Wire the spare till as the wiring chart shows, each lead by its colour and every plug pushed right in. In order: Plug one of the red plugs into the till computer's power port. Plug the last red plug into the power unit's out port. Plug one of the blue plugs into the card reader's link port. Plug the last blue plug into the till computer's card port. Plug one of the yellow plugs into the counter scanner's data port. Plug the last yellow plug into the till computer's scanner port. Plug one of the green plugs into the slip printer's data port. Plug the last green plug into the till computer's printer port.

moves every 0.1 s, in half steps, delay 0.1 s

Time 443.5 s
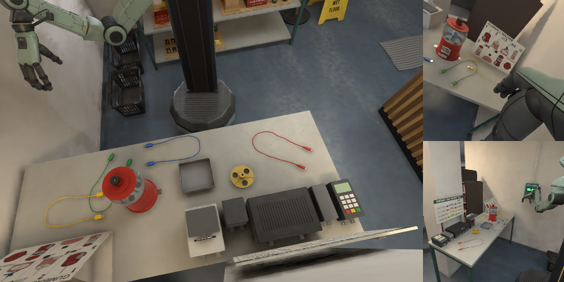C564 R327664419500600500493500400115t519487648i527625649m505626650r484626645e378666479

hold
B500500501
B500500505
B500500510
B500500515
B500500519
B500500524
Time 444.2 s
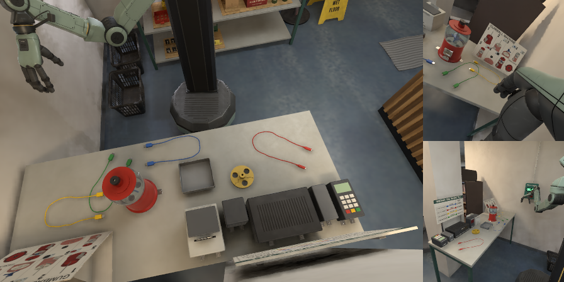C564 R331664414500600500496500400115t519487648i527625649m505626650r484626645e381666476

R502500498 B500500528
B500500532
B500500537
B500500541
B500500544
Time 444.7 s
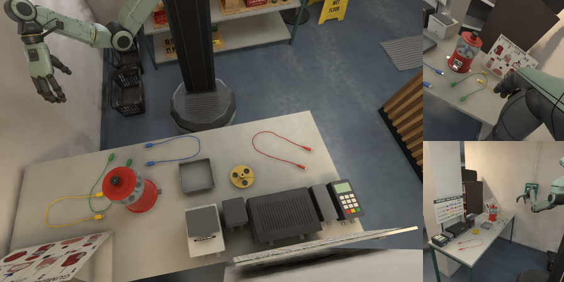C564 R348665400500600500509500400115t519487648i527625649m505626650r484626645e390666467

B500500548
B500500552
R502500500 B500500554
B500500557
R502498500 B500500560
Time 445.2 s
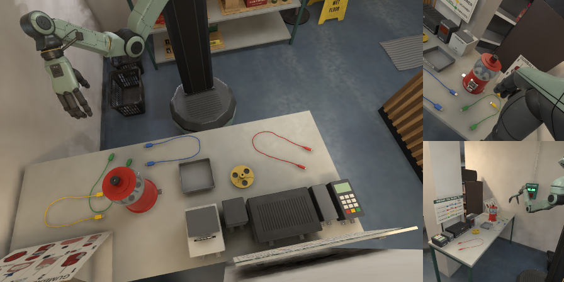C564 R377665381500600500528500404115t519487648i527625649m505626650r484626645e407666455

B500500563
B500500565
B500500566
B500500567
B500500568
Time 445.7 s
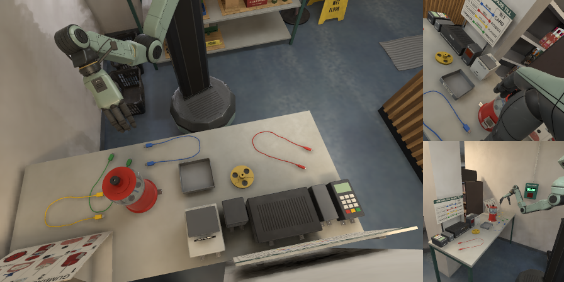C564 R419664366500600500550500414115t519487648i527625649m505626650r484626645e430666445

B500500570
R502500500 B500500570
B500500570
B500500570
B500500570
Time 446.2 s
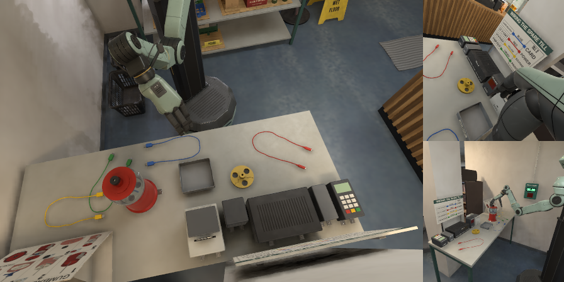C564 R467664362500600500572500430115t519487648i527625649m505626650r484626645e457666441

B500500568
B500500567
B500500567
B500500565
B500500562
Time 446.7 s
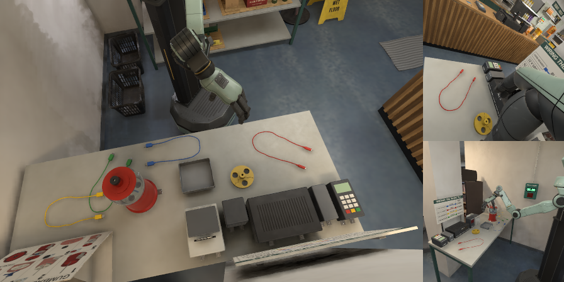C564 R513664371500600500587500451115t519487648i527625649m505626650r484626645e482666444

B500500560
R498500500 B500500557
B500500555
B500500551
B500500548
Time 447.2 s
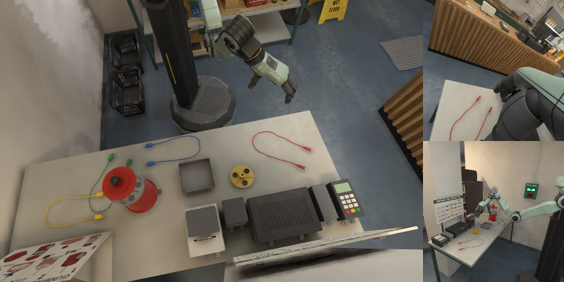C564 R549665388500600500596500472115t519487648i527625649m505626650r484626645e502666452

B500500545
B500500541
R498500500 B500500536
B500500533
B500500529
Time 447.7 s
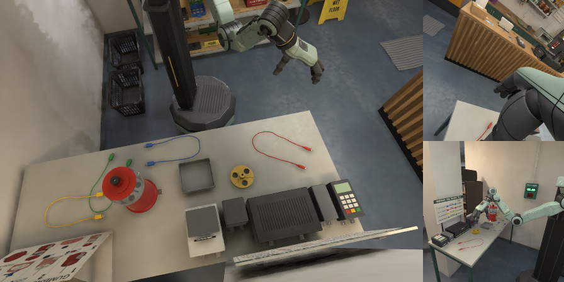C564 R572665404500600500599500487115t519487648i527625649m505626650r484626645e515666460

R500498500 B500500524
B500500519
B500500514
R498500498 B500500510
B500500505
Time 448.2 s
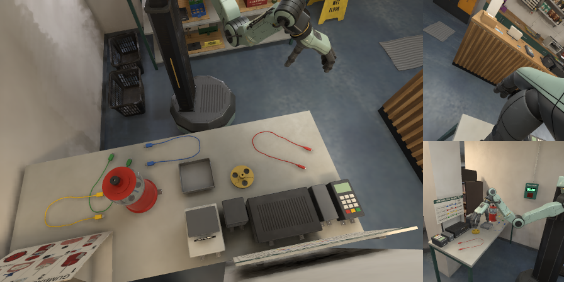C564 R582664413500600500600500495115t519487648i527625649m505626650r484626645e521666464

B501500500
B506500493
B513500485
R502502500 B519500477
B525499470
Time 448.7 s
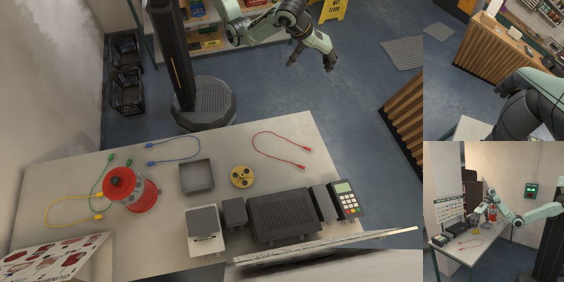C564 R582664410500600500600500493115t519487648i527625649m505626650r484626645e523666461

R500502498 B531499464
B536499459
B541498453
B546498446
R500500498 B549497444
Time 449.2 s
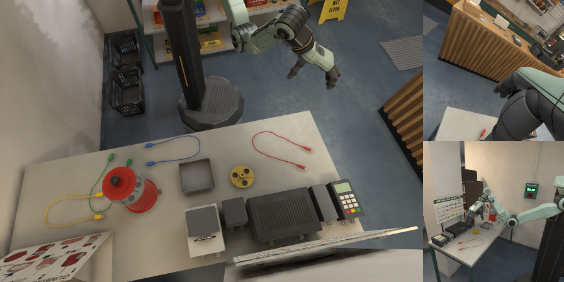C564 R579664390500600500597500477115t519487648i527625649m505626650r484626645e529666449

B552497440
R498500498 B555497438
B557497436
B558496433
B558496433
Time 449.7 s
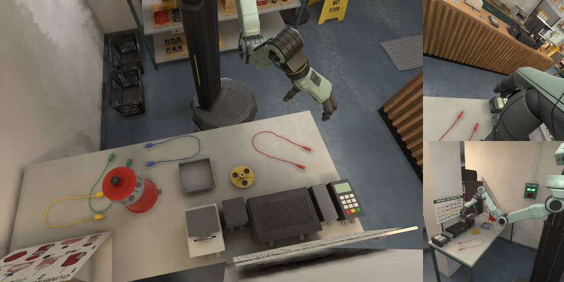C564 R569664360500600500589500454115t519487648i527625649m505626650r484626645e534666429

B557496435
B556496437
B554496439
B552497442
B549497446
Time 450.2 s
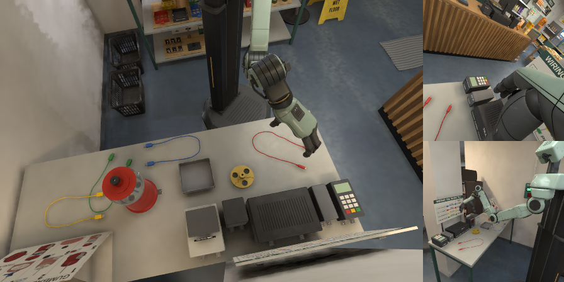C564 R551664332500600500575500434115t519487648i527625649m505626650r484626645e534666408

B544497449
B540498455
B535498462
R502498502 B529498467
B523499474
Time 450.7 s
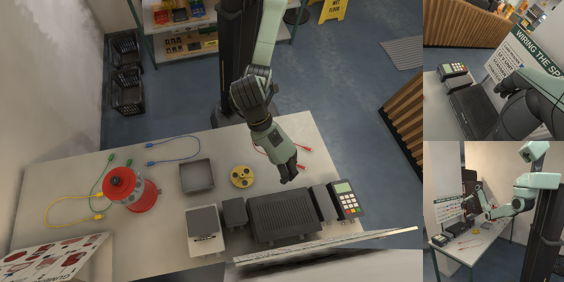C564 R534665315500600500561500421115t519487648i527625649m505626650r484626645e532666394

B517499482
B511499487
R502498502
hold
hold
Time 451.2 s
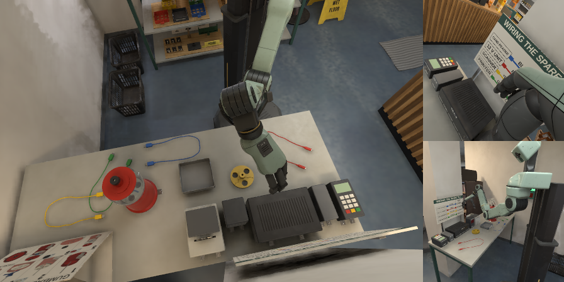C564 R530665311500600500558500419115t519487648i527625649m505626650r484626645e532666391

hold
hold
hold
hold
hold
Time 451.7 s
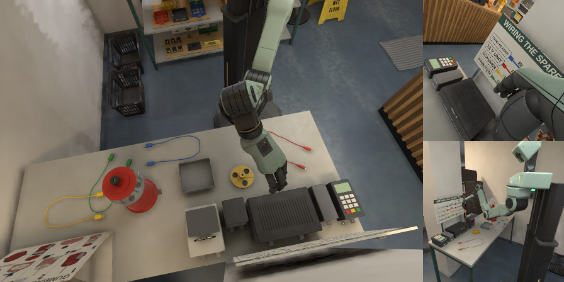C564 R530664311500600500558500418115t519487648i527625649m505626650r484626645e531666391

B500500500
Ri499500500m500494500r500499500
Ri496500500m500466495r500479501
Ri494500500m501437471r500444487
Ri494500499m502442450r502428452
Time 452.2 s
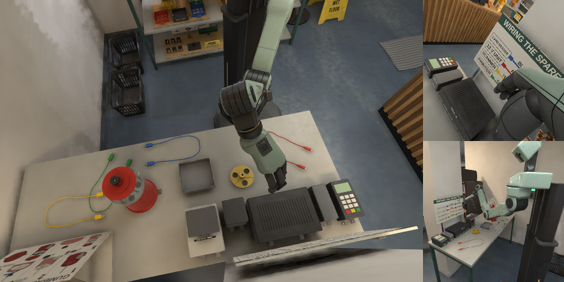C564 R529664311500600500558500418106t519487648i524625649m505600647r484610646e531666391

Rm503468450r503453441
Rr502483457
Rm501498489
Rr500499492
R502502502t500501500i499500500r500501495
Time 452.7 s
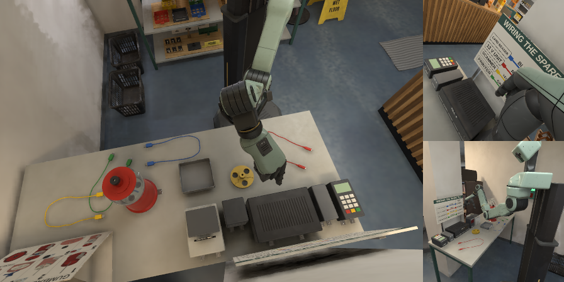C564 R529664311500600500558500418080t520487647i520620650m508553590r486548584e531666391

R516520511490508500500t500504501i500497500r500501497
R531540519480518499500t500507501i500494500
R541550526474522499500t500510501i500491500
R543552528472522499500t500511500i500491499
R543554528474522497500t500510500i500490500
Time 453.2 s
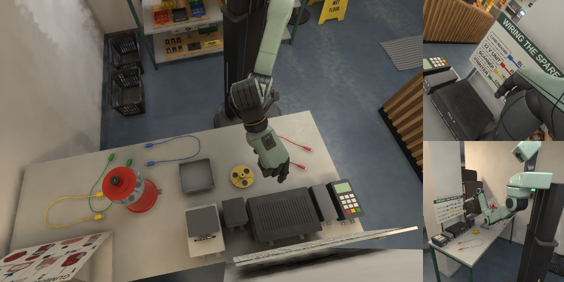C564 R536673315499599485546487412065t520497649i520611650m508553590r486549580e540686404

R541554528474520495500t500510500i500490496
R541552526474520495500t500509499i500490490
R543554526476520495500t500510493i501491485
R545558528478522493500t501511485i502492485
R549564528480524489500t502510482i502492491
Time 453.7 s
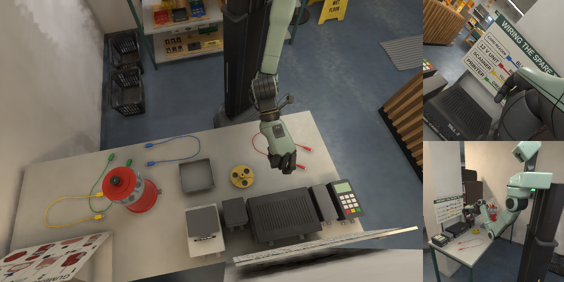C564 R548687321498592462527464411039t520514644i521593636m508553590r486549580e554706431

R555570530487526487500t502508487i502491496
R559574532493528488500t501508494i502490499
R561576533501530486500t500509499i500495500
R561576531509530486500t500508500i500496501
R561576527519530487500t500506500i500498500
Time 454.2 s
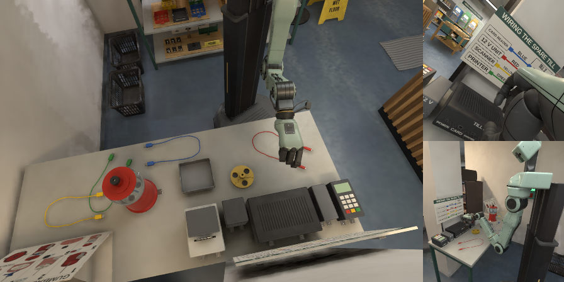C564 R563707329498590456497456410018t522529629i523580630m508553590r486549580e564714456

R561576525529530487500t500501500
R561574525535530487500t500501500i500499500
R559572524536532490500t500498500i500499500
R557574522538530494500t500501499i500496499m500500498r500500499
R555574520536528496500t500501500i500499500m499500500r500499500
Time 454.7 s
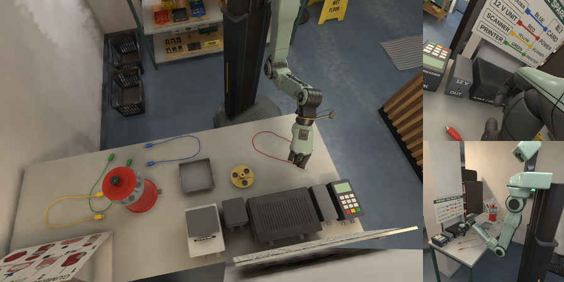C564 R580728338499599484466484407014t522532629i523578630m508553590r486549580e570713451

R540568512526520497500t500502500i500499500r501500500
R518560499514510499500i500502500m500500501
R506540496
R502514498i500501500r499500500
R500502500
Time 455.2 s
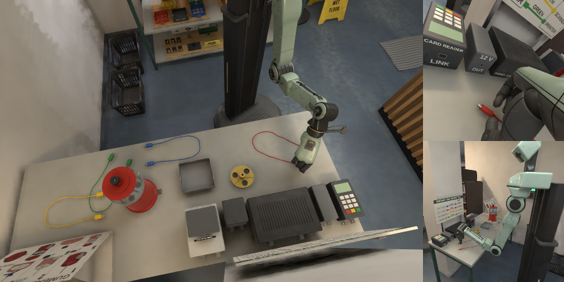C564 R587743340500600500454500411011t522534629i524578630m508553589r487549580e572712447

hold
hold
R496510492
R491526482
R491534482
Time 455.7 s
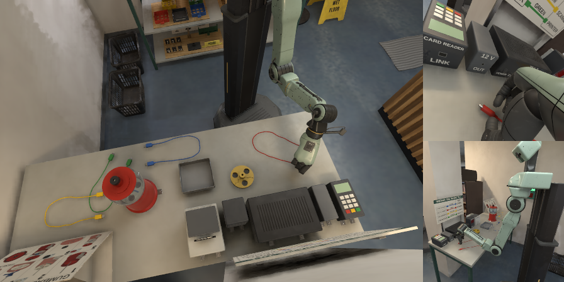C564 R586746338500600500454500411011t522534629i524578630m508553589r486548580e572712446

R496532490
R500522498
hold
hold
hold
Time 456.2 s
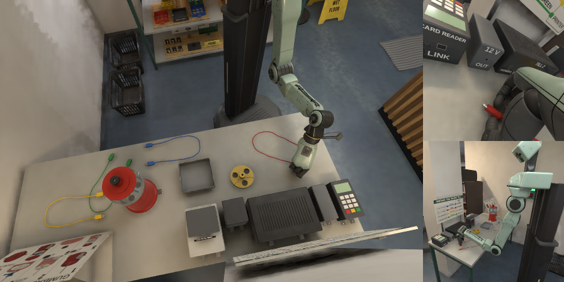C564 R585751337500600500454500411011t522535629i524578630m508553589r486548580e572712446

Ri499501501
Rt500502500i500499501
Rt500505500i500496501
hold
R500502500i500496500
Ri500496500
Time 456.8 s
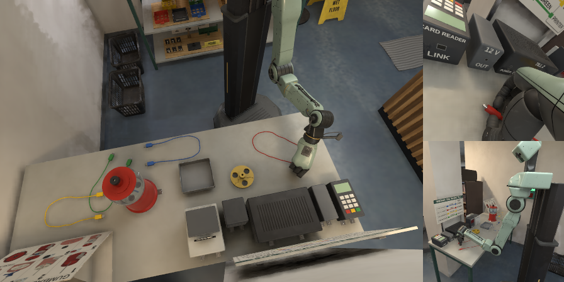C564 R585751337500600500454500411005t522539629i524574630m508553589r486548580e572712446

R500502502t500501500i500496501
Rt500502500i500496501
Rt500503500i500496501
Rt500501500i500498500
R500500500t500502499i500498499m500500499
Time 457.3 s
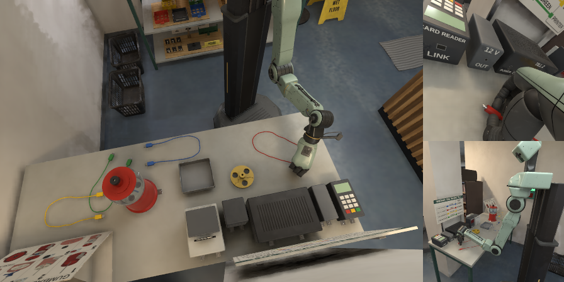C564 R585750337500600500454500411001t522541629i524569631m508553589r486548580e572712446

R500488500t501505497i501495497m500500496r500500497
R500472500t501507496i501493496
R500466500m500500496r500500496
R500472500t501508497i501493497m500500496r500500497
R500484500m500500496r500500497
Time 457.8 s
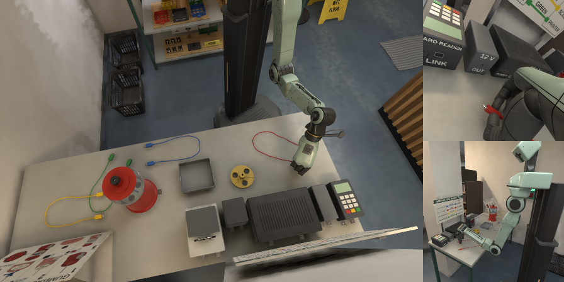C564 R585744337500600500454500411000t522542628i525568630m508553584r486548575e572711445

Rm500500496r500501497
Rt501507497m500500496r500501497
Rm500500496r500501497
R498496500500502500500
R492474498494508500500m500501498r500501497
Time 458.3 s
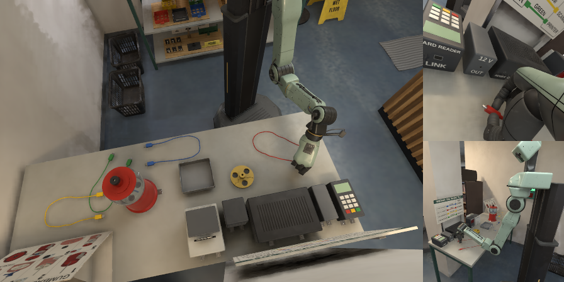C564 R585743337500600500454500411000t522542628i525568630m508553577r486550570e572711445

R482454493488516498500
R468460489480528497500
R455472482472538495500m500500499r500501499
R449480480468542491500
R449482480466542489500
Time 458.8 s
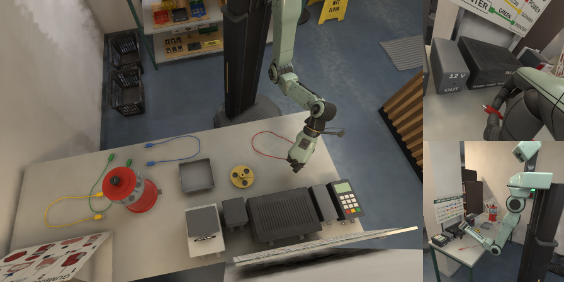C564 R576734332502598479431486429000t522542628i525568630m508554576r486551568e571712447

R451486480466540489500
R451490480467540487500
R451492480467540483500
R451494480469538479500
R453498480469534477500
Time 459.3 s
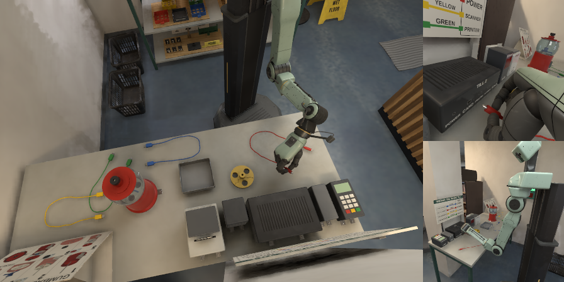C564 R562731325503586449408483466000t522542628i525568630m508554576r486551568e570713449

R453498480469532477500
R463500484475526481500
R472500489483520485500
R486498495490510492500
hold
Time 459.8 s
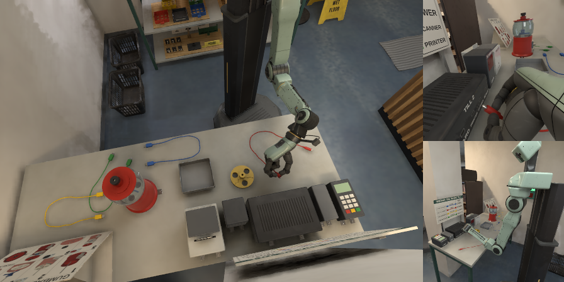C564 R553730321504573432401494489000t522542628i525568630m508554576r486551568e568713449

R500500500
hold
hold
R512500502514502501500
R524500505530502501500
R536502503540500502500
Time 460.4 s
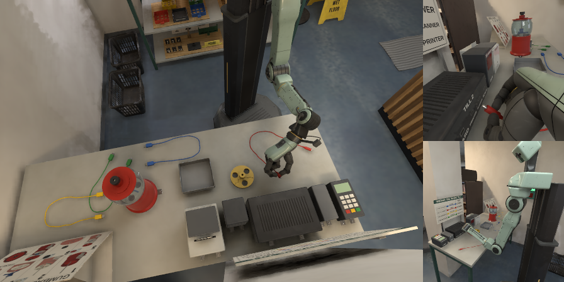C564 R555730322503580440401495489000t522542628i525568630m508554576r486551568e569711444

R540504504548500502500
R542506506552502502500
R542510506552500502500
R540514504550500502500
R538518500548502502500
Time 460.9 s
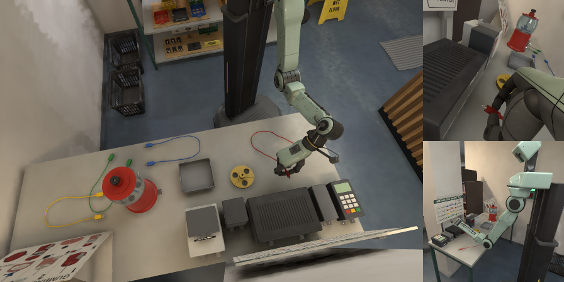C564 R566734325500598481401498488000t522542628i525568630m508554576r486551568e576702424

R533528487538500502500
R525536473526500499500
R515532465512500499500
R507520466
R503510480
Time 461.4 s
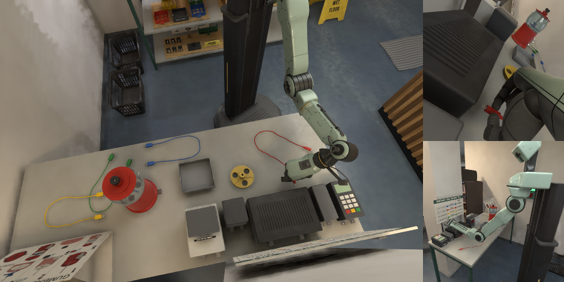C564 R572742319500600502401500489000t522542628i525568630m508554576r486551568e581692408

hold
hold
R500500500500500500500
R500500500
hold
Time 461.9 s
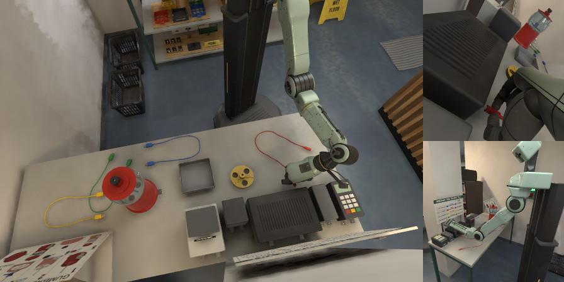C564 R572742318500600501401500489000t522542628i525568630m508554576r486551568e581691408

hold
R502498492
R503498484502502500500
R503498482
R503500484
R502500490
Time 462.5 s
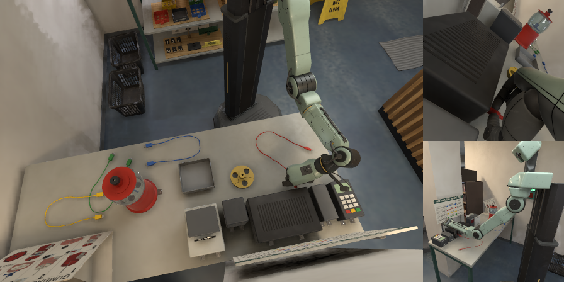C564 R573742315500600503401500490000t522542628i525568630m508554576r486551568e582687404

hold
hold
R502500488t503511495i502489494m500500501
R505500482t504515493i503485492
R505498478i503485491
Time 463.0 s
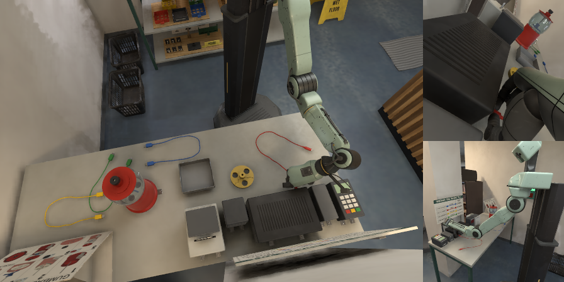C564 R573742314500600503401500490000t521543628i525568630m508554576r486551568e582686402

R507498478t504515493i503484491
R505498482m500500499
Rt504515492
hold
hold
R502498492
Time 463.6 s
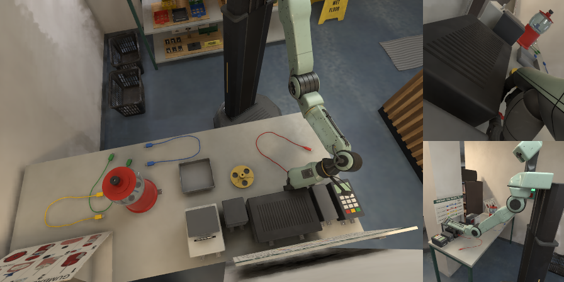C564 R573742312500600502400500490000t519544628i527567630m508554576r486551568e582684401

R500498500
R500500504
R500500506
hold
hold
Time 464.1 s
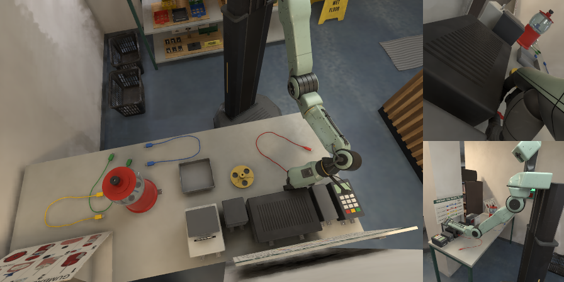C564 R573742313500600502401500490000t521544628i527567630m508554576r486551568e582686403

R500500498
R502500494t502512494i500487493
Rt501504498i500496498
Rt501500500i501500500
Rt501500500i502500500
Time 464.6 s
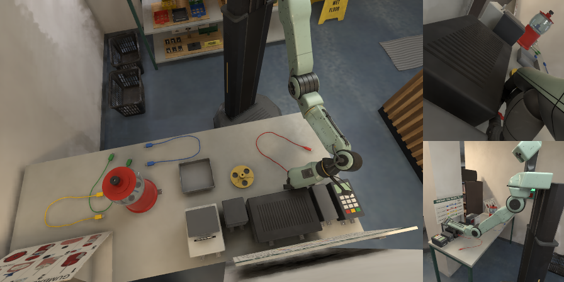C564 R573742312500600502401500490000t519543628i525568631m508554576r486551568e582685402

Rt501499500i501500500
Ri501501499
Rt501497500i500503499
Rt501493500i499508499m500499504r500499503
Rt502492501i499509500m500499507r500498507
Rt501496501i498508500m500500507r500497508
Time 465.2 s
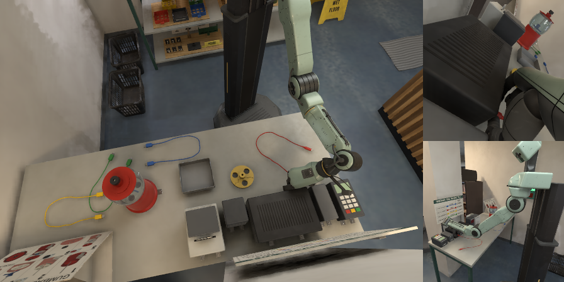C564 R573742312500600502401500490008t521537628i526575630m508553578r486551570e582685402

R498496500t501500500i498505500m500500507r500499507
R500482506i498502500m500500507r500499505
R499468514i498498500
R497468528i499496500
R494474538i500497500
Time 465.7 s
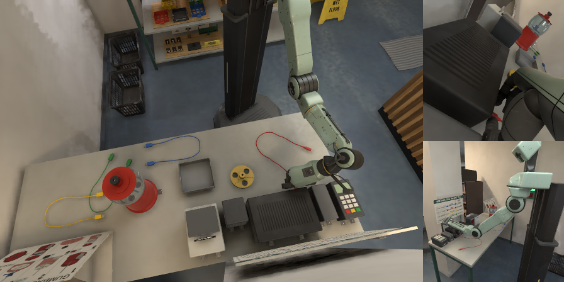C564 R573737314500600502401500489012t522535628i523580630m508553589r486548579e582688405

R497486528
hold
Rm500500501
Rr500500501
hold
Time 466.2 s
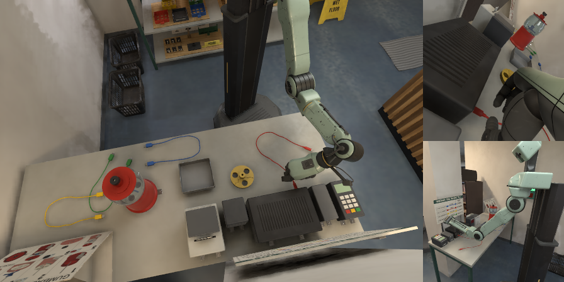C564 R572735319500600502401500489010t522535628i523578630m508553589r486548579e581690407

hold
R501484512490496498500
R503470526480492497500
R514472547482480499500
R529488565494464502500
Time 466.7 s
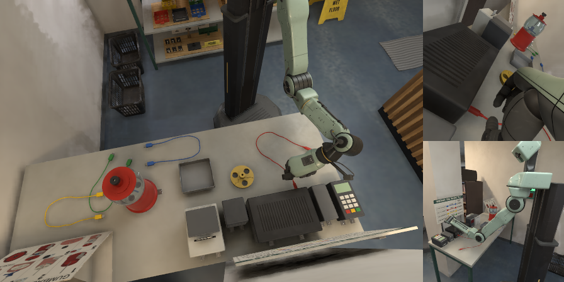C564 R573730322501600493401500485010t522535628i523578630m508553590r486548580e580698417

R541500576502454504500
R543504578506450504500
R543508578506450504500
R543510578506450502500
R543514578506450502500
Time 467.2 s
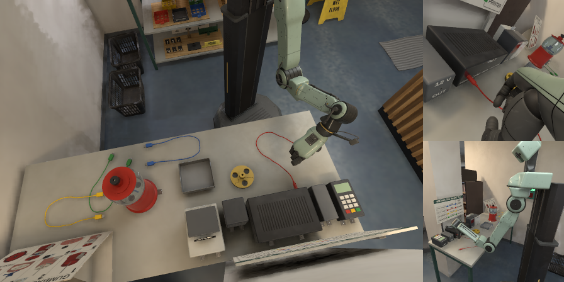C564 R584731343500600495418498444010t522535628i523578630m508553590r486548580e577710442

R543518576506450502500
R541524574504452502500
R539528572504454500500
R530536551504466498500
R515546519504484498500
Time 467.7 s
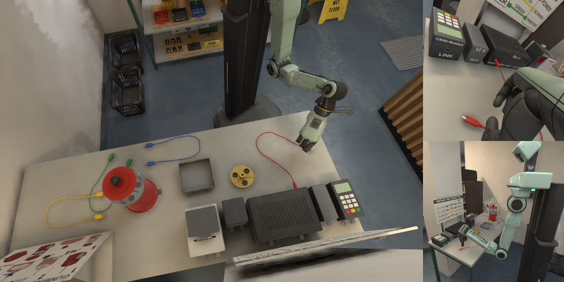C564 R595736363499600499450499413010t522535628i523578630m508553590r486548580e570715462

R506540500
R500520496
hold
hold
R500502500
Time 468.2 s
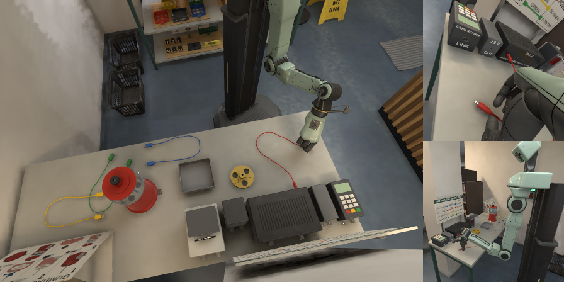C564 R596743363500600500454500411010t522535628i523578630m508553590r486548580e569715464

R503516486
R503530472
R503536476
R500532490
R500518498
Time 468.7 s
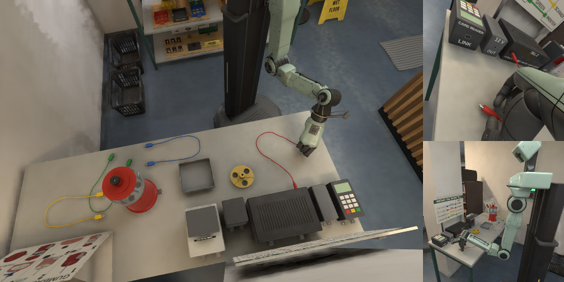C564 R597749359500600501454501411010t522535628i523578630m508553590r486548580e570715462

hold
hold
Rt500501501i500499501
Rt500504501i500496501
R500502502t500504500
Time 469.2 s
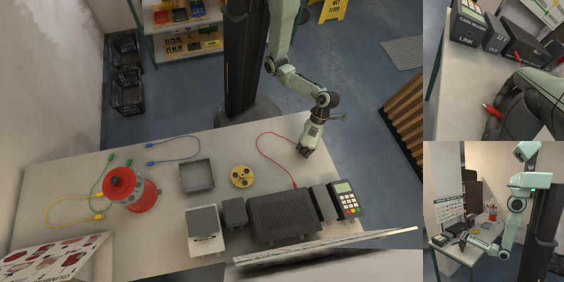C564 R597750359500600500454500411009t522536629i523577630m508553590r486548580e569715462

Rt500503500i500495501
Ri501495500
Rt500502500i501495500
Ri501495500
Rt500499499i499500500
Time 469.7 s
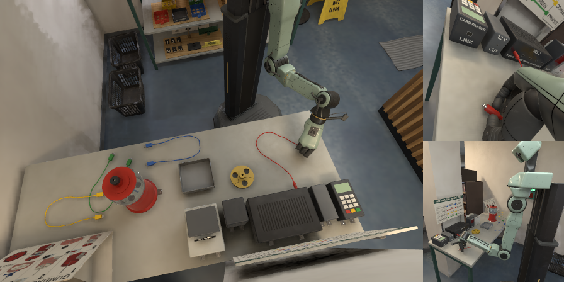C564 R597750359500600500454500411001t522540629i525569630m508553590r486548580e569715462

Rt500502498i500498499m500500499r500501499
Rt501506497i501496498m500499496r500500496
Rt501508497i501494497
Rm500500496r500500496
Rt501507498i501493497m500500496r500500497
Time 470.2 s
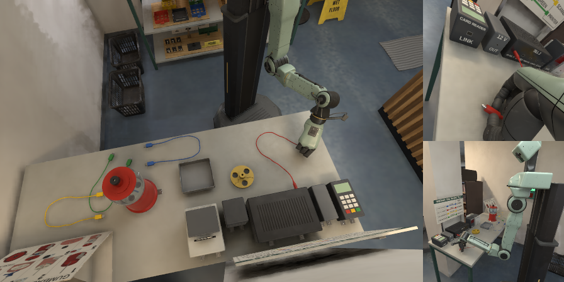C564 R597751359500600500454500411000t522542628i525568630m508552586r486548576e569715462

Rm500500496r500500497
Rm500500496r500501497
Rt501507497m500500496r500501497
Rm500500496r500501497
R500498500
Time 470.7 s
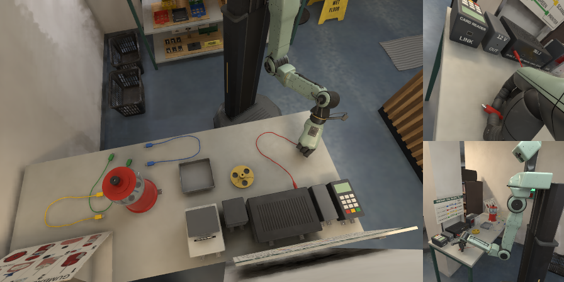C564 R597751359500600500454500411000t522542628i525568630m508552579r486549571e569715462

R500486500m500501498r500501497
R500472498
R500468498
R500472500i501493497m500501499r500502499
R500484500
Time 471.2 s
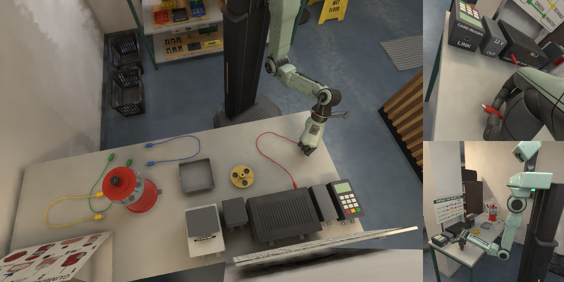C564 R597745359500600500454500411000t522542628i525568630m508553577r486550568e570715461

hold
hold
hold
R498474492498508500500
R495450482496520500500
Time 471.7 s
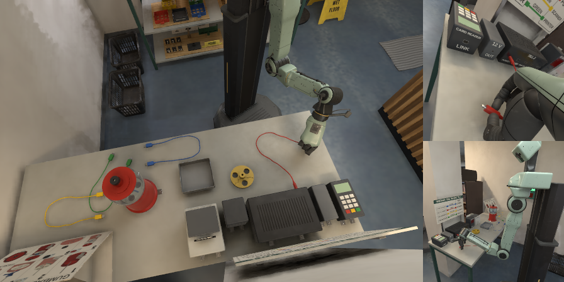C564 R597742358500600500452500412000t522542628i525568630m508554576r486552567e571714459

R492452464496534500500
R490468452496544498500
R488478443494550498500
R488484443492552498500
R488492445492552496500
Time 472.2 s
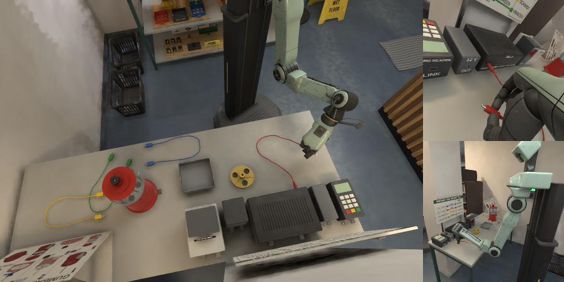C564 R594733345501600494420497440000t522542628i525568630m508554576r486552567e579710442

R488500447494550496500
R488508445494550494500
R488514445494548494500
R494522448502536498500
R500526450512522500500
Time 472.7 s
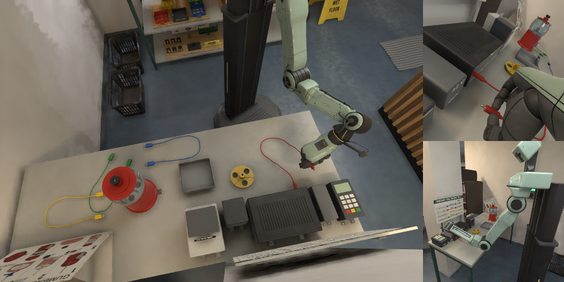C564 R591736330502599490402500480000t522542628i525568630m508554576r486552567e586700423

R502526454516512503500
R504524456512504502500
R505518466508500500500
R505508486
R502500498
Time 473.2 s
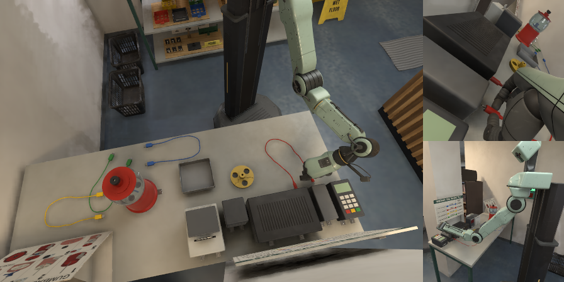C564 R592742321500600500401500486000t522542628i525568630m508554576r486552567e590690409

hold
hold
R500502494500502500500
R503502486500504500500
R503500482500504500500
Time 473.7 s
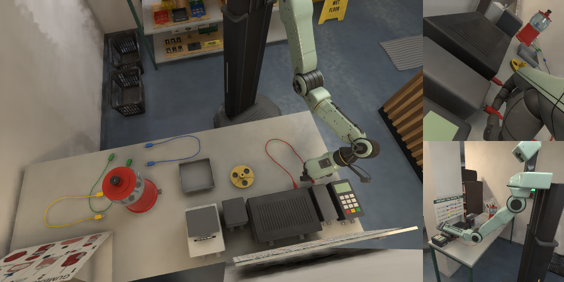C564 R592742320500600500401500487000t522542628i525568630m508554576r486552567e590689408

R503500484t501506498i501492496
hold
R500498496
hold
hold
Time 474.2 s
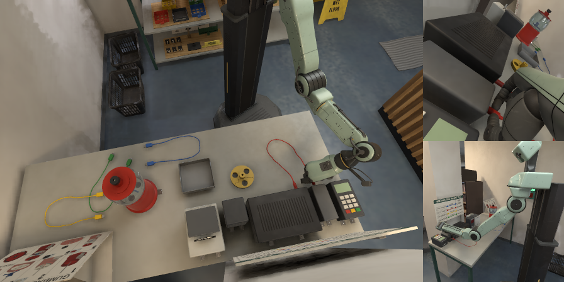C564 R592742318500600500401500488000t522542628i525567630m508554576r486552567e590687406

R502500488t502509497i502491495r500499501
R505500482t503514493i503486491
R507498478t503515493i503485491
R507498478t504516493i503484490
R505498482
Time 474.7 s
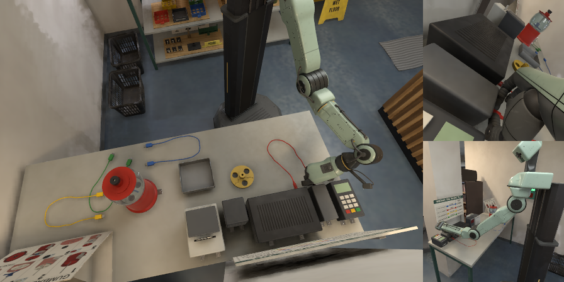C564 R592742316500600500401500488000t520543628i525567630m508554576r486551568e591684403

Rt504516492i502484491r500501499
R505500486
hold
R504500488
R502500494
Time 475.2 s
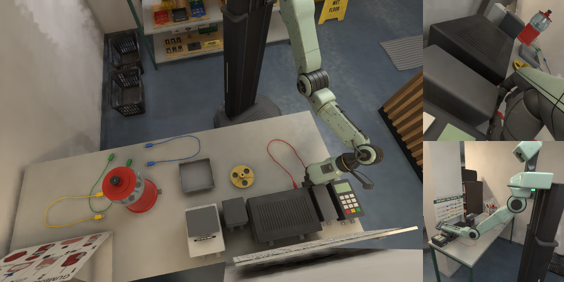C564 R592742316500600500401500488000t519544628i527567630m508554576r486552567e591684403

R500500500
R500500504
R500500506
hold
hold
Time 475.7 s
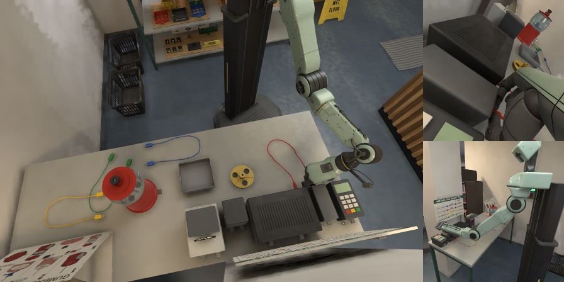C564 R592742316500600500401500488000t520543628i527567630m508554576r486552567e591685405

R500500500
R502500496t502512494i500487493
Rt501504498i500496498
Rt501500500i501500500
Rt501500500
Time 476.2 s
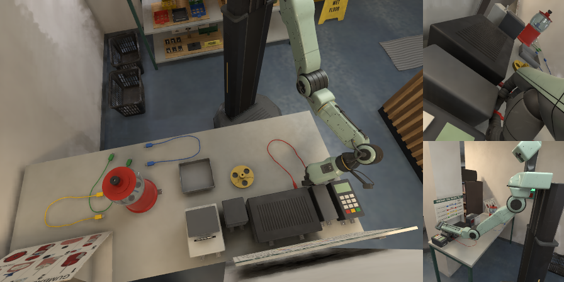C564 R592742316500600500401500488000t519542628i526568631m508554576r486552567e591685404

Rt501499500i501500500
R500502498i501500499
Rt501497499i500503499
Rt501492501i499508499m500499504r500498503
Rt502492500i498510499m500500507r500499506
Rt501497501i496508500m500500507r500499506
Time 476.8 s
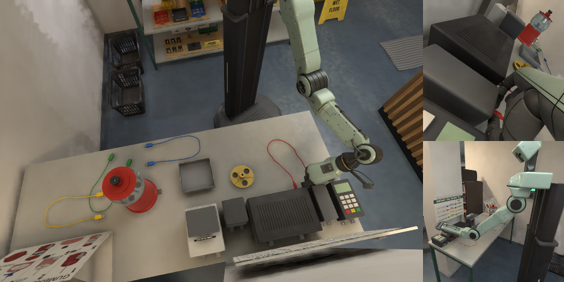C564 R593742316500600500401500488009t521536629i527575630m508553579r486551569e591685404

R500496502t501501500i497502500m500500507r500499507
R500482506i499498501m500499506r500499506
R499468514m500499505r500498505
R497466528
R494474538
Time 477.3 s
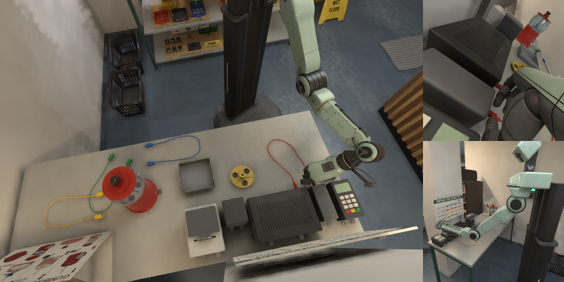C564 R592737318500600500401500488010t522535629i524578631m508552589r486549579e590688407

R495486526
hold
hold
hold
hold
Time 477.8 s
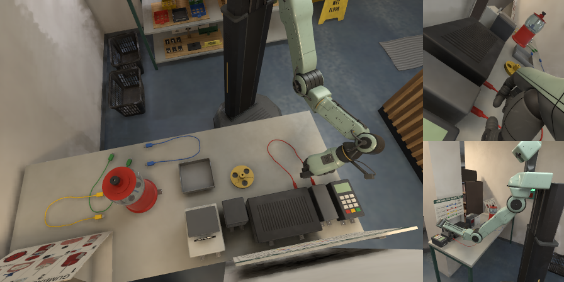C564 R592735322500600500401500488010t522535629i524577631m508552589r486548579e590690409

hold
R500482510488500498500
R497466522474500495500
R495464534468500495500
R494466542468500495500
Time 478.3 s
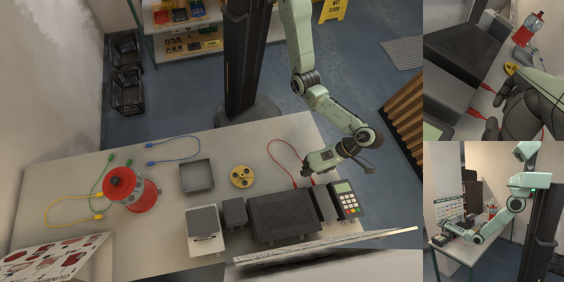C564 R591730325503599488401501487010t522535629i524577631m508552589r486548579e587697419

R492468546468500495500
R490468550464500495500
R490466556460500494500
R490464558460502492500
R492464556460502492500
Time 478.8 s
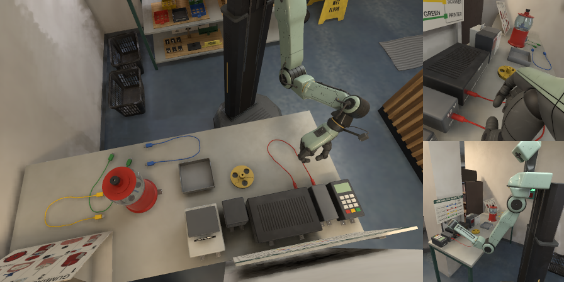C564 R589720337508589455401502487010t522535629i524577631m508552589r486548579e580710442

R492472544468500495500
R495480530476500497500
R497490516486500497500
hold
hold
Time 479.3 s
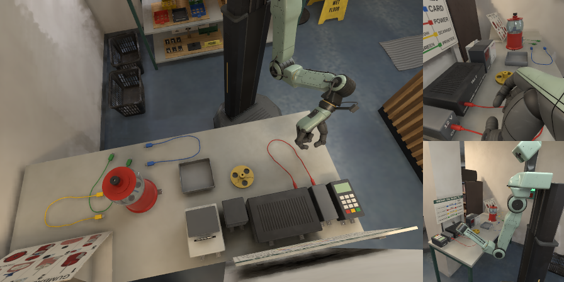C564 R588714345511576436401503486010t522536629i524577631m508552589r486548579e574713454

hold
Rt500498504i498504506
Rt500486515i496517516
Rt500469520i496535518
Rt500463514i498539509
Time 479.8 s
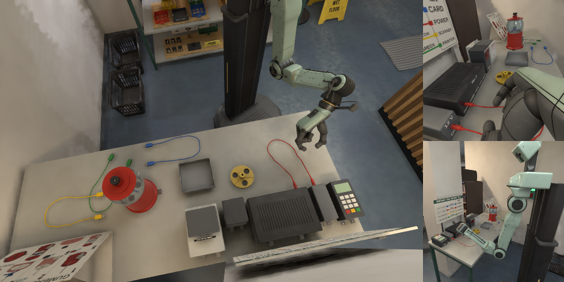C564 R588714345511576436401503486049t522512648i519608651m508552589r486548579e575713454

Rt499472504i501523501
Rt498484498i501510497
Rt498491498
hold
hold
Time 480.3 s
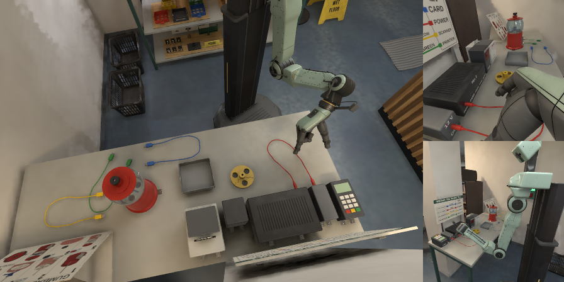C564 R588714345511576436401503486080t520487647i520620650m508552589r486548579e575713454

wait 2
R472502501502496510500t500507501i500499500
R442506502503490520500t500511501i500495500
R416508501505486526500t499512501i499494500
R402508500507484532500t499511500i499496498
R398508502509482534500t500510500
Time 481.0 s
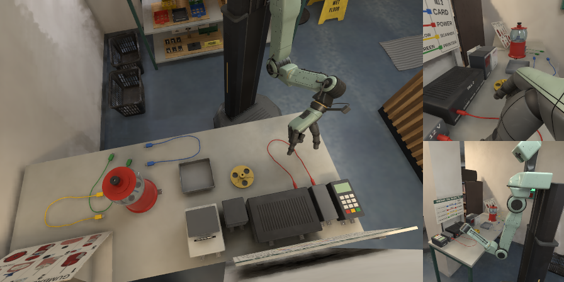C564 R573715345504580440403488478062t519499649i520609652m508552589r486548579e569715461

R398510502509482534500t500511500i500500498
R396510502509482534500t500511500i500497499
R396510502509482534500t500511500i500493500
R396510502509482534500t500510500i500490500
R396510502511482534500t500510500i500490500
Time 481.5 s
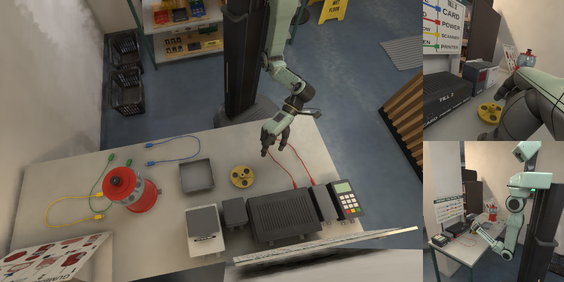C564 R544718346488584448417463459042t519516649i519604650m508552589r486548579e565715472

R396510502513482533500t500508500i500490500
R396512502513482533500t500508500i500490500
R396510502513482533500t500509500i500489500
R396510502515482533500t500502500i501489500
R398510500515482531500t500503500i500494500
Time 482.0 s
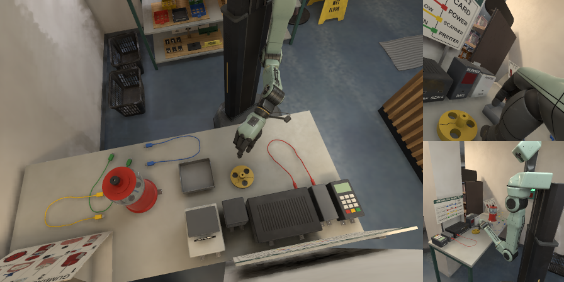C564 R515721347472585455440448439020t519530649i519587650m508552589r486548579e565715473

R402510500515482529500t500502500i500495500
R404508502517484529500t501506499i501495499m499500499
R406508502517484527500t500501500i500499500m499500500
R406510500517484527500t500502500i500497500
R404510500519484527500t500499500i500500501m500500501
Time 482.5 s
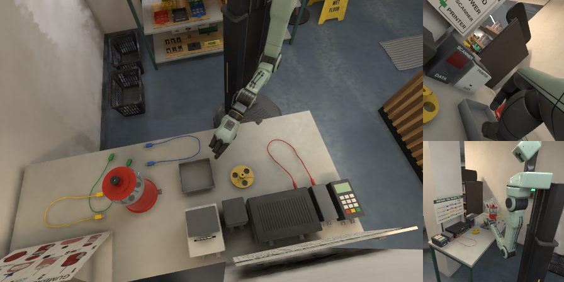C564 R488724347457582463466447422014t520533649i520580650m508552589r486548579e560715465

R404510500521484525500
R400510500521482527500i500501500
R398510502523482527500
R396510502523484527500
R398510502525484527500
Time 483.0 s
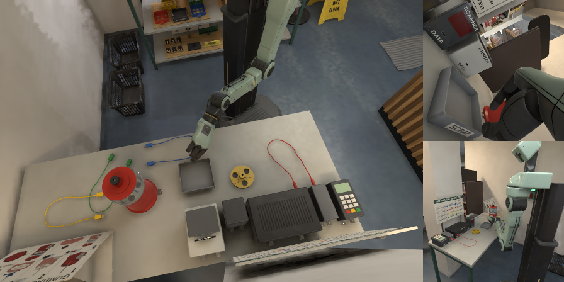C564 R459727348443576471492460409014t519533648i521580650m508552590r486548579e546712453

R398512502527484525500
R398512502527484525500
R396512502527486525500
R398512502527486523500
R402514500527486521500
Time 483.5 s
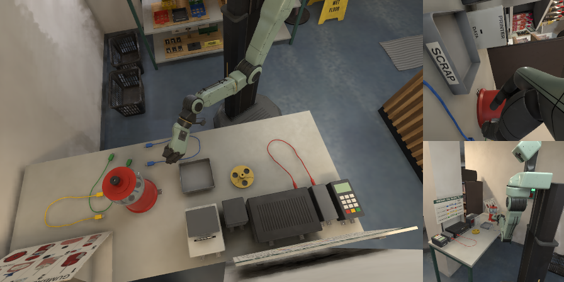C564 R430730348429567479514485402014t520533648i521580650m508552590r486548579e527703442

R420524501523490517500
R452540500514496511500
R482542499
R498522498
hold
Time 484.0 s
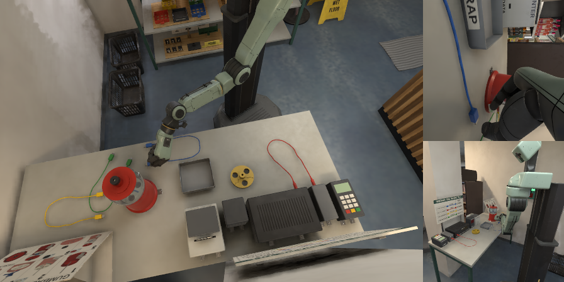C564 R414738349423562484521500402014t520533648i521580650m508552590r486548579e518697438

R502500500
hold
R496508498
R484524493500504500500
R480536491500506500500
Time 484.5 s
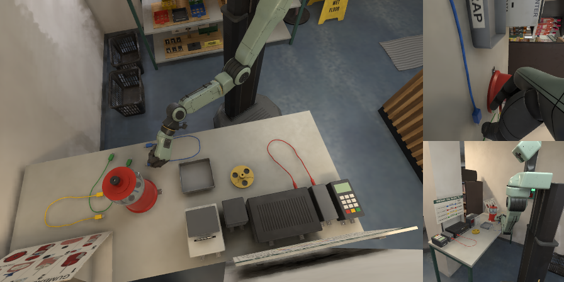C564 R413741348423562485519500402014t520533648i521580650m508552590r486548579e517696437

R488536494
R498528498
hold
hold
hold
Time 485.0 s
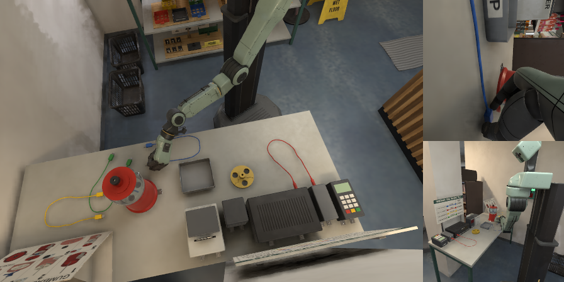C564 R411746347423562486518500402014t520533648i520580650m508552590r486548579e515695435

R500502500t500503500i500496500
Rt500504500i501494500
Rt500504500i501494500
Rt500504500i501493499
Rt500504500i501493499
Ri501493499
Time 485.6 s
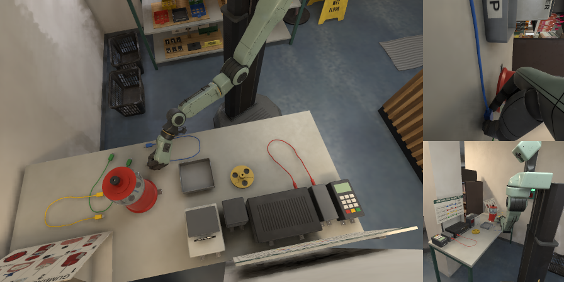C564 R411746347423562486518500402006t520538648i521574650m508552590r486548579e515695435

Rt500499500i500498500
Rt500506498i501492497m500500498r500500499
Rt501515495i502485494m500499496r500500497
Rt502521493i504479492r500500496
Rm500500496r500500496
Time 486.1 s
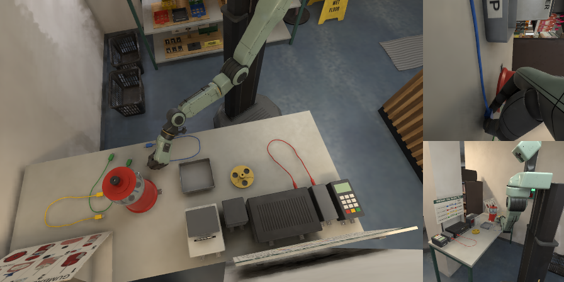C564 R411746347423562486518500402002t519540648i521571650m508552587r486548577e515695435

Rm500500496r500500497
R500504502m500500496r500501497
Rm500500496r500501497
hold
Rm500500496r500501497
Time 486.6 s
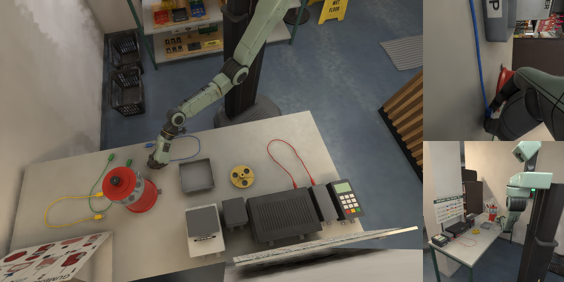C564 R411746347423562486518500402002t519541648i522572650m508552580r486549572e515695435

hold
Rt503519494m500501497r500501497
hold
Rm500502498r500501498
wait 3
R500498500
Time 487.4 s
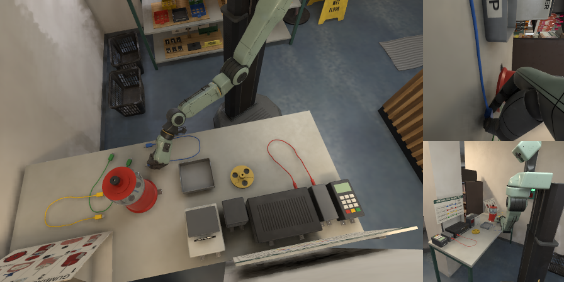C564 R411746347423562486518500402003t519541648i522572650m508554575r486551567e515695435

R500484500
R500470500t503516495i502482494r500501500
R500466500t503510497i501488496
R500476502t502507498i500492497
R500488500500502500500
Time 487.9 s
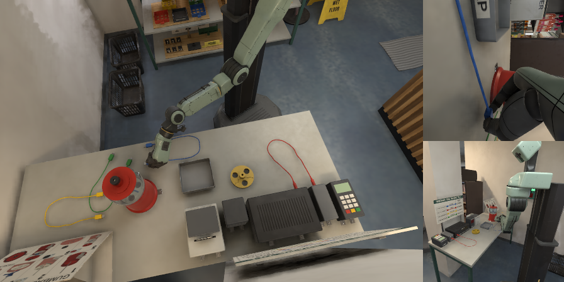C564 R411740347423562486518500402004t520540648i521572650m508554575r486552567e516695436

Ri501492498
hold
hold
hold
R514474503502496498500
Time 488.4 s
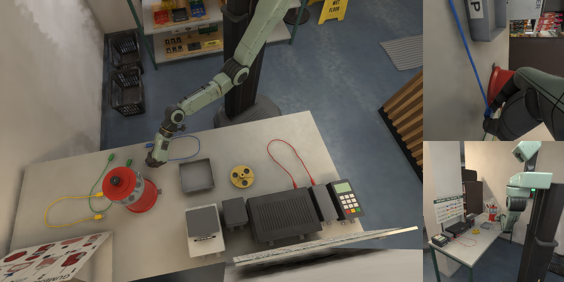C564 R411739347423562486517500401004t521540648i521572650m508554575r486552567e516695436

R532452505502492496500
R560454512504488494500t501509498i501490497
R585468518508482490500t501511497i502487496
R597474518508478488500t501513496i502486495
R597474516508476488500t502515495i503484494
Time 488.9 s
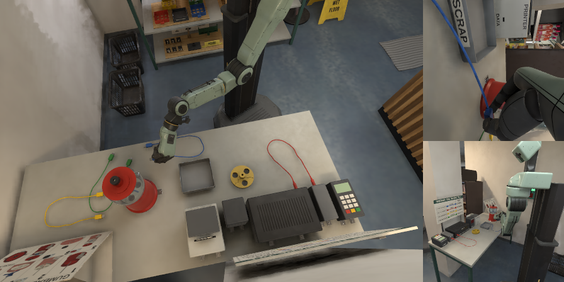C564 R427730350428567480529503404004t520540648i521572650m508554575r486552567e524702441

R597474518506476488500t502517494i503482493
R597474518506478488500t502519494i503480493
R599476516506476490500
R600476512506476490500
R600480510504476490500
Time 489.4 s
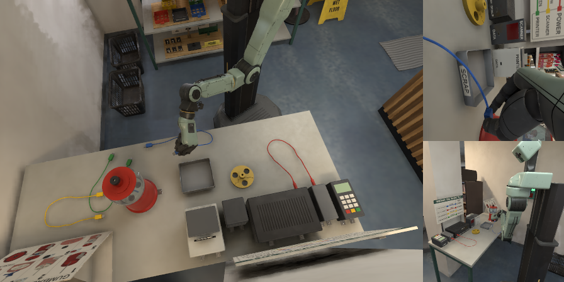C564 R454723354440574470550505413003t520540648i521571650m508554575r486552567e533707446

R600480508504474490500
R602480506504474492500
R602482504502474492500
R602484502502474492500
R602486498500474492500
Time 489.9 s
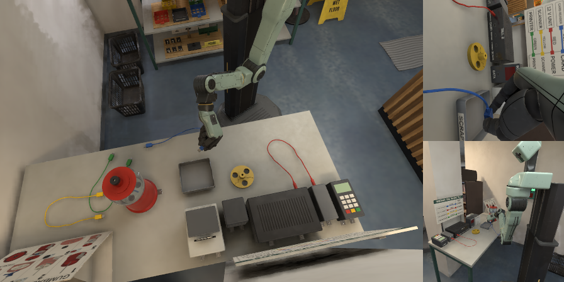C564 R483718355453578459569503428003t520540648i521571650m508554575r486552567e541710449

R600486496500474494500
R602488496500474494500
R602488494498474496500
R602490492498474496500
R602494492496474496500
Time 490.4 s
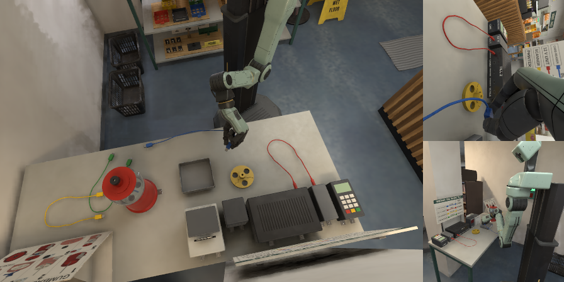C564 R511714353467580449584500446003t520540648i521571650m508554575r486552567e548712451

R602496492496474496500
R604498492494474496500
R602500492494474498500
R602504492494474498500
R602506490492474498500
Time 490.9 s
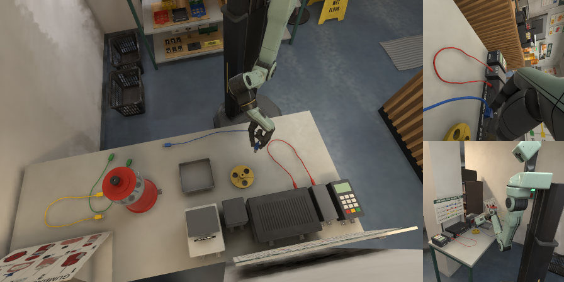C564 R540713351482578440594497467003t520540648i521571650m508554575r486552567e555713455

R602510490492474500500
R600514492490474500500
R600516490490474500500
R600518490490476500500
R600520490488476501500
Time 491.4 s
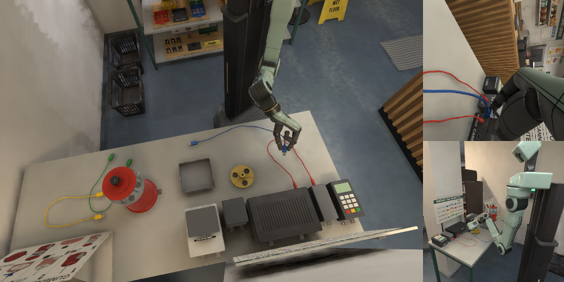C564 R568717347496573431599496490003t520540648i521571650m508554575r486552567e561714458

R599520488488476501500
R595520484486476501500
R583522477486478501500
R545524466488482501500
R508522456490486502500
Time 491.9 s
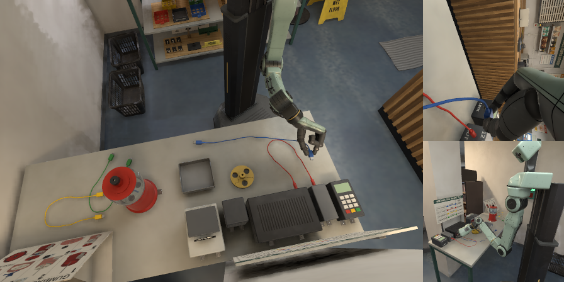C564 R593722342509565424599499511003t520540648i521571650m508554575r486552567e563714457

R493512470494492500500
R496504490
R500500500t502516495i503483494
Rt501510497i502490496
Rt500507498i501492497
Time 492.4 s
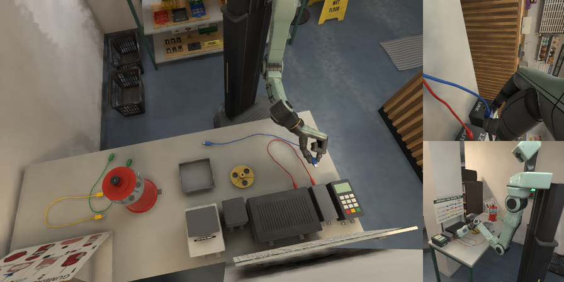C564 R593724337513562422599500516004t520540648i521571650m508554575r486552567e563714454

hold
Rt501508498
hold
R502500498
R505500480
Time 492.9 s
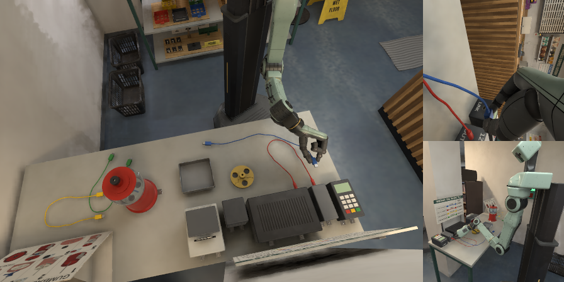C564 R593725337513562422599500516004t520539648i521572650m508554575r486552567e563714453

R508500460
R508500456
R505500464t501510497i501491497
R503498480t501508498i501492498
hold
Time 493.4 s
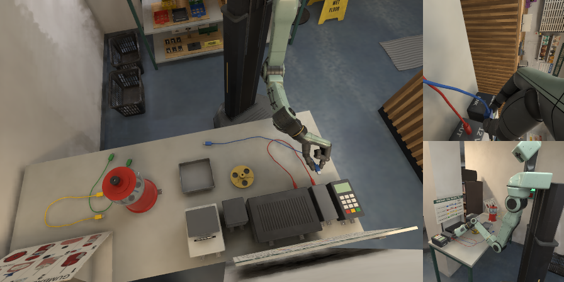C564 R595725328513562423599500516004t520539648i521572650m508554575r486552567e563712445

hold
hold
hold
R526508509
R553518518
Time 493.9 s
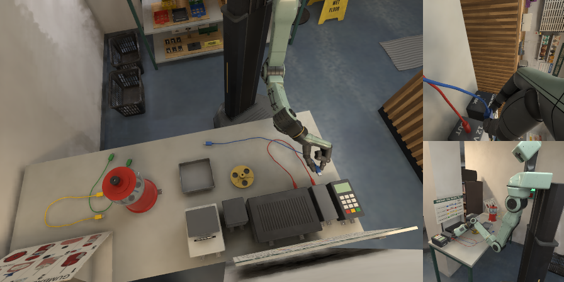C564 R597725328513562423599500516004t520539648i521572650m508554575r486552567e563712446

R571524525
R575528523t501510497i501491497
R558536502
R535540479t502512497i502489497
R519532467t501514496i502486496
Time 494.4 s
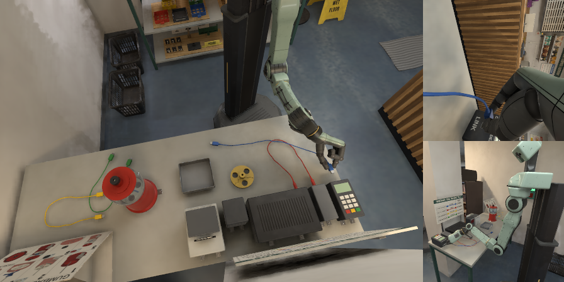C564 R613734330512562422599501516004t520540648i521572650m508554575r486552567e567713449

R509522468t502516495i503484495
R503510480t502517494i503482493
Rt502515495i503484494
Rt502513496i502486495
Rt501508498i501492498
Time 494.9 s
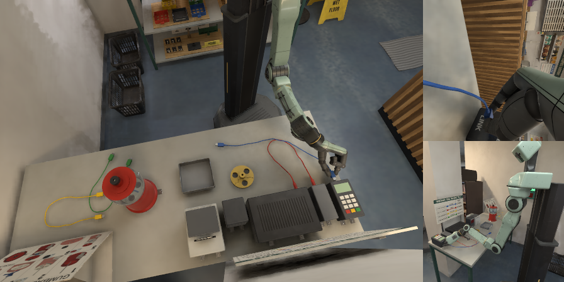C564 R614737325513562422599500516004t520540648i522571650m508554575r486552567e568712446

R500502498
R500504496
R502504492
R502502490
R502500488
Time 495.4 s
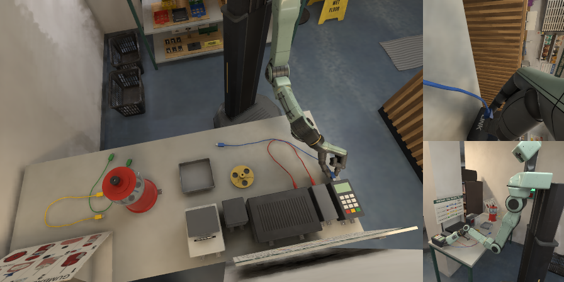C564 R615738324513562422599500516004t520540648i522572650m508554575r486552567e568712444

R502500488
R502500488
Rt501509497i501491497
Rt501512497i501489496
R500500494t501514496i502487495
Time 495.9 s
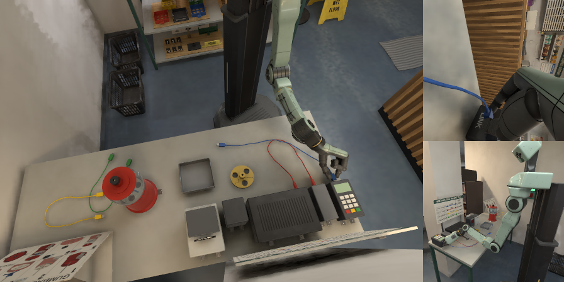C564 R615738322513562423599500516004t521539648i521571650m508554575r486552567e568711442

Rt501516495i502485495
Rt501518494i503483494
R500500496t501520493i503481493
R502500488
R503500480
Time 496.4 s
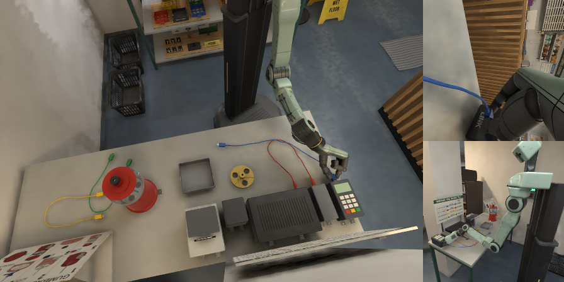C564 R615738321513562423599500516003t521540648i521571650m508554575r486552567e568711442

R503500474500500500500
R503502472
R503502478
hold
hold
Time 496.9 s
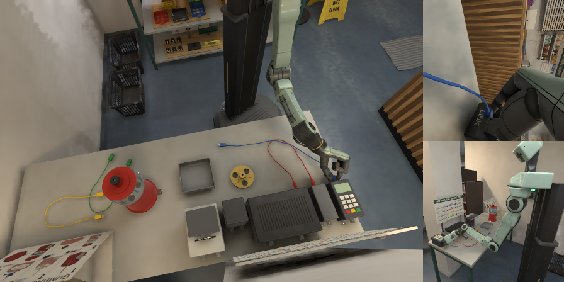C564 R615738320513563423599500517003t521540648i521571649m508554575r486552567e568710439

R500504492
R500504502
R500502504
R498502506
R498502506
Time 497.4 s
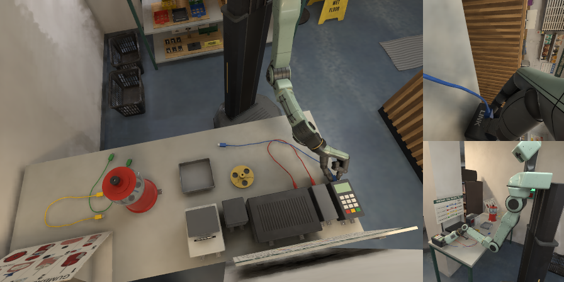C564 R615738320513562423599500516003t520540648i521571650m508554575r486552567e568710441

Rt502517495i503482494
Rt503519494i504480493
hold
R500502504
R500502500
R502502498t502514496i502484495
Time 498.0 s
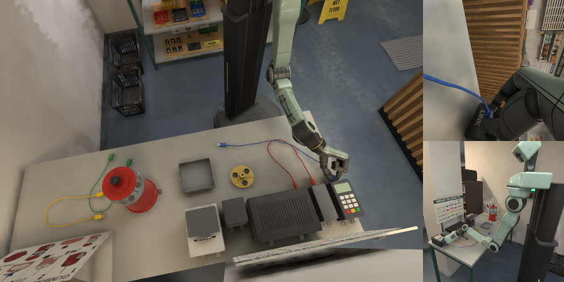C564 R615738320513562422599500516003t521540648i523571650m508554575r486552567e568710441

R500502498t500505499i500495499
Rt499500500i500501500
hold
Rt500499500i500501500
hold
Rt500497500i499503500
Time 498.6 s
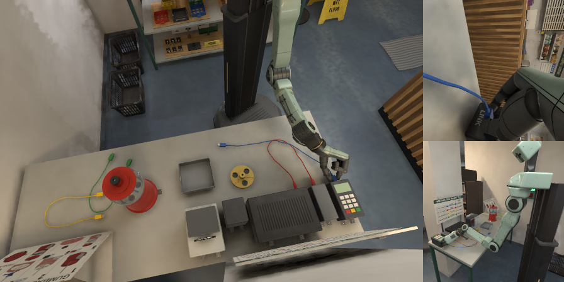C564 R615738320513562423599500516007t520538648i523574651m508554575r486552567e568710440

Rt500496499i499504499
Rm500500501r500500501
Rt500499500i499502500m500499506r500498505
Rm500499507r500499506
Rm500499505r500499506
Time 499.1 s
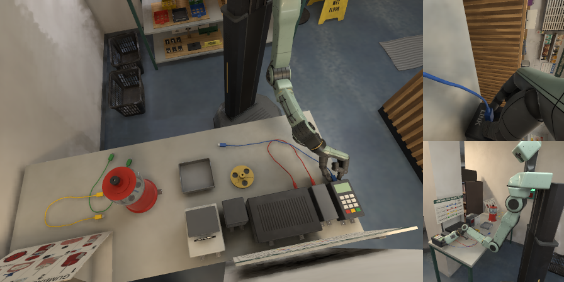C564 R615738320513562423599500516012t520535648i521578650m508553581r486551572e568710440

R500498500t499500501i499500500m500497505r500499506
Rm500498505r500498505
Rm500499504r500498504
hold
Rm500501502
R500496502
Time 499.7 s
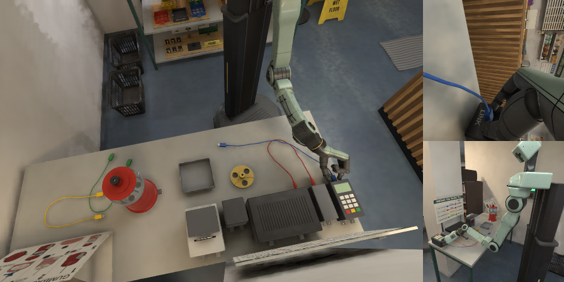C564 R615738320513562423599500516011t519535649i520578650m508551587r486548579e568710440

R498474512m500501502
R493452526m500501502
R482448547502504500500
R467456563506510498500
R444474558510524496500
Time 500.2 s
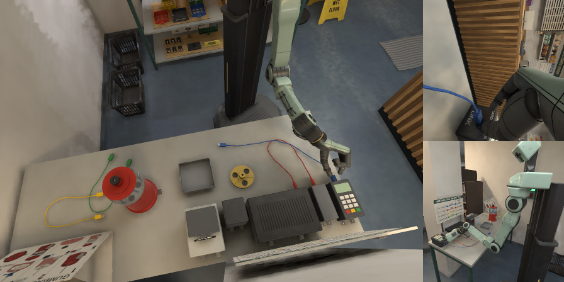C564 R612728328511563423599500514011t519535649i520578650m508552590r486548579e567712448

R420492543514538497500
R409502532516546497500t500499500
R407504528514548499500
R409504528510548498500
R409506530506550500500
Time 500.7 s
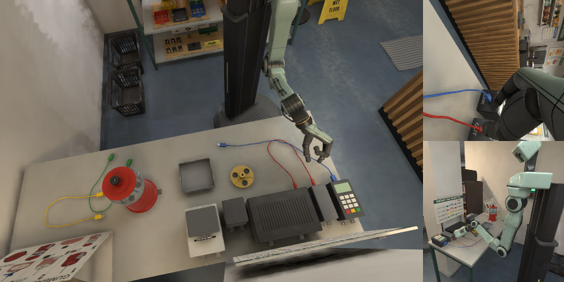C564 R586727340483572433596497473012t519534649i520578650m508552590r486548579e565715463

R407506530504550502500
R407504528504550502500
R407504528504548500500
R405506528502550500500
R405506528502550502500
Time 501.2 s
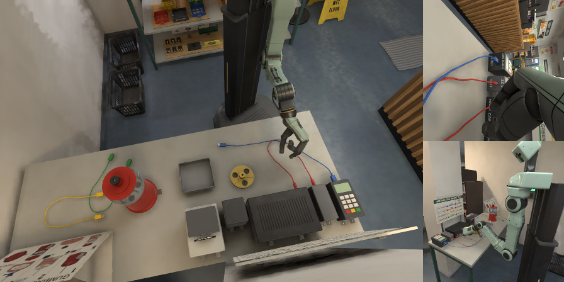C564 R562728348459575448577498436012t519534649i520578650m508552590r486548579e565715474

R407506528502550504500
R407506528502550504500
R405504526502550504500
R403504526502550506500
R403506526502550508500
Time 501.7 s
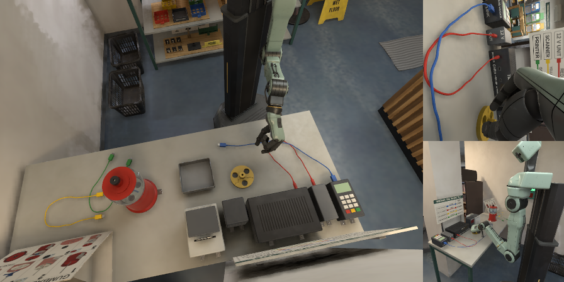C564 R535729357439575473540500408012t519534649i520578650m508552590r486548579e565715477

R405508526500550512500
R405508526499548514500
R407510524497546516500
R415516522497542518500
R443532514500526512500
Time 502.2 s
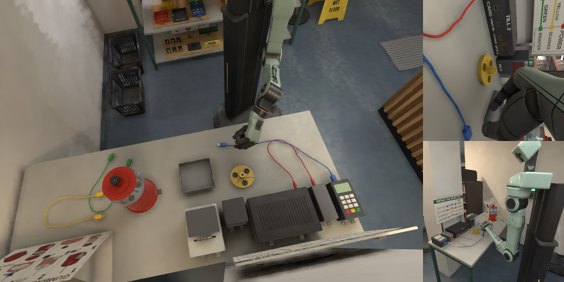C564 R509731365426568503497500400012t519534649i520578650m508552590r486548579e565715474

R472544505500510506500
R492530502
R498510502
R500502500
hold
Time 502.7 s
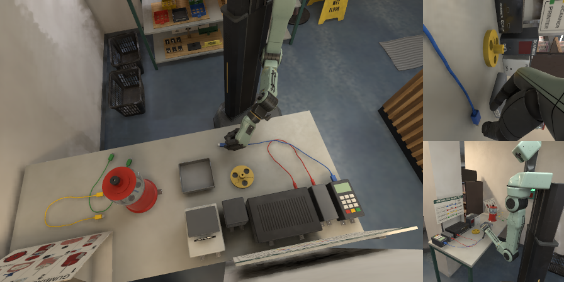C564 R503738367424565509489500401012t519534649i520578650m508552590r486548579e565715474

R498504500
R488518503
R478532505500498500500
R482536503
R492532502
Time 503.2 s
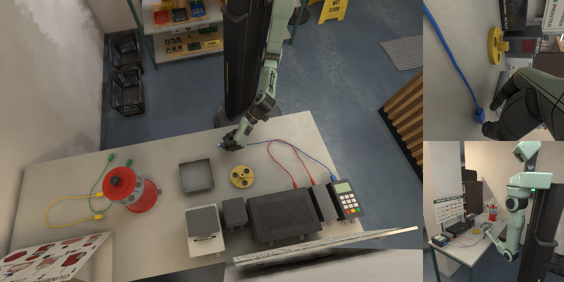C564 R500743368424565508489500401012t519534649i520578650m508552590r486548579e565715475

R498520500
hold
R502502500500498500500
Rt500503500i500498500
Rt501506500i501495500
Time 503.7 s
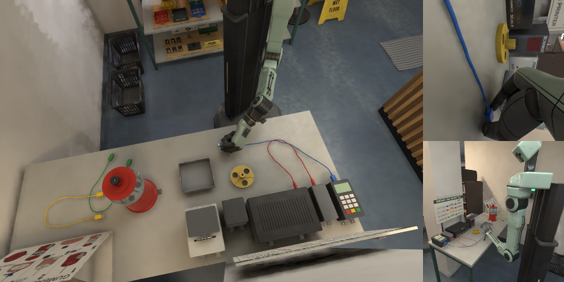C564 R499746368424564507490500400012t519534649i520578650m508552590r486548579e566715476

hold
Rt500506500i501494500
R500504502t500505500i501493500
Rt500503500i501493500
Rt501508497i502490497m500500499
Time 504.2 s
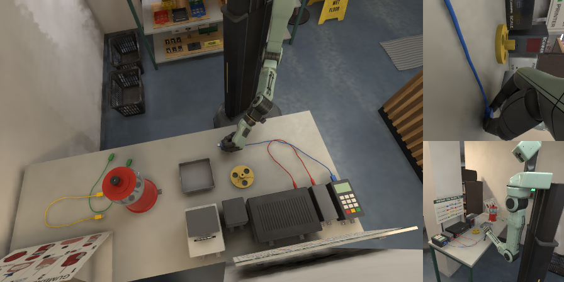C564 R500746367424564507490499400004t519540649i521574651m508552590r486548579e566715476

Rt502516494i503483493m500500496r500500497
Rt502522492i504477491r500500496
Ri504477491m500500496
R500502502m500500496r500500497
R500488502m500500496r500500497
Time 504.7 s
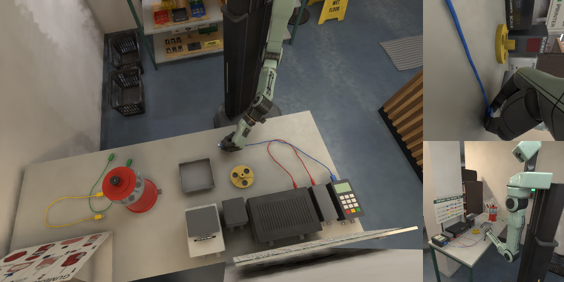C564 R499746367424564507490499400001t519542648i521573650m508553585r486548575e566715476

R500474500m500500496r500501497
R500466498t503515496i503484495m500500496r500501497
R500472500t502509497i502489497m500500496r500501497
R502484500m500500497r500501497
Ri501489497m500501497r500501497
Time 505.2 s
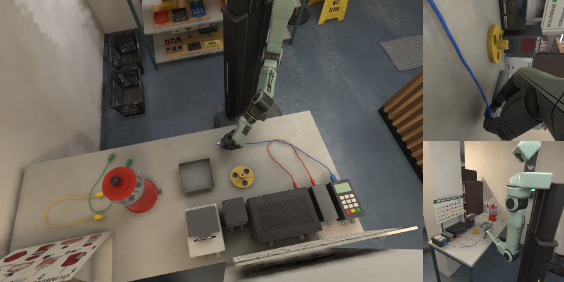C564 R499740368424564507490500400002t519541649i522573650m508553578r486549570e565715475

Rr500501498
hold
R500496500
R508474496502494496500
R520456491506486490500
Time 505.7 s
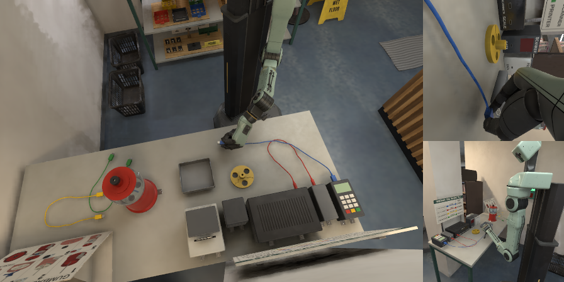C564 R500739368424565507491500400003t519541648i521573651m508554576r486551568e565715475

R537462482509474482500t502511497i502489496r500501499
R549476474511462474500t502514496i502486495
R555482472511454474500t502516495i502484495r500501500
R557484472509452476500t503518494i503483494
R555484470505452478500t503520493i504481493
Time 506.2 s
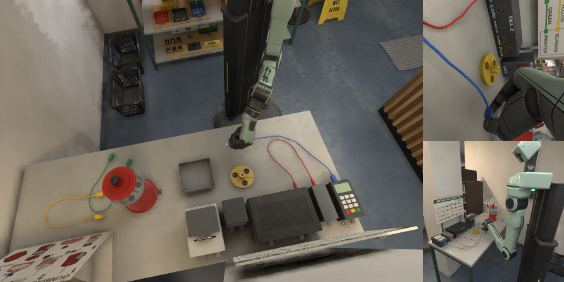C564 R513731361437577491524508403003t520541648i521572650m508554576r486552567e563715468

R555484470503450480500t503522493i504478492
R557484472501448482500
R555484472499448484500
R555486470497448488500
R553490470494448490500
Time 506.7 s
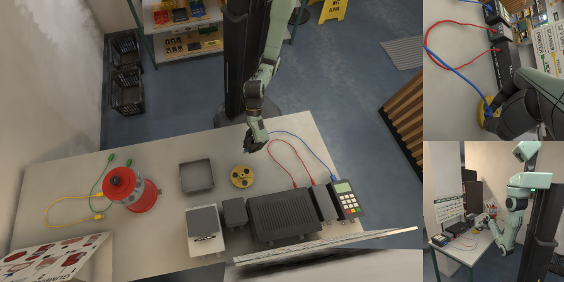C564 R529727352460585466567502426002t520542648i522572650m508554576r486552567e559714459

R553496466492448492500
R550500462488450496500
R546506458482450497500
R544512456480450499500
R544514454480452503500
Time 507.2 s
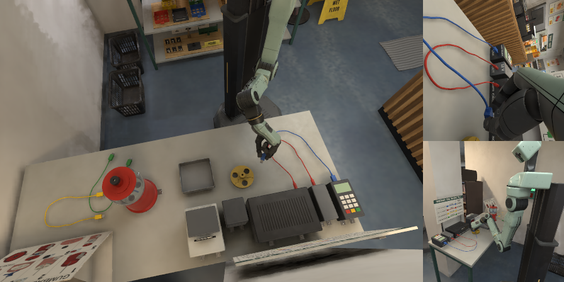C564 R544726341485581443594493466002t520542648i522572650m508554576r486552567e555713450

R544516452478452505500
R546518450478452507500
R544518448478456509500
R536526445482466507500
R526534447488478503500
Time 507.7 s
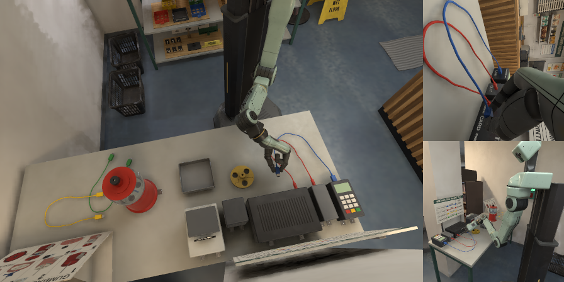C564 R557731326508567426600498510002t520542648i522572650m508554576r486552567e552709438

R516534453494490502500
R508526462
R503514478t504521493
hold
Rt504518494i502481494
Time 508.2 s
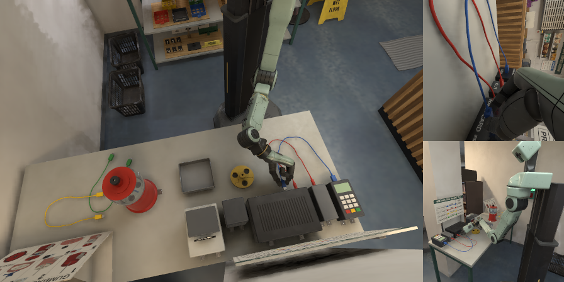C564 R560737316513564425599500517002t520542649i522572650m508554576r486552567e551706431

Rt503512496i501488496m500501499
Rt503510497i501490497
Rt502510497
Rt501510497
R502500498
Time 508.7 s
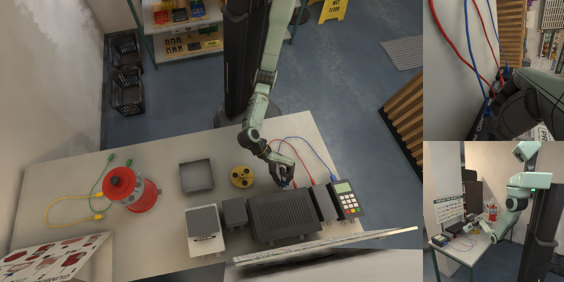C564 R560737316513564425599500516003t522541649i521573650m508555575r486552567e551706432

R504502494
R504502488
R502500488
R502498488
R502500488
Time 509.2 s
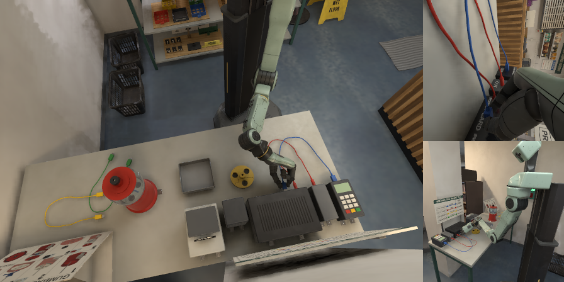C564 R561737314513564425599500516003t521541649i521573650m508555575r486552567e551705429

R500500492
Rt500512497i502487496m500499501
R500500496t500514496i502485495
Rt500516495i503483494
Rt501520493i504480493
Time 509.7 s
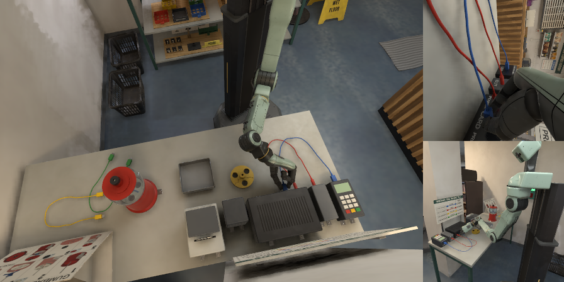C564 R561737313513564425599500516003t521541649i521573650m508554576r486552567e550705429

R502500490t501522492i504478492
R503500480
R505502476t501521493
R505502474
R505502478
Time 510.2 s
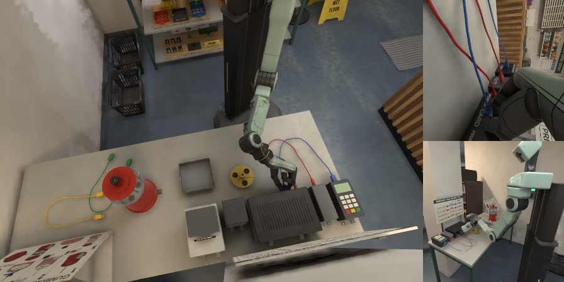C564 R562737310513565425599500516002t522542648i522572650m508554576r486552567e550703426

hold
hold
R502502492
R502502502
R500502504
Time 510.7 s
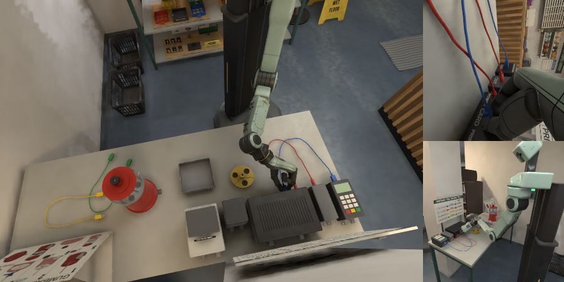C564 R562737311513565425599500516002t522541649i522572650m508554576r486552567e550704427

R500502506
R502502506
Rt502520493i503481493
Rt502522492i503479492
hold
hold
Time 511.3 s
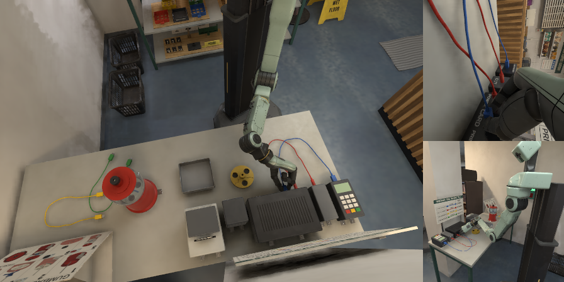C564 R562737311512564424599500516002t520541649i521572650m508554576r486552567e550704428

R502500500t503522492
R502500496t502517495i503484495
Rt501506499i501494499
Rt499500500i500501500
Rt499499500
hold
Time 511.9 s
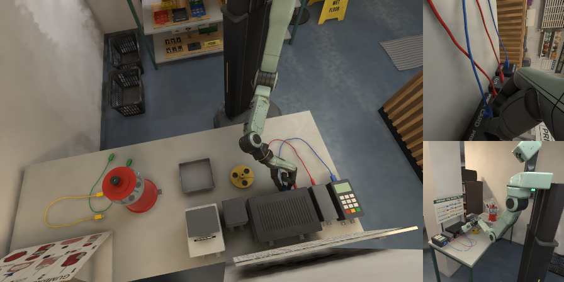C564 R562737311513564425599500516005t520539649i521574650m508554576r486552567e550704427

Rt500499500i500501500
Rt500498500i499503500
Rt500496499i499504499
Rt500497499i499502499
Ri500501500m500500502r500498504
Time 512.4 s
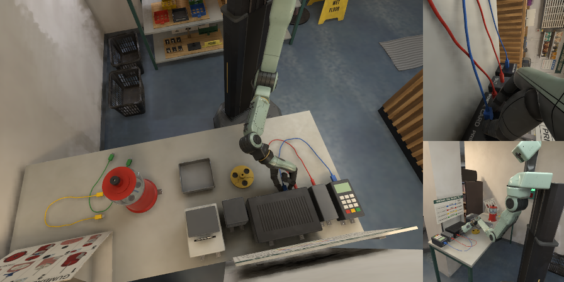C564 R562737310513564425599500516011t520535648i521577650m508554576r486552567e550704427

Rm500500505r500497507
Rm500499505r500497508
R500498500m499499508r500499507
Rm499500505
Rm500501505r500500503
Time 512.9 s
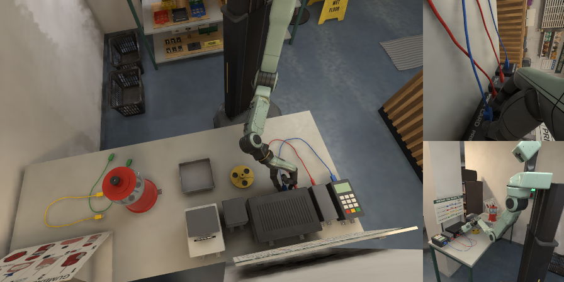C564 R562737310513564425599500516011t520535648i521578650m508552585r486548578e550704427

Rm500500503
Rm500500503
R500496502m500500502
R498474512m500500502
R495452528
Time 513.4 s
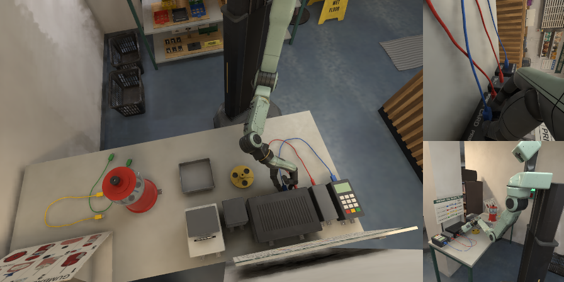C564 R562735311513564425599500516011t520535648i521577650m508553589r486548579e550704428

R494446554
R493452578500500502500
R498464594500502506500
R504478600502504508500
R508484602504504508500
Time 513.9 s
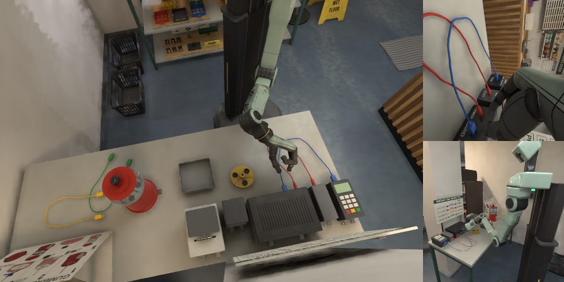C564 R561723333509565424599504515011t520535648i521577650m508552590r486548579e554711444

R508484600504504510500
R508486598504504510500
R508486596504504508500
R507488578504502508500
R506492558502502506500
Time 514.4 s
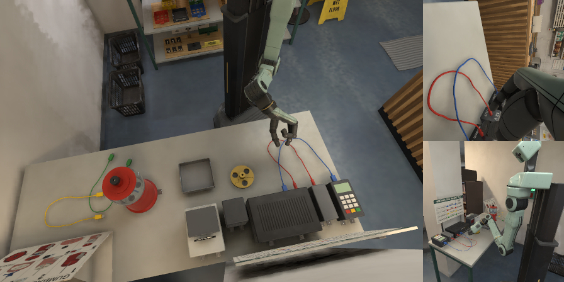C564 R563719359500567426599512511011t520535648i521577650m508552590r486548579e561715464

R503498530
hold
R500502500502500500500
hold
hold
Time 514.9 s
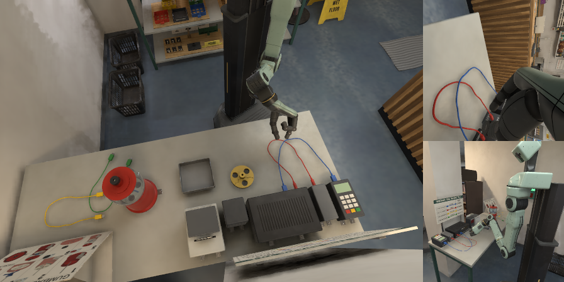C564 R563719363499567426599513510011t520535648i521577650m508552590r486548579e562715467

B500500503
B500500509
B500500516
B500500522
B500500528
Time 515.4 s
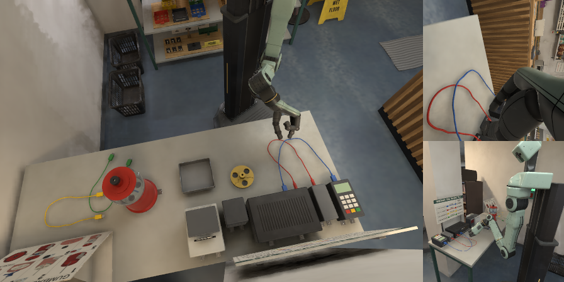C564 R568719363502568426598513515011t520535648i521577650m508552590r486548579e563715467

B500500534
R502500500 B500500540
B500500545
B500500549
B500500553
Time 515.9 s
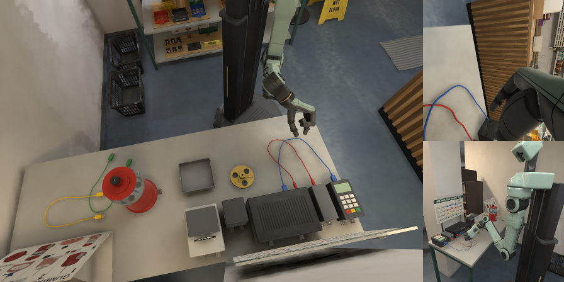C564 R588719367513568427595513530011t520535648i521577650m508552590r486548579e567715469

B500500557
B500500561
B500500563
B500500565
B500500567
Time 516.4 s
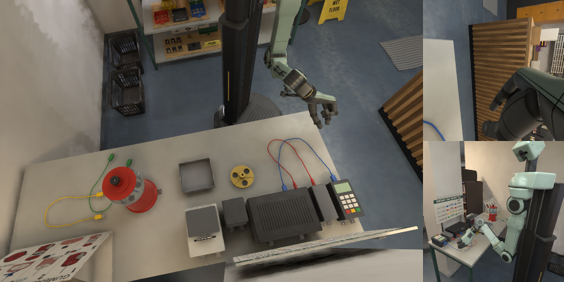C564 R615719379530568433585513551011t520535648i521577650m508552590r486548579e571715473

R500498500500498500500 B500500568
B500500568
R500500500 B500500568
B500500567
B500500566
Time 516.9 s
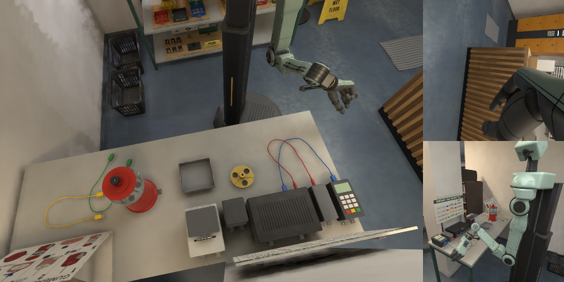C564 R642719399547568443568513572011t520535648i521577650m508552590r486548579e574715478

B500500564
B500500561
B500500558
B500500554
B500500549
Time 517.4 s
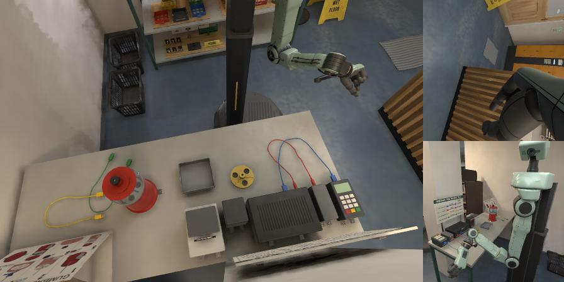C564 R660719421559568455550513586011t520535648i521577650m508552590r486548579e576715483

B500500545
B500500541
B500500535
B500500528
B500500522
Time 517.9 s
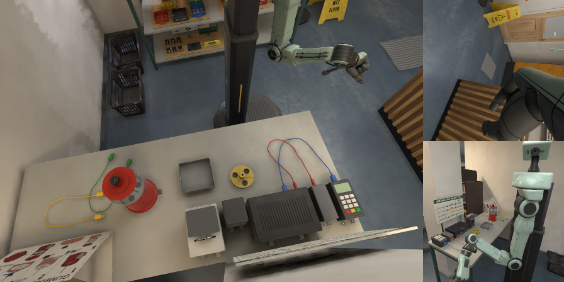C564 R668719438565568464537513592011t520535648i521577650m508552590r486548579e577715486

R500500498 B500500517
R498500498500502500500 B500500511
hold
R500500500 B496500500
B490500499
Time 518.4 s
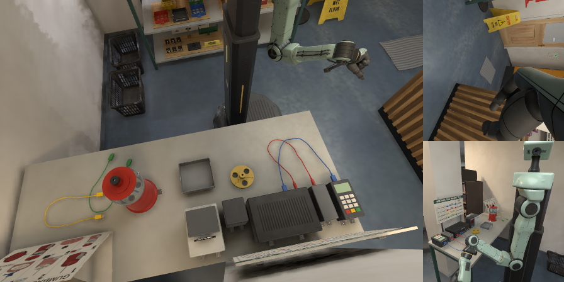C564 R670719442565568466534514593011t520535648i521577650m508552590r486548579e576715487

B483500500
B475500500
B468500500
B462500500
B457500500
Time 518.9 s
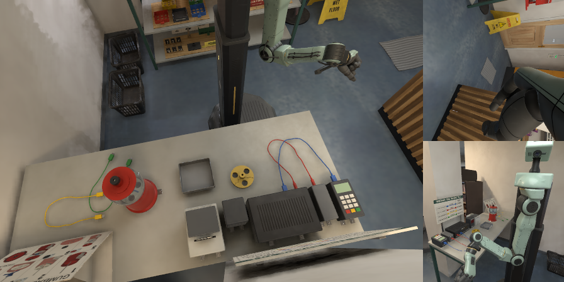C564 R655719439565568466534513593011t520535648i521577650m508552590r486548579e561715485

B452500500
B448500500
B444500500
B441500500
B438500500
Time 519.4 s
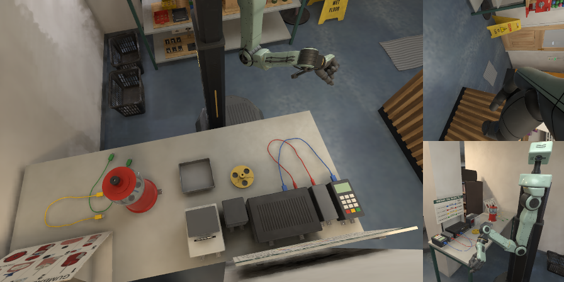C564 R622719434565568466534513593011t520535648i521577650m508552590r486548579e532715480

B437500500
B437500500
B438500500
B439500500
B441500501
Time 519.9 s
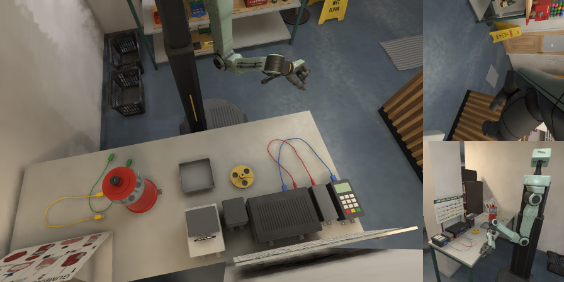C564 R592719429566568466534513593011t520535648i521577650m508552590r486548579e498715475

B444500501
B448500500
B453500500
B458500500
B463500500
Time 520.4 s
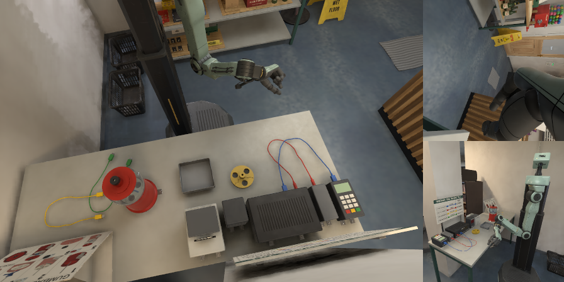C564 R564719425566567466534513593011t520535648i521577650m508552590r486548579e471715471

B469500500
B476500500
B484500500
B491500500
hold
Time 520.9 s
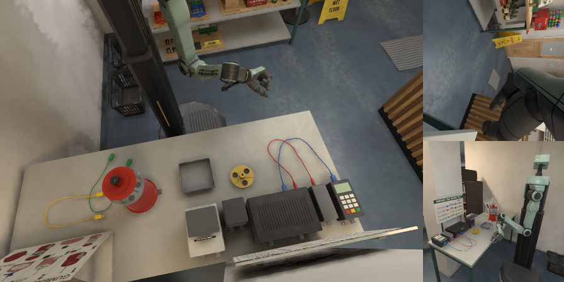C564 R552719423566567466534513593011t520535648i521577650m508552590r486548579e459715469

hold
hold
hold
hold
hold
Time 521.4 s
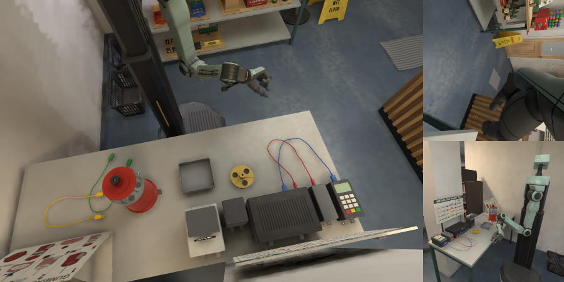C564 R553719423566568466534513593011t520535648i521577650m508552590r486548579e459715469

B500500497
B500500492
B500500487
B500500483
B501500478
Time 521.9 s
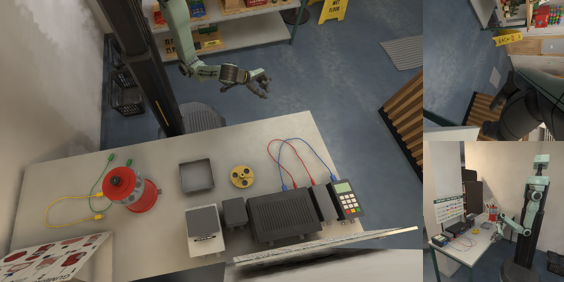C564 R551719419564568464537513592011t520535648i521577650m508552590r486548579e459715468

B501500474
B500500470
R500500498 B500500467
B501500463
B501500458
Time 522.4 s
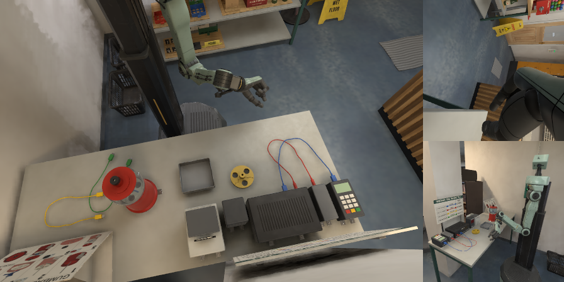C564 R544719406560567457548513587011t520535648i521577650m508552590r486548579e459715465

R500500500 B501500454
B501500452
B501500449
B501500445
B501500442
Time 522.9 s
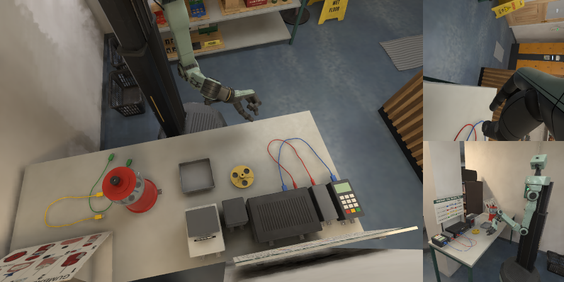C564 R531719386550568446564513576011t520535648i521577650m508552590r486548579e458715461

B501500440
B501500439
B501500436
B502500434
B502500433
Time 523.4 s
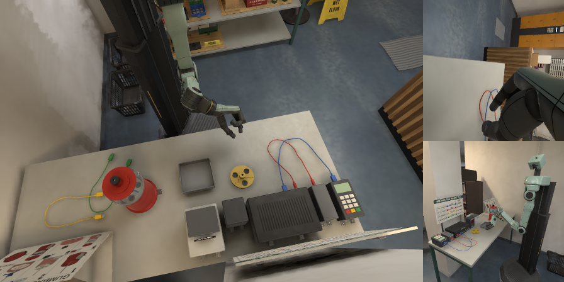C564 R508719366536568436580513558011t520535648i521577650m508552590r486548579e456715456

B501500432
B501500430
R498500500 B501500430
B501500430
R500500500 B502500430
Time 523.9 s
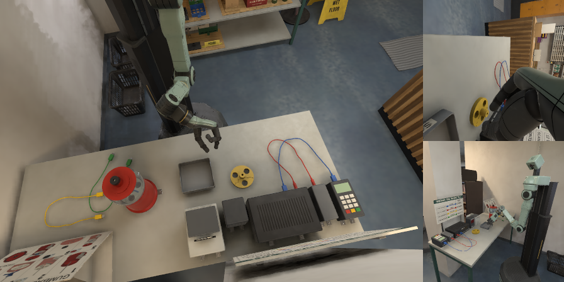C564 R479719350517568428593513535011t520535648i521577650m508552590r486548579e452715451

B502500430
B501500430
B501500431
B501500433
B501500434
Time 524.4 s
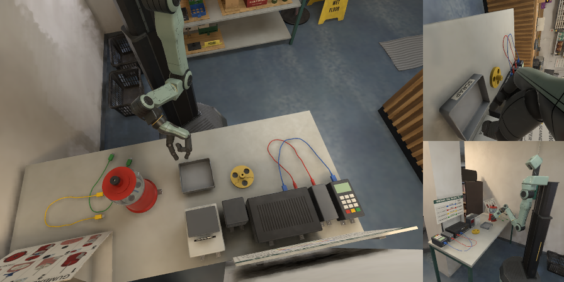C564 R446719343498568426599513509011t520535648i521577650m508552590r486548579e447715447

B502500435
B502500437
B501500440
B501500442
B501500445
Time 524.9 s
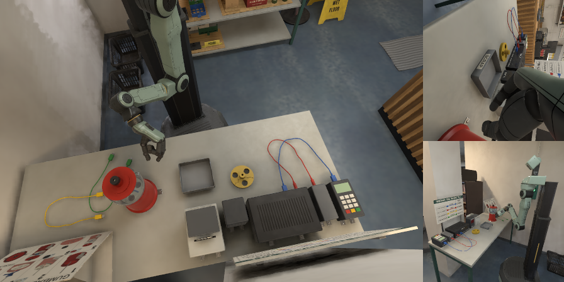C564 R417719344480568429598513486011t520535648i521577650m508552590r486548579e442715445

B501500448
R502500500 B501500451
B501500455
B501500458
B501500462
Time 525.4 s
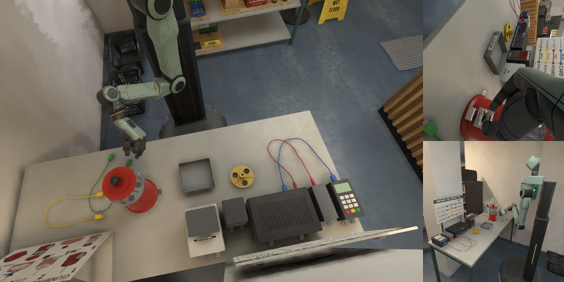C564 R395719350468568434594513468011t520535648i521577650m508552590r486548579e438715444

B501500466
B500500470
B500500474
B501500478
B501500482
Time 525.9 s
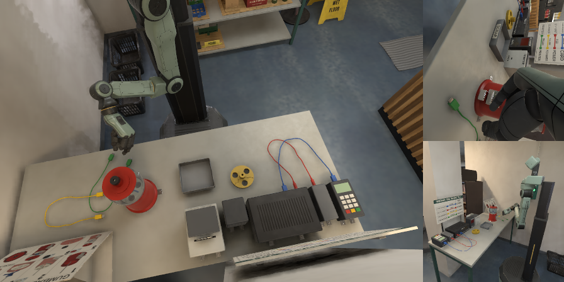C564 R382719355461568438590513458011t520535648i521577650m508552590r486548579e436715444

R502500498 B500500487
R502500498 B500500492
B500500496
hold
hold
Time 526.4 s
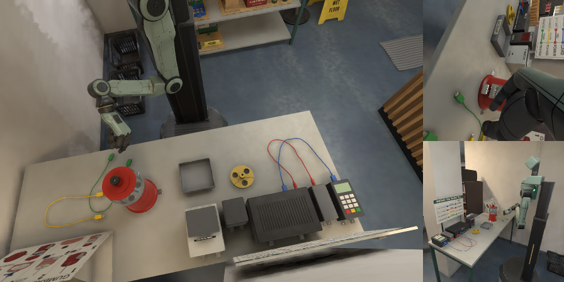C564 R379719357459568439588513455011t520535648i521577650m508552590r486548579e435715444

hold
Rt499498501i499504501
Rt499486503i498517503
Rt499470503i498531502
Rt501465500i500534498
Rt501468496i501528495
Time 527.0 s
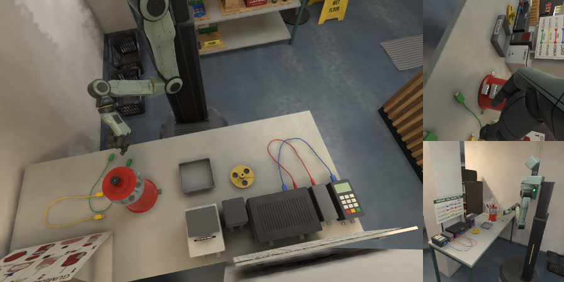C564 R379719357459568439588513455046t519512652i519604653m508553590r486548579e435715444

hold
hold
Ri500506498
hold
hold
Rt500499500
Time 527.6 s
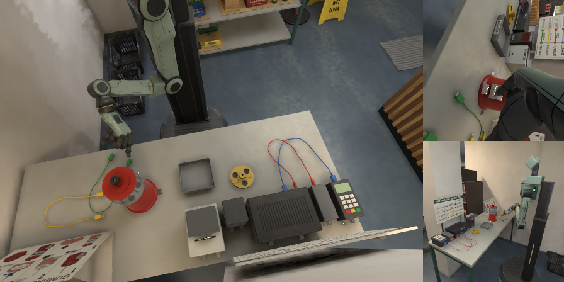C564 R379719357459568439588513455080t520488648i520622649m508553590r486548579e435715444

Rt500505501i500499500
R489504488500504488500t500509501i500495500
R475510471501512474500t500512501i500493500
R464514454503518464500t500509500i500494499
R456518446504522458500t500506500i500495498
R454518444506524456500t500503498i500494499
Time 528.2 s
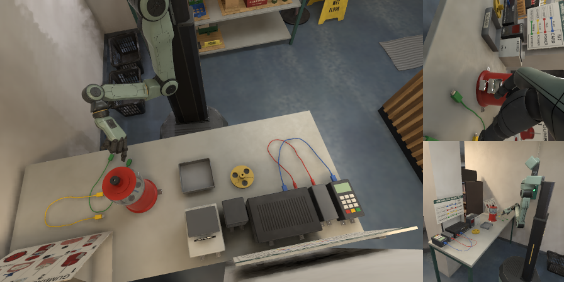C564 R373722349468576444584496446061t520501651i520611650m508553590r486548579e425714437

R454518446508526456500t499503499i499492500
R454518446512526458500t499507500i499491496
R456518446516526461500t500508499i500490489
R456518448520528463500t500509494i502491485
R458518450524528463500t501510487i503491486
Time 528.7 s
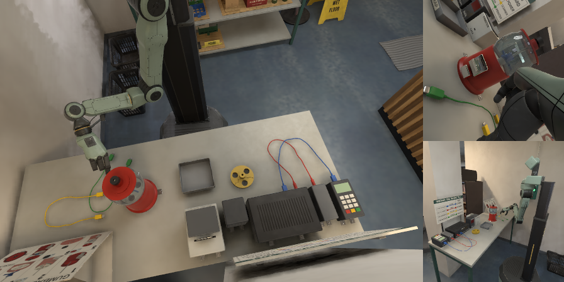C564 R362728335491591459562473426045t520510648i520595642m508553590r486548579e409708425

R460516450527526465500t502510483i502491492
R460514450529526469500t502509486i501491497
R460516452531526471500t501509492
R462518452535526471500t500509498i500495500
R466518457533524475500t499498501i500498499
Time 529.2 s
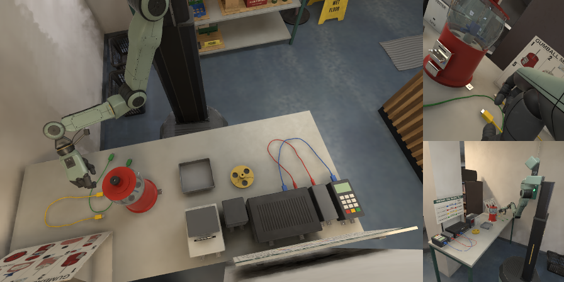C564 R351733323515598486533482407022t522526629i523582631m508553590r486548579e392695409

R472518461529520481500t500499500i501495498m500500498r500500498
R477522467525516487500t501500499i500499500m499500500r501500500
R491534478516512493500t501505499m500500501r500500501
R503544486506506498500t500505500m500500501
R506530494t500502500
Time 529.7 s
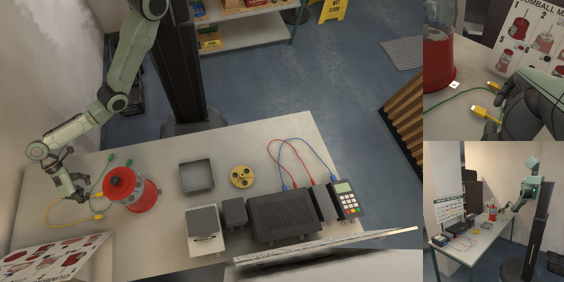C564 R347740315530595505517500401017t522529629i523580631m508552590r487548580e384683398

R502510500500500502500t500504498i501496498m500500498r500500498
Rt500502500i500501500m501500500r501500500
R500500500i500501500m500500501
R504504498m500500501r500500501
R522518491500502500500
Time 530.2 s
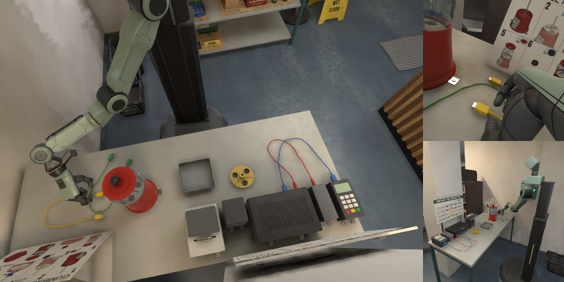C564 R347743314529596505517500401014t522533629i523580630m508552590r487548580e384683398

R537530488500504500500
R528536491
R512532495
R502518498
hold
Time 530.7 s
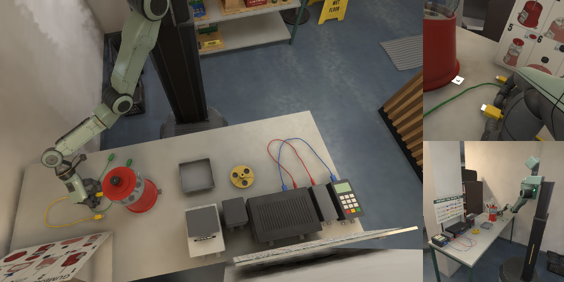C564 R353750312529595505515500401014t523533628i523580630m508552590r487548580e388686398

hold
Rt499502500i500498500
Rt499505500i500496500
Ri500496500
R500504500i501495500
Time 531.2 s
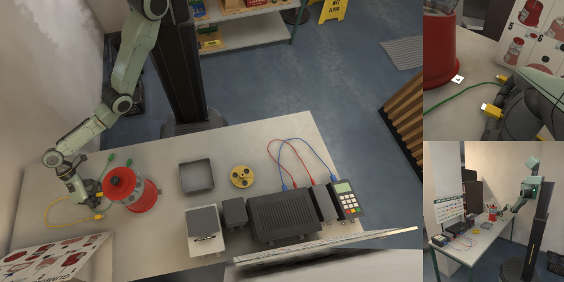C564 R353751312529596504515500401009t522536628i523577630m508552590r487548580e388686398

Ri501496500
Ri501496501
Rt500499500i499500500
Rt500501499i500498498m500500499r500500499
Rt501505498i501495497m500499496r500500496
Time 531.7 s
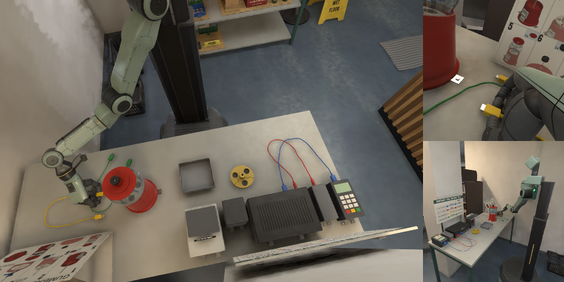C564 R353751312529596504515500401006t522537628i524573630m508552590r487548580e388686398

Rt501508497i502492496
Ri501493497m500500496r500500496
Rt501508498i501492497m500500496r500500497
Rm500500496r500500497
Rm500500496r500501497
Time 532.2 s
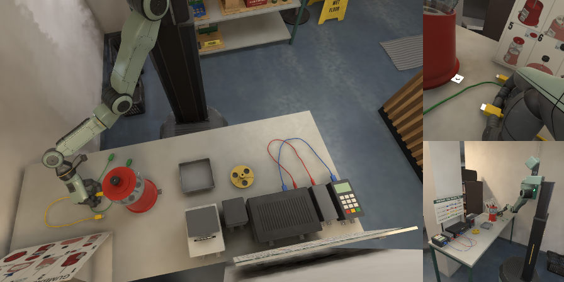C564 R353751312529596504515500401003t523539627i524571630m508552583r487548574e388686398

Rm500500496r500501497
R502498500
R502486500m500501497r500501497
R500472500t500506498i501493497
R500466500t500503499i501495498m500501498r500501498
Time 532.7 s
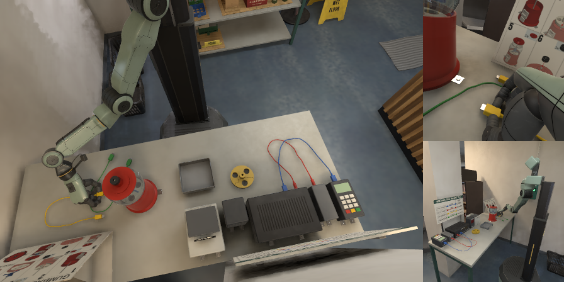C564 R353749312529596504515500401003t523539628i524571630m508553578r487550569e388687398

R500472502t500502499i501496498m500501498r500502499
R500484500m500501499
hold
hold
hold
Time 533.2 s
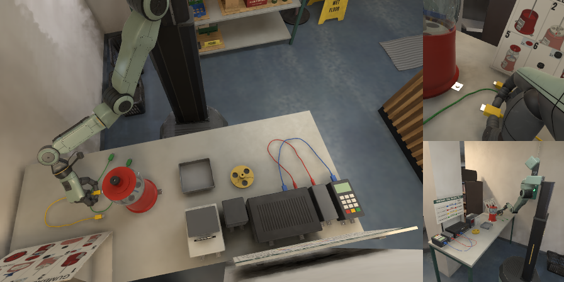C564 R353744312529596504515500401005t522538628i525571630m508554576r487552568e389687398

R498472496494500496500
R498442492488498492500
R496418490482496489500t500504499
R499406488481494487500t501505499i501495498
R497400488479494487500t501506498
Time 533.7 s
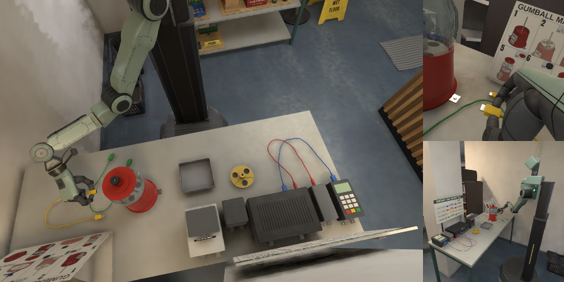C564 R353730310535594495516489402005t522538628i525571630m508554576r487552568e386685399

R497398488477494485500t501507498i501493497
R499398486477494485500t501507497i501492496
R499398486479494485500t501508497i501491496
R497398486479494487500
R497398486477494487500t501509497i502490496
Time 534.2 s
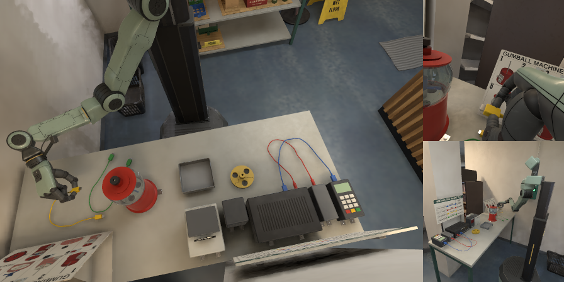C564 R352701305546586478519467408004t522539628i524571630m508554576r487552568e380679398

R499400486479494487500
R500400488480496489500
R500398488482498489500t501508497i501492496
R500398488484498491500t501509496i501491495
R499398486486496493500t501508497i501492496r500500499
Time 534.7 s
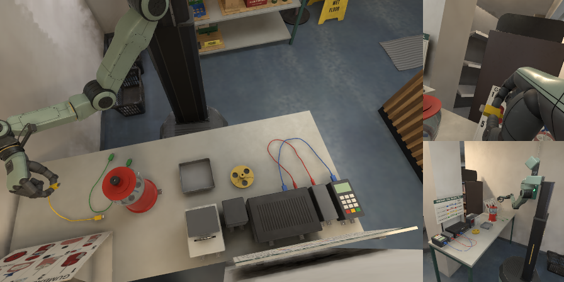C564 R352673301555576465519448417004t522539628i525571631m508554576r487552568e374672395

R501398486488498494500t501507497i501493496
R502396488492498494500t501504499i501496498
R502396490494498496500
R502396490
R502398490498500498500
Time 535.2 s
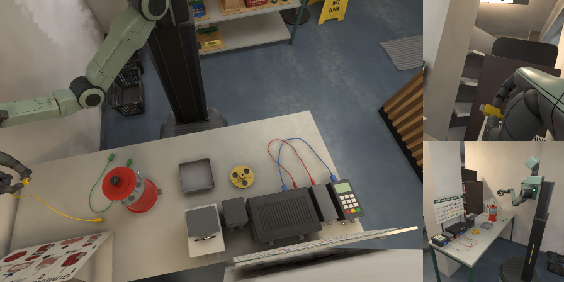C564 R353644297559570461518441422005t523539629i525571631m508554576r487552567e369659390

R502396490
R502394490
R504394490
R504396492
R506396500
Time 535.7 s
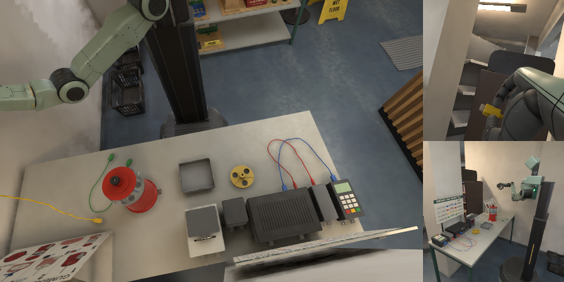C564 R353615295560570461518440422005t523539629i525571631m508554576r487552567e364640384

R510398510498498498500
R517406531494496498500
R522420553490496500500
R527444577486496499500i500495497r500500501
R530464591484494497500t501506498i500494497
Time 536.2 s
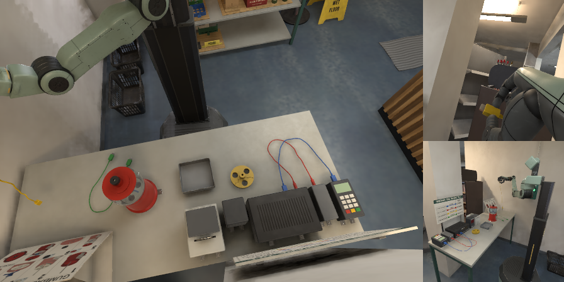C564 R358589303561567458519436425005t523539629i525571631m508554576r487552567e360633386

R534484597486490497500t501507497
R538494598486488499500t501508496i502493496
R548500592488486500500t501509496i502492496
R558502587492482498500t501510496i502491495
R569504575496476498500
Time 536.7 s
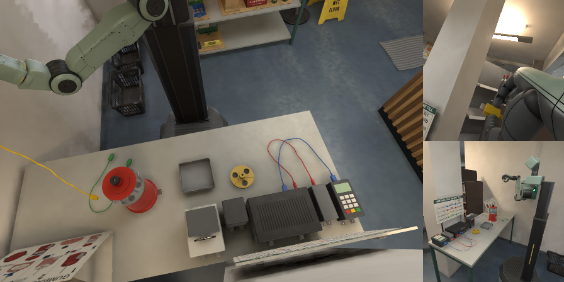C564 R369586329565561455525427436004t523539628i525571631m508554576r487552568e359648396

R577506563500472498500
R588508548506468498500
R595510536508464496500
R595510530508462494500
R589510526508466494500
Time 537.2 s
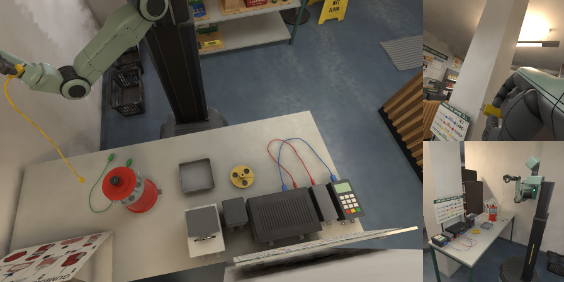C564 R393587344576561476540428443004t523539628i525571631m508554576r487552568e364654391

R573510521506472494500
R553506516504480494500
R528504507502488496500
R508502502t501508497i501492496r500500499
R500500500t501507497i501493496
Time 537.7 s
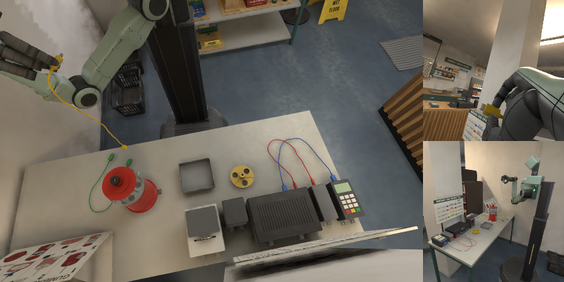C564 R407589349581558493547428449004t523539628i525571631m508554576r487552568e370658387

Rt500504499i500496498
hold
hold
hold
hold
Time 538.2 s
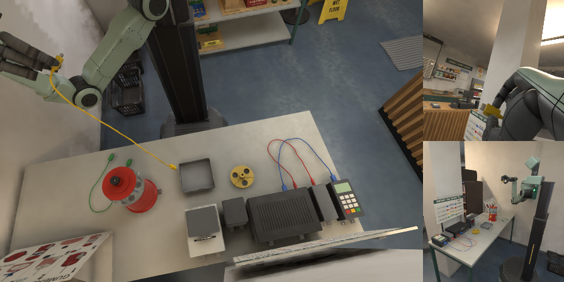C564 R407589349581558493547428449005t523539629i524571631m508554576r487552567e370658387

hold
hold
hold
hold
hold
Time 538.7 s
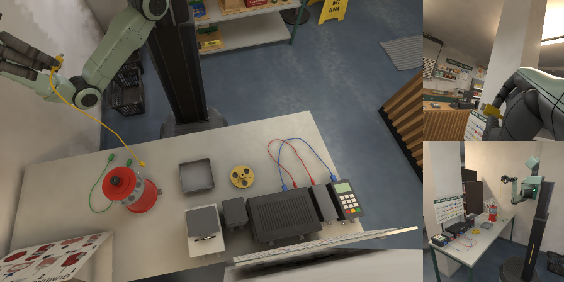C564 R407589349581558493547428449005t523539629i524571631m508554576r487552567e370658387

hold
hold
hold
hold
hold
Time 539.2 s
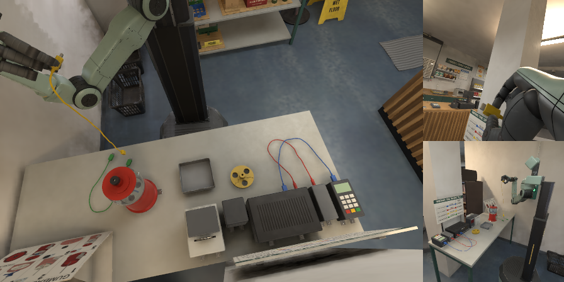C564 R407589349581558493547428449005t523538629i524571631m508554576r487552567e370658387

hold
hold
hold
hold
hold
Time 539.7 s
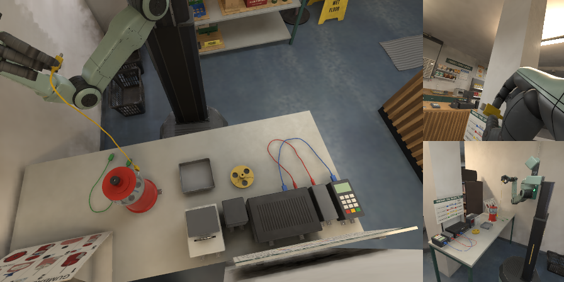C564 R407589349581558493547428449005t523538629i524571631m508554576r487552567e370658387

hold
hold
hold
hold
hold
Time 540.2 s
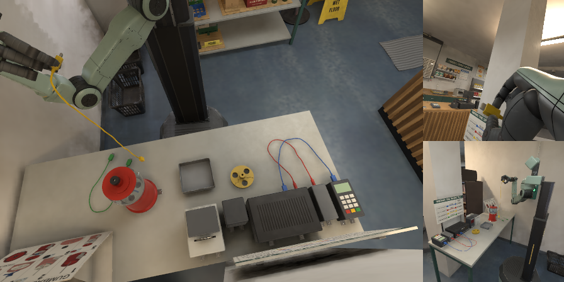C564 R407589349581558493547428449005t523538629i524571631m508554576r487552567e370658387

hold
hold
hold
hold
hold
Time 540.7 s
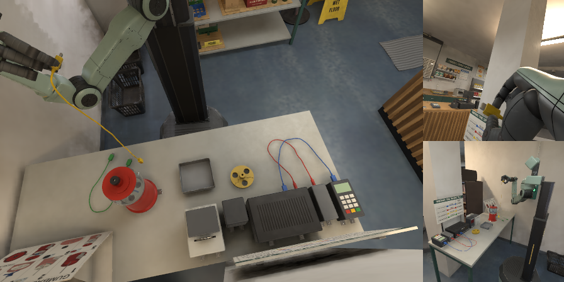C564 R407589349581558493547428449005t523538629i524571631m508554576r487552567e370658387

hold
hold
hold
hold
hold
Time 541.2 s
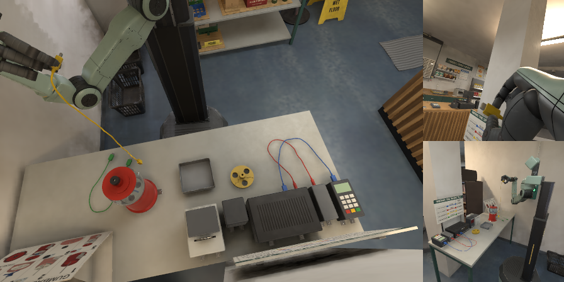C564 R407589349581558493547428449005t523538629i524571631m508554576r487552567e370658387

hold
hold
hold
hold
hold
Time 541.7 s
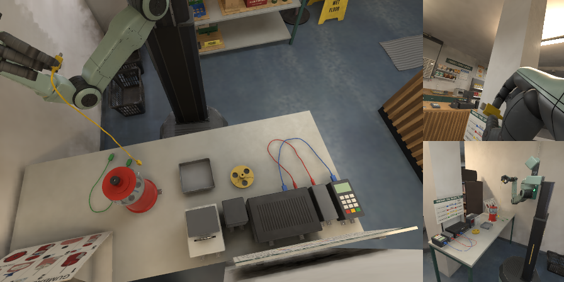C564 R407589349581558493547428449005t523538629i524571631m508554576r487552567e370658387

hold
hold
hold
hold
hold
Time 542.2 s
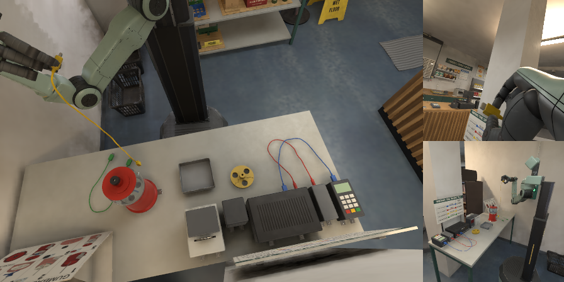C564 R407589349581558493547428449005t523538629i524571631m508554576r487552567e370658387

hold
hold
hold
hold
hold
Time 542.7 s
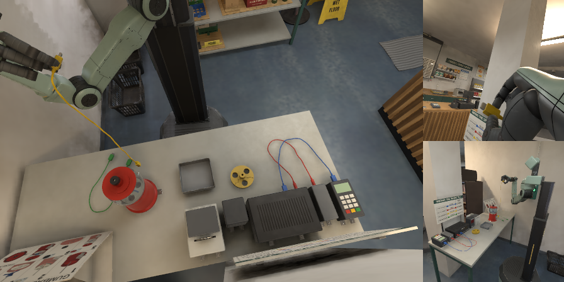C564 R407589349581558493547428449005t523538629i524571631m508554576r487552567e370658387

hold
hold
hold
Rt500505497r500500501
hold
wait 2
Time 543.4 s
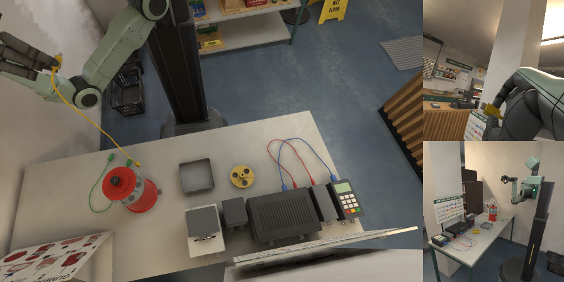C564 R407589349581558493547428449005t522539628i524571631m508554576r487552568e370658387

hold
hold
hold
hold
hold
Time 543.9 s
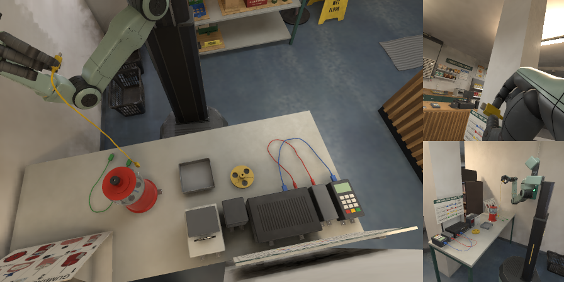C564 R407589349581558493547428449005t522539628i524571631m508554576r487552568e370658387

hold
R506502502
R525516513
R551532524
R571546533498500500500
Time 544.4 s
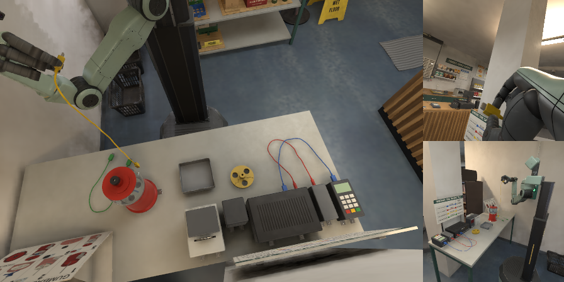C564 R411591351581558493547428449005t522539628i524571631m508554576r487552568e373663388

R583554537t501506498i501495498
R585560536t501507497i501494497
R583564529502498498500t501508497i501493497
R581568519506496496500t501509496i501492496
R580572511510496496500t501510496
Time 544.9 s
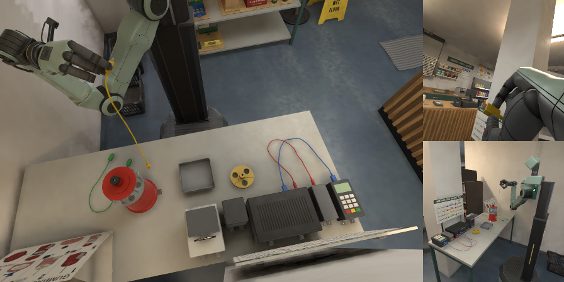C564 R434607359581558493547428449004t522539628i524571631m508554576r487552568e389682392

R580576505512494495500
R578578501514492495500i502491496
R574580497516494495500
R568582495516498497500
R564586493516500499500
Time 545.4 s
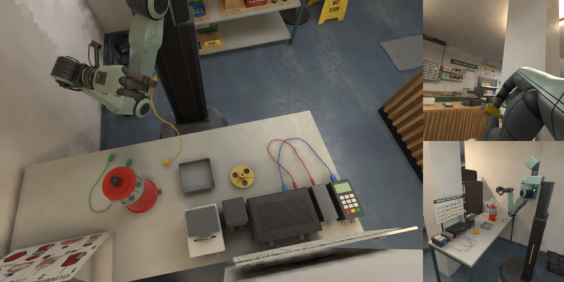C564 R455629360584554505546433442004t522539628i525571631m508554576r487552568e412701402

R562590491516500501500
R557594488516504503500
R551596486514506505500
R549596486514508505500
R547598486514508507500
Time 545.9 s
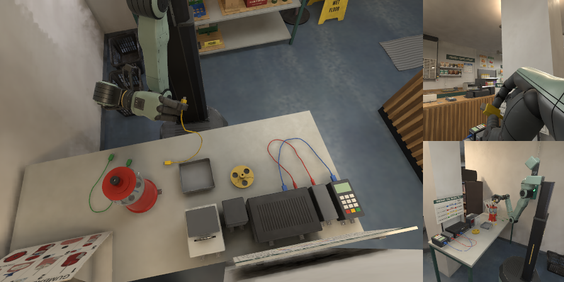C564 R471654358584553511546443432004t522539628i525571631m508554576r487552568e429711421

R545598484514508509500
R545600484516510509500
R545600484516510509500
R545600484514510509500
R545598484516514511500
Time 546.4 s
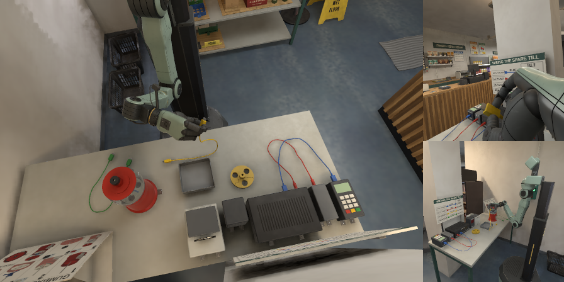C564 R484681354581557513543456421004t522539628i525571631m508554576r487552568e438715437

R543598482517520513500
R537590480519530517500
R533580479523538521500
R523560483521542521500
R515542487517542519500
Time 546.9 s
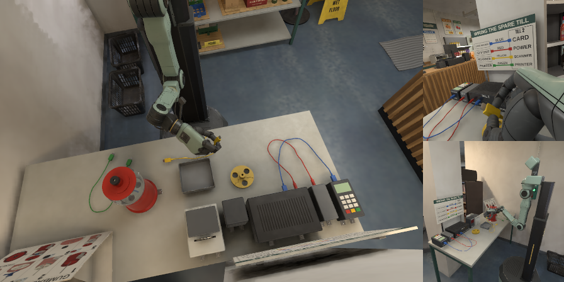C564 R494706349575566506527479406004t522539628i525571631m508554576r487552568e439715450

R509530486515542517500
R507524486513544517500
R504518488511544514500
R504518488510544510500
R504518488508544508500
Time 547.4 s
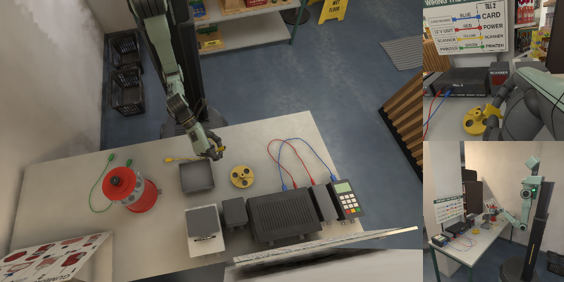C564 R496714345563576488489494401004t522539628i525571631m508554576r487552568e437715454

R504520488508544508500
R506520488508546506500
R506522488506550504500
R507522486506554502500
R507522486504554498500
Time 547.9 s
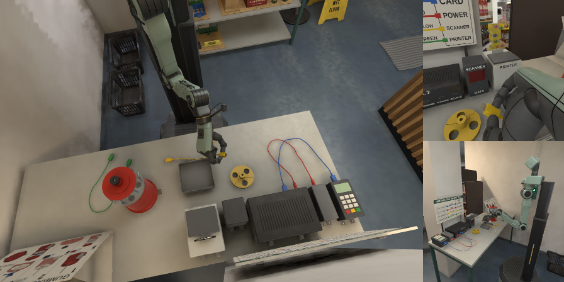C564 R497720341549581468447499415004t522539628i525571631m508554576r487552568e439715448

R507524486502554496500t503510496
R507526486500554494500
R507524486498554492500
R507524486496552490500
R507524486495548488500
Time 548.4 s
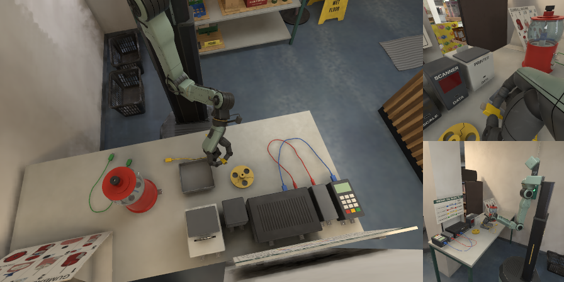C564 R498726336530577444410504457004t523539628i525571631m508554576r487552568e449715439

R504520488495540488500
R502514492496530490500
R500508496498518494500t501508497i500493497r500500499
Rt501505498i500496498
Rt501504498
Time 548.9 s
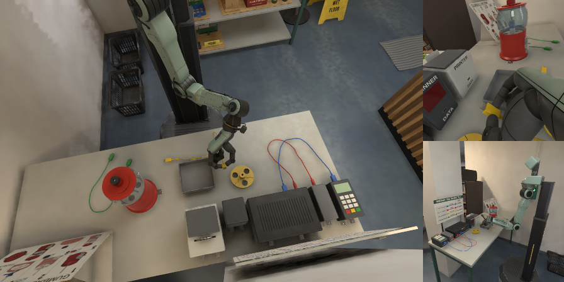C564 R498730333521573435403510480004t523539628i524571631m508554576r487552567e454714434

hold
hold
R505506478512500506500r500500501
R510510454526500511500
R513514436535502515500t501505498
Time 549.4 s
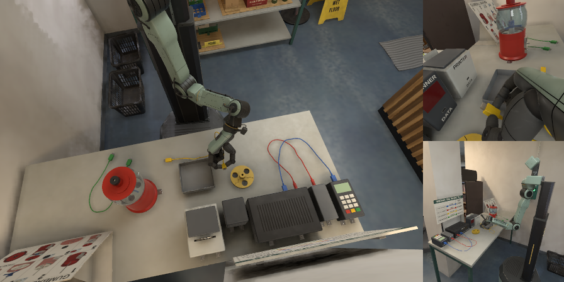C564 R498731330519578440402509480005t523539628i524571631m508554576r487552567e459712428

R515516431541502518500t501506498i501495498
R513516436539502516500t501507497i501494497
R510516444537500514500t501508497i501493497
R508518450536500511500t501509496i501492496
R508520456532500509500t501510496i502491496
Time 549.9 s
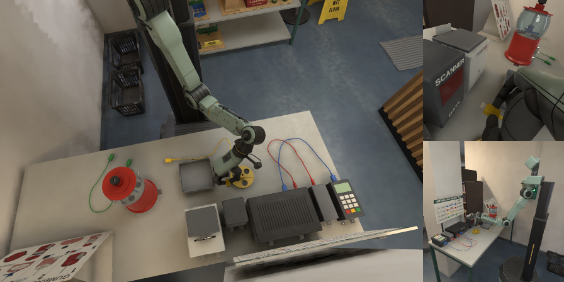C564 R501737314505597475401500484004t523539628i524571631m508554576r487552568e475698403

R508522462528500505500
R505520466522500503500
R503514470514500501500
R503508482
R502502494500498500500
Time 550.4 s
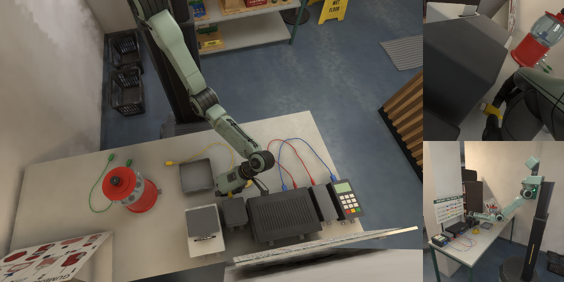C564 R502742306501600493401500484004t523539628i525571631m508554576r487552568e481686389

R500498500t501508496i501492496r500500499
Rt501505498i500495498
Rt501504498i500496498
hold
R500500498
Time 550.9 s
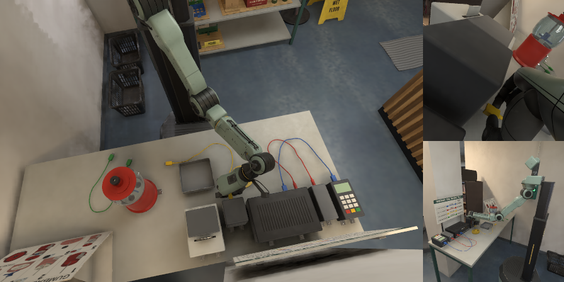C564 R503742306501600492401500483005t523539628i524571631m508554576r487552567e481686390

R500500492502504500500
R501498486504506500500
R501498484r500500501
R503500484
R502500490
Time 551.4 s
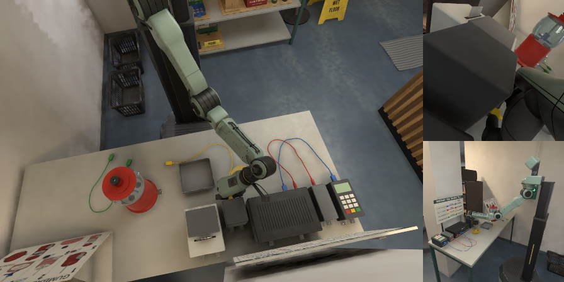C564 R503742303501600494401500486005t523539628i524571631m508554576r487552567e483682385

R500498492t501505498i501495498
R500500496
R500500496t501506498
Rt502508497i502492496
R500500488t502512495i502488494m500500501r500499500
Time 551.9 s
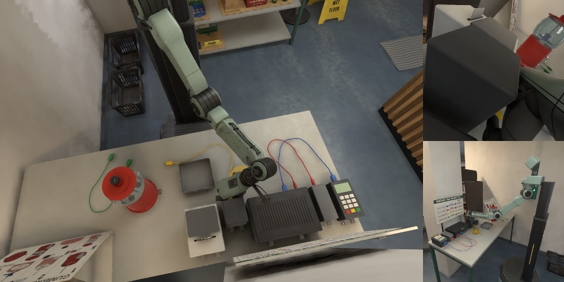C564 R503742302501600494401500486004t522539628i524571631m508554576r487552568e483681385

R503500480t503516493i503485492
R505500472t504517492i503484491
R505500472m500500499
R505500474t505516493i503483491r500501500
hold
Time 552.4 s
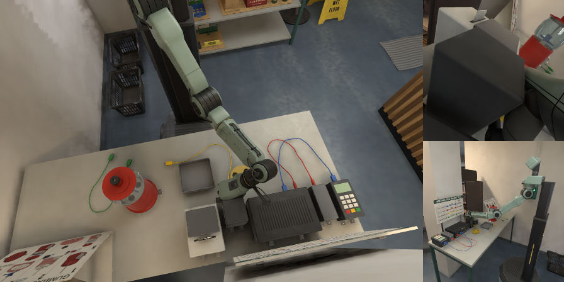C564 R503742300501600492401500485004t519540628i524571631m508554576r487551568e484679383

hold
R503498480
hold
hold
R502498490
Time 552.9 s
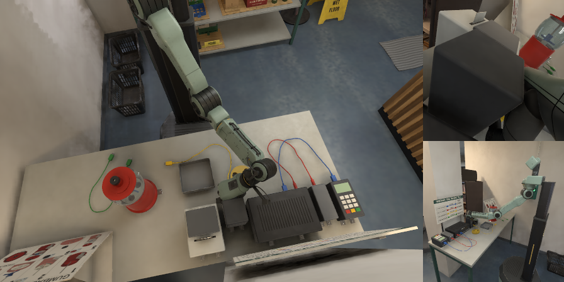C564 R503742300501600490401500485003t518540628i524571631m508554576r487552568e484680384

R500498498
R500500502
R500500506
hold
hold
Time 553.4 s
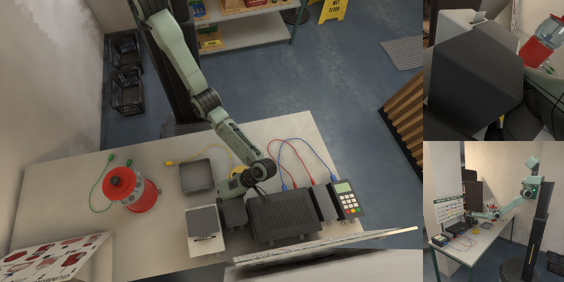C564 R503742300501600492401500485004t520539628i524571631m508554576r487552568e483681384

R498500502506502500500
hold
hold
hold
R500500502
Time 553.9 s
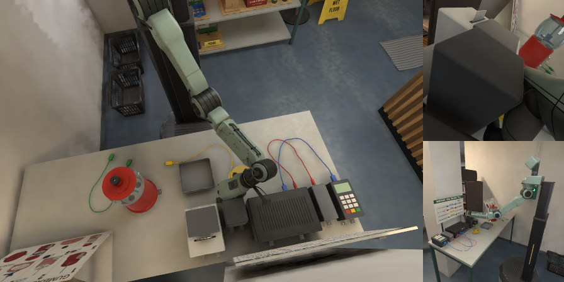C564 R503742301501600493401500486004t521539628i524571631m508554576r487552568e484680384

R500500500
R500500498t502517492
R500500496502500500500t501509496i502491495
Rt501500500i500499500
Rt501499500i500501500
hold
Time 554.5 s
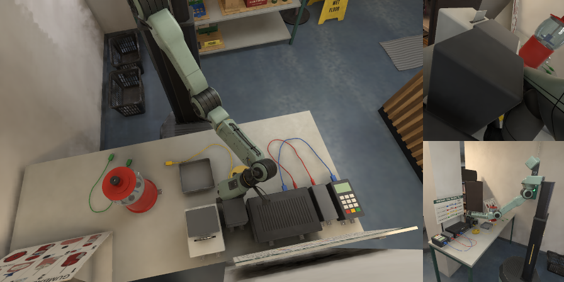C564 R503742301501600493401500485005t521538628i525571631m508554576r487552568e484680384

Rt501499500i500501500
Rt500499500i499501500
Rt500495500i499505499m500500501r500500501
Rt501493502i499508499m500499506r500498505
Rt501494501i499505499m500498509r500497508
Rt502496500m500498509r500497508
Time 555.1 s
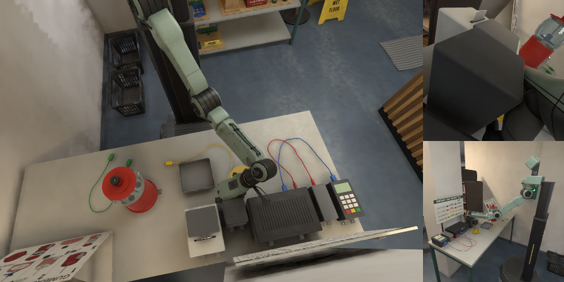C564 R503742301501600493401500485015t521531630i523579631m508553580r487550571e484680384

R502492498t502499499m500500507r500499506
R502480500
R502472508498500500500t501501499m500501503r500500502
R497470520490500500500
R495476530486502497500t500502500
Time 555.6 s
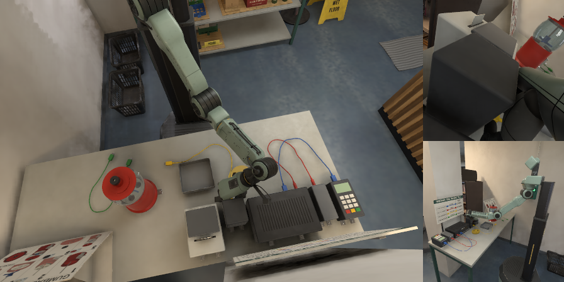C564 R503738302501600491401500485017t523530628i523579630m508552589r487549579e482684388

R495484528486502497500t499503500
R495492520490500500500t499503500i500499500
R498496510
R500500502
hold
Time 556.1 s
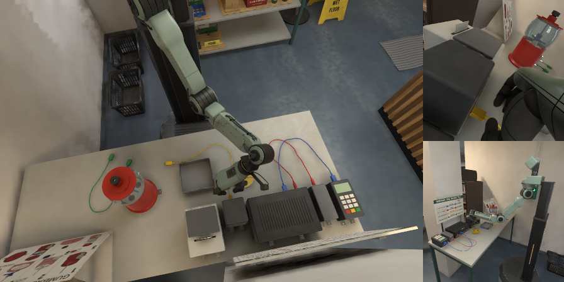C564 R502735307503598482401500485013t522533628i523579630m508553590r487548579e480691394

hold
hold
hold
R502508490492498498500
R507516480484498497500
R507522480484498497500
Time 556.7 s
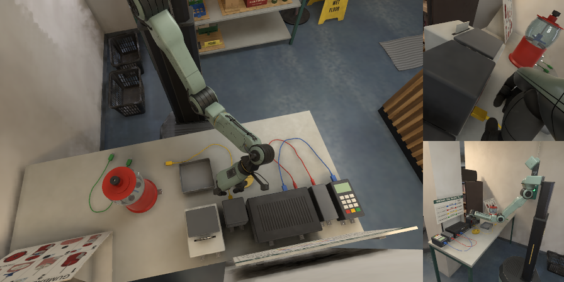C564 R503736305504598478401500485013t522533628i523578630m508553590r487548579e479691395

R505522484488498498500
R502524490
R500522494
R500514498498500500500
hold
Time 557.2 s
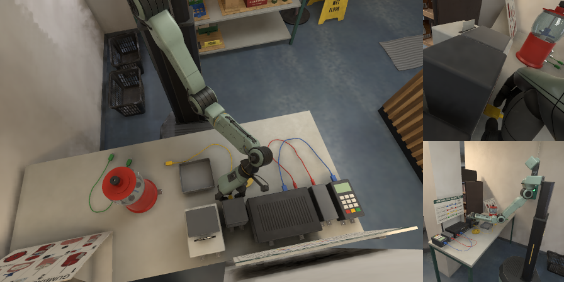C564 R504742301505596471401500484013t522533628i523578630m508553590r487548579e479692395

hold
hold
Ri500499500
Rt500504500i500495500
hold
Rt500504500i500495500
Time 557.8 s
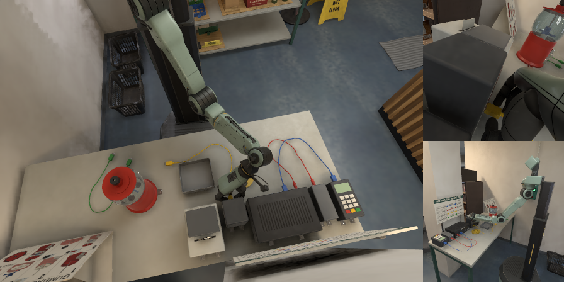C564 R504742301505595471401500484009t522535628i524576631m508553590r487548579e479692396

Ri500501500
hold
Rt500502501
Rt500502500i500501500
Rt500503500
Rt500503500
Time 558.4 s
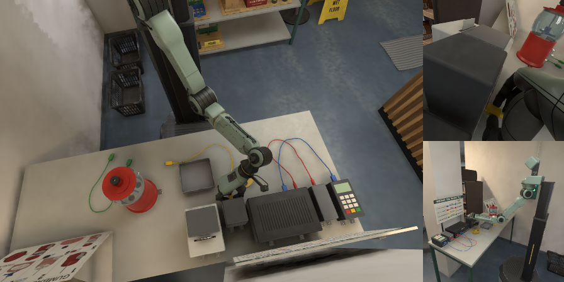C564 R504742301505595471401500484005t522540629i524576631m508553590r487548579e479692396

Rt500503500
Rt500501498i500496498m500500499
Rt501507496i501490496m500500496r500500497
Rt502513493i503485493r500500496
Rt502514493i503486493m500500496
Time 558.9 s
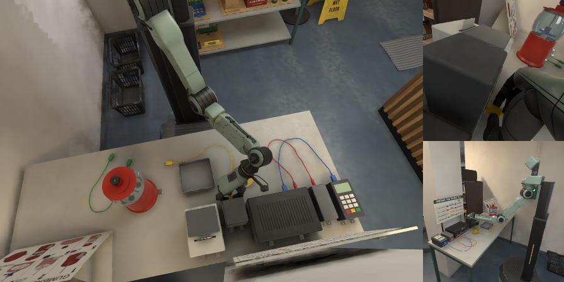C564 R504742301505595471401500484002t522542628i524574630m508553587r487549578e479692396

Rt502515493i503485493m500500496r500500497
Rm500500496r500500497
Rm500500496r500500497
Rm500500496r500501497
R500500498
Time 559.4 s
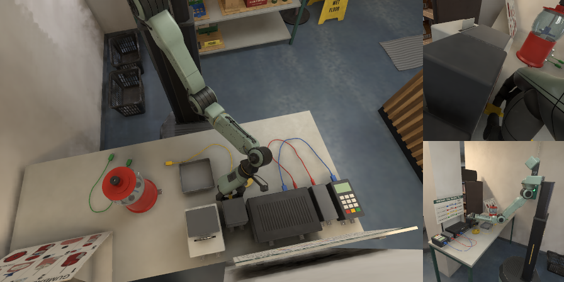C564 R504742301505595471401500484002t522542628i524574630m508553581r487549572e479692396

R502500490m500500497r500501497
R503500480
R505498474m500501498r500501497
R505498472
R503500476
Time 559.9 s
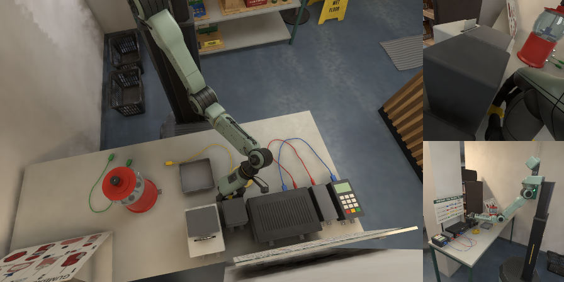C564 R504742299505596471401500484002t519543628i524575631m508553576r487550568e480690393

R501500482
hold
hold
R501498482
R503498480
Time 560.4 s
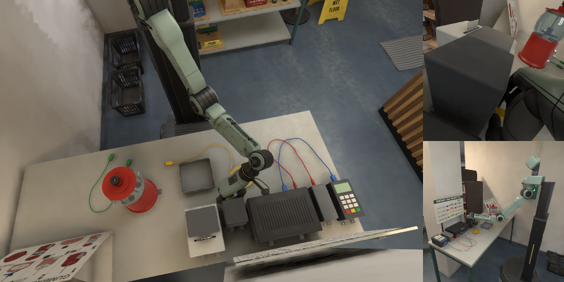C564 R504742298505595471401500484002t519542628i524574630m508554576r487551568e480689393

R503498480
hold
hold
R500498490
R498498498
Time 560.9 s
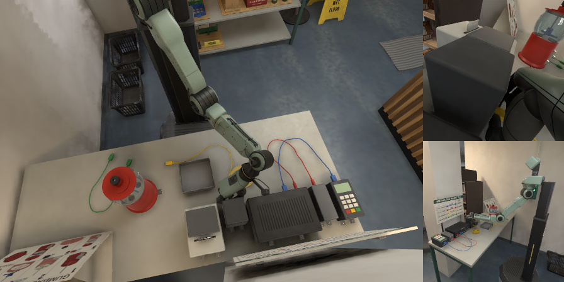C564 R504742298505595470401500484002t519542628i524574630m508554576r487551568e480689393

R498498504
R498498506
hold
hold
R500498498
R500498494t502511494i501489494r500501500
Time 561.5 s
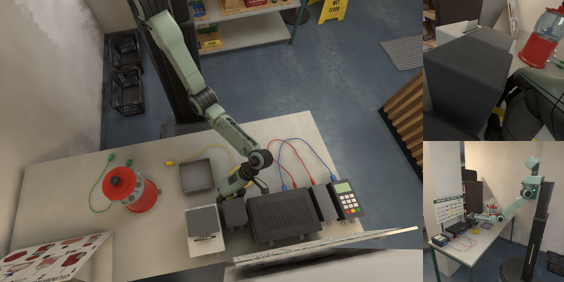C564 R504742299505595471401500484002t521542628i525574630m508554576r487551568e480690394

Rt501504498i501496498
Rt501500500i501500500r500499500
Rt501499500i501501500r500499500
Rt501499500i500501500
Rt501499500
Rt500497500i499503500
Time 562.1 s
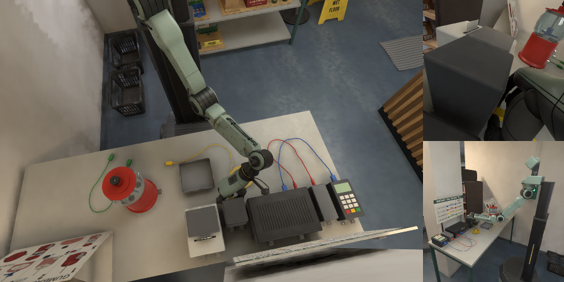C564 R504742299505595471401500484005t521540628i525575631m508554576r487550568e480690393

R500500498t500493501i499505500m500499504r500499503
Rt501494500m500499508r500499506
Rt501497500i499504500m500498509r500498509
R498498500i499503500m500500507r500499507
R496484504m500500505r500500505
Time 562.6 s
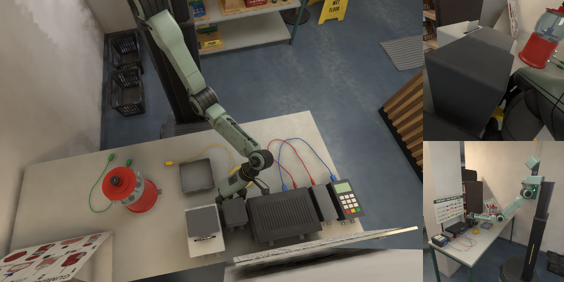C564 R504742298505595471401500484013t522534629i523581630m508552586r487548577e480690393

R496470510i499500500m500501504r500500503
R493466526t500501500i500498500m500500502
R492472538t501504499i501496499m500500498r500500499
R495486528t501500500i500498500m499500500r500500501
Rt500501499i500498499r499500500
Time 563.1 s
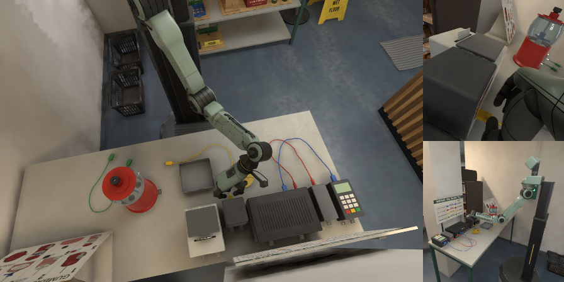C564 R503735305505595470401500484011t523536628i523579630m508552589r487548579e478694398

Rt500498501i500500501r500500501
Rm500500501
hold
R500498502t500499500
hold
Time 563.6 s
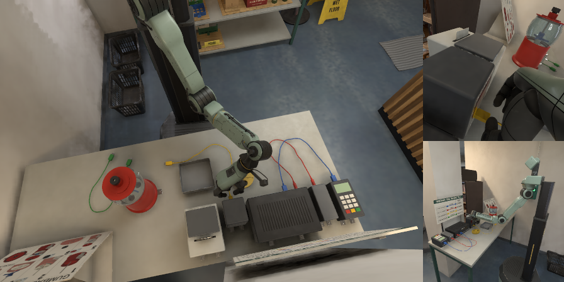C564 R503735305505595471401500484012t522534629i523579631m508552590r487548580e478694398

hold
R498480512486500497500
R495460528474498495500
R492452546472498491500
R488454558476500489500
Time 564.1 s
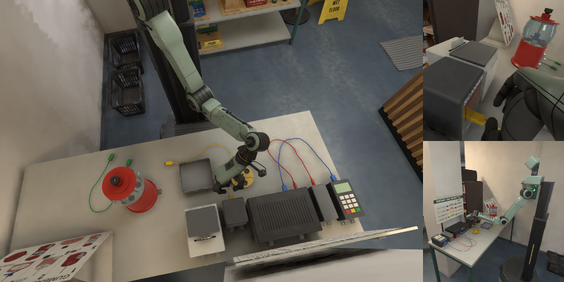C564 R502727310509590457402502483012t522534629i523579631m508552590r487548580e474701407

R487456564476500489500
R487452566477498487500
R487454564479498487500
R488464550482500491500
R493478532488500496500
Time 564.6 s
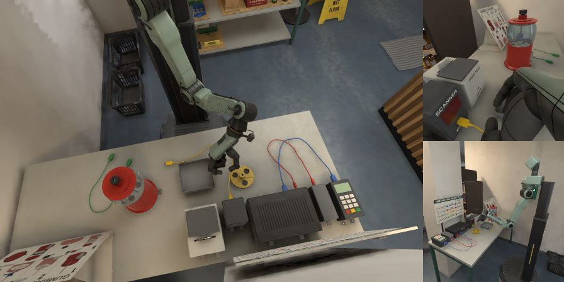C564 R499715326519578440402509481012t522534629i523579631m508552590r487548580e464709423

R498490512
hold
hold
hold
Rt500499501i500501501
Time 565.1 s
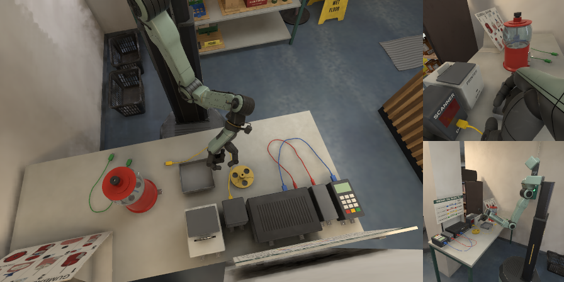C564 R499714327519577439402509480012t522534629i523579631m508552590r487548580e463710425

Rt501494507i498509510
Rt500479518i496526518
Rt501467518i497534515
Rt499466510i499529506
Rt498476501i500518499
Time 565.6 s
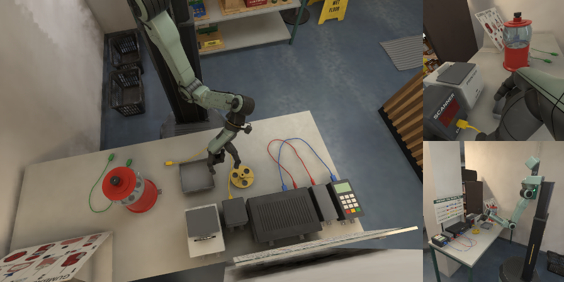C564 R499714327519577439402509480065t523500649i519617650m508552590r487548580e463710424

Rt497489499i500508498
Rt497494499
hold
hold
R488504505500494512500t500503501i500497501
R474508509501490528500t500507501i500493500
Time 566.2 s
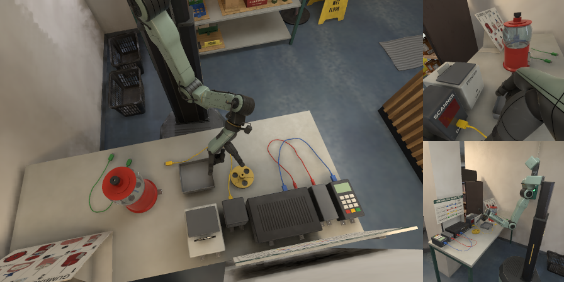C564 R498714327518577439402505479080t519488648i519621650m508552590r487548580e462710425

R461510512502486540500t500510501i500491500
R457512514504484546500t500510500i500491499
R455514516504482548500t500510500i500491500
R453514516506482548500t500510500i500490500
R453514516508482546500t500510500i500490500
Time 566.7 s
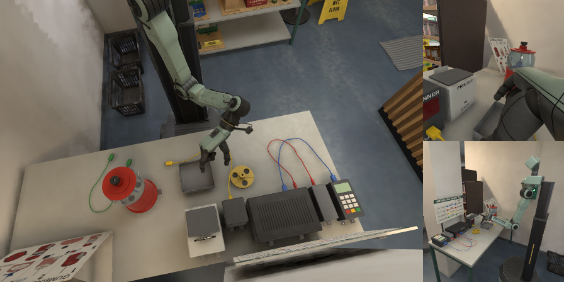C564 R485718331493582444413467463055t520504649i520604650m508552590r487548580e455713433

R453514516510482546500t500511500i500490500
R453514514514480547500t500511500i500490500
R453514514518480545500t500510500i500489500
R451516514520480543500t500510500i500489500
R449516514524480541500t500510500i501489500
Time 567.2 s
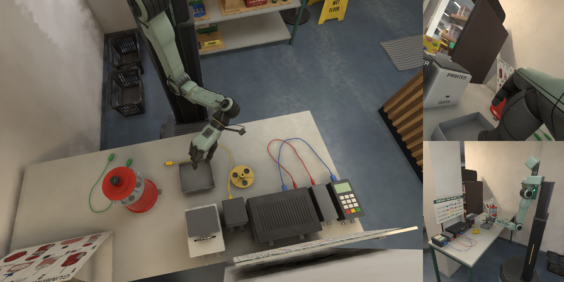C564 R471721336467582453443443441030t520521649i520587650m508552590r487548580e445715442

R449516516528480539500t500510500i500495500
R449514516531480535500t500505500
R449514514533482533500t501505499i501492499m500500499r500500499
R449514514535482531500t500500499i500498500m500501500r499500500
R451516512537480530500t500503500i500499500r500500501
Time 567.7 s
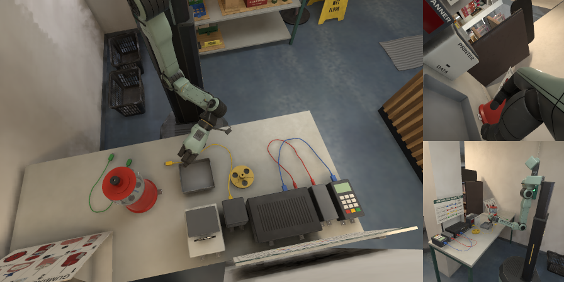C564 R456726341447579469475451416015t520531648i521578650m508552589r486548579e438715450

R449516514541482528500t500506499i500495499m500500499r500500499
R449514514543482524500t501515497i502485496m500500496r500500496
R451516512543482522500t500499500i500502500m500500501r500500501
R451520512543484522500t500495502m500500502r500500502
R451524512541486520500t499493502
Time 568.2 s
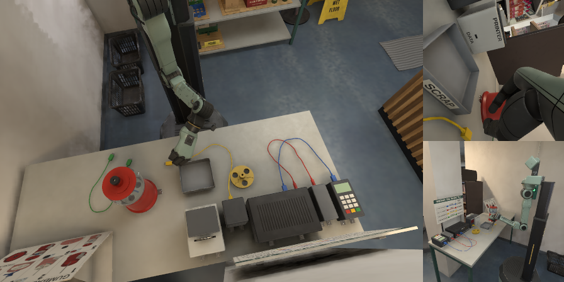C564 R441730345433573490499486401011t520535648i521577649m508553589r486548580e437715453

R466536509527490513500i499503501
R482546503512496506500
R494532502
R498510500500500500500
R500500500
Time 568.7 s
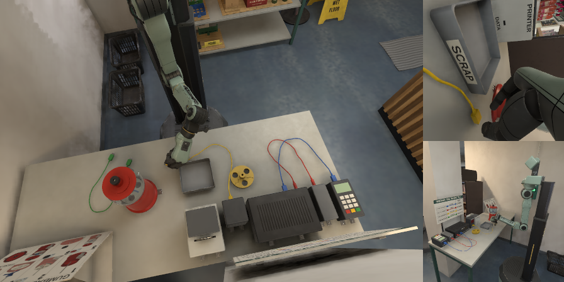C564 R436738347428570497504500400014t519533649i520580650m508553590r486548580e437715454

hold
R500502500
R492518500500498500500
R484534501500496500500
R488536501
R494530500
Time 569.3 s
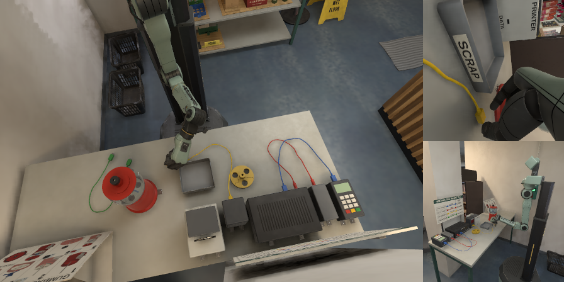C564 R434743347428570496506500400014t519533649i520580650m508553590r486548580e436715457

R498518500
hold
hold
Rt500502500i500497500
Rt501506500i501494500
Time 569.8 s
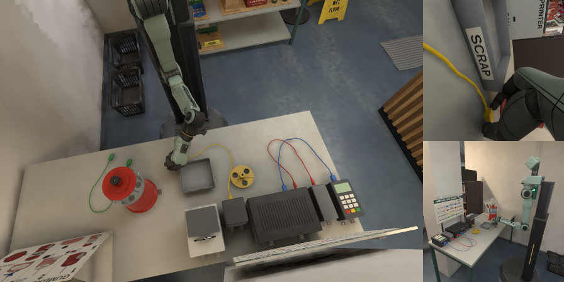C564 R433746347428570495506499400014t519533649i520580650m508553589r486548580e435715457

hold
Rt500505500i501492499
Rt500504500i501492499
Rt500504500
Rt500500499i500498500
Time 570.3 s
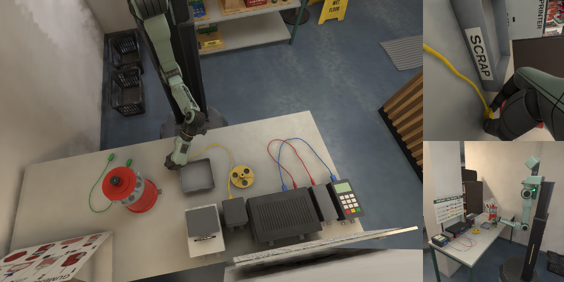C564 R434746347428570495506499400005t520540649i521574651m508553589r486548580e435715457

Rt501507498i502490497m500500499r500500498
Rt501515495i503483494m500500496r500500496
Rt502521493i504477491
R500500502i504479492m500500496r500500496
R500488502m500500496r500500497
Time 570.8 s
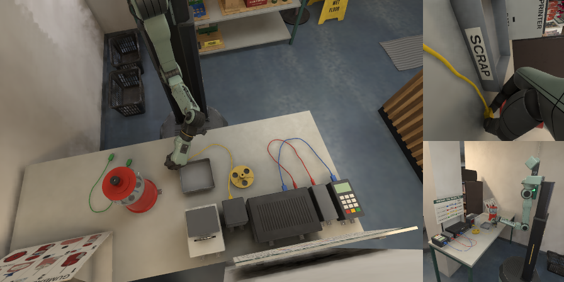C564 R433746347428570495506499400002t519541648i521572650m508553585r486548575e435715457

R500474500t502517495i503482494m500500496r500500497
R500468498t502510497i501489496m500500496r500501497
R500472500t502508498i501491497m500500496r500501497
R500482500r500501497
Rm500500497r500501497
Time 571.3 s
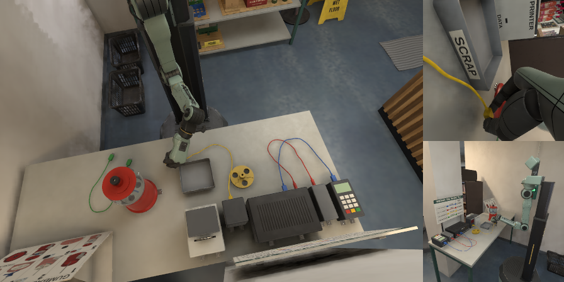C564 R433739347428570495506500400003t520540648i522572650m508553579r486550570e436715456

Rm500501497
hold
R504496500r500502499
R514474503502496498500
R530452505504490494500
R558450508506478488500t501510497i501490497
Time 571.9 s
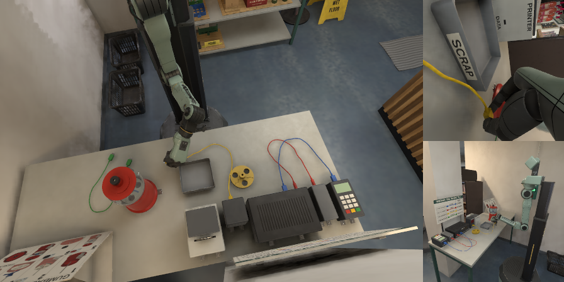C564 R436735347429571494508501400004t520540648i522572650m508554576r486552568e436715455

R584458511509470484500t501513496i501488496
R596462514511466484500t502515495i502486495
R597464514509464486500t502517495i502484495
R597468514509464486500t503518494i503481494
R598470512507462486500t503520493i503479493
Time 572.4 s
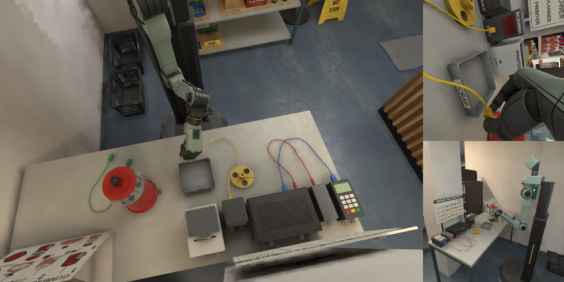C564 R460724350442579480538505408003t520541648i521572650m508554576r486552567e438715450

R600472510505462486500
R600478510504462488500
R602484508502460490500
R602488506500460490500
R602492504498462492500
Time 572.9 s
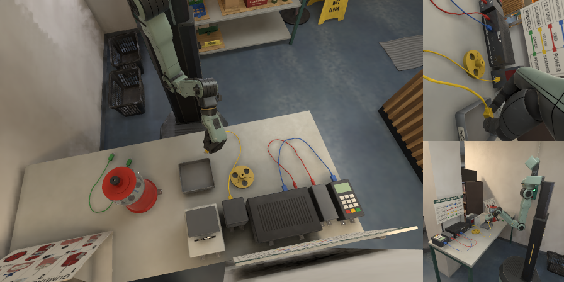C564 R488718352460585465569503428003t520541648i521572650m508554576r486552567e442715444

R604496502498462494500
R604498502496462494500
R604500500494462494500
R604502500492460496500
R600504496492460498500
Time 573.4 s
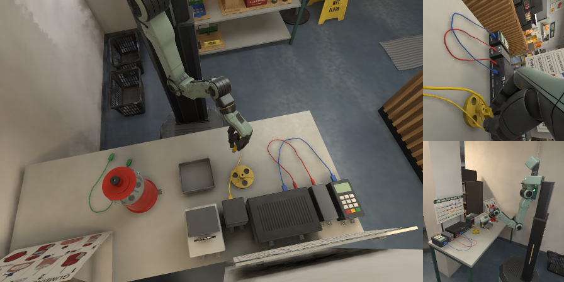C564 R517717352479584451590497456003t520541648i521572650m508554576r486552567e450714438

R583516471488458500500
R562528443484456499500
R531536419484460501500
R510540406484462501500
R500542402484464501500
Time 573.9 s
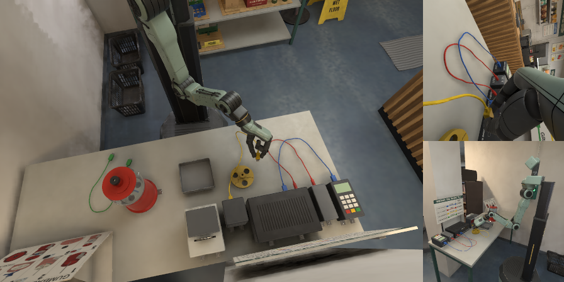C564 R535723338498577436600497494002t520541648i521572650m508554576r486552567e454713430

R498544406484468503500
R501544418488478503500
R505544432492488502500
R504538446
R504528458
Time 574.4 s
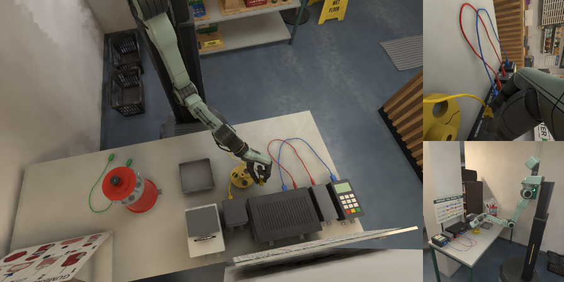C564 R537735316511570430599500516002t520541648i521572650m508554576r486552567e457709418

R501514476
R500506492
Rt503517495i503482494
Rt502510497i502489496m500500499
Rt502508498i502491497
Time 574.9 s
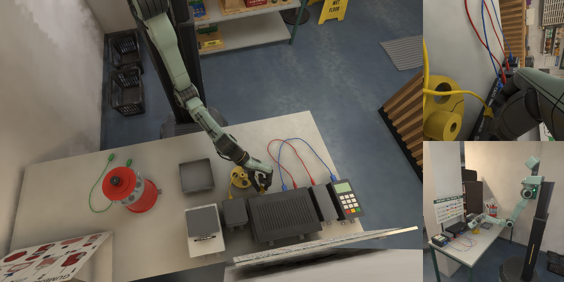C564 R537737311511570429599500515003t520541648i521572650m508554576r486552567e458709416

R500500498i501491497
R500500492
R503500484
R503500482
R503500484
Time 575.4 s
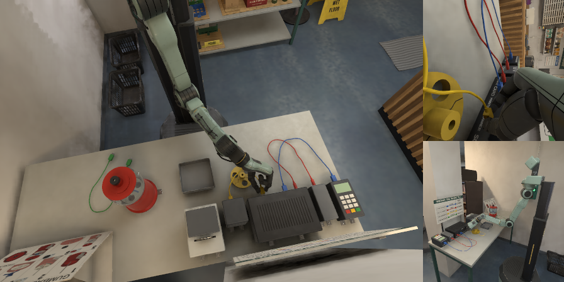C564 R538737309511570429599500515004t521540649i521572650m508554575r486552567e459708414

Rt500510497i501490497m500500501
R500500492t500513496i502488496
R498500492t499515495i502486495
Rt500517495i503484495
Rt500518494i503482494
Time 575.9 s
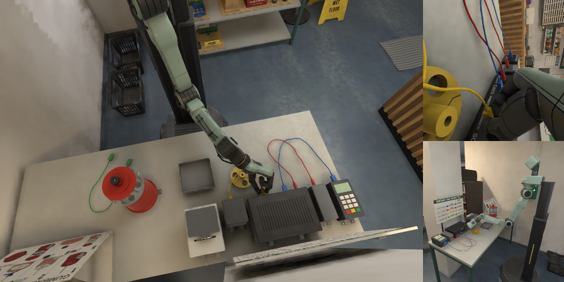C564 R538737308511570430599500515003t522541648i521572650m508554576r486552567e459707413

Rt500520493i503480493
R500502490
R500502488
hold
hold
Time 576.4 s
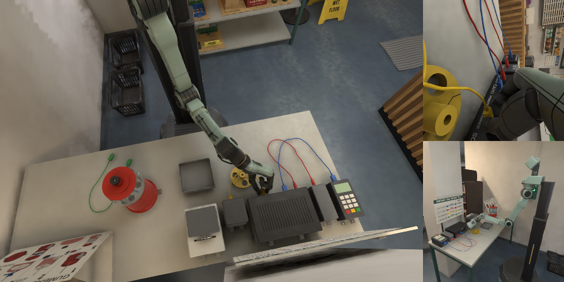C564 R538737308511570430599500516002t522541648i521572650m508554576r486552567e460707413

R501502484
R503502480
R503502478
R503502478
R503502478
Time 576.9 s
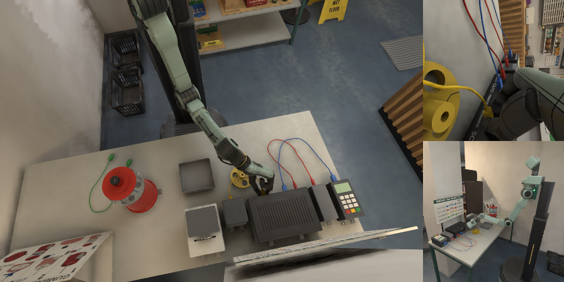C564 R538737306511570430599500516003t522541648i521571650m508554576r486552567e460706411

R503502478498500500500
hold
hold
R500502490
R498502500
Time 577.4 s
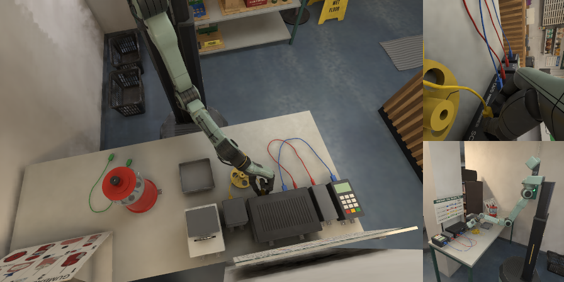C564 R538737306511570430599500516003t522540648i521571650m508554576r486552567e460707411

R498502504
R498502504i504480492
R500502504
Rt501514496i502485495
Rt502516495i502483494
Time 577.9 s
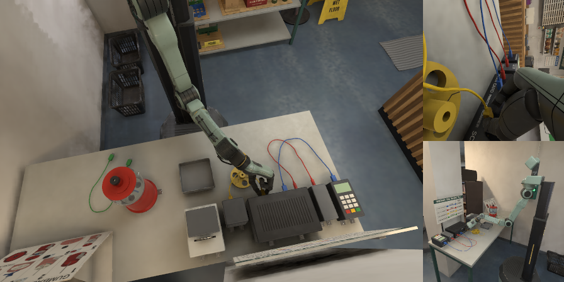C564 R538737307511570429599500516003t521541648i522572650m508554576r486552567e460707412

Rt502518494i503481493
Rt502513496i502487496
R500500500t502515496i502485495
R500500496t502512496i502487496
Rt501504499i501496499
Rt499500500i501500500
Rt499500500i500501500
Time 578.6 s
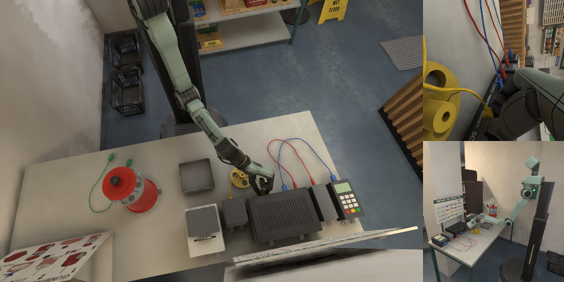C564 R538737307511570429599500516006t521539649i522573650m508554576r486552567e460707412

Rt500499500
R500502496i500501500
Rt500497500i500503500
Rt500496500i500504500
Rt500497500i499503500m500500501r500499501
hold
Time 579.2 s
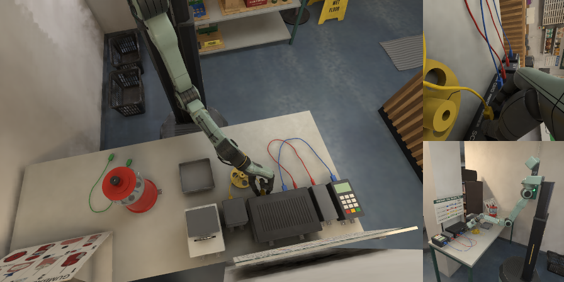C564 R538738306511570429599500516012t521535649i521577650m508554576r486552568e460707412

R500498502
hold
R500498500t499500500m500498504r500499504
Rm500500505r500499506
Rm500500505r500499506
Rr500499506
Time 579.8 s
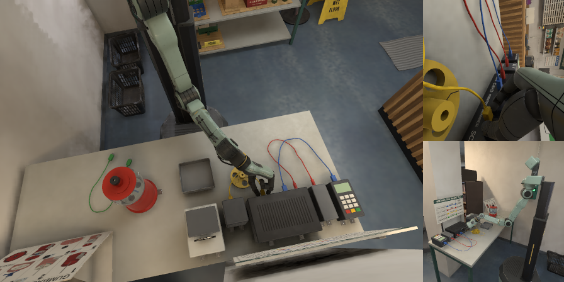C564 R538737306511570429599500516012t520535649i521578650m508553581r486550573e460707412

Rm500500503r500499504
R500496502r500499502
R498476512t499499500m500500503
R493454526m500500503r500500501
R484446547r500500501
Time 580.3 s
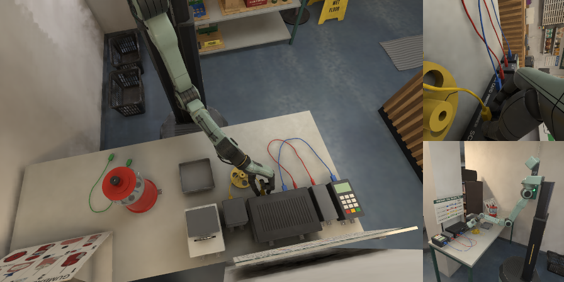C564 R538734308511570429599500516012t520534649i521578650m508553585r486549578e459708414

R471452563m500500503r500500501
R443468560
R420482547r500500501
R408490538m500500501
R406492534
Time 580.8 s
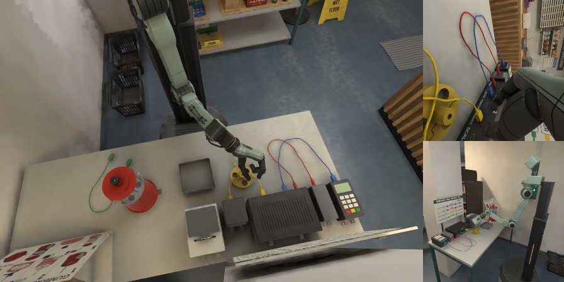C564 R523724323512570429599500516012t519534649i521578650m508553589r486549579e449713427

R406492534
R406492534
R406492534
R406492534
R411494532
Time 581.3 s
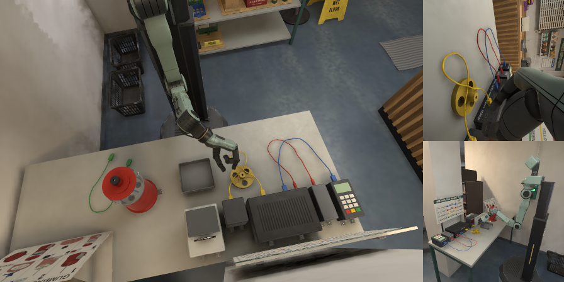C564 R498721333512570429599499516012t519534649i521578650m508553589r486549580e441715441

R421496529
R441496522
R459498514
R480500505
R494500502
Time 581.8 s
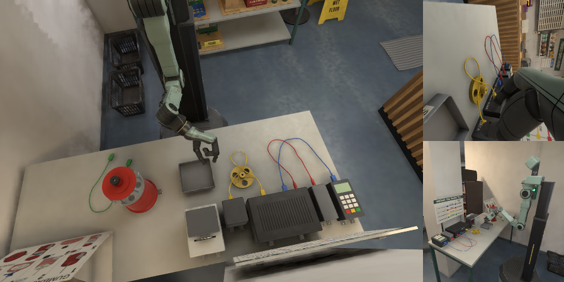C564 R481720339512570429599500516012t519534649i521578650m508553589r486549580e440715447

hold
R500500500
hold
R500492500e500492498
R500480500e500478500
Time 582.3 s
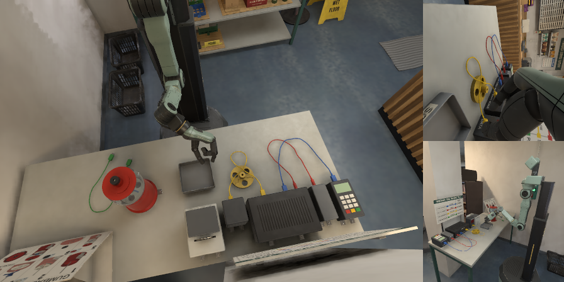C564 R481719339511570429599500516012t519534649i521578650m508553589r486549580e440715447

R500466500e500464500
R500454500e500458496
R500448500e500458494
R500452500e500460494
R500458500e500462498
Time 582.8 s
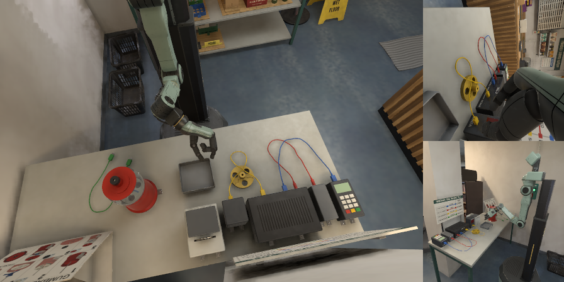C564 R481707339511570429599500516012t519534649i521578650m508553589r486549580e440704446

R500464500e500462500
R500464500e500462502
R500462500e500460500
R500458500e500460498
R500460500e500460500
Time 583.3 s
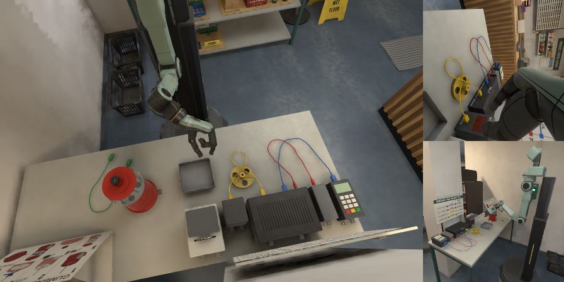C564 R481696339511570429599500516012t519534649i521578650m508553589r486549580e440694446

R500464500e500460502
R500474500e500460506
R500486500e500474506
hold
hold
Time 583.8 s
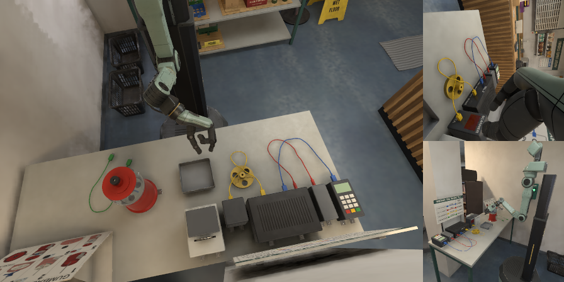C564 R481691339511570429599500516012t519534649i521578650m508553589r486549580e440686447

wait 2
Ri499501500
Rt500493502i499510502
Rt500478503i499524502
Rt500464500i499538499
Rt501464497i500535496
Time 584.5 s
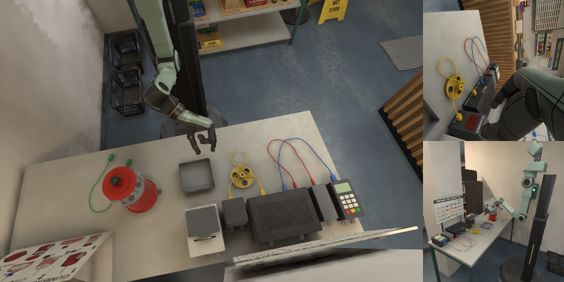C564 R481690339511570429599500516037t519518651i520596653m508553589r486549580e440686447

Rt500475496
hold
Rt500496499
hold
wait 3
R472512501502504500500t500508501i500491501
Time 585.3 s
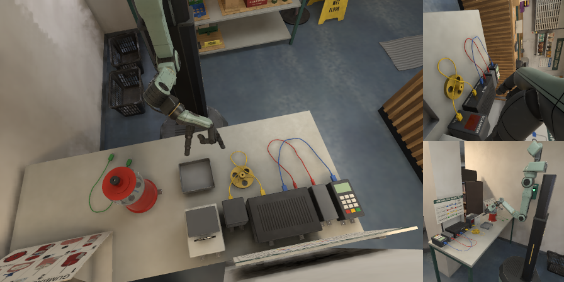C564 R481690339511570429599500516083t520487647i520625648m508553589r486549580e440686447

R442524504506508500500t500511501i500488501
R420534505508510500500t500512501i500487501
R408538504508512500500t500511500i500490500
R404540504508514500500t500511500i500490500
R404542504510516502500t500510499i500490495
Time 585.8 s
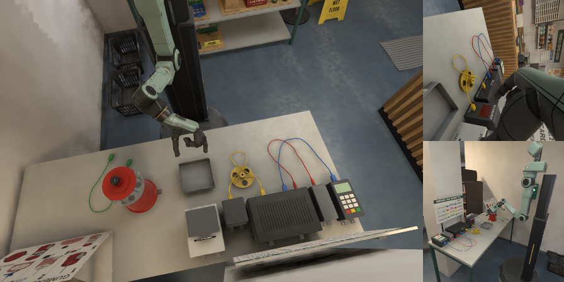C564 R462698340506574433600498508057t520503649i520607650m508553589r486549580e440686451

R404542504512516502500t500509494i500490489
R402542502514514501500t501511486i502490484
R400540502518514501500t501509484i502491487
R400540502522514499500t501506488i502491493
R400540500526514497500t501506493i501491497
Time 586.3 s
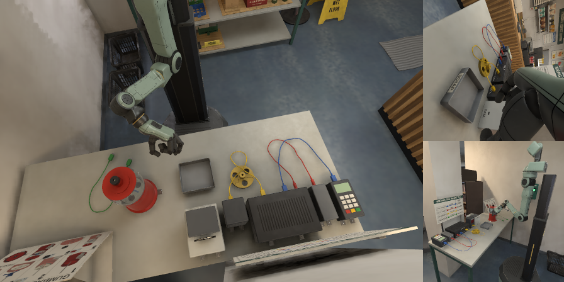C564 R434710342499582443600497494031t521521633i522589632m508553589r486549580e438686445

R400540500530514495500t501508497
R400538500534514495500t501509499i501496500
R400538498538514494500t500499500i501498499r500500499
R404538496542512494500t500499499i500499500r500499500
R410536496542512494500t500502499
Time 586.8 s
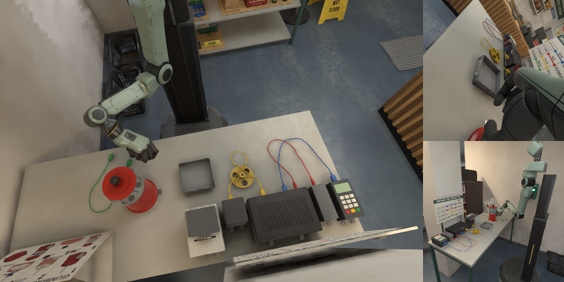C564 R407722343500595470598494481019t522528629i524580630m508553589r486549579e424683427

R418532497538510494500t500504500
R428526497534510495500t500504500
R432524497534510495500t501503499i501496499m500500499r500501499
R440524500530508497500t500499500i500500501
R450522498524506499500t500500501i500501500m500500501r500501500
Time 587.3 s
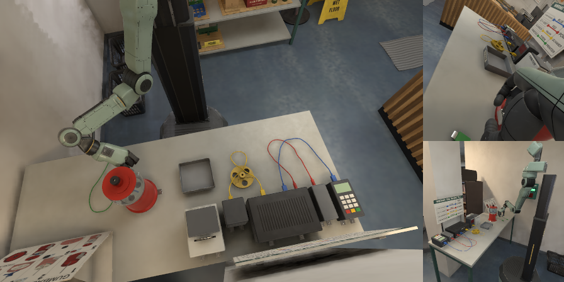C564 R387731344506600504595495470014t523533628i524578630m508553589r486548579e407673410

R456522498520506499500r500500501
R458522498520506499500t500501500
R468528501518504501500
R486542503510502500500
R500542506
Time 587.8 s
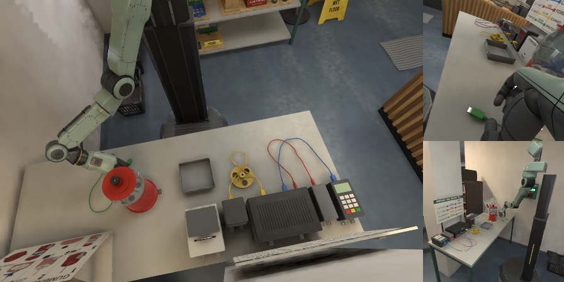C564 R376738345509597523594499465015t522532629i523580630m508553590r486549580e396662399

R504520504500500502500
hold
R500500500
hold
hold
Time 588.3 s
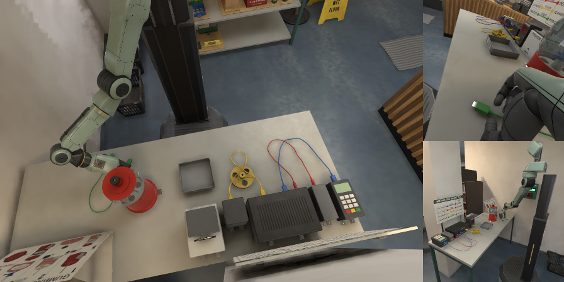C564 R377743346509597523594500465015t522532629i523580630m508553590r486549580e396662399

hold
R520516511500496500500
R535532519500492500500
R529538517500494500500
R514534507
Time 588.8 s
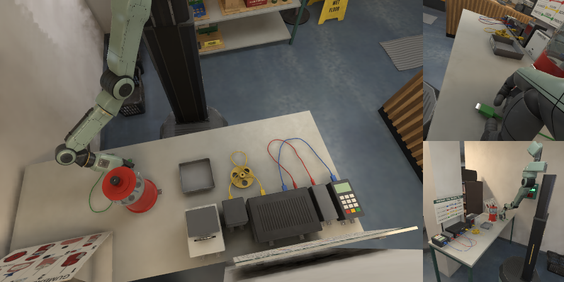C564 R381747348508597523595500469015t522532629i523580630m508553590r486549580e399665401

R504520502500498500500
hold
hold
Rt499501501i500499501
Rt499504501i500496501
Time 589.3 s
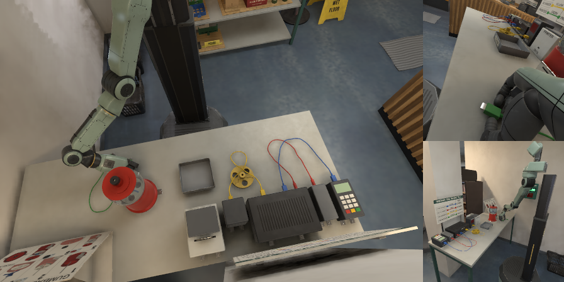C564 R382751349507597524595500470014t523533628i523580630m508553590r486549580e399665400

Ri500496500
Ri501495500
Rt500502500i501495500
Rt500502500i501495500
Rt500502500i500495500
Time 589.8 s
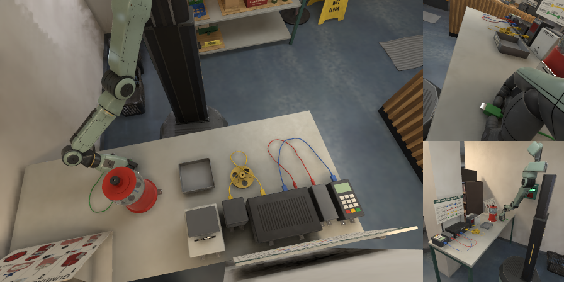C564 R382750349507597523595500470006t523537628i524573631m508553590r486549580e399665400

Rt500498500i499500500
Rt500502499i500497498m500500498r500500498
R500500500t500506498i501494497m500499496r500500496
R500486500t501508497i502492496
R500472500m500500496r500500496
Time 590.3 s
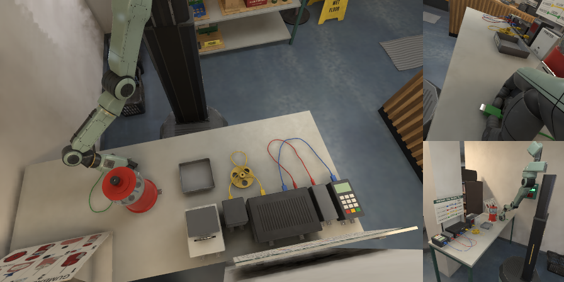C564 R382749349507597523595500470004t522538628i524571630m508552587r486549576e399665401

R502468500t501506498i501494497m500500496r500500497
R502472502t500505499i500495498m500500496r500500497
R500486502i500494498m500500496r500501497
R498496500m500500496r500501497
Rt501503499i501496498m500500496r500501497
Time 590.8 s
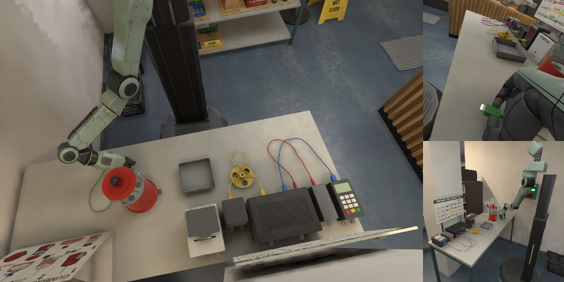C564 R382744349507597523595500470004t522538628i524571631m508552580r486550571e401667403

Rm500500497r500501497
R504498500500502500500m500501498
R512492504502514498500r500501498
R522486509504528494500
R531482513508540492500t500504499m500501499
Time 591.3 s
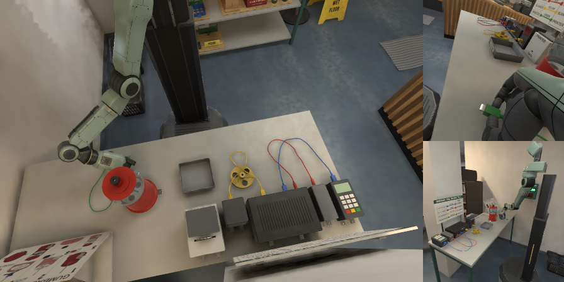C564 R384742350512596524591499460005t523538628i524571631m508553577r486551568e403670407

R537478516510548492500t500505498i501495497r500501500
R541476516512550493500t500506498i501494497
R541476516514550491500t501507497i501493496
R543476516516550491500t501508497i501492496
R549476516518550493500t501509497i501491496
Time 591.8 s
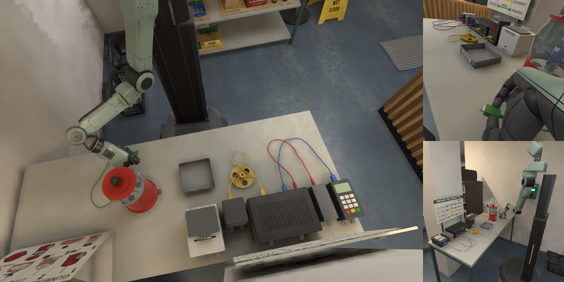C564 R396735354530592526564501423005t522538628i524571630m508554576r486552567e415679422

R557476516520548493500i502491496
R565476517520548495500
R577476515522546497500i502491495
R591476516522542499500
R597478514520538501500
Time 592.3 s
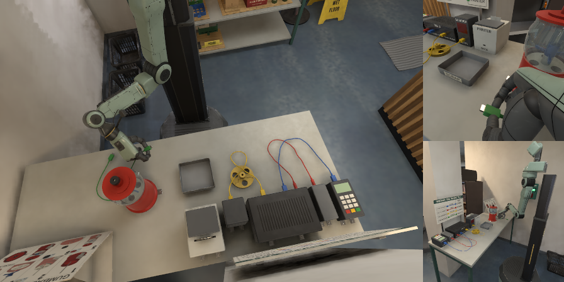C564 R417728358544585527524518405004t522539628i525571631m508554576r486552567e432685438

R601480514518532503500
R604480512516528505500
R602482510514526505500
R598484508512524502500
R594486506512522502500
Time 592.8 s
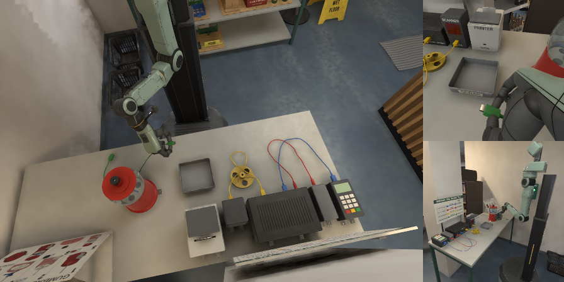C564 R445723361548584527497533406004t522539628i525571631m508554576r486552567e442686454

R590490502510518502500
R586490500508516502500
R588492498508516502500
R590494496508514502500
R590494492508514500500
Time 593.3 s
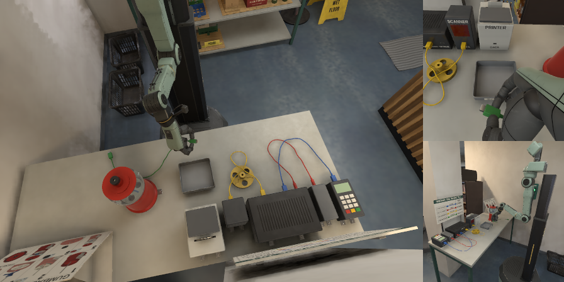C564 R470720361548583527481540411004t522539628i525571631m508554576r486552567e439685457

R595496490508512500500
R599496486508510502500
R601498484506510502500
R603498484506510500500
R601500484506510500500
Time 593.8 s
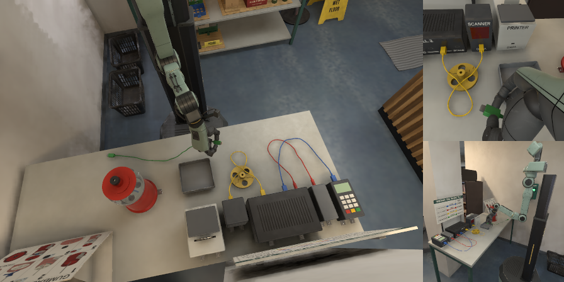C564 R497720357549583528470546416004t522539628i525571631m508554576r486552567e441686444

R595500484506510500500
R579498487504506500500
R556498492502504500500
R528500495
R508500498t502507498i501492496
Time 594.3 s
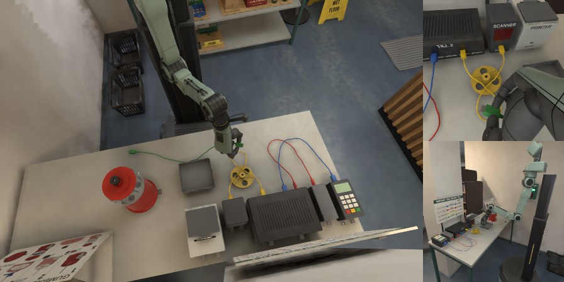C564 R516720354550582528465548420004t522539628i525571631m508554576r486552567e449685434

R498498500500500500500t502506498i501493496
Rt501503499i500496498
hold
hold
hold
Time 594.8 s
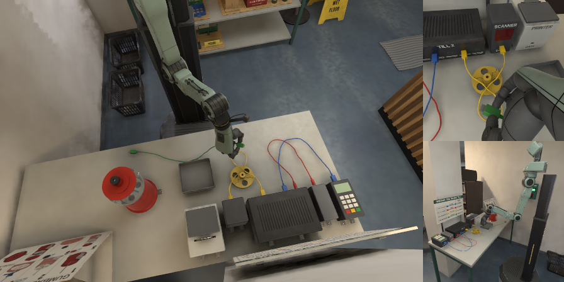C564 R515720354550582528465548420005t523538628i524571631m508554576r486552567e449685434

hold
R498500500
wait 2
R479490485492512506500
R457478470484522509500
R442468462476530511500
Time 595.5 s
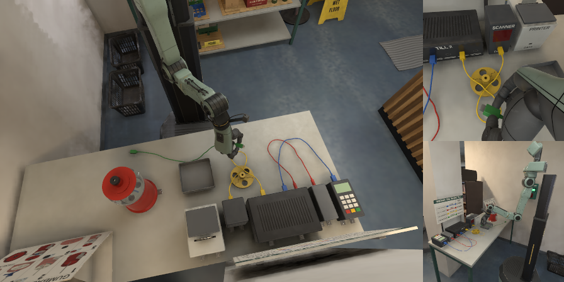C564 R512718352549585521459544420005t523538628i524571631m508554576r486552567e448685435

R430464453469538513500t500505498i501494497
R426462449468540511500t500506498
R426466447468540507500t501507497i502493496
R428474443470542505500t501508497i502492496
R430488439476542507500t501509497i501491495
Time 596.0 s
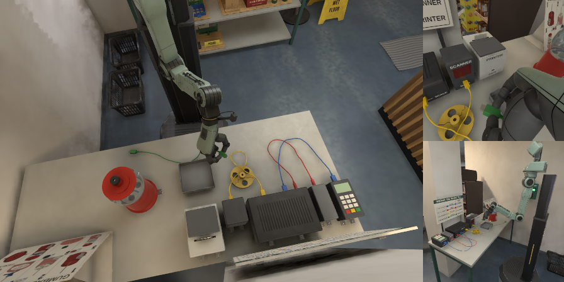C564 R492709337542589481430518431005t523538628i525571631m508554576r486552567e444685440

R441516433490540510500i501491495
R451544428501538512500i502490495
R463558428509534512500
R471562433513532515500
R474558443515528515500
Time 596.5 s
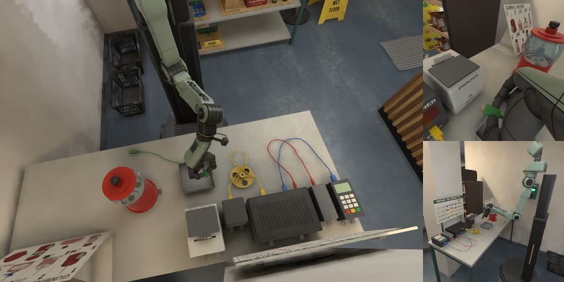C564 R478718318524591467409509459004t523539628i525570631m508554576r486552567e452683425

R476552449513524513500
R478548451511524512500
R484548455510520510500
R488550461508516510500
R493548468504510506500
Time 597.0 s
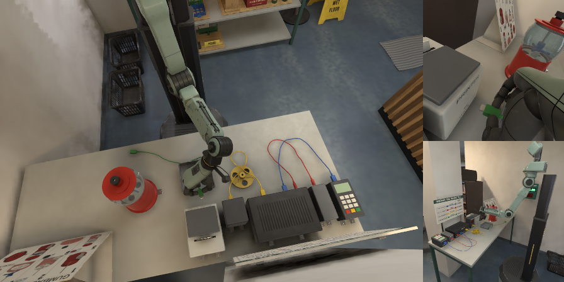C564 R471733305507597475402502480004t523539628i525570631m508554576r486552567e460674405

R501542472
R503530484500500500500
R502512494
R500502500
Rt501506498i501493497
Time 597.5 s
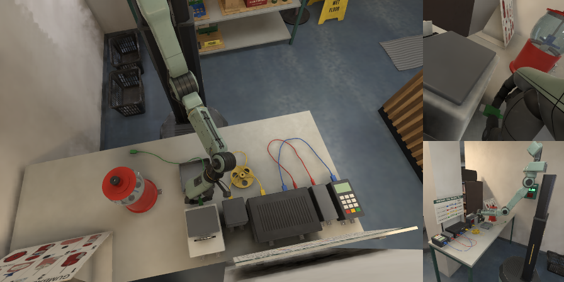C564 R471741300504597476401500484004t523539628i525570631m508554576r486552567e462671399

Rt500504499i500495498
R500502498500502500500
R502506496500504500500t501504499
R502506492
R502502490
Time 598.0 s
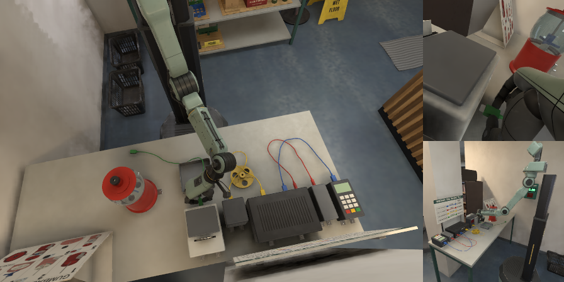C564 R471742299504597476401500485005t523538629i524570631m508554576r486552567e463670398

R502500488
R502500488
R502498490t500505498
Rt501506498i501494497
Rt501507497i501493496
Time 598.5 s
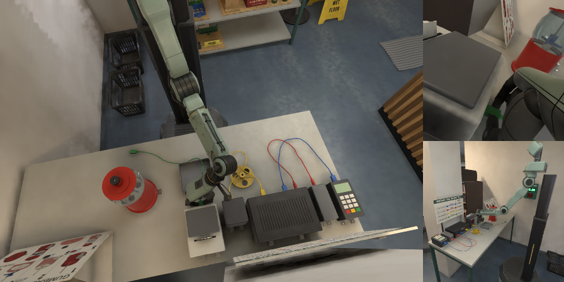C564 R471742297504597476401500485005t522538629i524571631m508554576r486552567e464668395

Rt502508497i502492496
Rt502509497i502490495
R502500490t503514494i503486492
R503500482t503516493i503484491
R505498474t503517492i503483490
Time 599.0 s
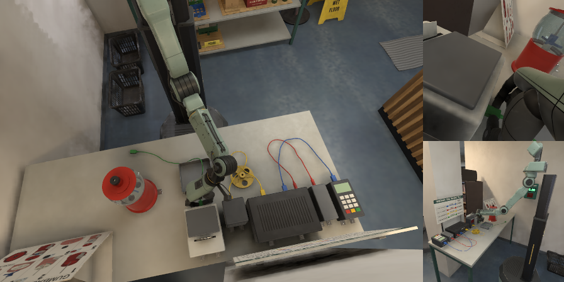C564 R471742297504597476401500485004t522539628i525571631m508554576r486552567e464667394

R507498470
R507498472t505516493
Rt505516493
hold
hold
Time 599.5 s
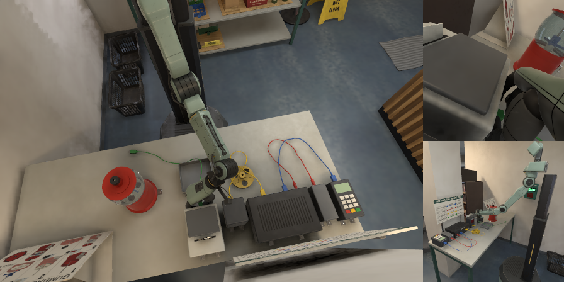C564 R471742294504597476401500486003t518540628i528570631m508554576r486552567e465665391

R500498492
R500498502
R500498506
R498498508
R500498506
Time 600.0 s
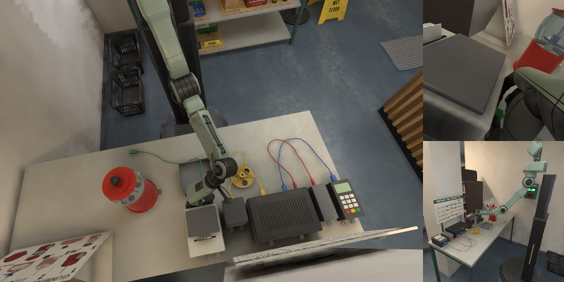C564 R471742295504597475401500485003t520540628i528570631m508554576r486552567e464667394

hold
hold
R500500500
R500500496t503512494i499486492
Rt501504498i499495498
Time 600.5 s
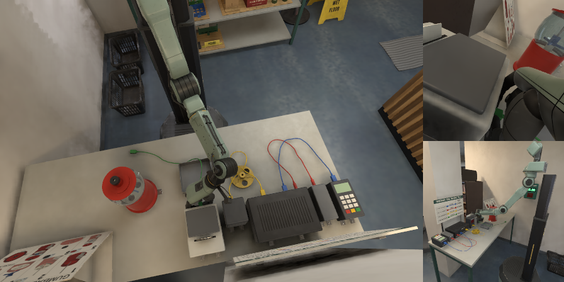C564 R471742295504597476401500485003t519540628i528570631m508554576r486552567e464667393

Rt501500500i501500500
R502500498t501499500i501501500
hold
Rt501499500i500501500
Rt500497500i500503499
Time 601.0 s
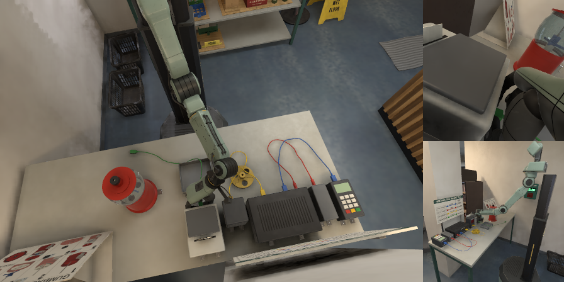C564 R472742295504597476401500485006t520538628i529572632m508554576r486552567e465667393

Rt501493502i499508499m500499504r500498503
Rt502494500i497508499m500499507r500497507
R498500500t502498500i495507500m500500507r500497508
R498498502t502502500i496502500m500500507r500499507
R500484506i498499500m500499506r500500505
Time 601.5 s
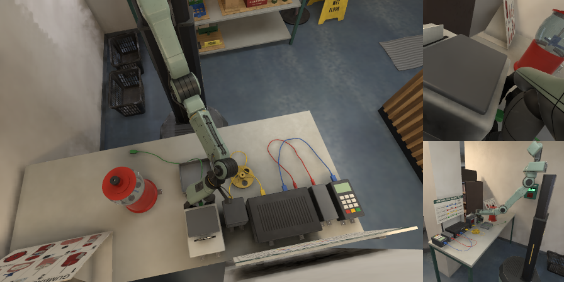C564 R472741295504597476401500485015t522533629i523581630m508553586r486549577e464667393

R501468512i499497500m500499505r500500503
R499466528i500498500
R494474538r500500501
R495486528
hold
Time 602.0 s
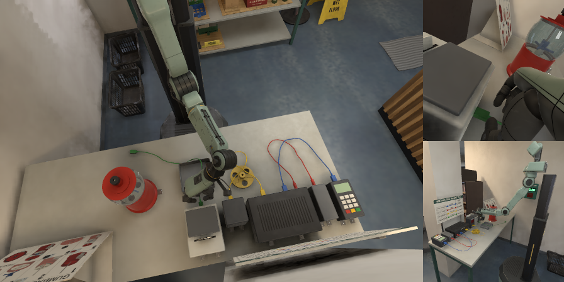C564 R471735301504597475401500485012t523534629i523579630m508552589r486549580e462672401

hold
hold
hold
hold
R498482512486500497500
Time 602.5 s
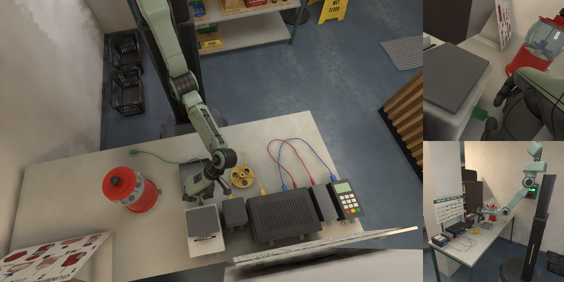C564 R471735301504597476401500485012t523534629i523579630m508552589r486549580e462672401

R495464526472500495500
R492462544464500493500
R488464554460500490500
R486468559458500488500
R483468563456500488500
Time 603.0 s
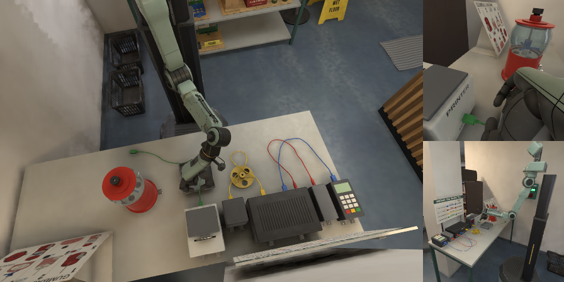C564 R469725311511584446401503485012t523534629i523579630m508552589r486549580e452683426

R486470557460500490500
R490476546468500493500
R495486528480500495500
R498496510
hold
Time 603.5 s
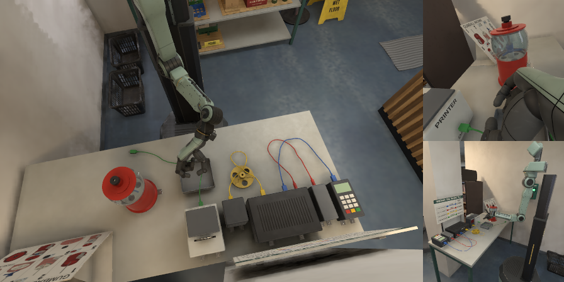C564 R467718321516568428402505483012t523534629i523579630m508552589r486549580e443686443

R498500500
hold
hold
R500500500
hold
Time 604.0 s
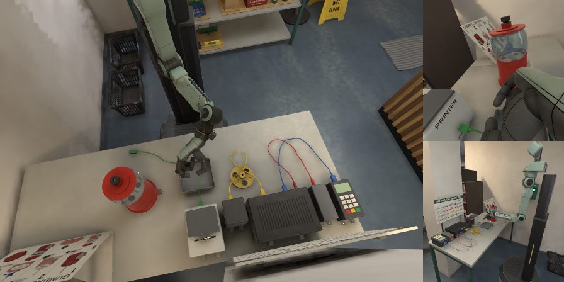C564 R467718321515568428401505484012t523534629i523579630m508552589r486549580e443686443

B499500505
B499500513
B498500522
R502500502 B497500531
B496500539
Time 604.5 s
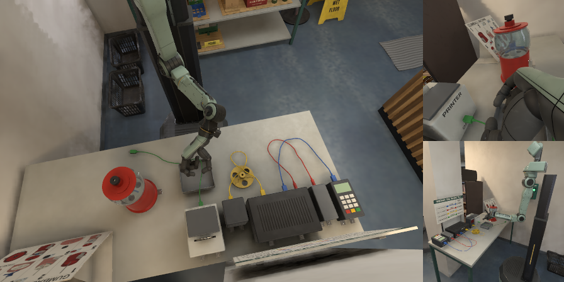C564 R476719324520568429403505477012t523534629i523579630m508552589r486549580e444686444

R502500500 B496500546
B495500551
B495500556
B494500560
R502500502 B494500564
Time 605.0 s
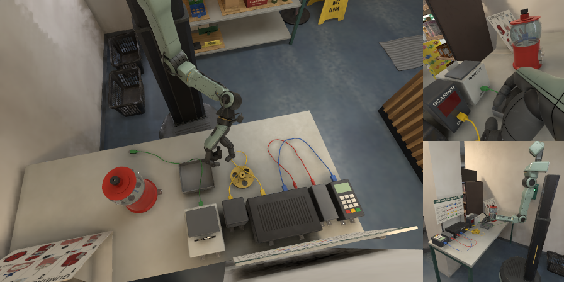C564 R504719337534568435409505458012t523534629i523579630m508552589r486549580e448686448

B494500565
B494500565
B494500564
B494500562
B494500559
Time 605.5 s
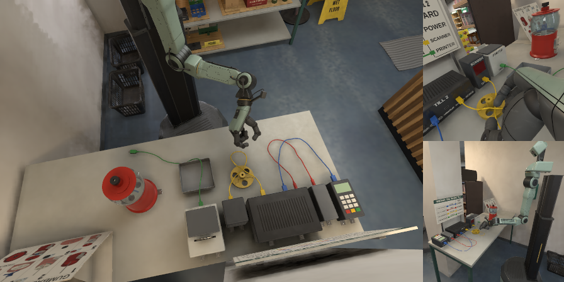C564 R534719360548568445422505438012t523534629i523579630m508552589r486549580e453686454

B494500554
R498498500500498498500 B495500549
B496500543
R498500498500500500500 B497500535
B497500527
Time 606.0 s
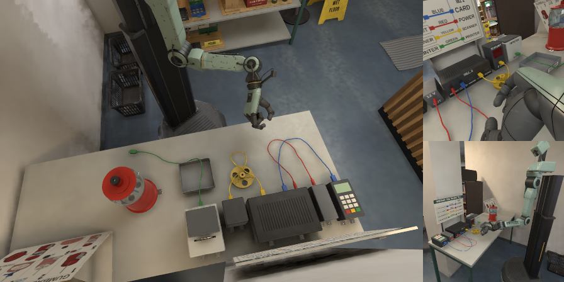C564 R550718381558568455435505424012t523534629i523579630m508552589r486549580e454686459

B498500518
R500500498 B499500509
hold
hold
hold
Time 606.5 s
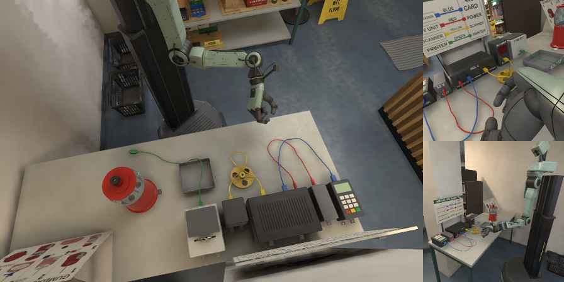C564 R554718385560568457438505422012t523534629i523579630m508552589r486549580e454686460

R498500500
hold
hold
hold
Rt500499501i500501503
Rt500492509i497510512
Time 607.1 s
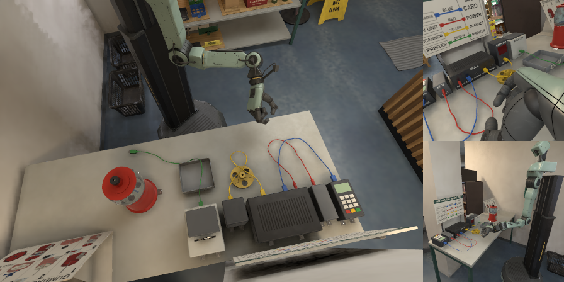C564 R553719385560568457438505422012t523534629i523579631m508552589r486549580e454686461

Rt500476519i496527519
Rt499464517i497536513
Rt500469509i500530504
Rt497478499i500514499
Ri500507499
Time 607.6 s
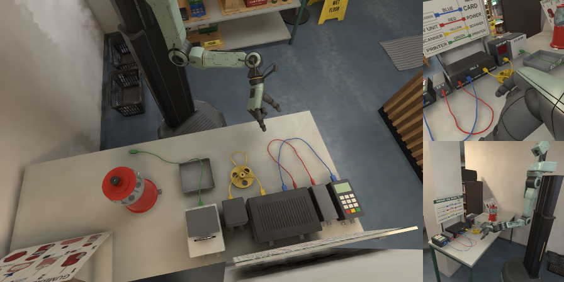C564 R553719385560568457438505422076t522493649i519623649m508552589r486549580e454686460

hold
Rt499498500
hold
hold
R483502479496500508500t500505501i500495501
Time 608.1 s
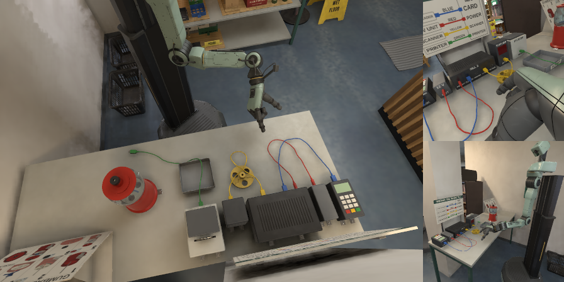C564 R553718385560568457438505422082t519487647i519625648m508552589r486549580e454686460

R464502454491502518500t500509501i500489502
R449504436489504524500t500511501i500488502
R441504427487504527500t500510500i500489501
R437504423487504529500t500510500i500489500
R437504423487504531500t500510500i500490500
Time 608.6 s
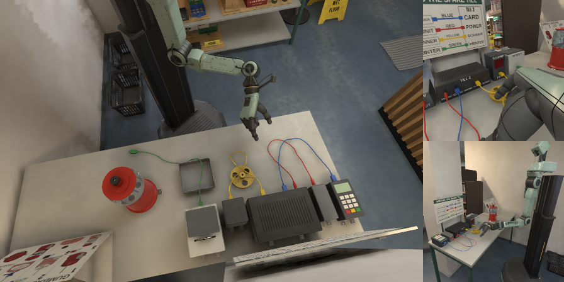C564 R539720368542575449437483424058t519503649i519607650m508552589r486549580e453686460

R435504423485502531500t500511500i500490500
R433506423487502531500t500511500i500490500
R431506429489504532500t500510500i500490500
R427506433489504532500t500510500i500490500
R420506439491504534500t500509500i500489500
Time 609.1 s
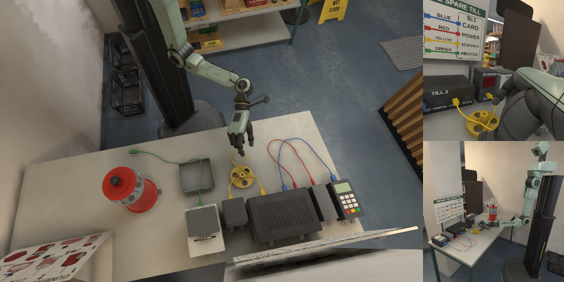C564 R519722347518578440445458428033t519519649i519591650m508552589r486549580e454686458

R416506442495502534500t500510500i501489500
R414506448497502534500t500510500i501494500
R410508456499502534500t500501499i500496499
R407508464503502532500t501509498i502487497m500500498r500500498
R405506470505504532500t500501500i500499500m499500500r500499500
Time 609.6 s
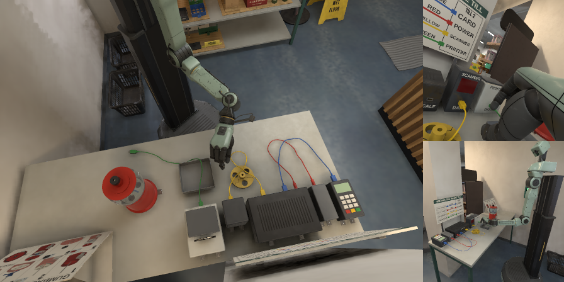C564 R493724334493579440460442429015t520530648i521577649m508552589r486549579e452686458

R403504474505502532500t500502501r500500501
R401506480507502532500t500502500i500499500m500500501r500500501
R400506488511502532500t501511497i502489497m500500497r500500497
R400506494513502531500t499500500i500502500m500500501r501500500
R400508498513502531500t499496501r500500501
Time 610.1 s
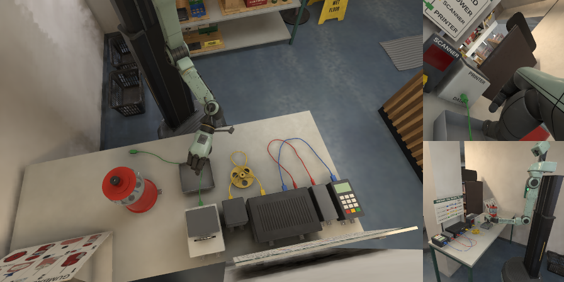C564 R465725329469579447477440423005t520538647i522572648m508552588r487548578e449686461

R400508506515504531500i498508502
R401506514519504529500
R403506520521502527500
R405506528523502525500
R406506536525504523500
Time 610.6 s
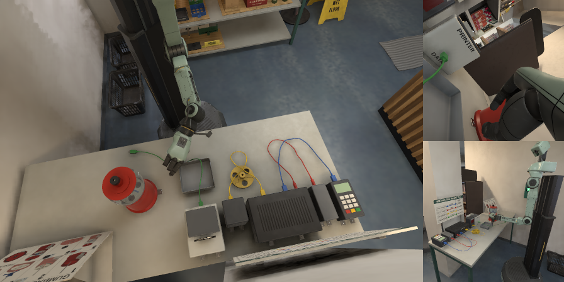C564 R437728334447576463491451413014t519532648i520580650m508552590r486548580e448686467

R410506542527504523500
R412508546529504521500
R416508553529504519500
R418506555529504517500
R420508557529504517500
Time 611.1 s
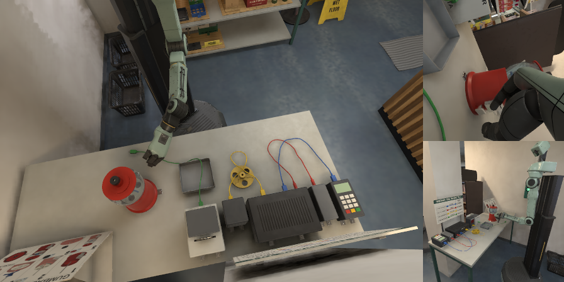C564 R412729349433573485495475403014t519532648i520580650m508552590r486548580e449685473

R420508557531504517500
R420512557531506517500
R426518551527506515500
R449534532518504511500
R475544513
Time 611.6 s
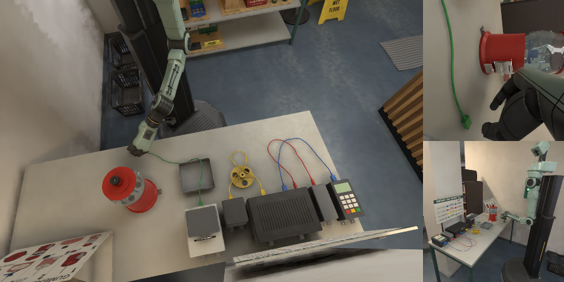C564 R392734363424565505493499400014t519532648i520580650m508552590r486548580e451685475

R492530504502500502500
hold
hold
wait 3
R502500500
hold
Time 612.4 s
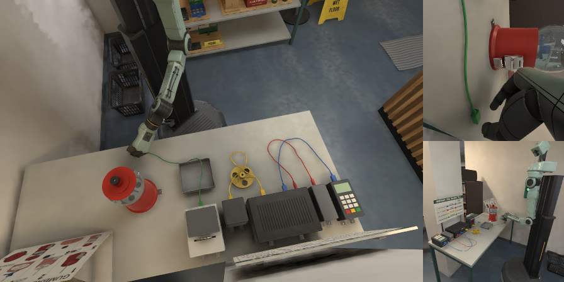C564 R391738364423564505493500400014t519532648i520580650m508552590r486548580e451685474

hold
hold
R488518503500498500500
R478536503500496500500
R482540503
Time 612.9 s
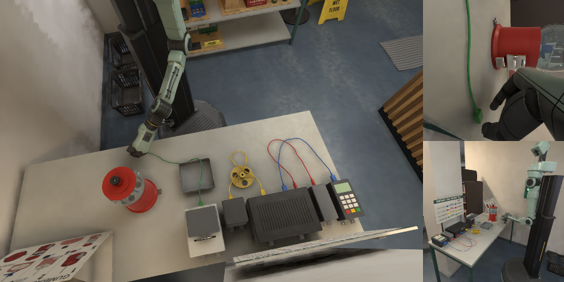C564 R389742364423564504495500400014t519532648i520580650m508552590r486548580e452685474

R492532502
R498518500
hold
hold
Rt500502500i500498500
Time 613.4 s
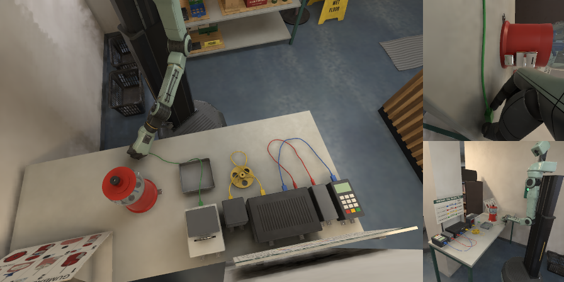C564 R388746364423564504495499400014t519532648i520579650m508552590r486548580e452685473

Rt501505500i501495500
hold
Rt500504500i501494500
Rt500504500i501493500
Ri501493499
Rt500504500i501491499
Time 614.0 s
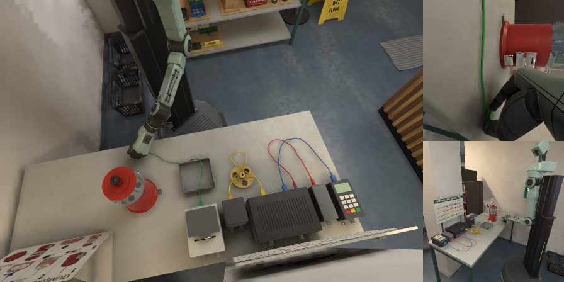C564 R388746364423564503495499400006t520539649i521575651m508552590r486548580e452685473

Rt500499500i501495499
Rt501507498i502489497m500500498r500500499
R500502504t501516495i503482494m500499496r500500496
R500488504t502522492i504477491
R500474502t502521493m500500496r500500496
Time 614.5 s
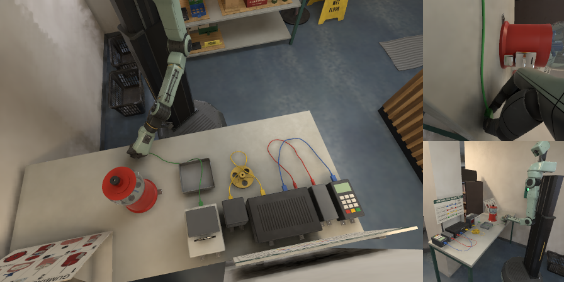C564 R388746364423564503495499400002t519540648i521571651m508552587r486548577e452685473

R500468500t502515496i503484495m500500496r500500497
R502472500t502510498i502490497m500500496r500500497
R500484500m500500496r500501497
Rm500500496r500501497
R500500500m500500496r500501497
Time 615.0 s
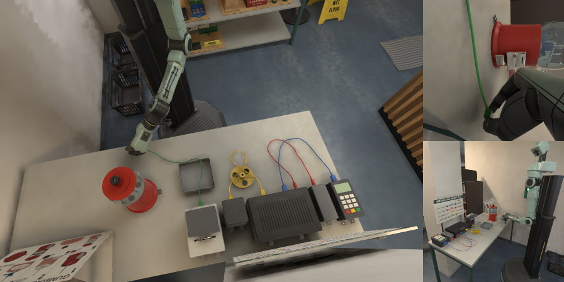C564 R388739364423564504495500400003t520540649i522571651m508552581r486549572e452685474

hold
R502496500m500501497r500501497
R514472497502496498500
R530450493504492494500
R559448486504484488500t502512496i501488496m500501499r500501499
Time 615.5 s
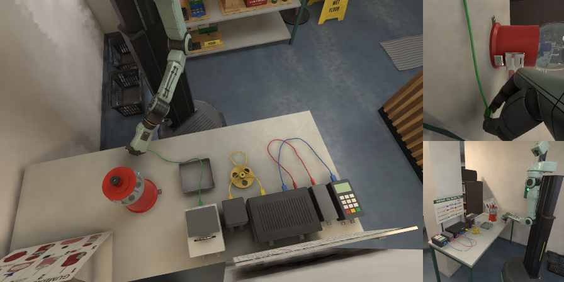C564 R390735364424565503497501400003t520540649i522571651m508553576r486550568e452685476

R585456480507476484500t502514496i502486496
R595460476509474484500t502516495i502484495r500501500
R595462476509472484500t503518494i503482494
R597462476507470484500t503520493i503480492
R597462478507470484500t503522492i504478491
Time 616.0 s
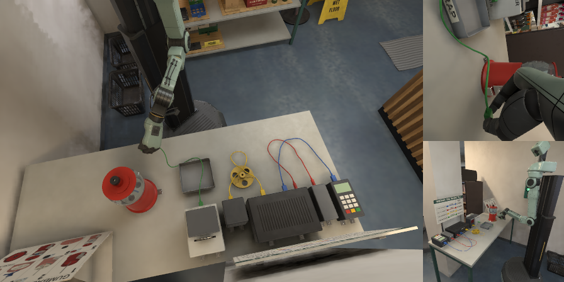C564 R414724358434574491521506402003t520540648i521571651m508554575r486552567e450685476

R599462478505470484500
R599464478505470486500i504478492
R599468480504470488500t503521493
R599468480502470488500
R599468482500470488500
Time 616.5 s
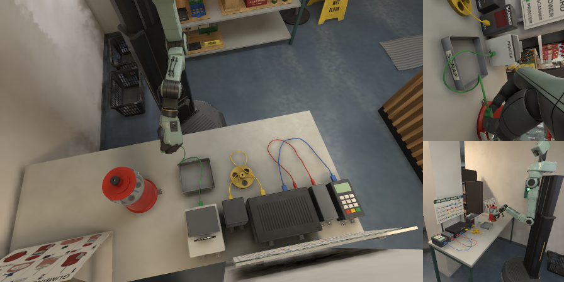C564 R442714351447582477548506412003t520541648i522571651m508554575r486552567e448686471

R601468484500470490500
R601470484500468490500
R601472484498468492500
R603476484496468492500
R605482486496468492500
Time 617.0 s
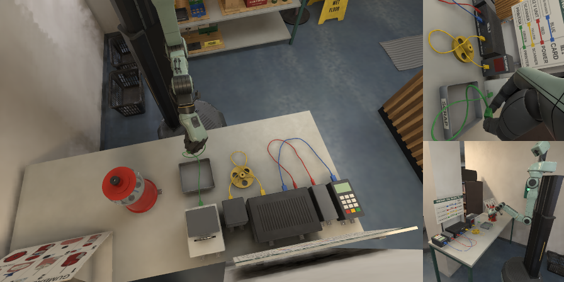C564 R470706346462584463571502430003t520541648i522571651m508554575r486552567e449686463

R605488486496468494500
R605494488494468496500
R606498490492468496500
R606502492492468498500
R606506492492470498500
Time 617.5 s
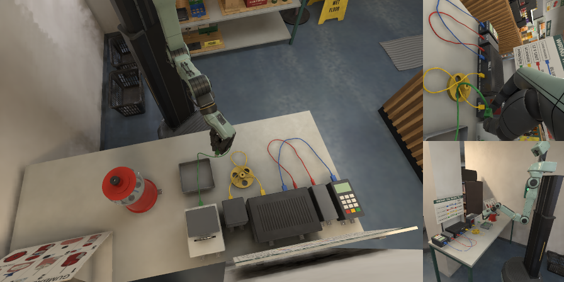C564 R499704343477583449589496454003t520541648i522571651m508554575r486552567e452686455

R606512492492470498500
R606516494490468500500
R604518494488468500500
R601524488486470499500
R595534480486470501500t504521493
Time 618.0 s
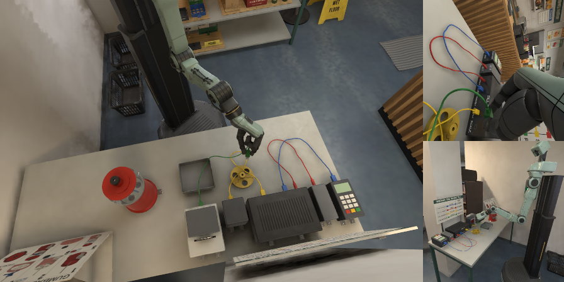C564 R529707340493578437598494482003t520541648i522571651m508554575r486552567e459684447

R572554463484470503500
R548572446484470503500
R532578441484472503500
R526574441484476503500
R520568445488482501500
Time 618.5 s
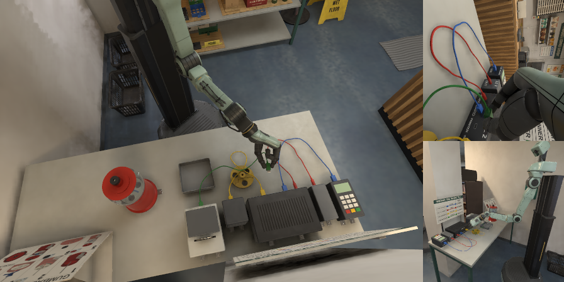C564 R545724328508568427600498509003t520541648i522571651m508554575r486552567e466681435

R516560447492488502500
R512548450
R506534454
R501518470
R500506488
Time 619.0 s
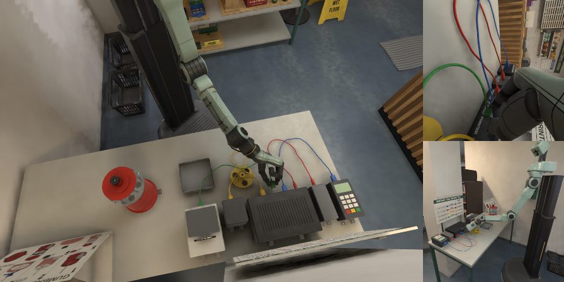C564 R549737314512564424599500516003t520541648i522571651m508554575r486552567e472675421

Ri503479492
Rt503514495i501485495
Rt503510497i501490497
R500502494i501490497
R501502486498500500500
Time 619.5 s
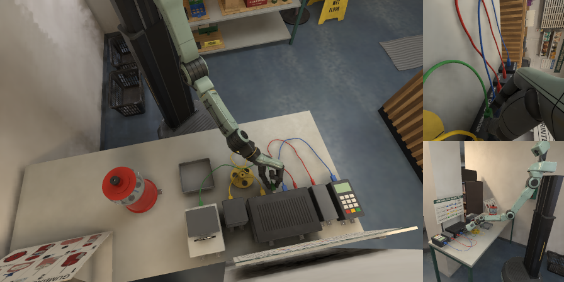C564 R549737314512564424599500516004t522540648i521572651m508554575r486552567e472674421

R503500482t501510497
R503498484
R502500488t500511497
R500500492t500513496i502487496
Rt500515496i502484495
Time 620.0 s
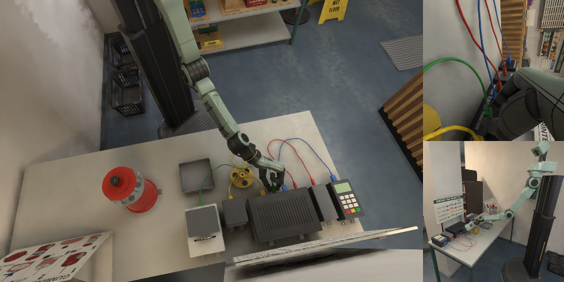C564 R550737311512564424599500516003t522540648i521572651m508554575r486552567e473672418

Rt500517495i503482494
Rt500519494i503480493
Rt500521493i504477492
R500498492
R500498488
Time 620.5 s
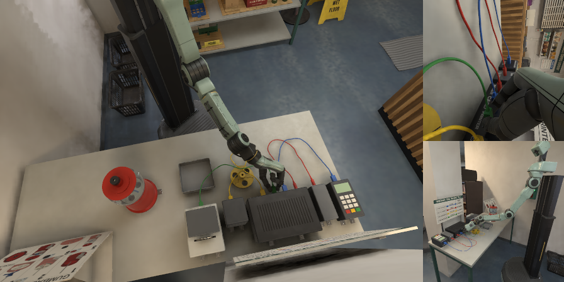C564 R550737311512564424599500516002t522541648i521572651m508554575r486552567e473672418

R500500488
hold
hold
R501500486
R503500480
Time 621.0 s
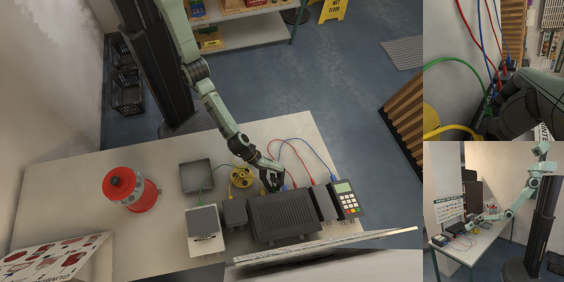C564 R550737310512564424599500516002t522541648i521572651m508554575r486552567e474672417

R503500476
R503500478
R503500478498500500500t500520493i504477491
hold
R503502478
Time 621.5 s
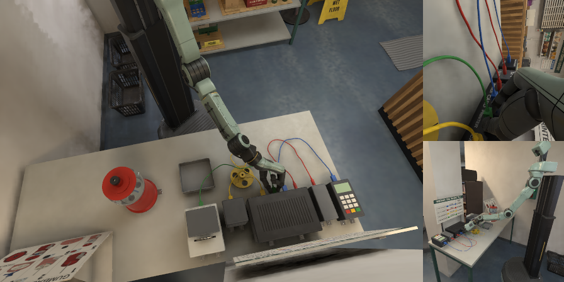C564 R550737309513564424599500517003t523540648i523570650m508554575r486552567e474671415

hold
hold
R500502490
R498502500
R498502504
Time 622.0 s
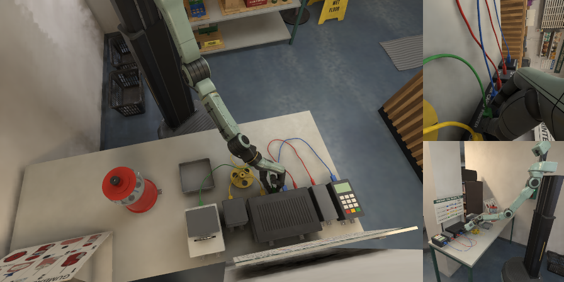C564 R550737309513563424599500516003t522539649i523570650m508554575r486552567e474672416

R498502506
R498502506
R500500506
hold
hold
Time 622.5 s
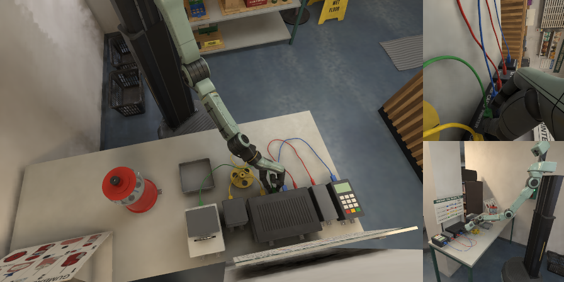C564 R550737309512563423599500516003t521539649i523570650m508554575r486552567e473672417

R500500502
R502502498t502517495i502483494
R502500498t500506498i500494498
R500500498t500499500i500501500
hold
Ri500501500
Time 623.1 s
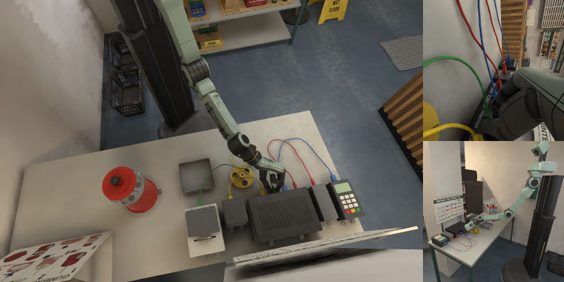C564 R550737309513563424599500516006t521537649i522571651m508554575r486552567e474672417

Rt500499500i500501500
R500500498t500497500i500503500
Rt500496500i500504500
Rm500500502r500499502
Rt499500500i499503500m500499507r500498506
Rt499502500m500498509r500497507
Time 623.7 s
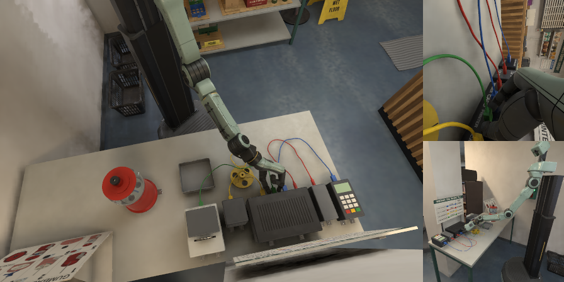C564 R550737309513563423599500516012t520533649i522576651m508553578r486550570e474672416

R498500500i498502500m500500503r500499506
R498500500m500500503
R498498500m500500503r500500502
Ri500499500m500500503r500499502
Rm500500503r500499503
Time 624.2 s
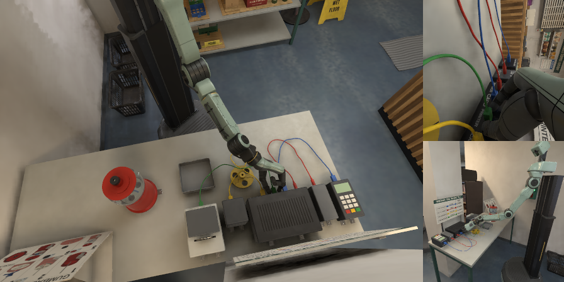C564 R550737309513563424599500516010t520535649i521578651m508552586r486548577e474672416

Rm500500503
R500496502
R497474514m500500502r500500501
R495452528
R486444543
R478446555
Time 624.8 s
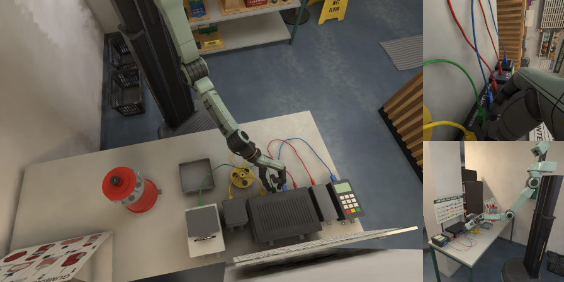C564 R549730313513563424599500516010t520535649i521577651m508552589r486548580e470676424

R466446553
R446442544
R430436535
R425434531
R433442527
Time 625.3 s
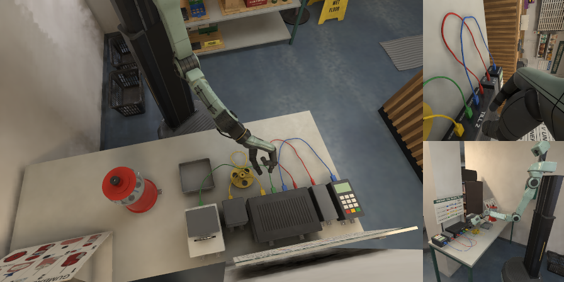C564 R535714326513563423599500516010t520535649i521577651m508552589r486548580e459683439

R449456520
R468472511
R486488503
R498498500
hold
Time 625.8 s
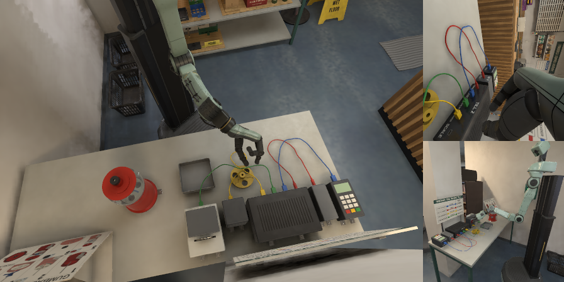C564 R525705330513563424599500516010t520535649i521577651m508552589r486548580e457684443

hold
hold
hold
hold
hold
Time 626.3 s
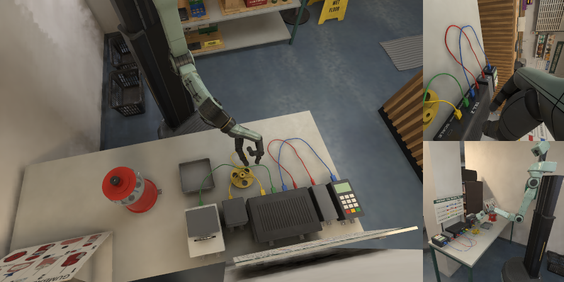C564 R525705330513563424599500516010t520535649i521577651m508552589r486548580e457684443

hold
hold
hold
hold
hold
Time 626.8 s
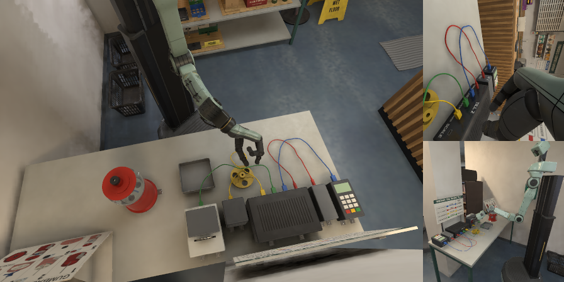C564 R525705330513563424599500516010t520535649i521577651m508552589r486548580e457684443

done
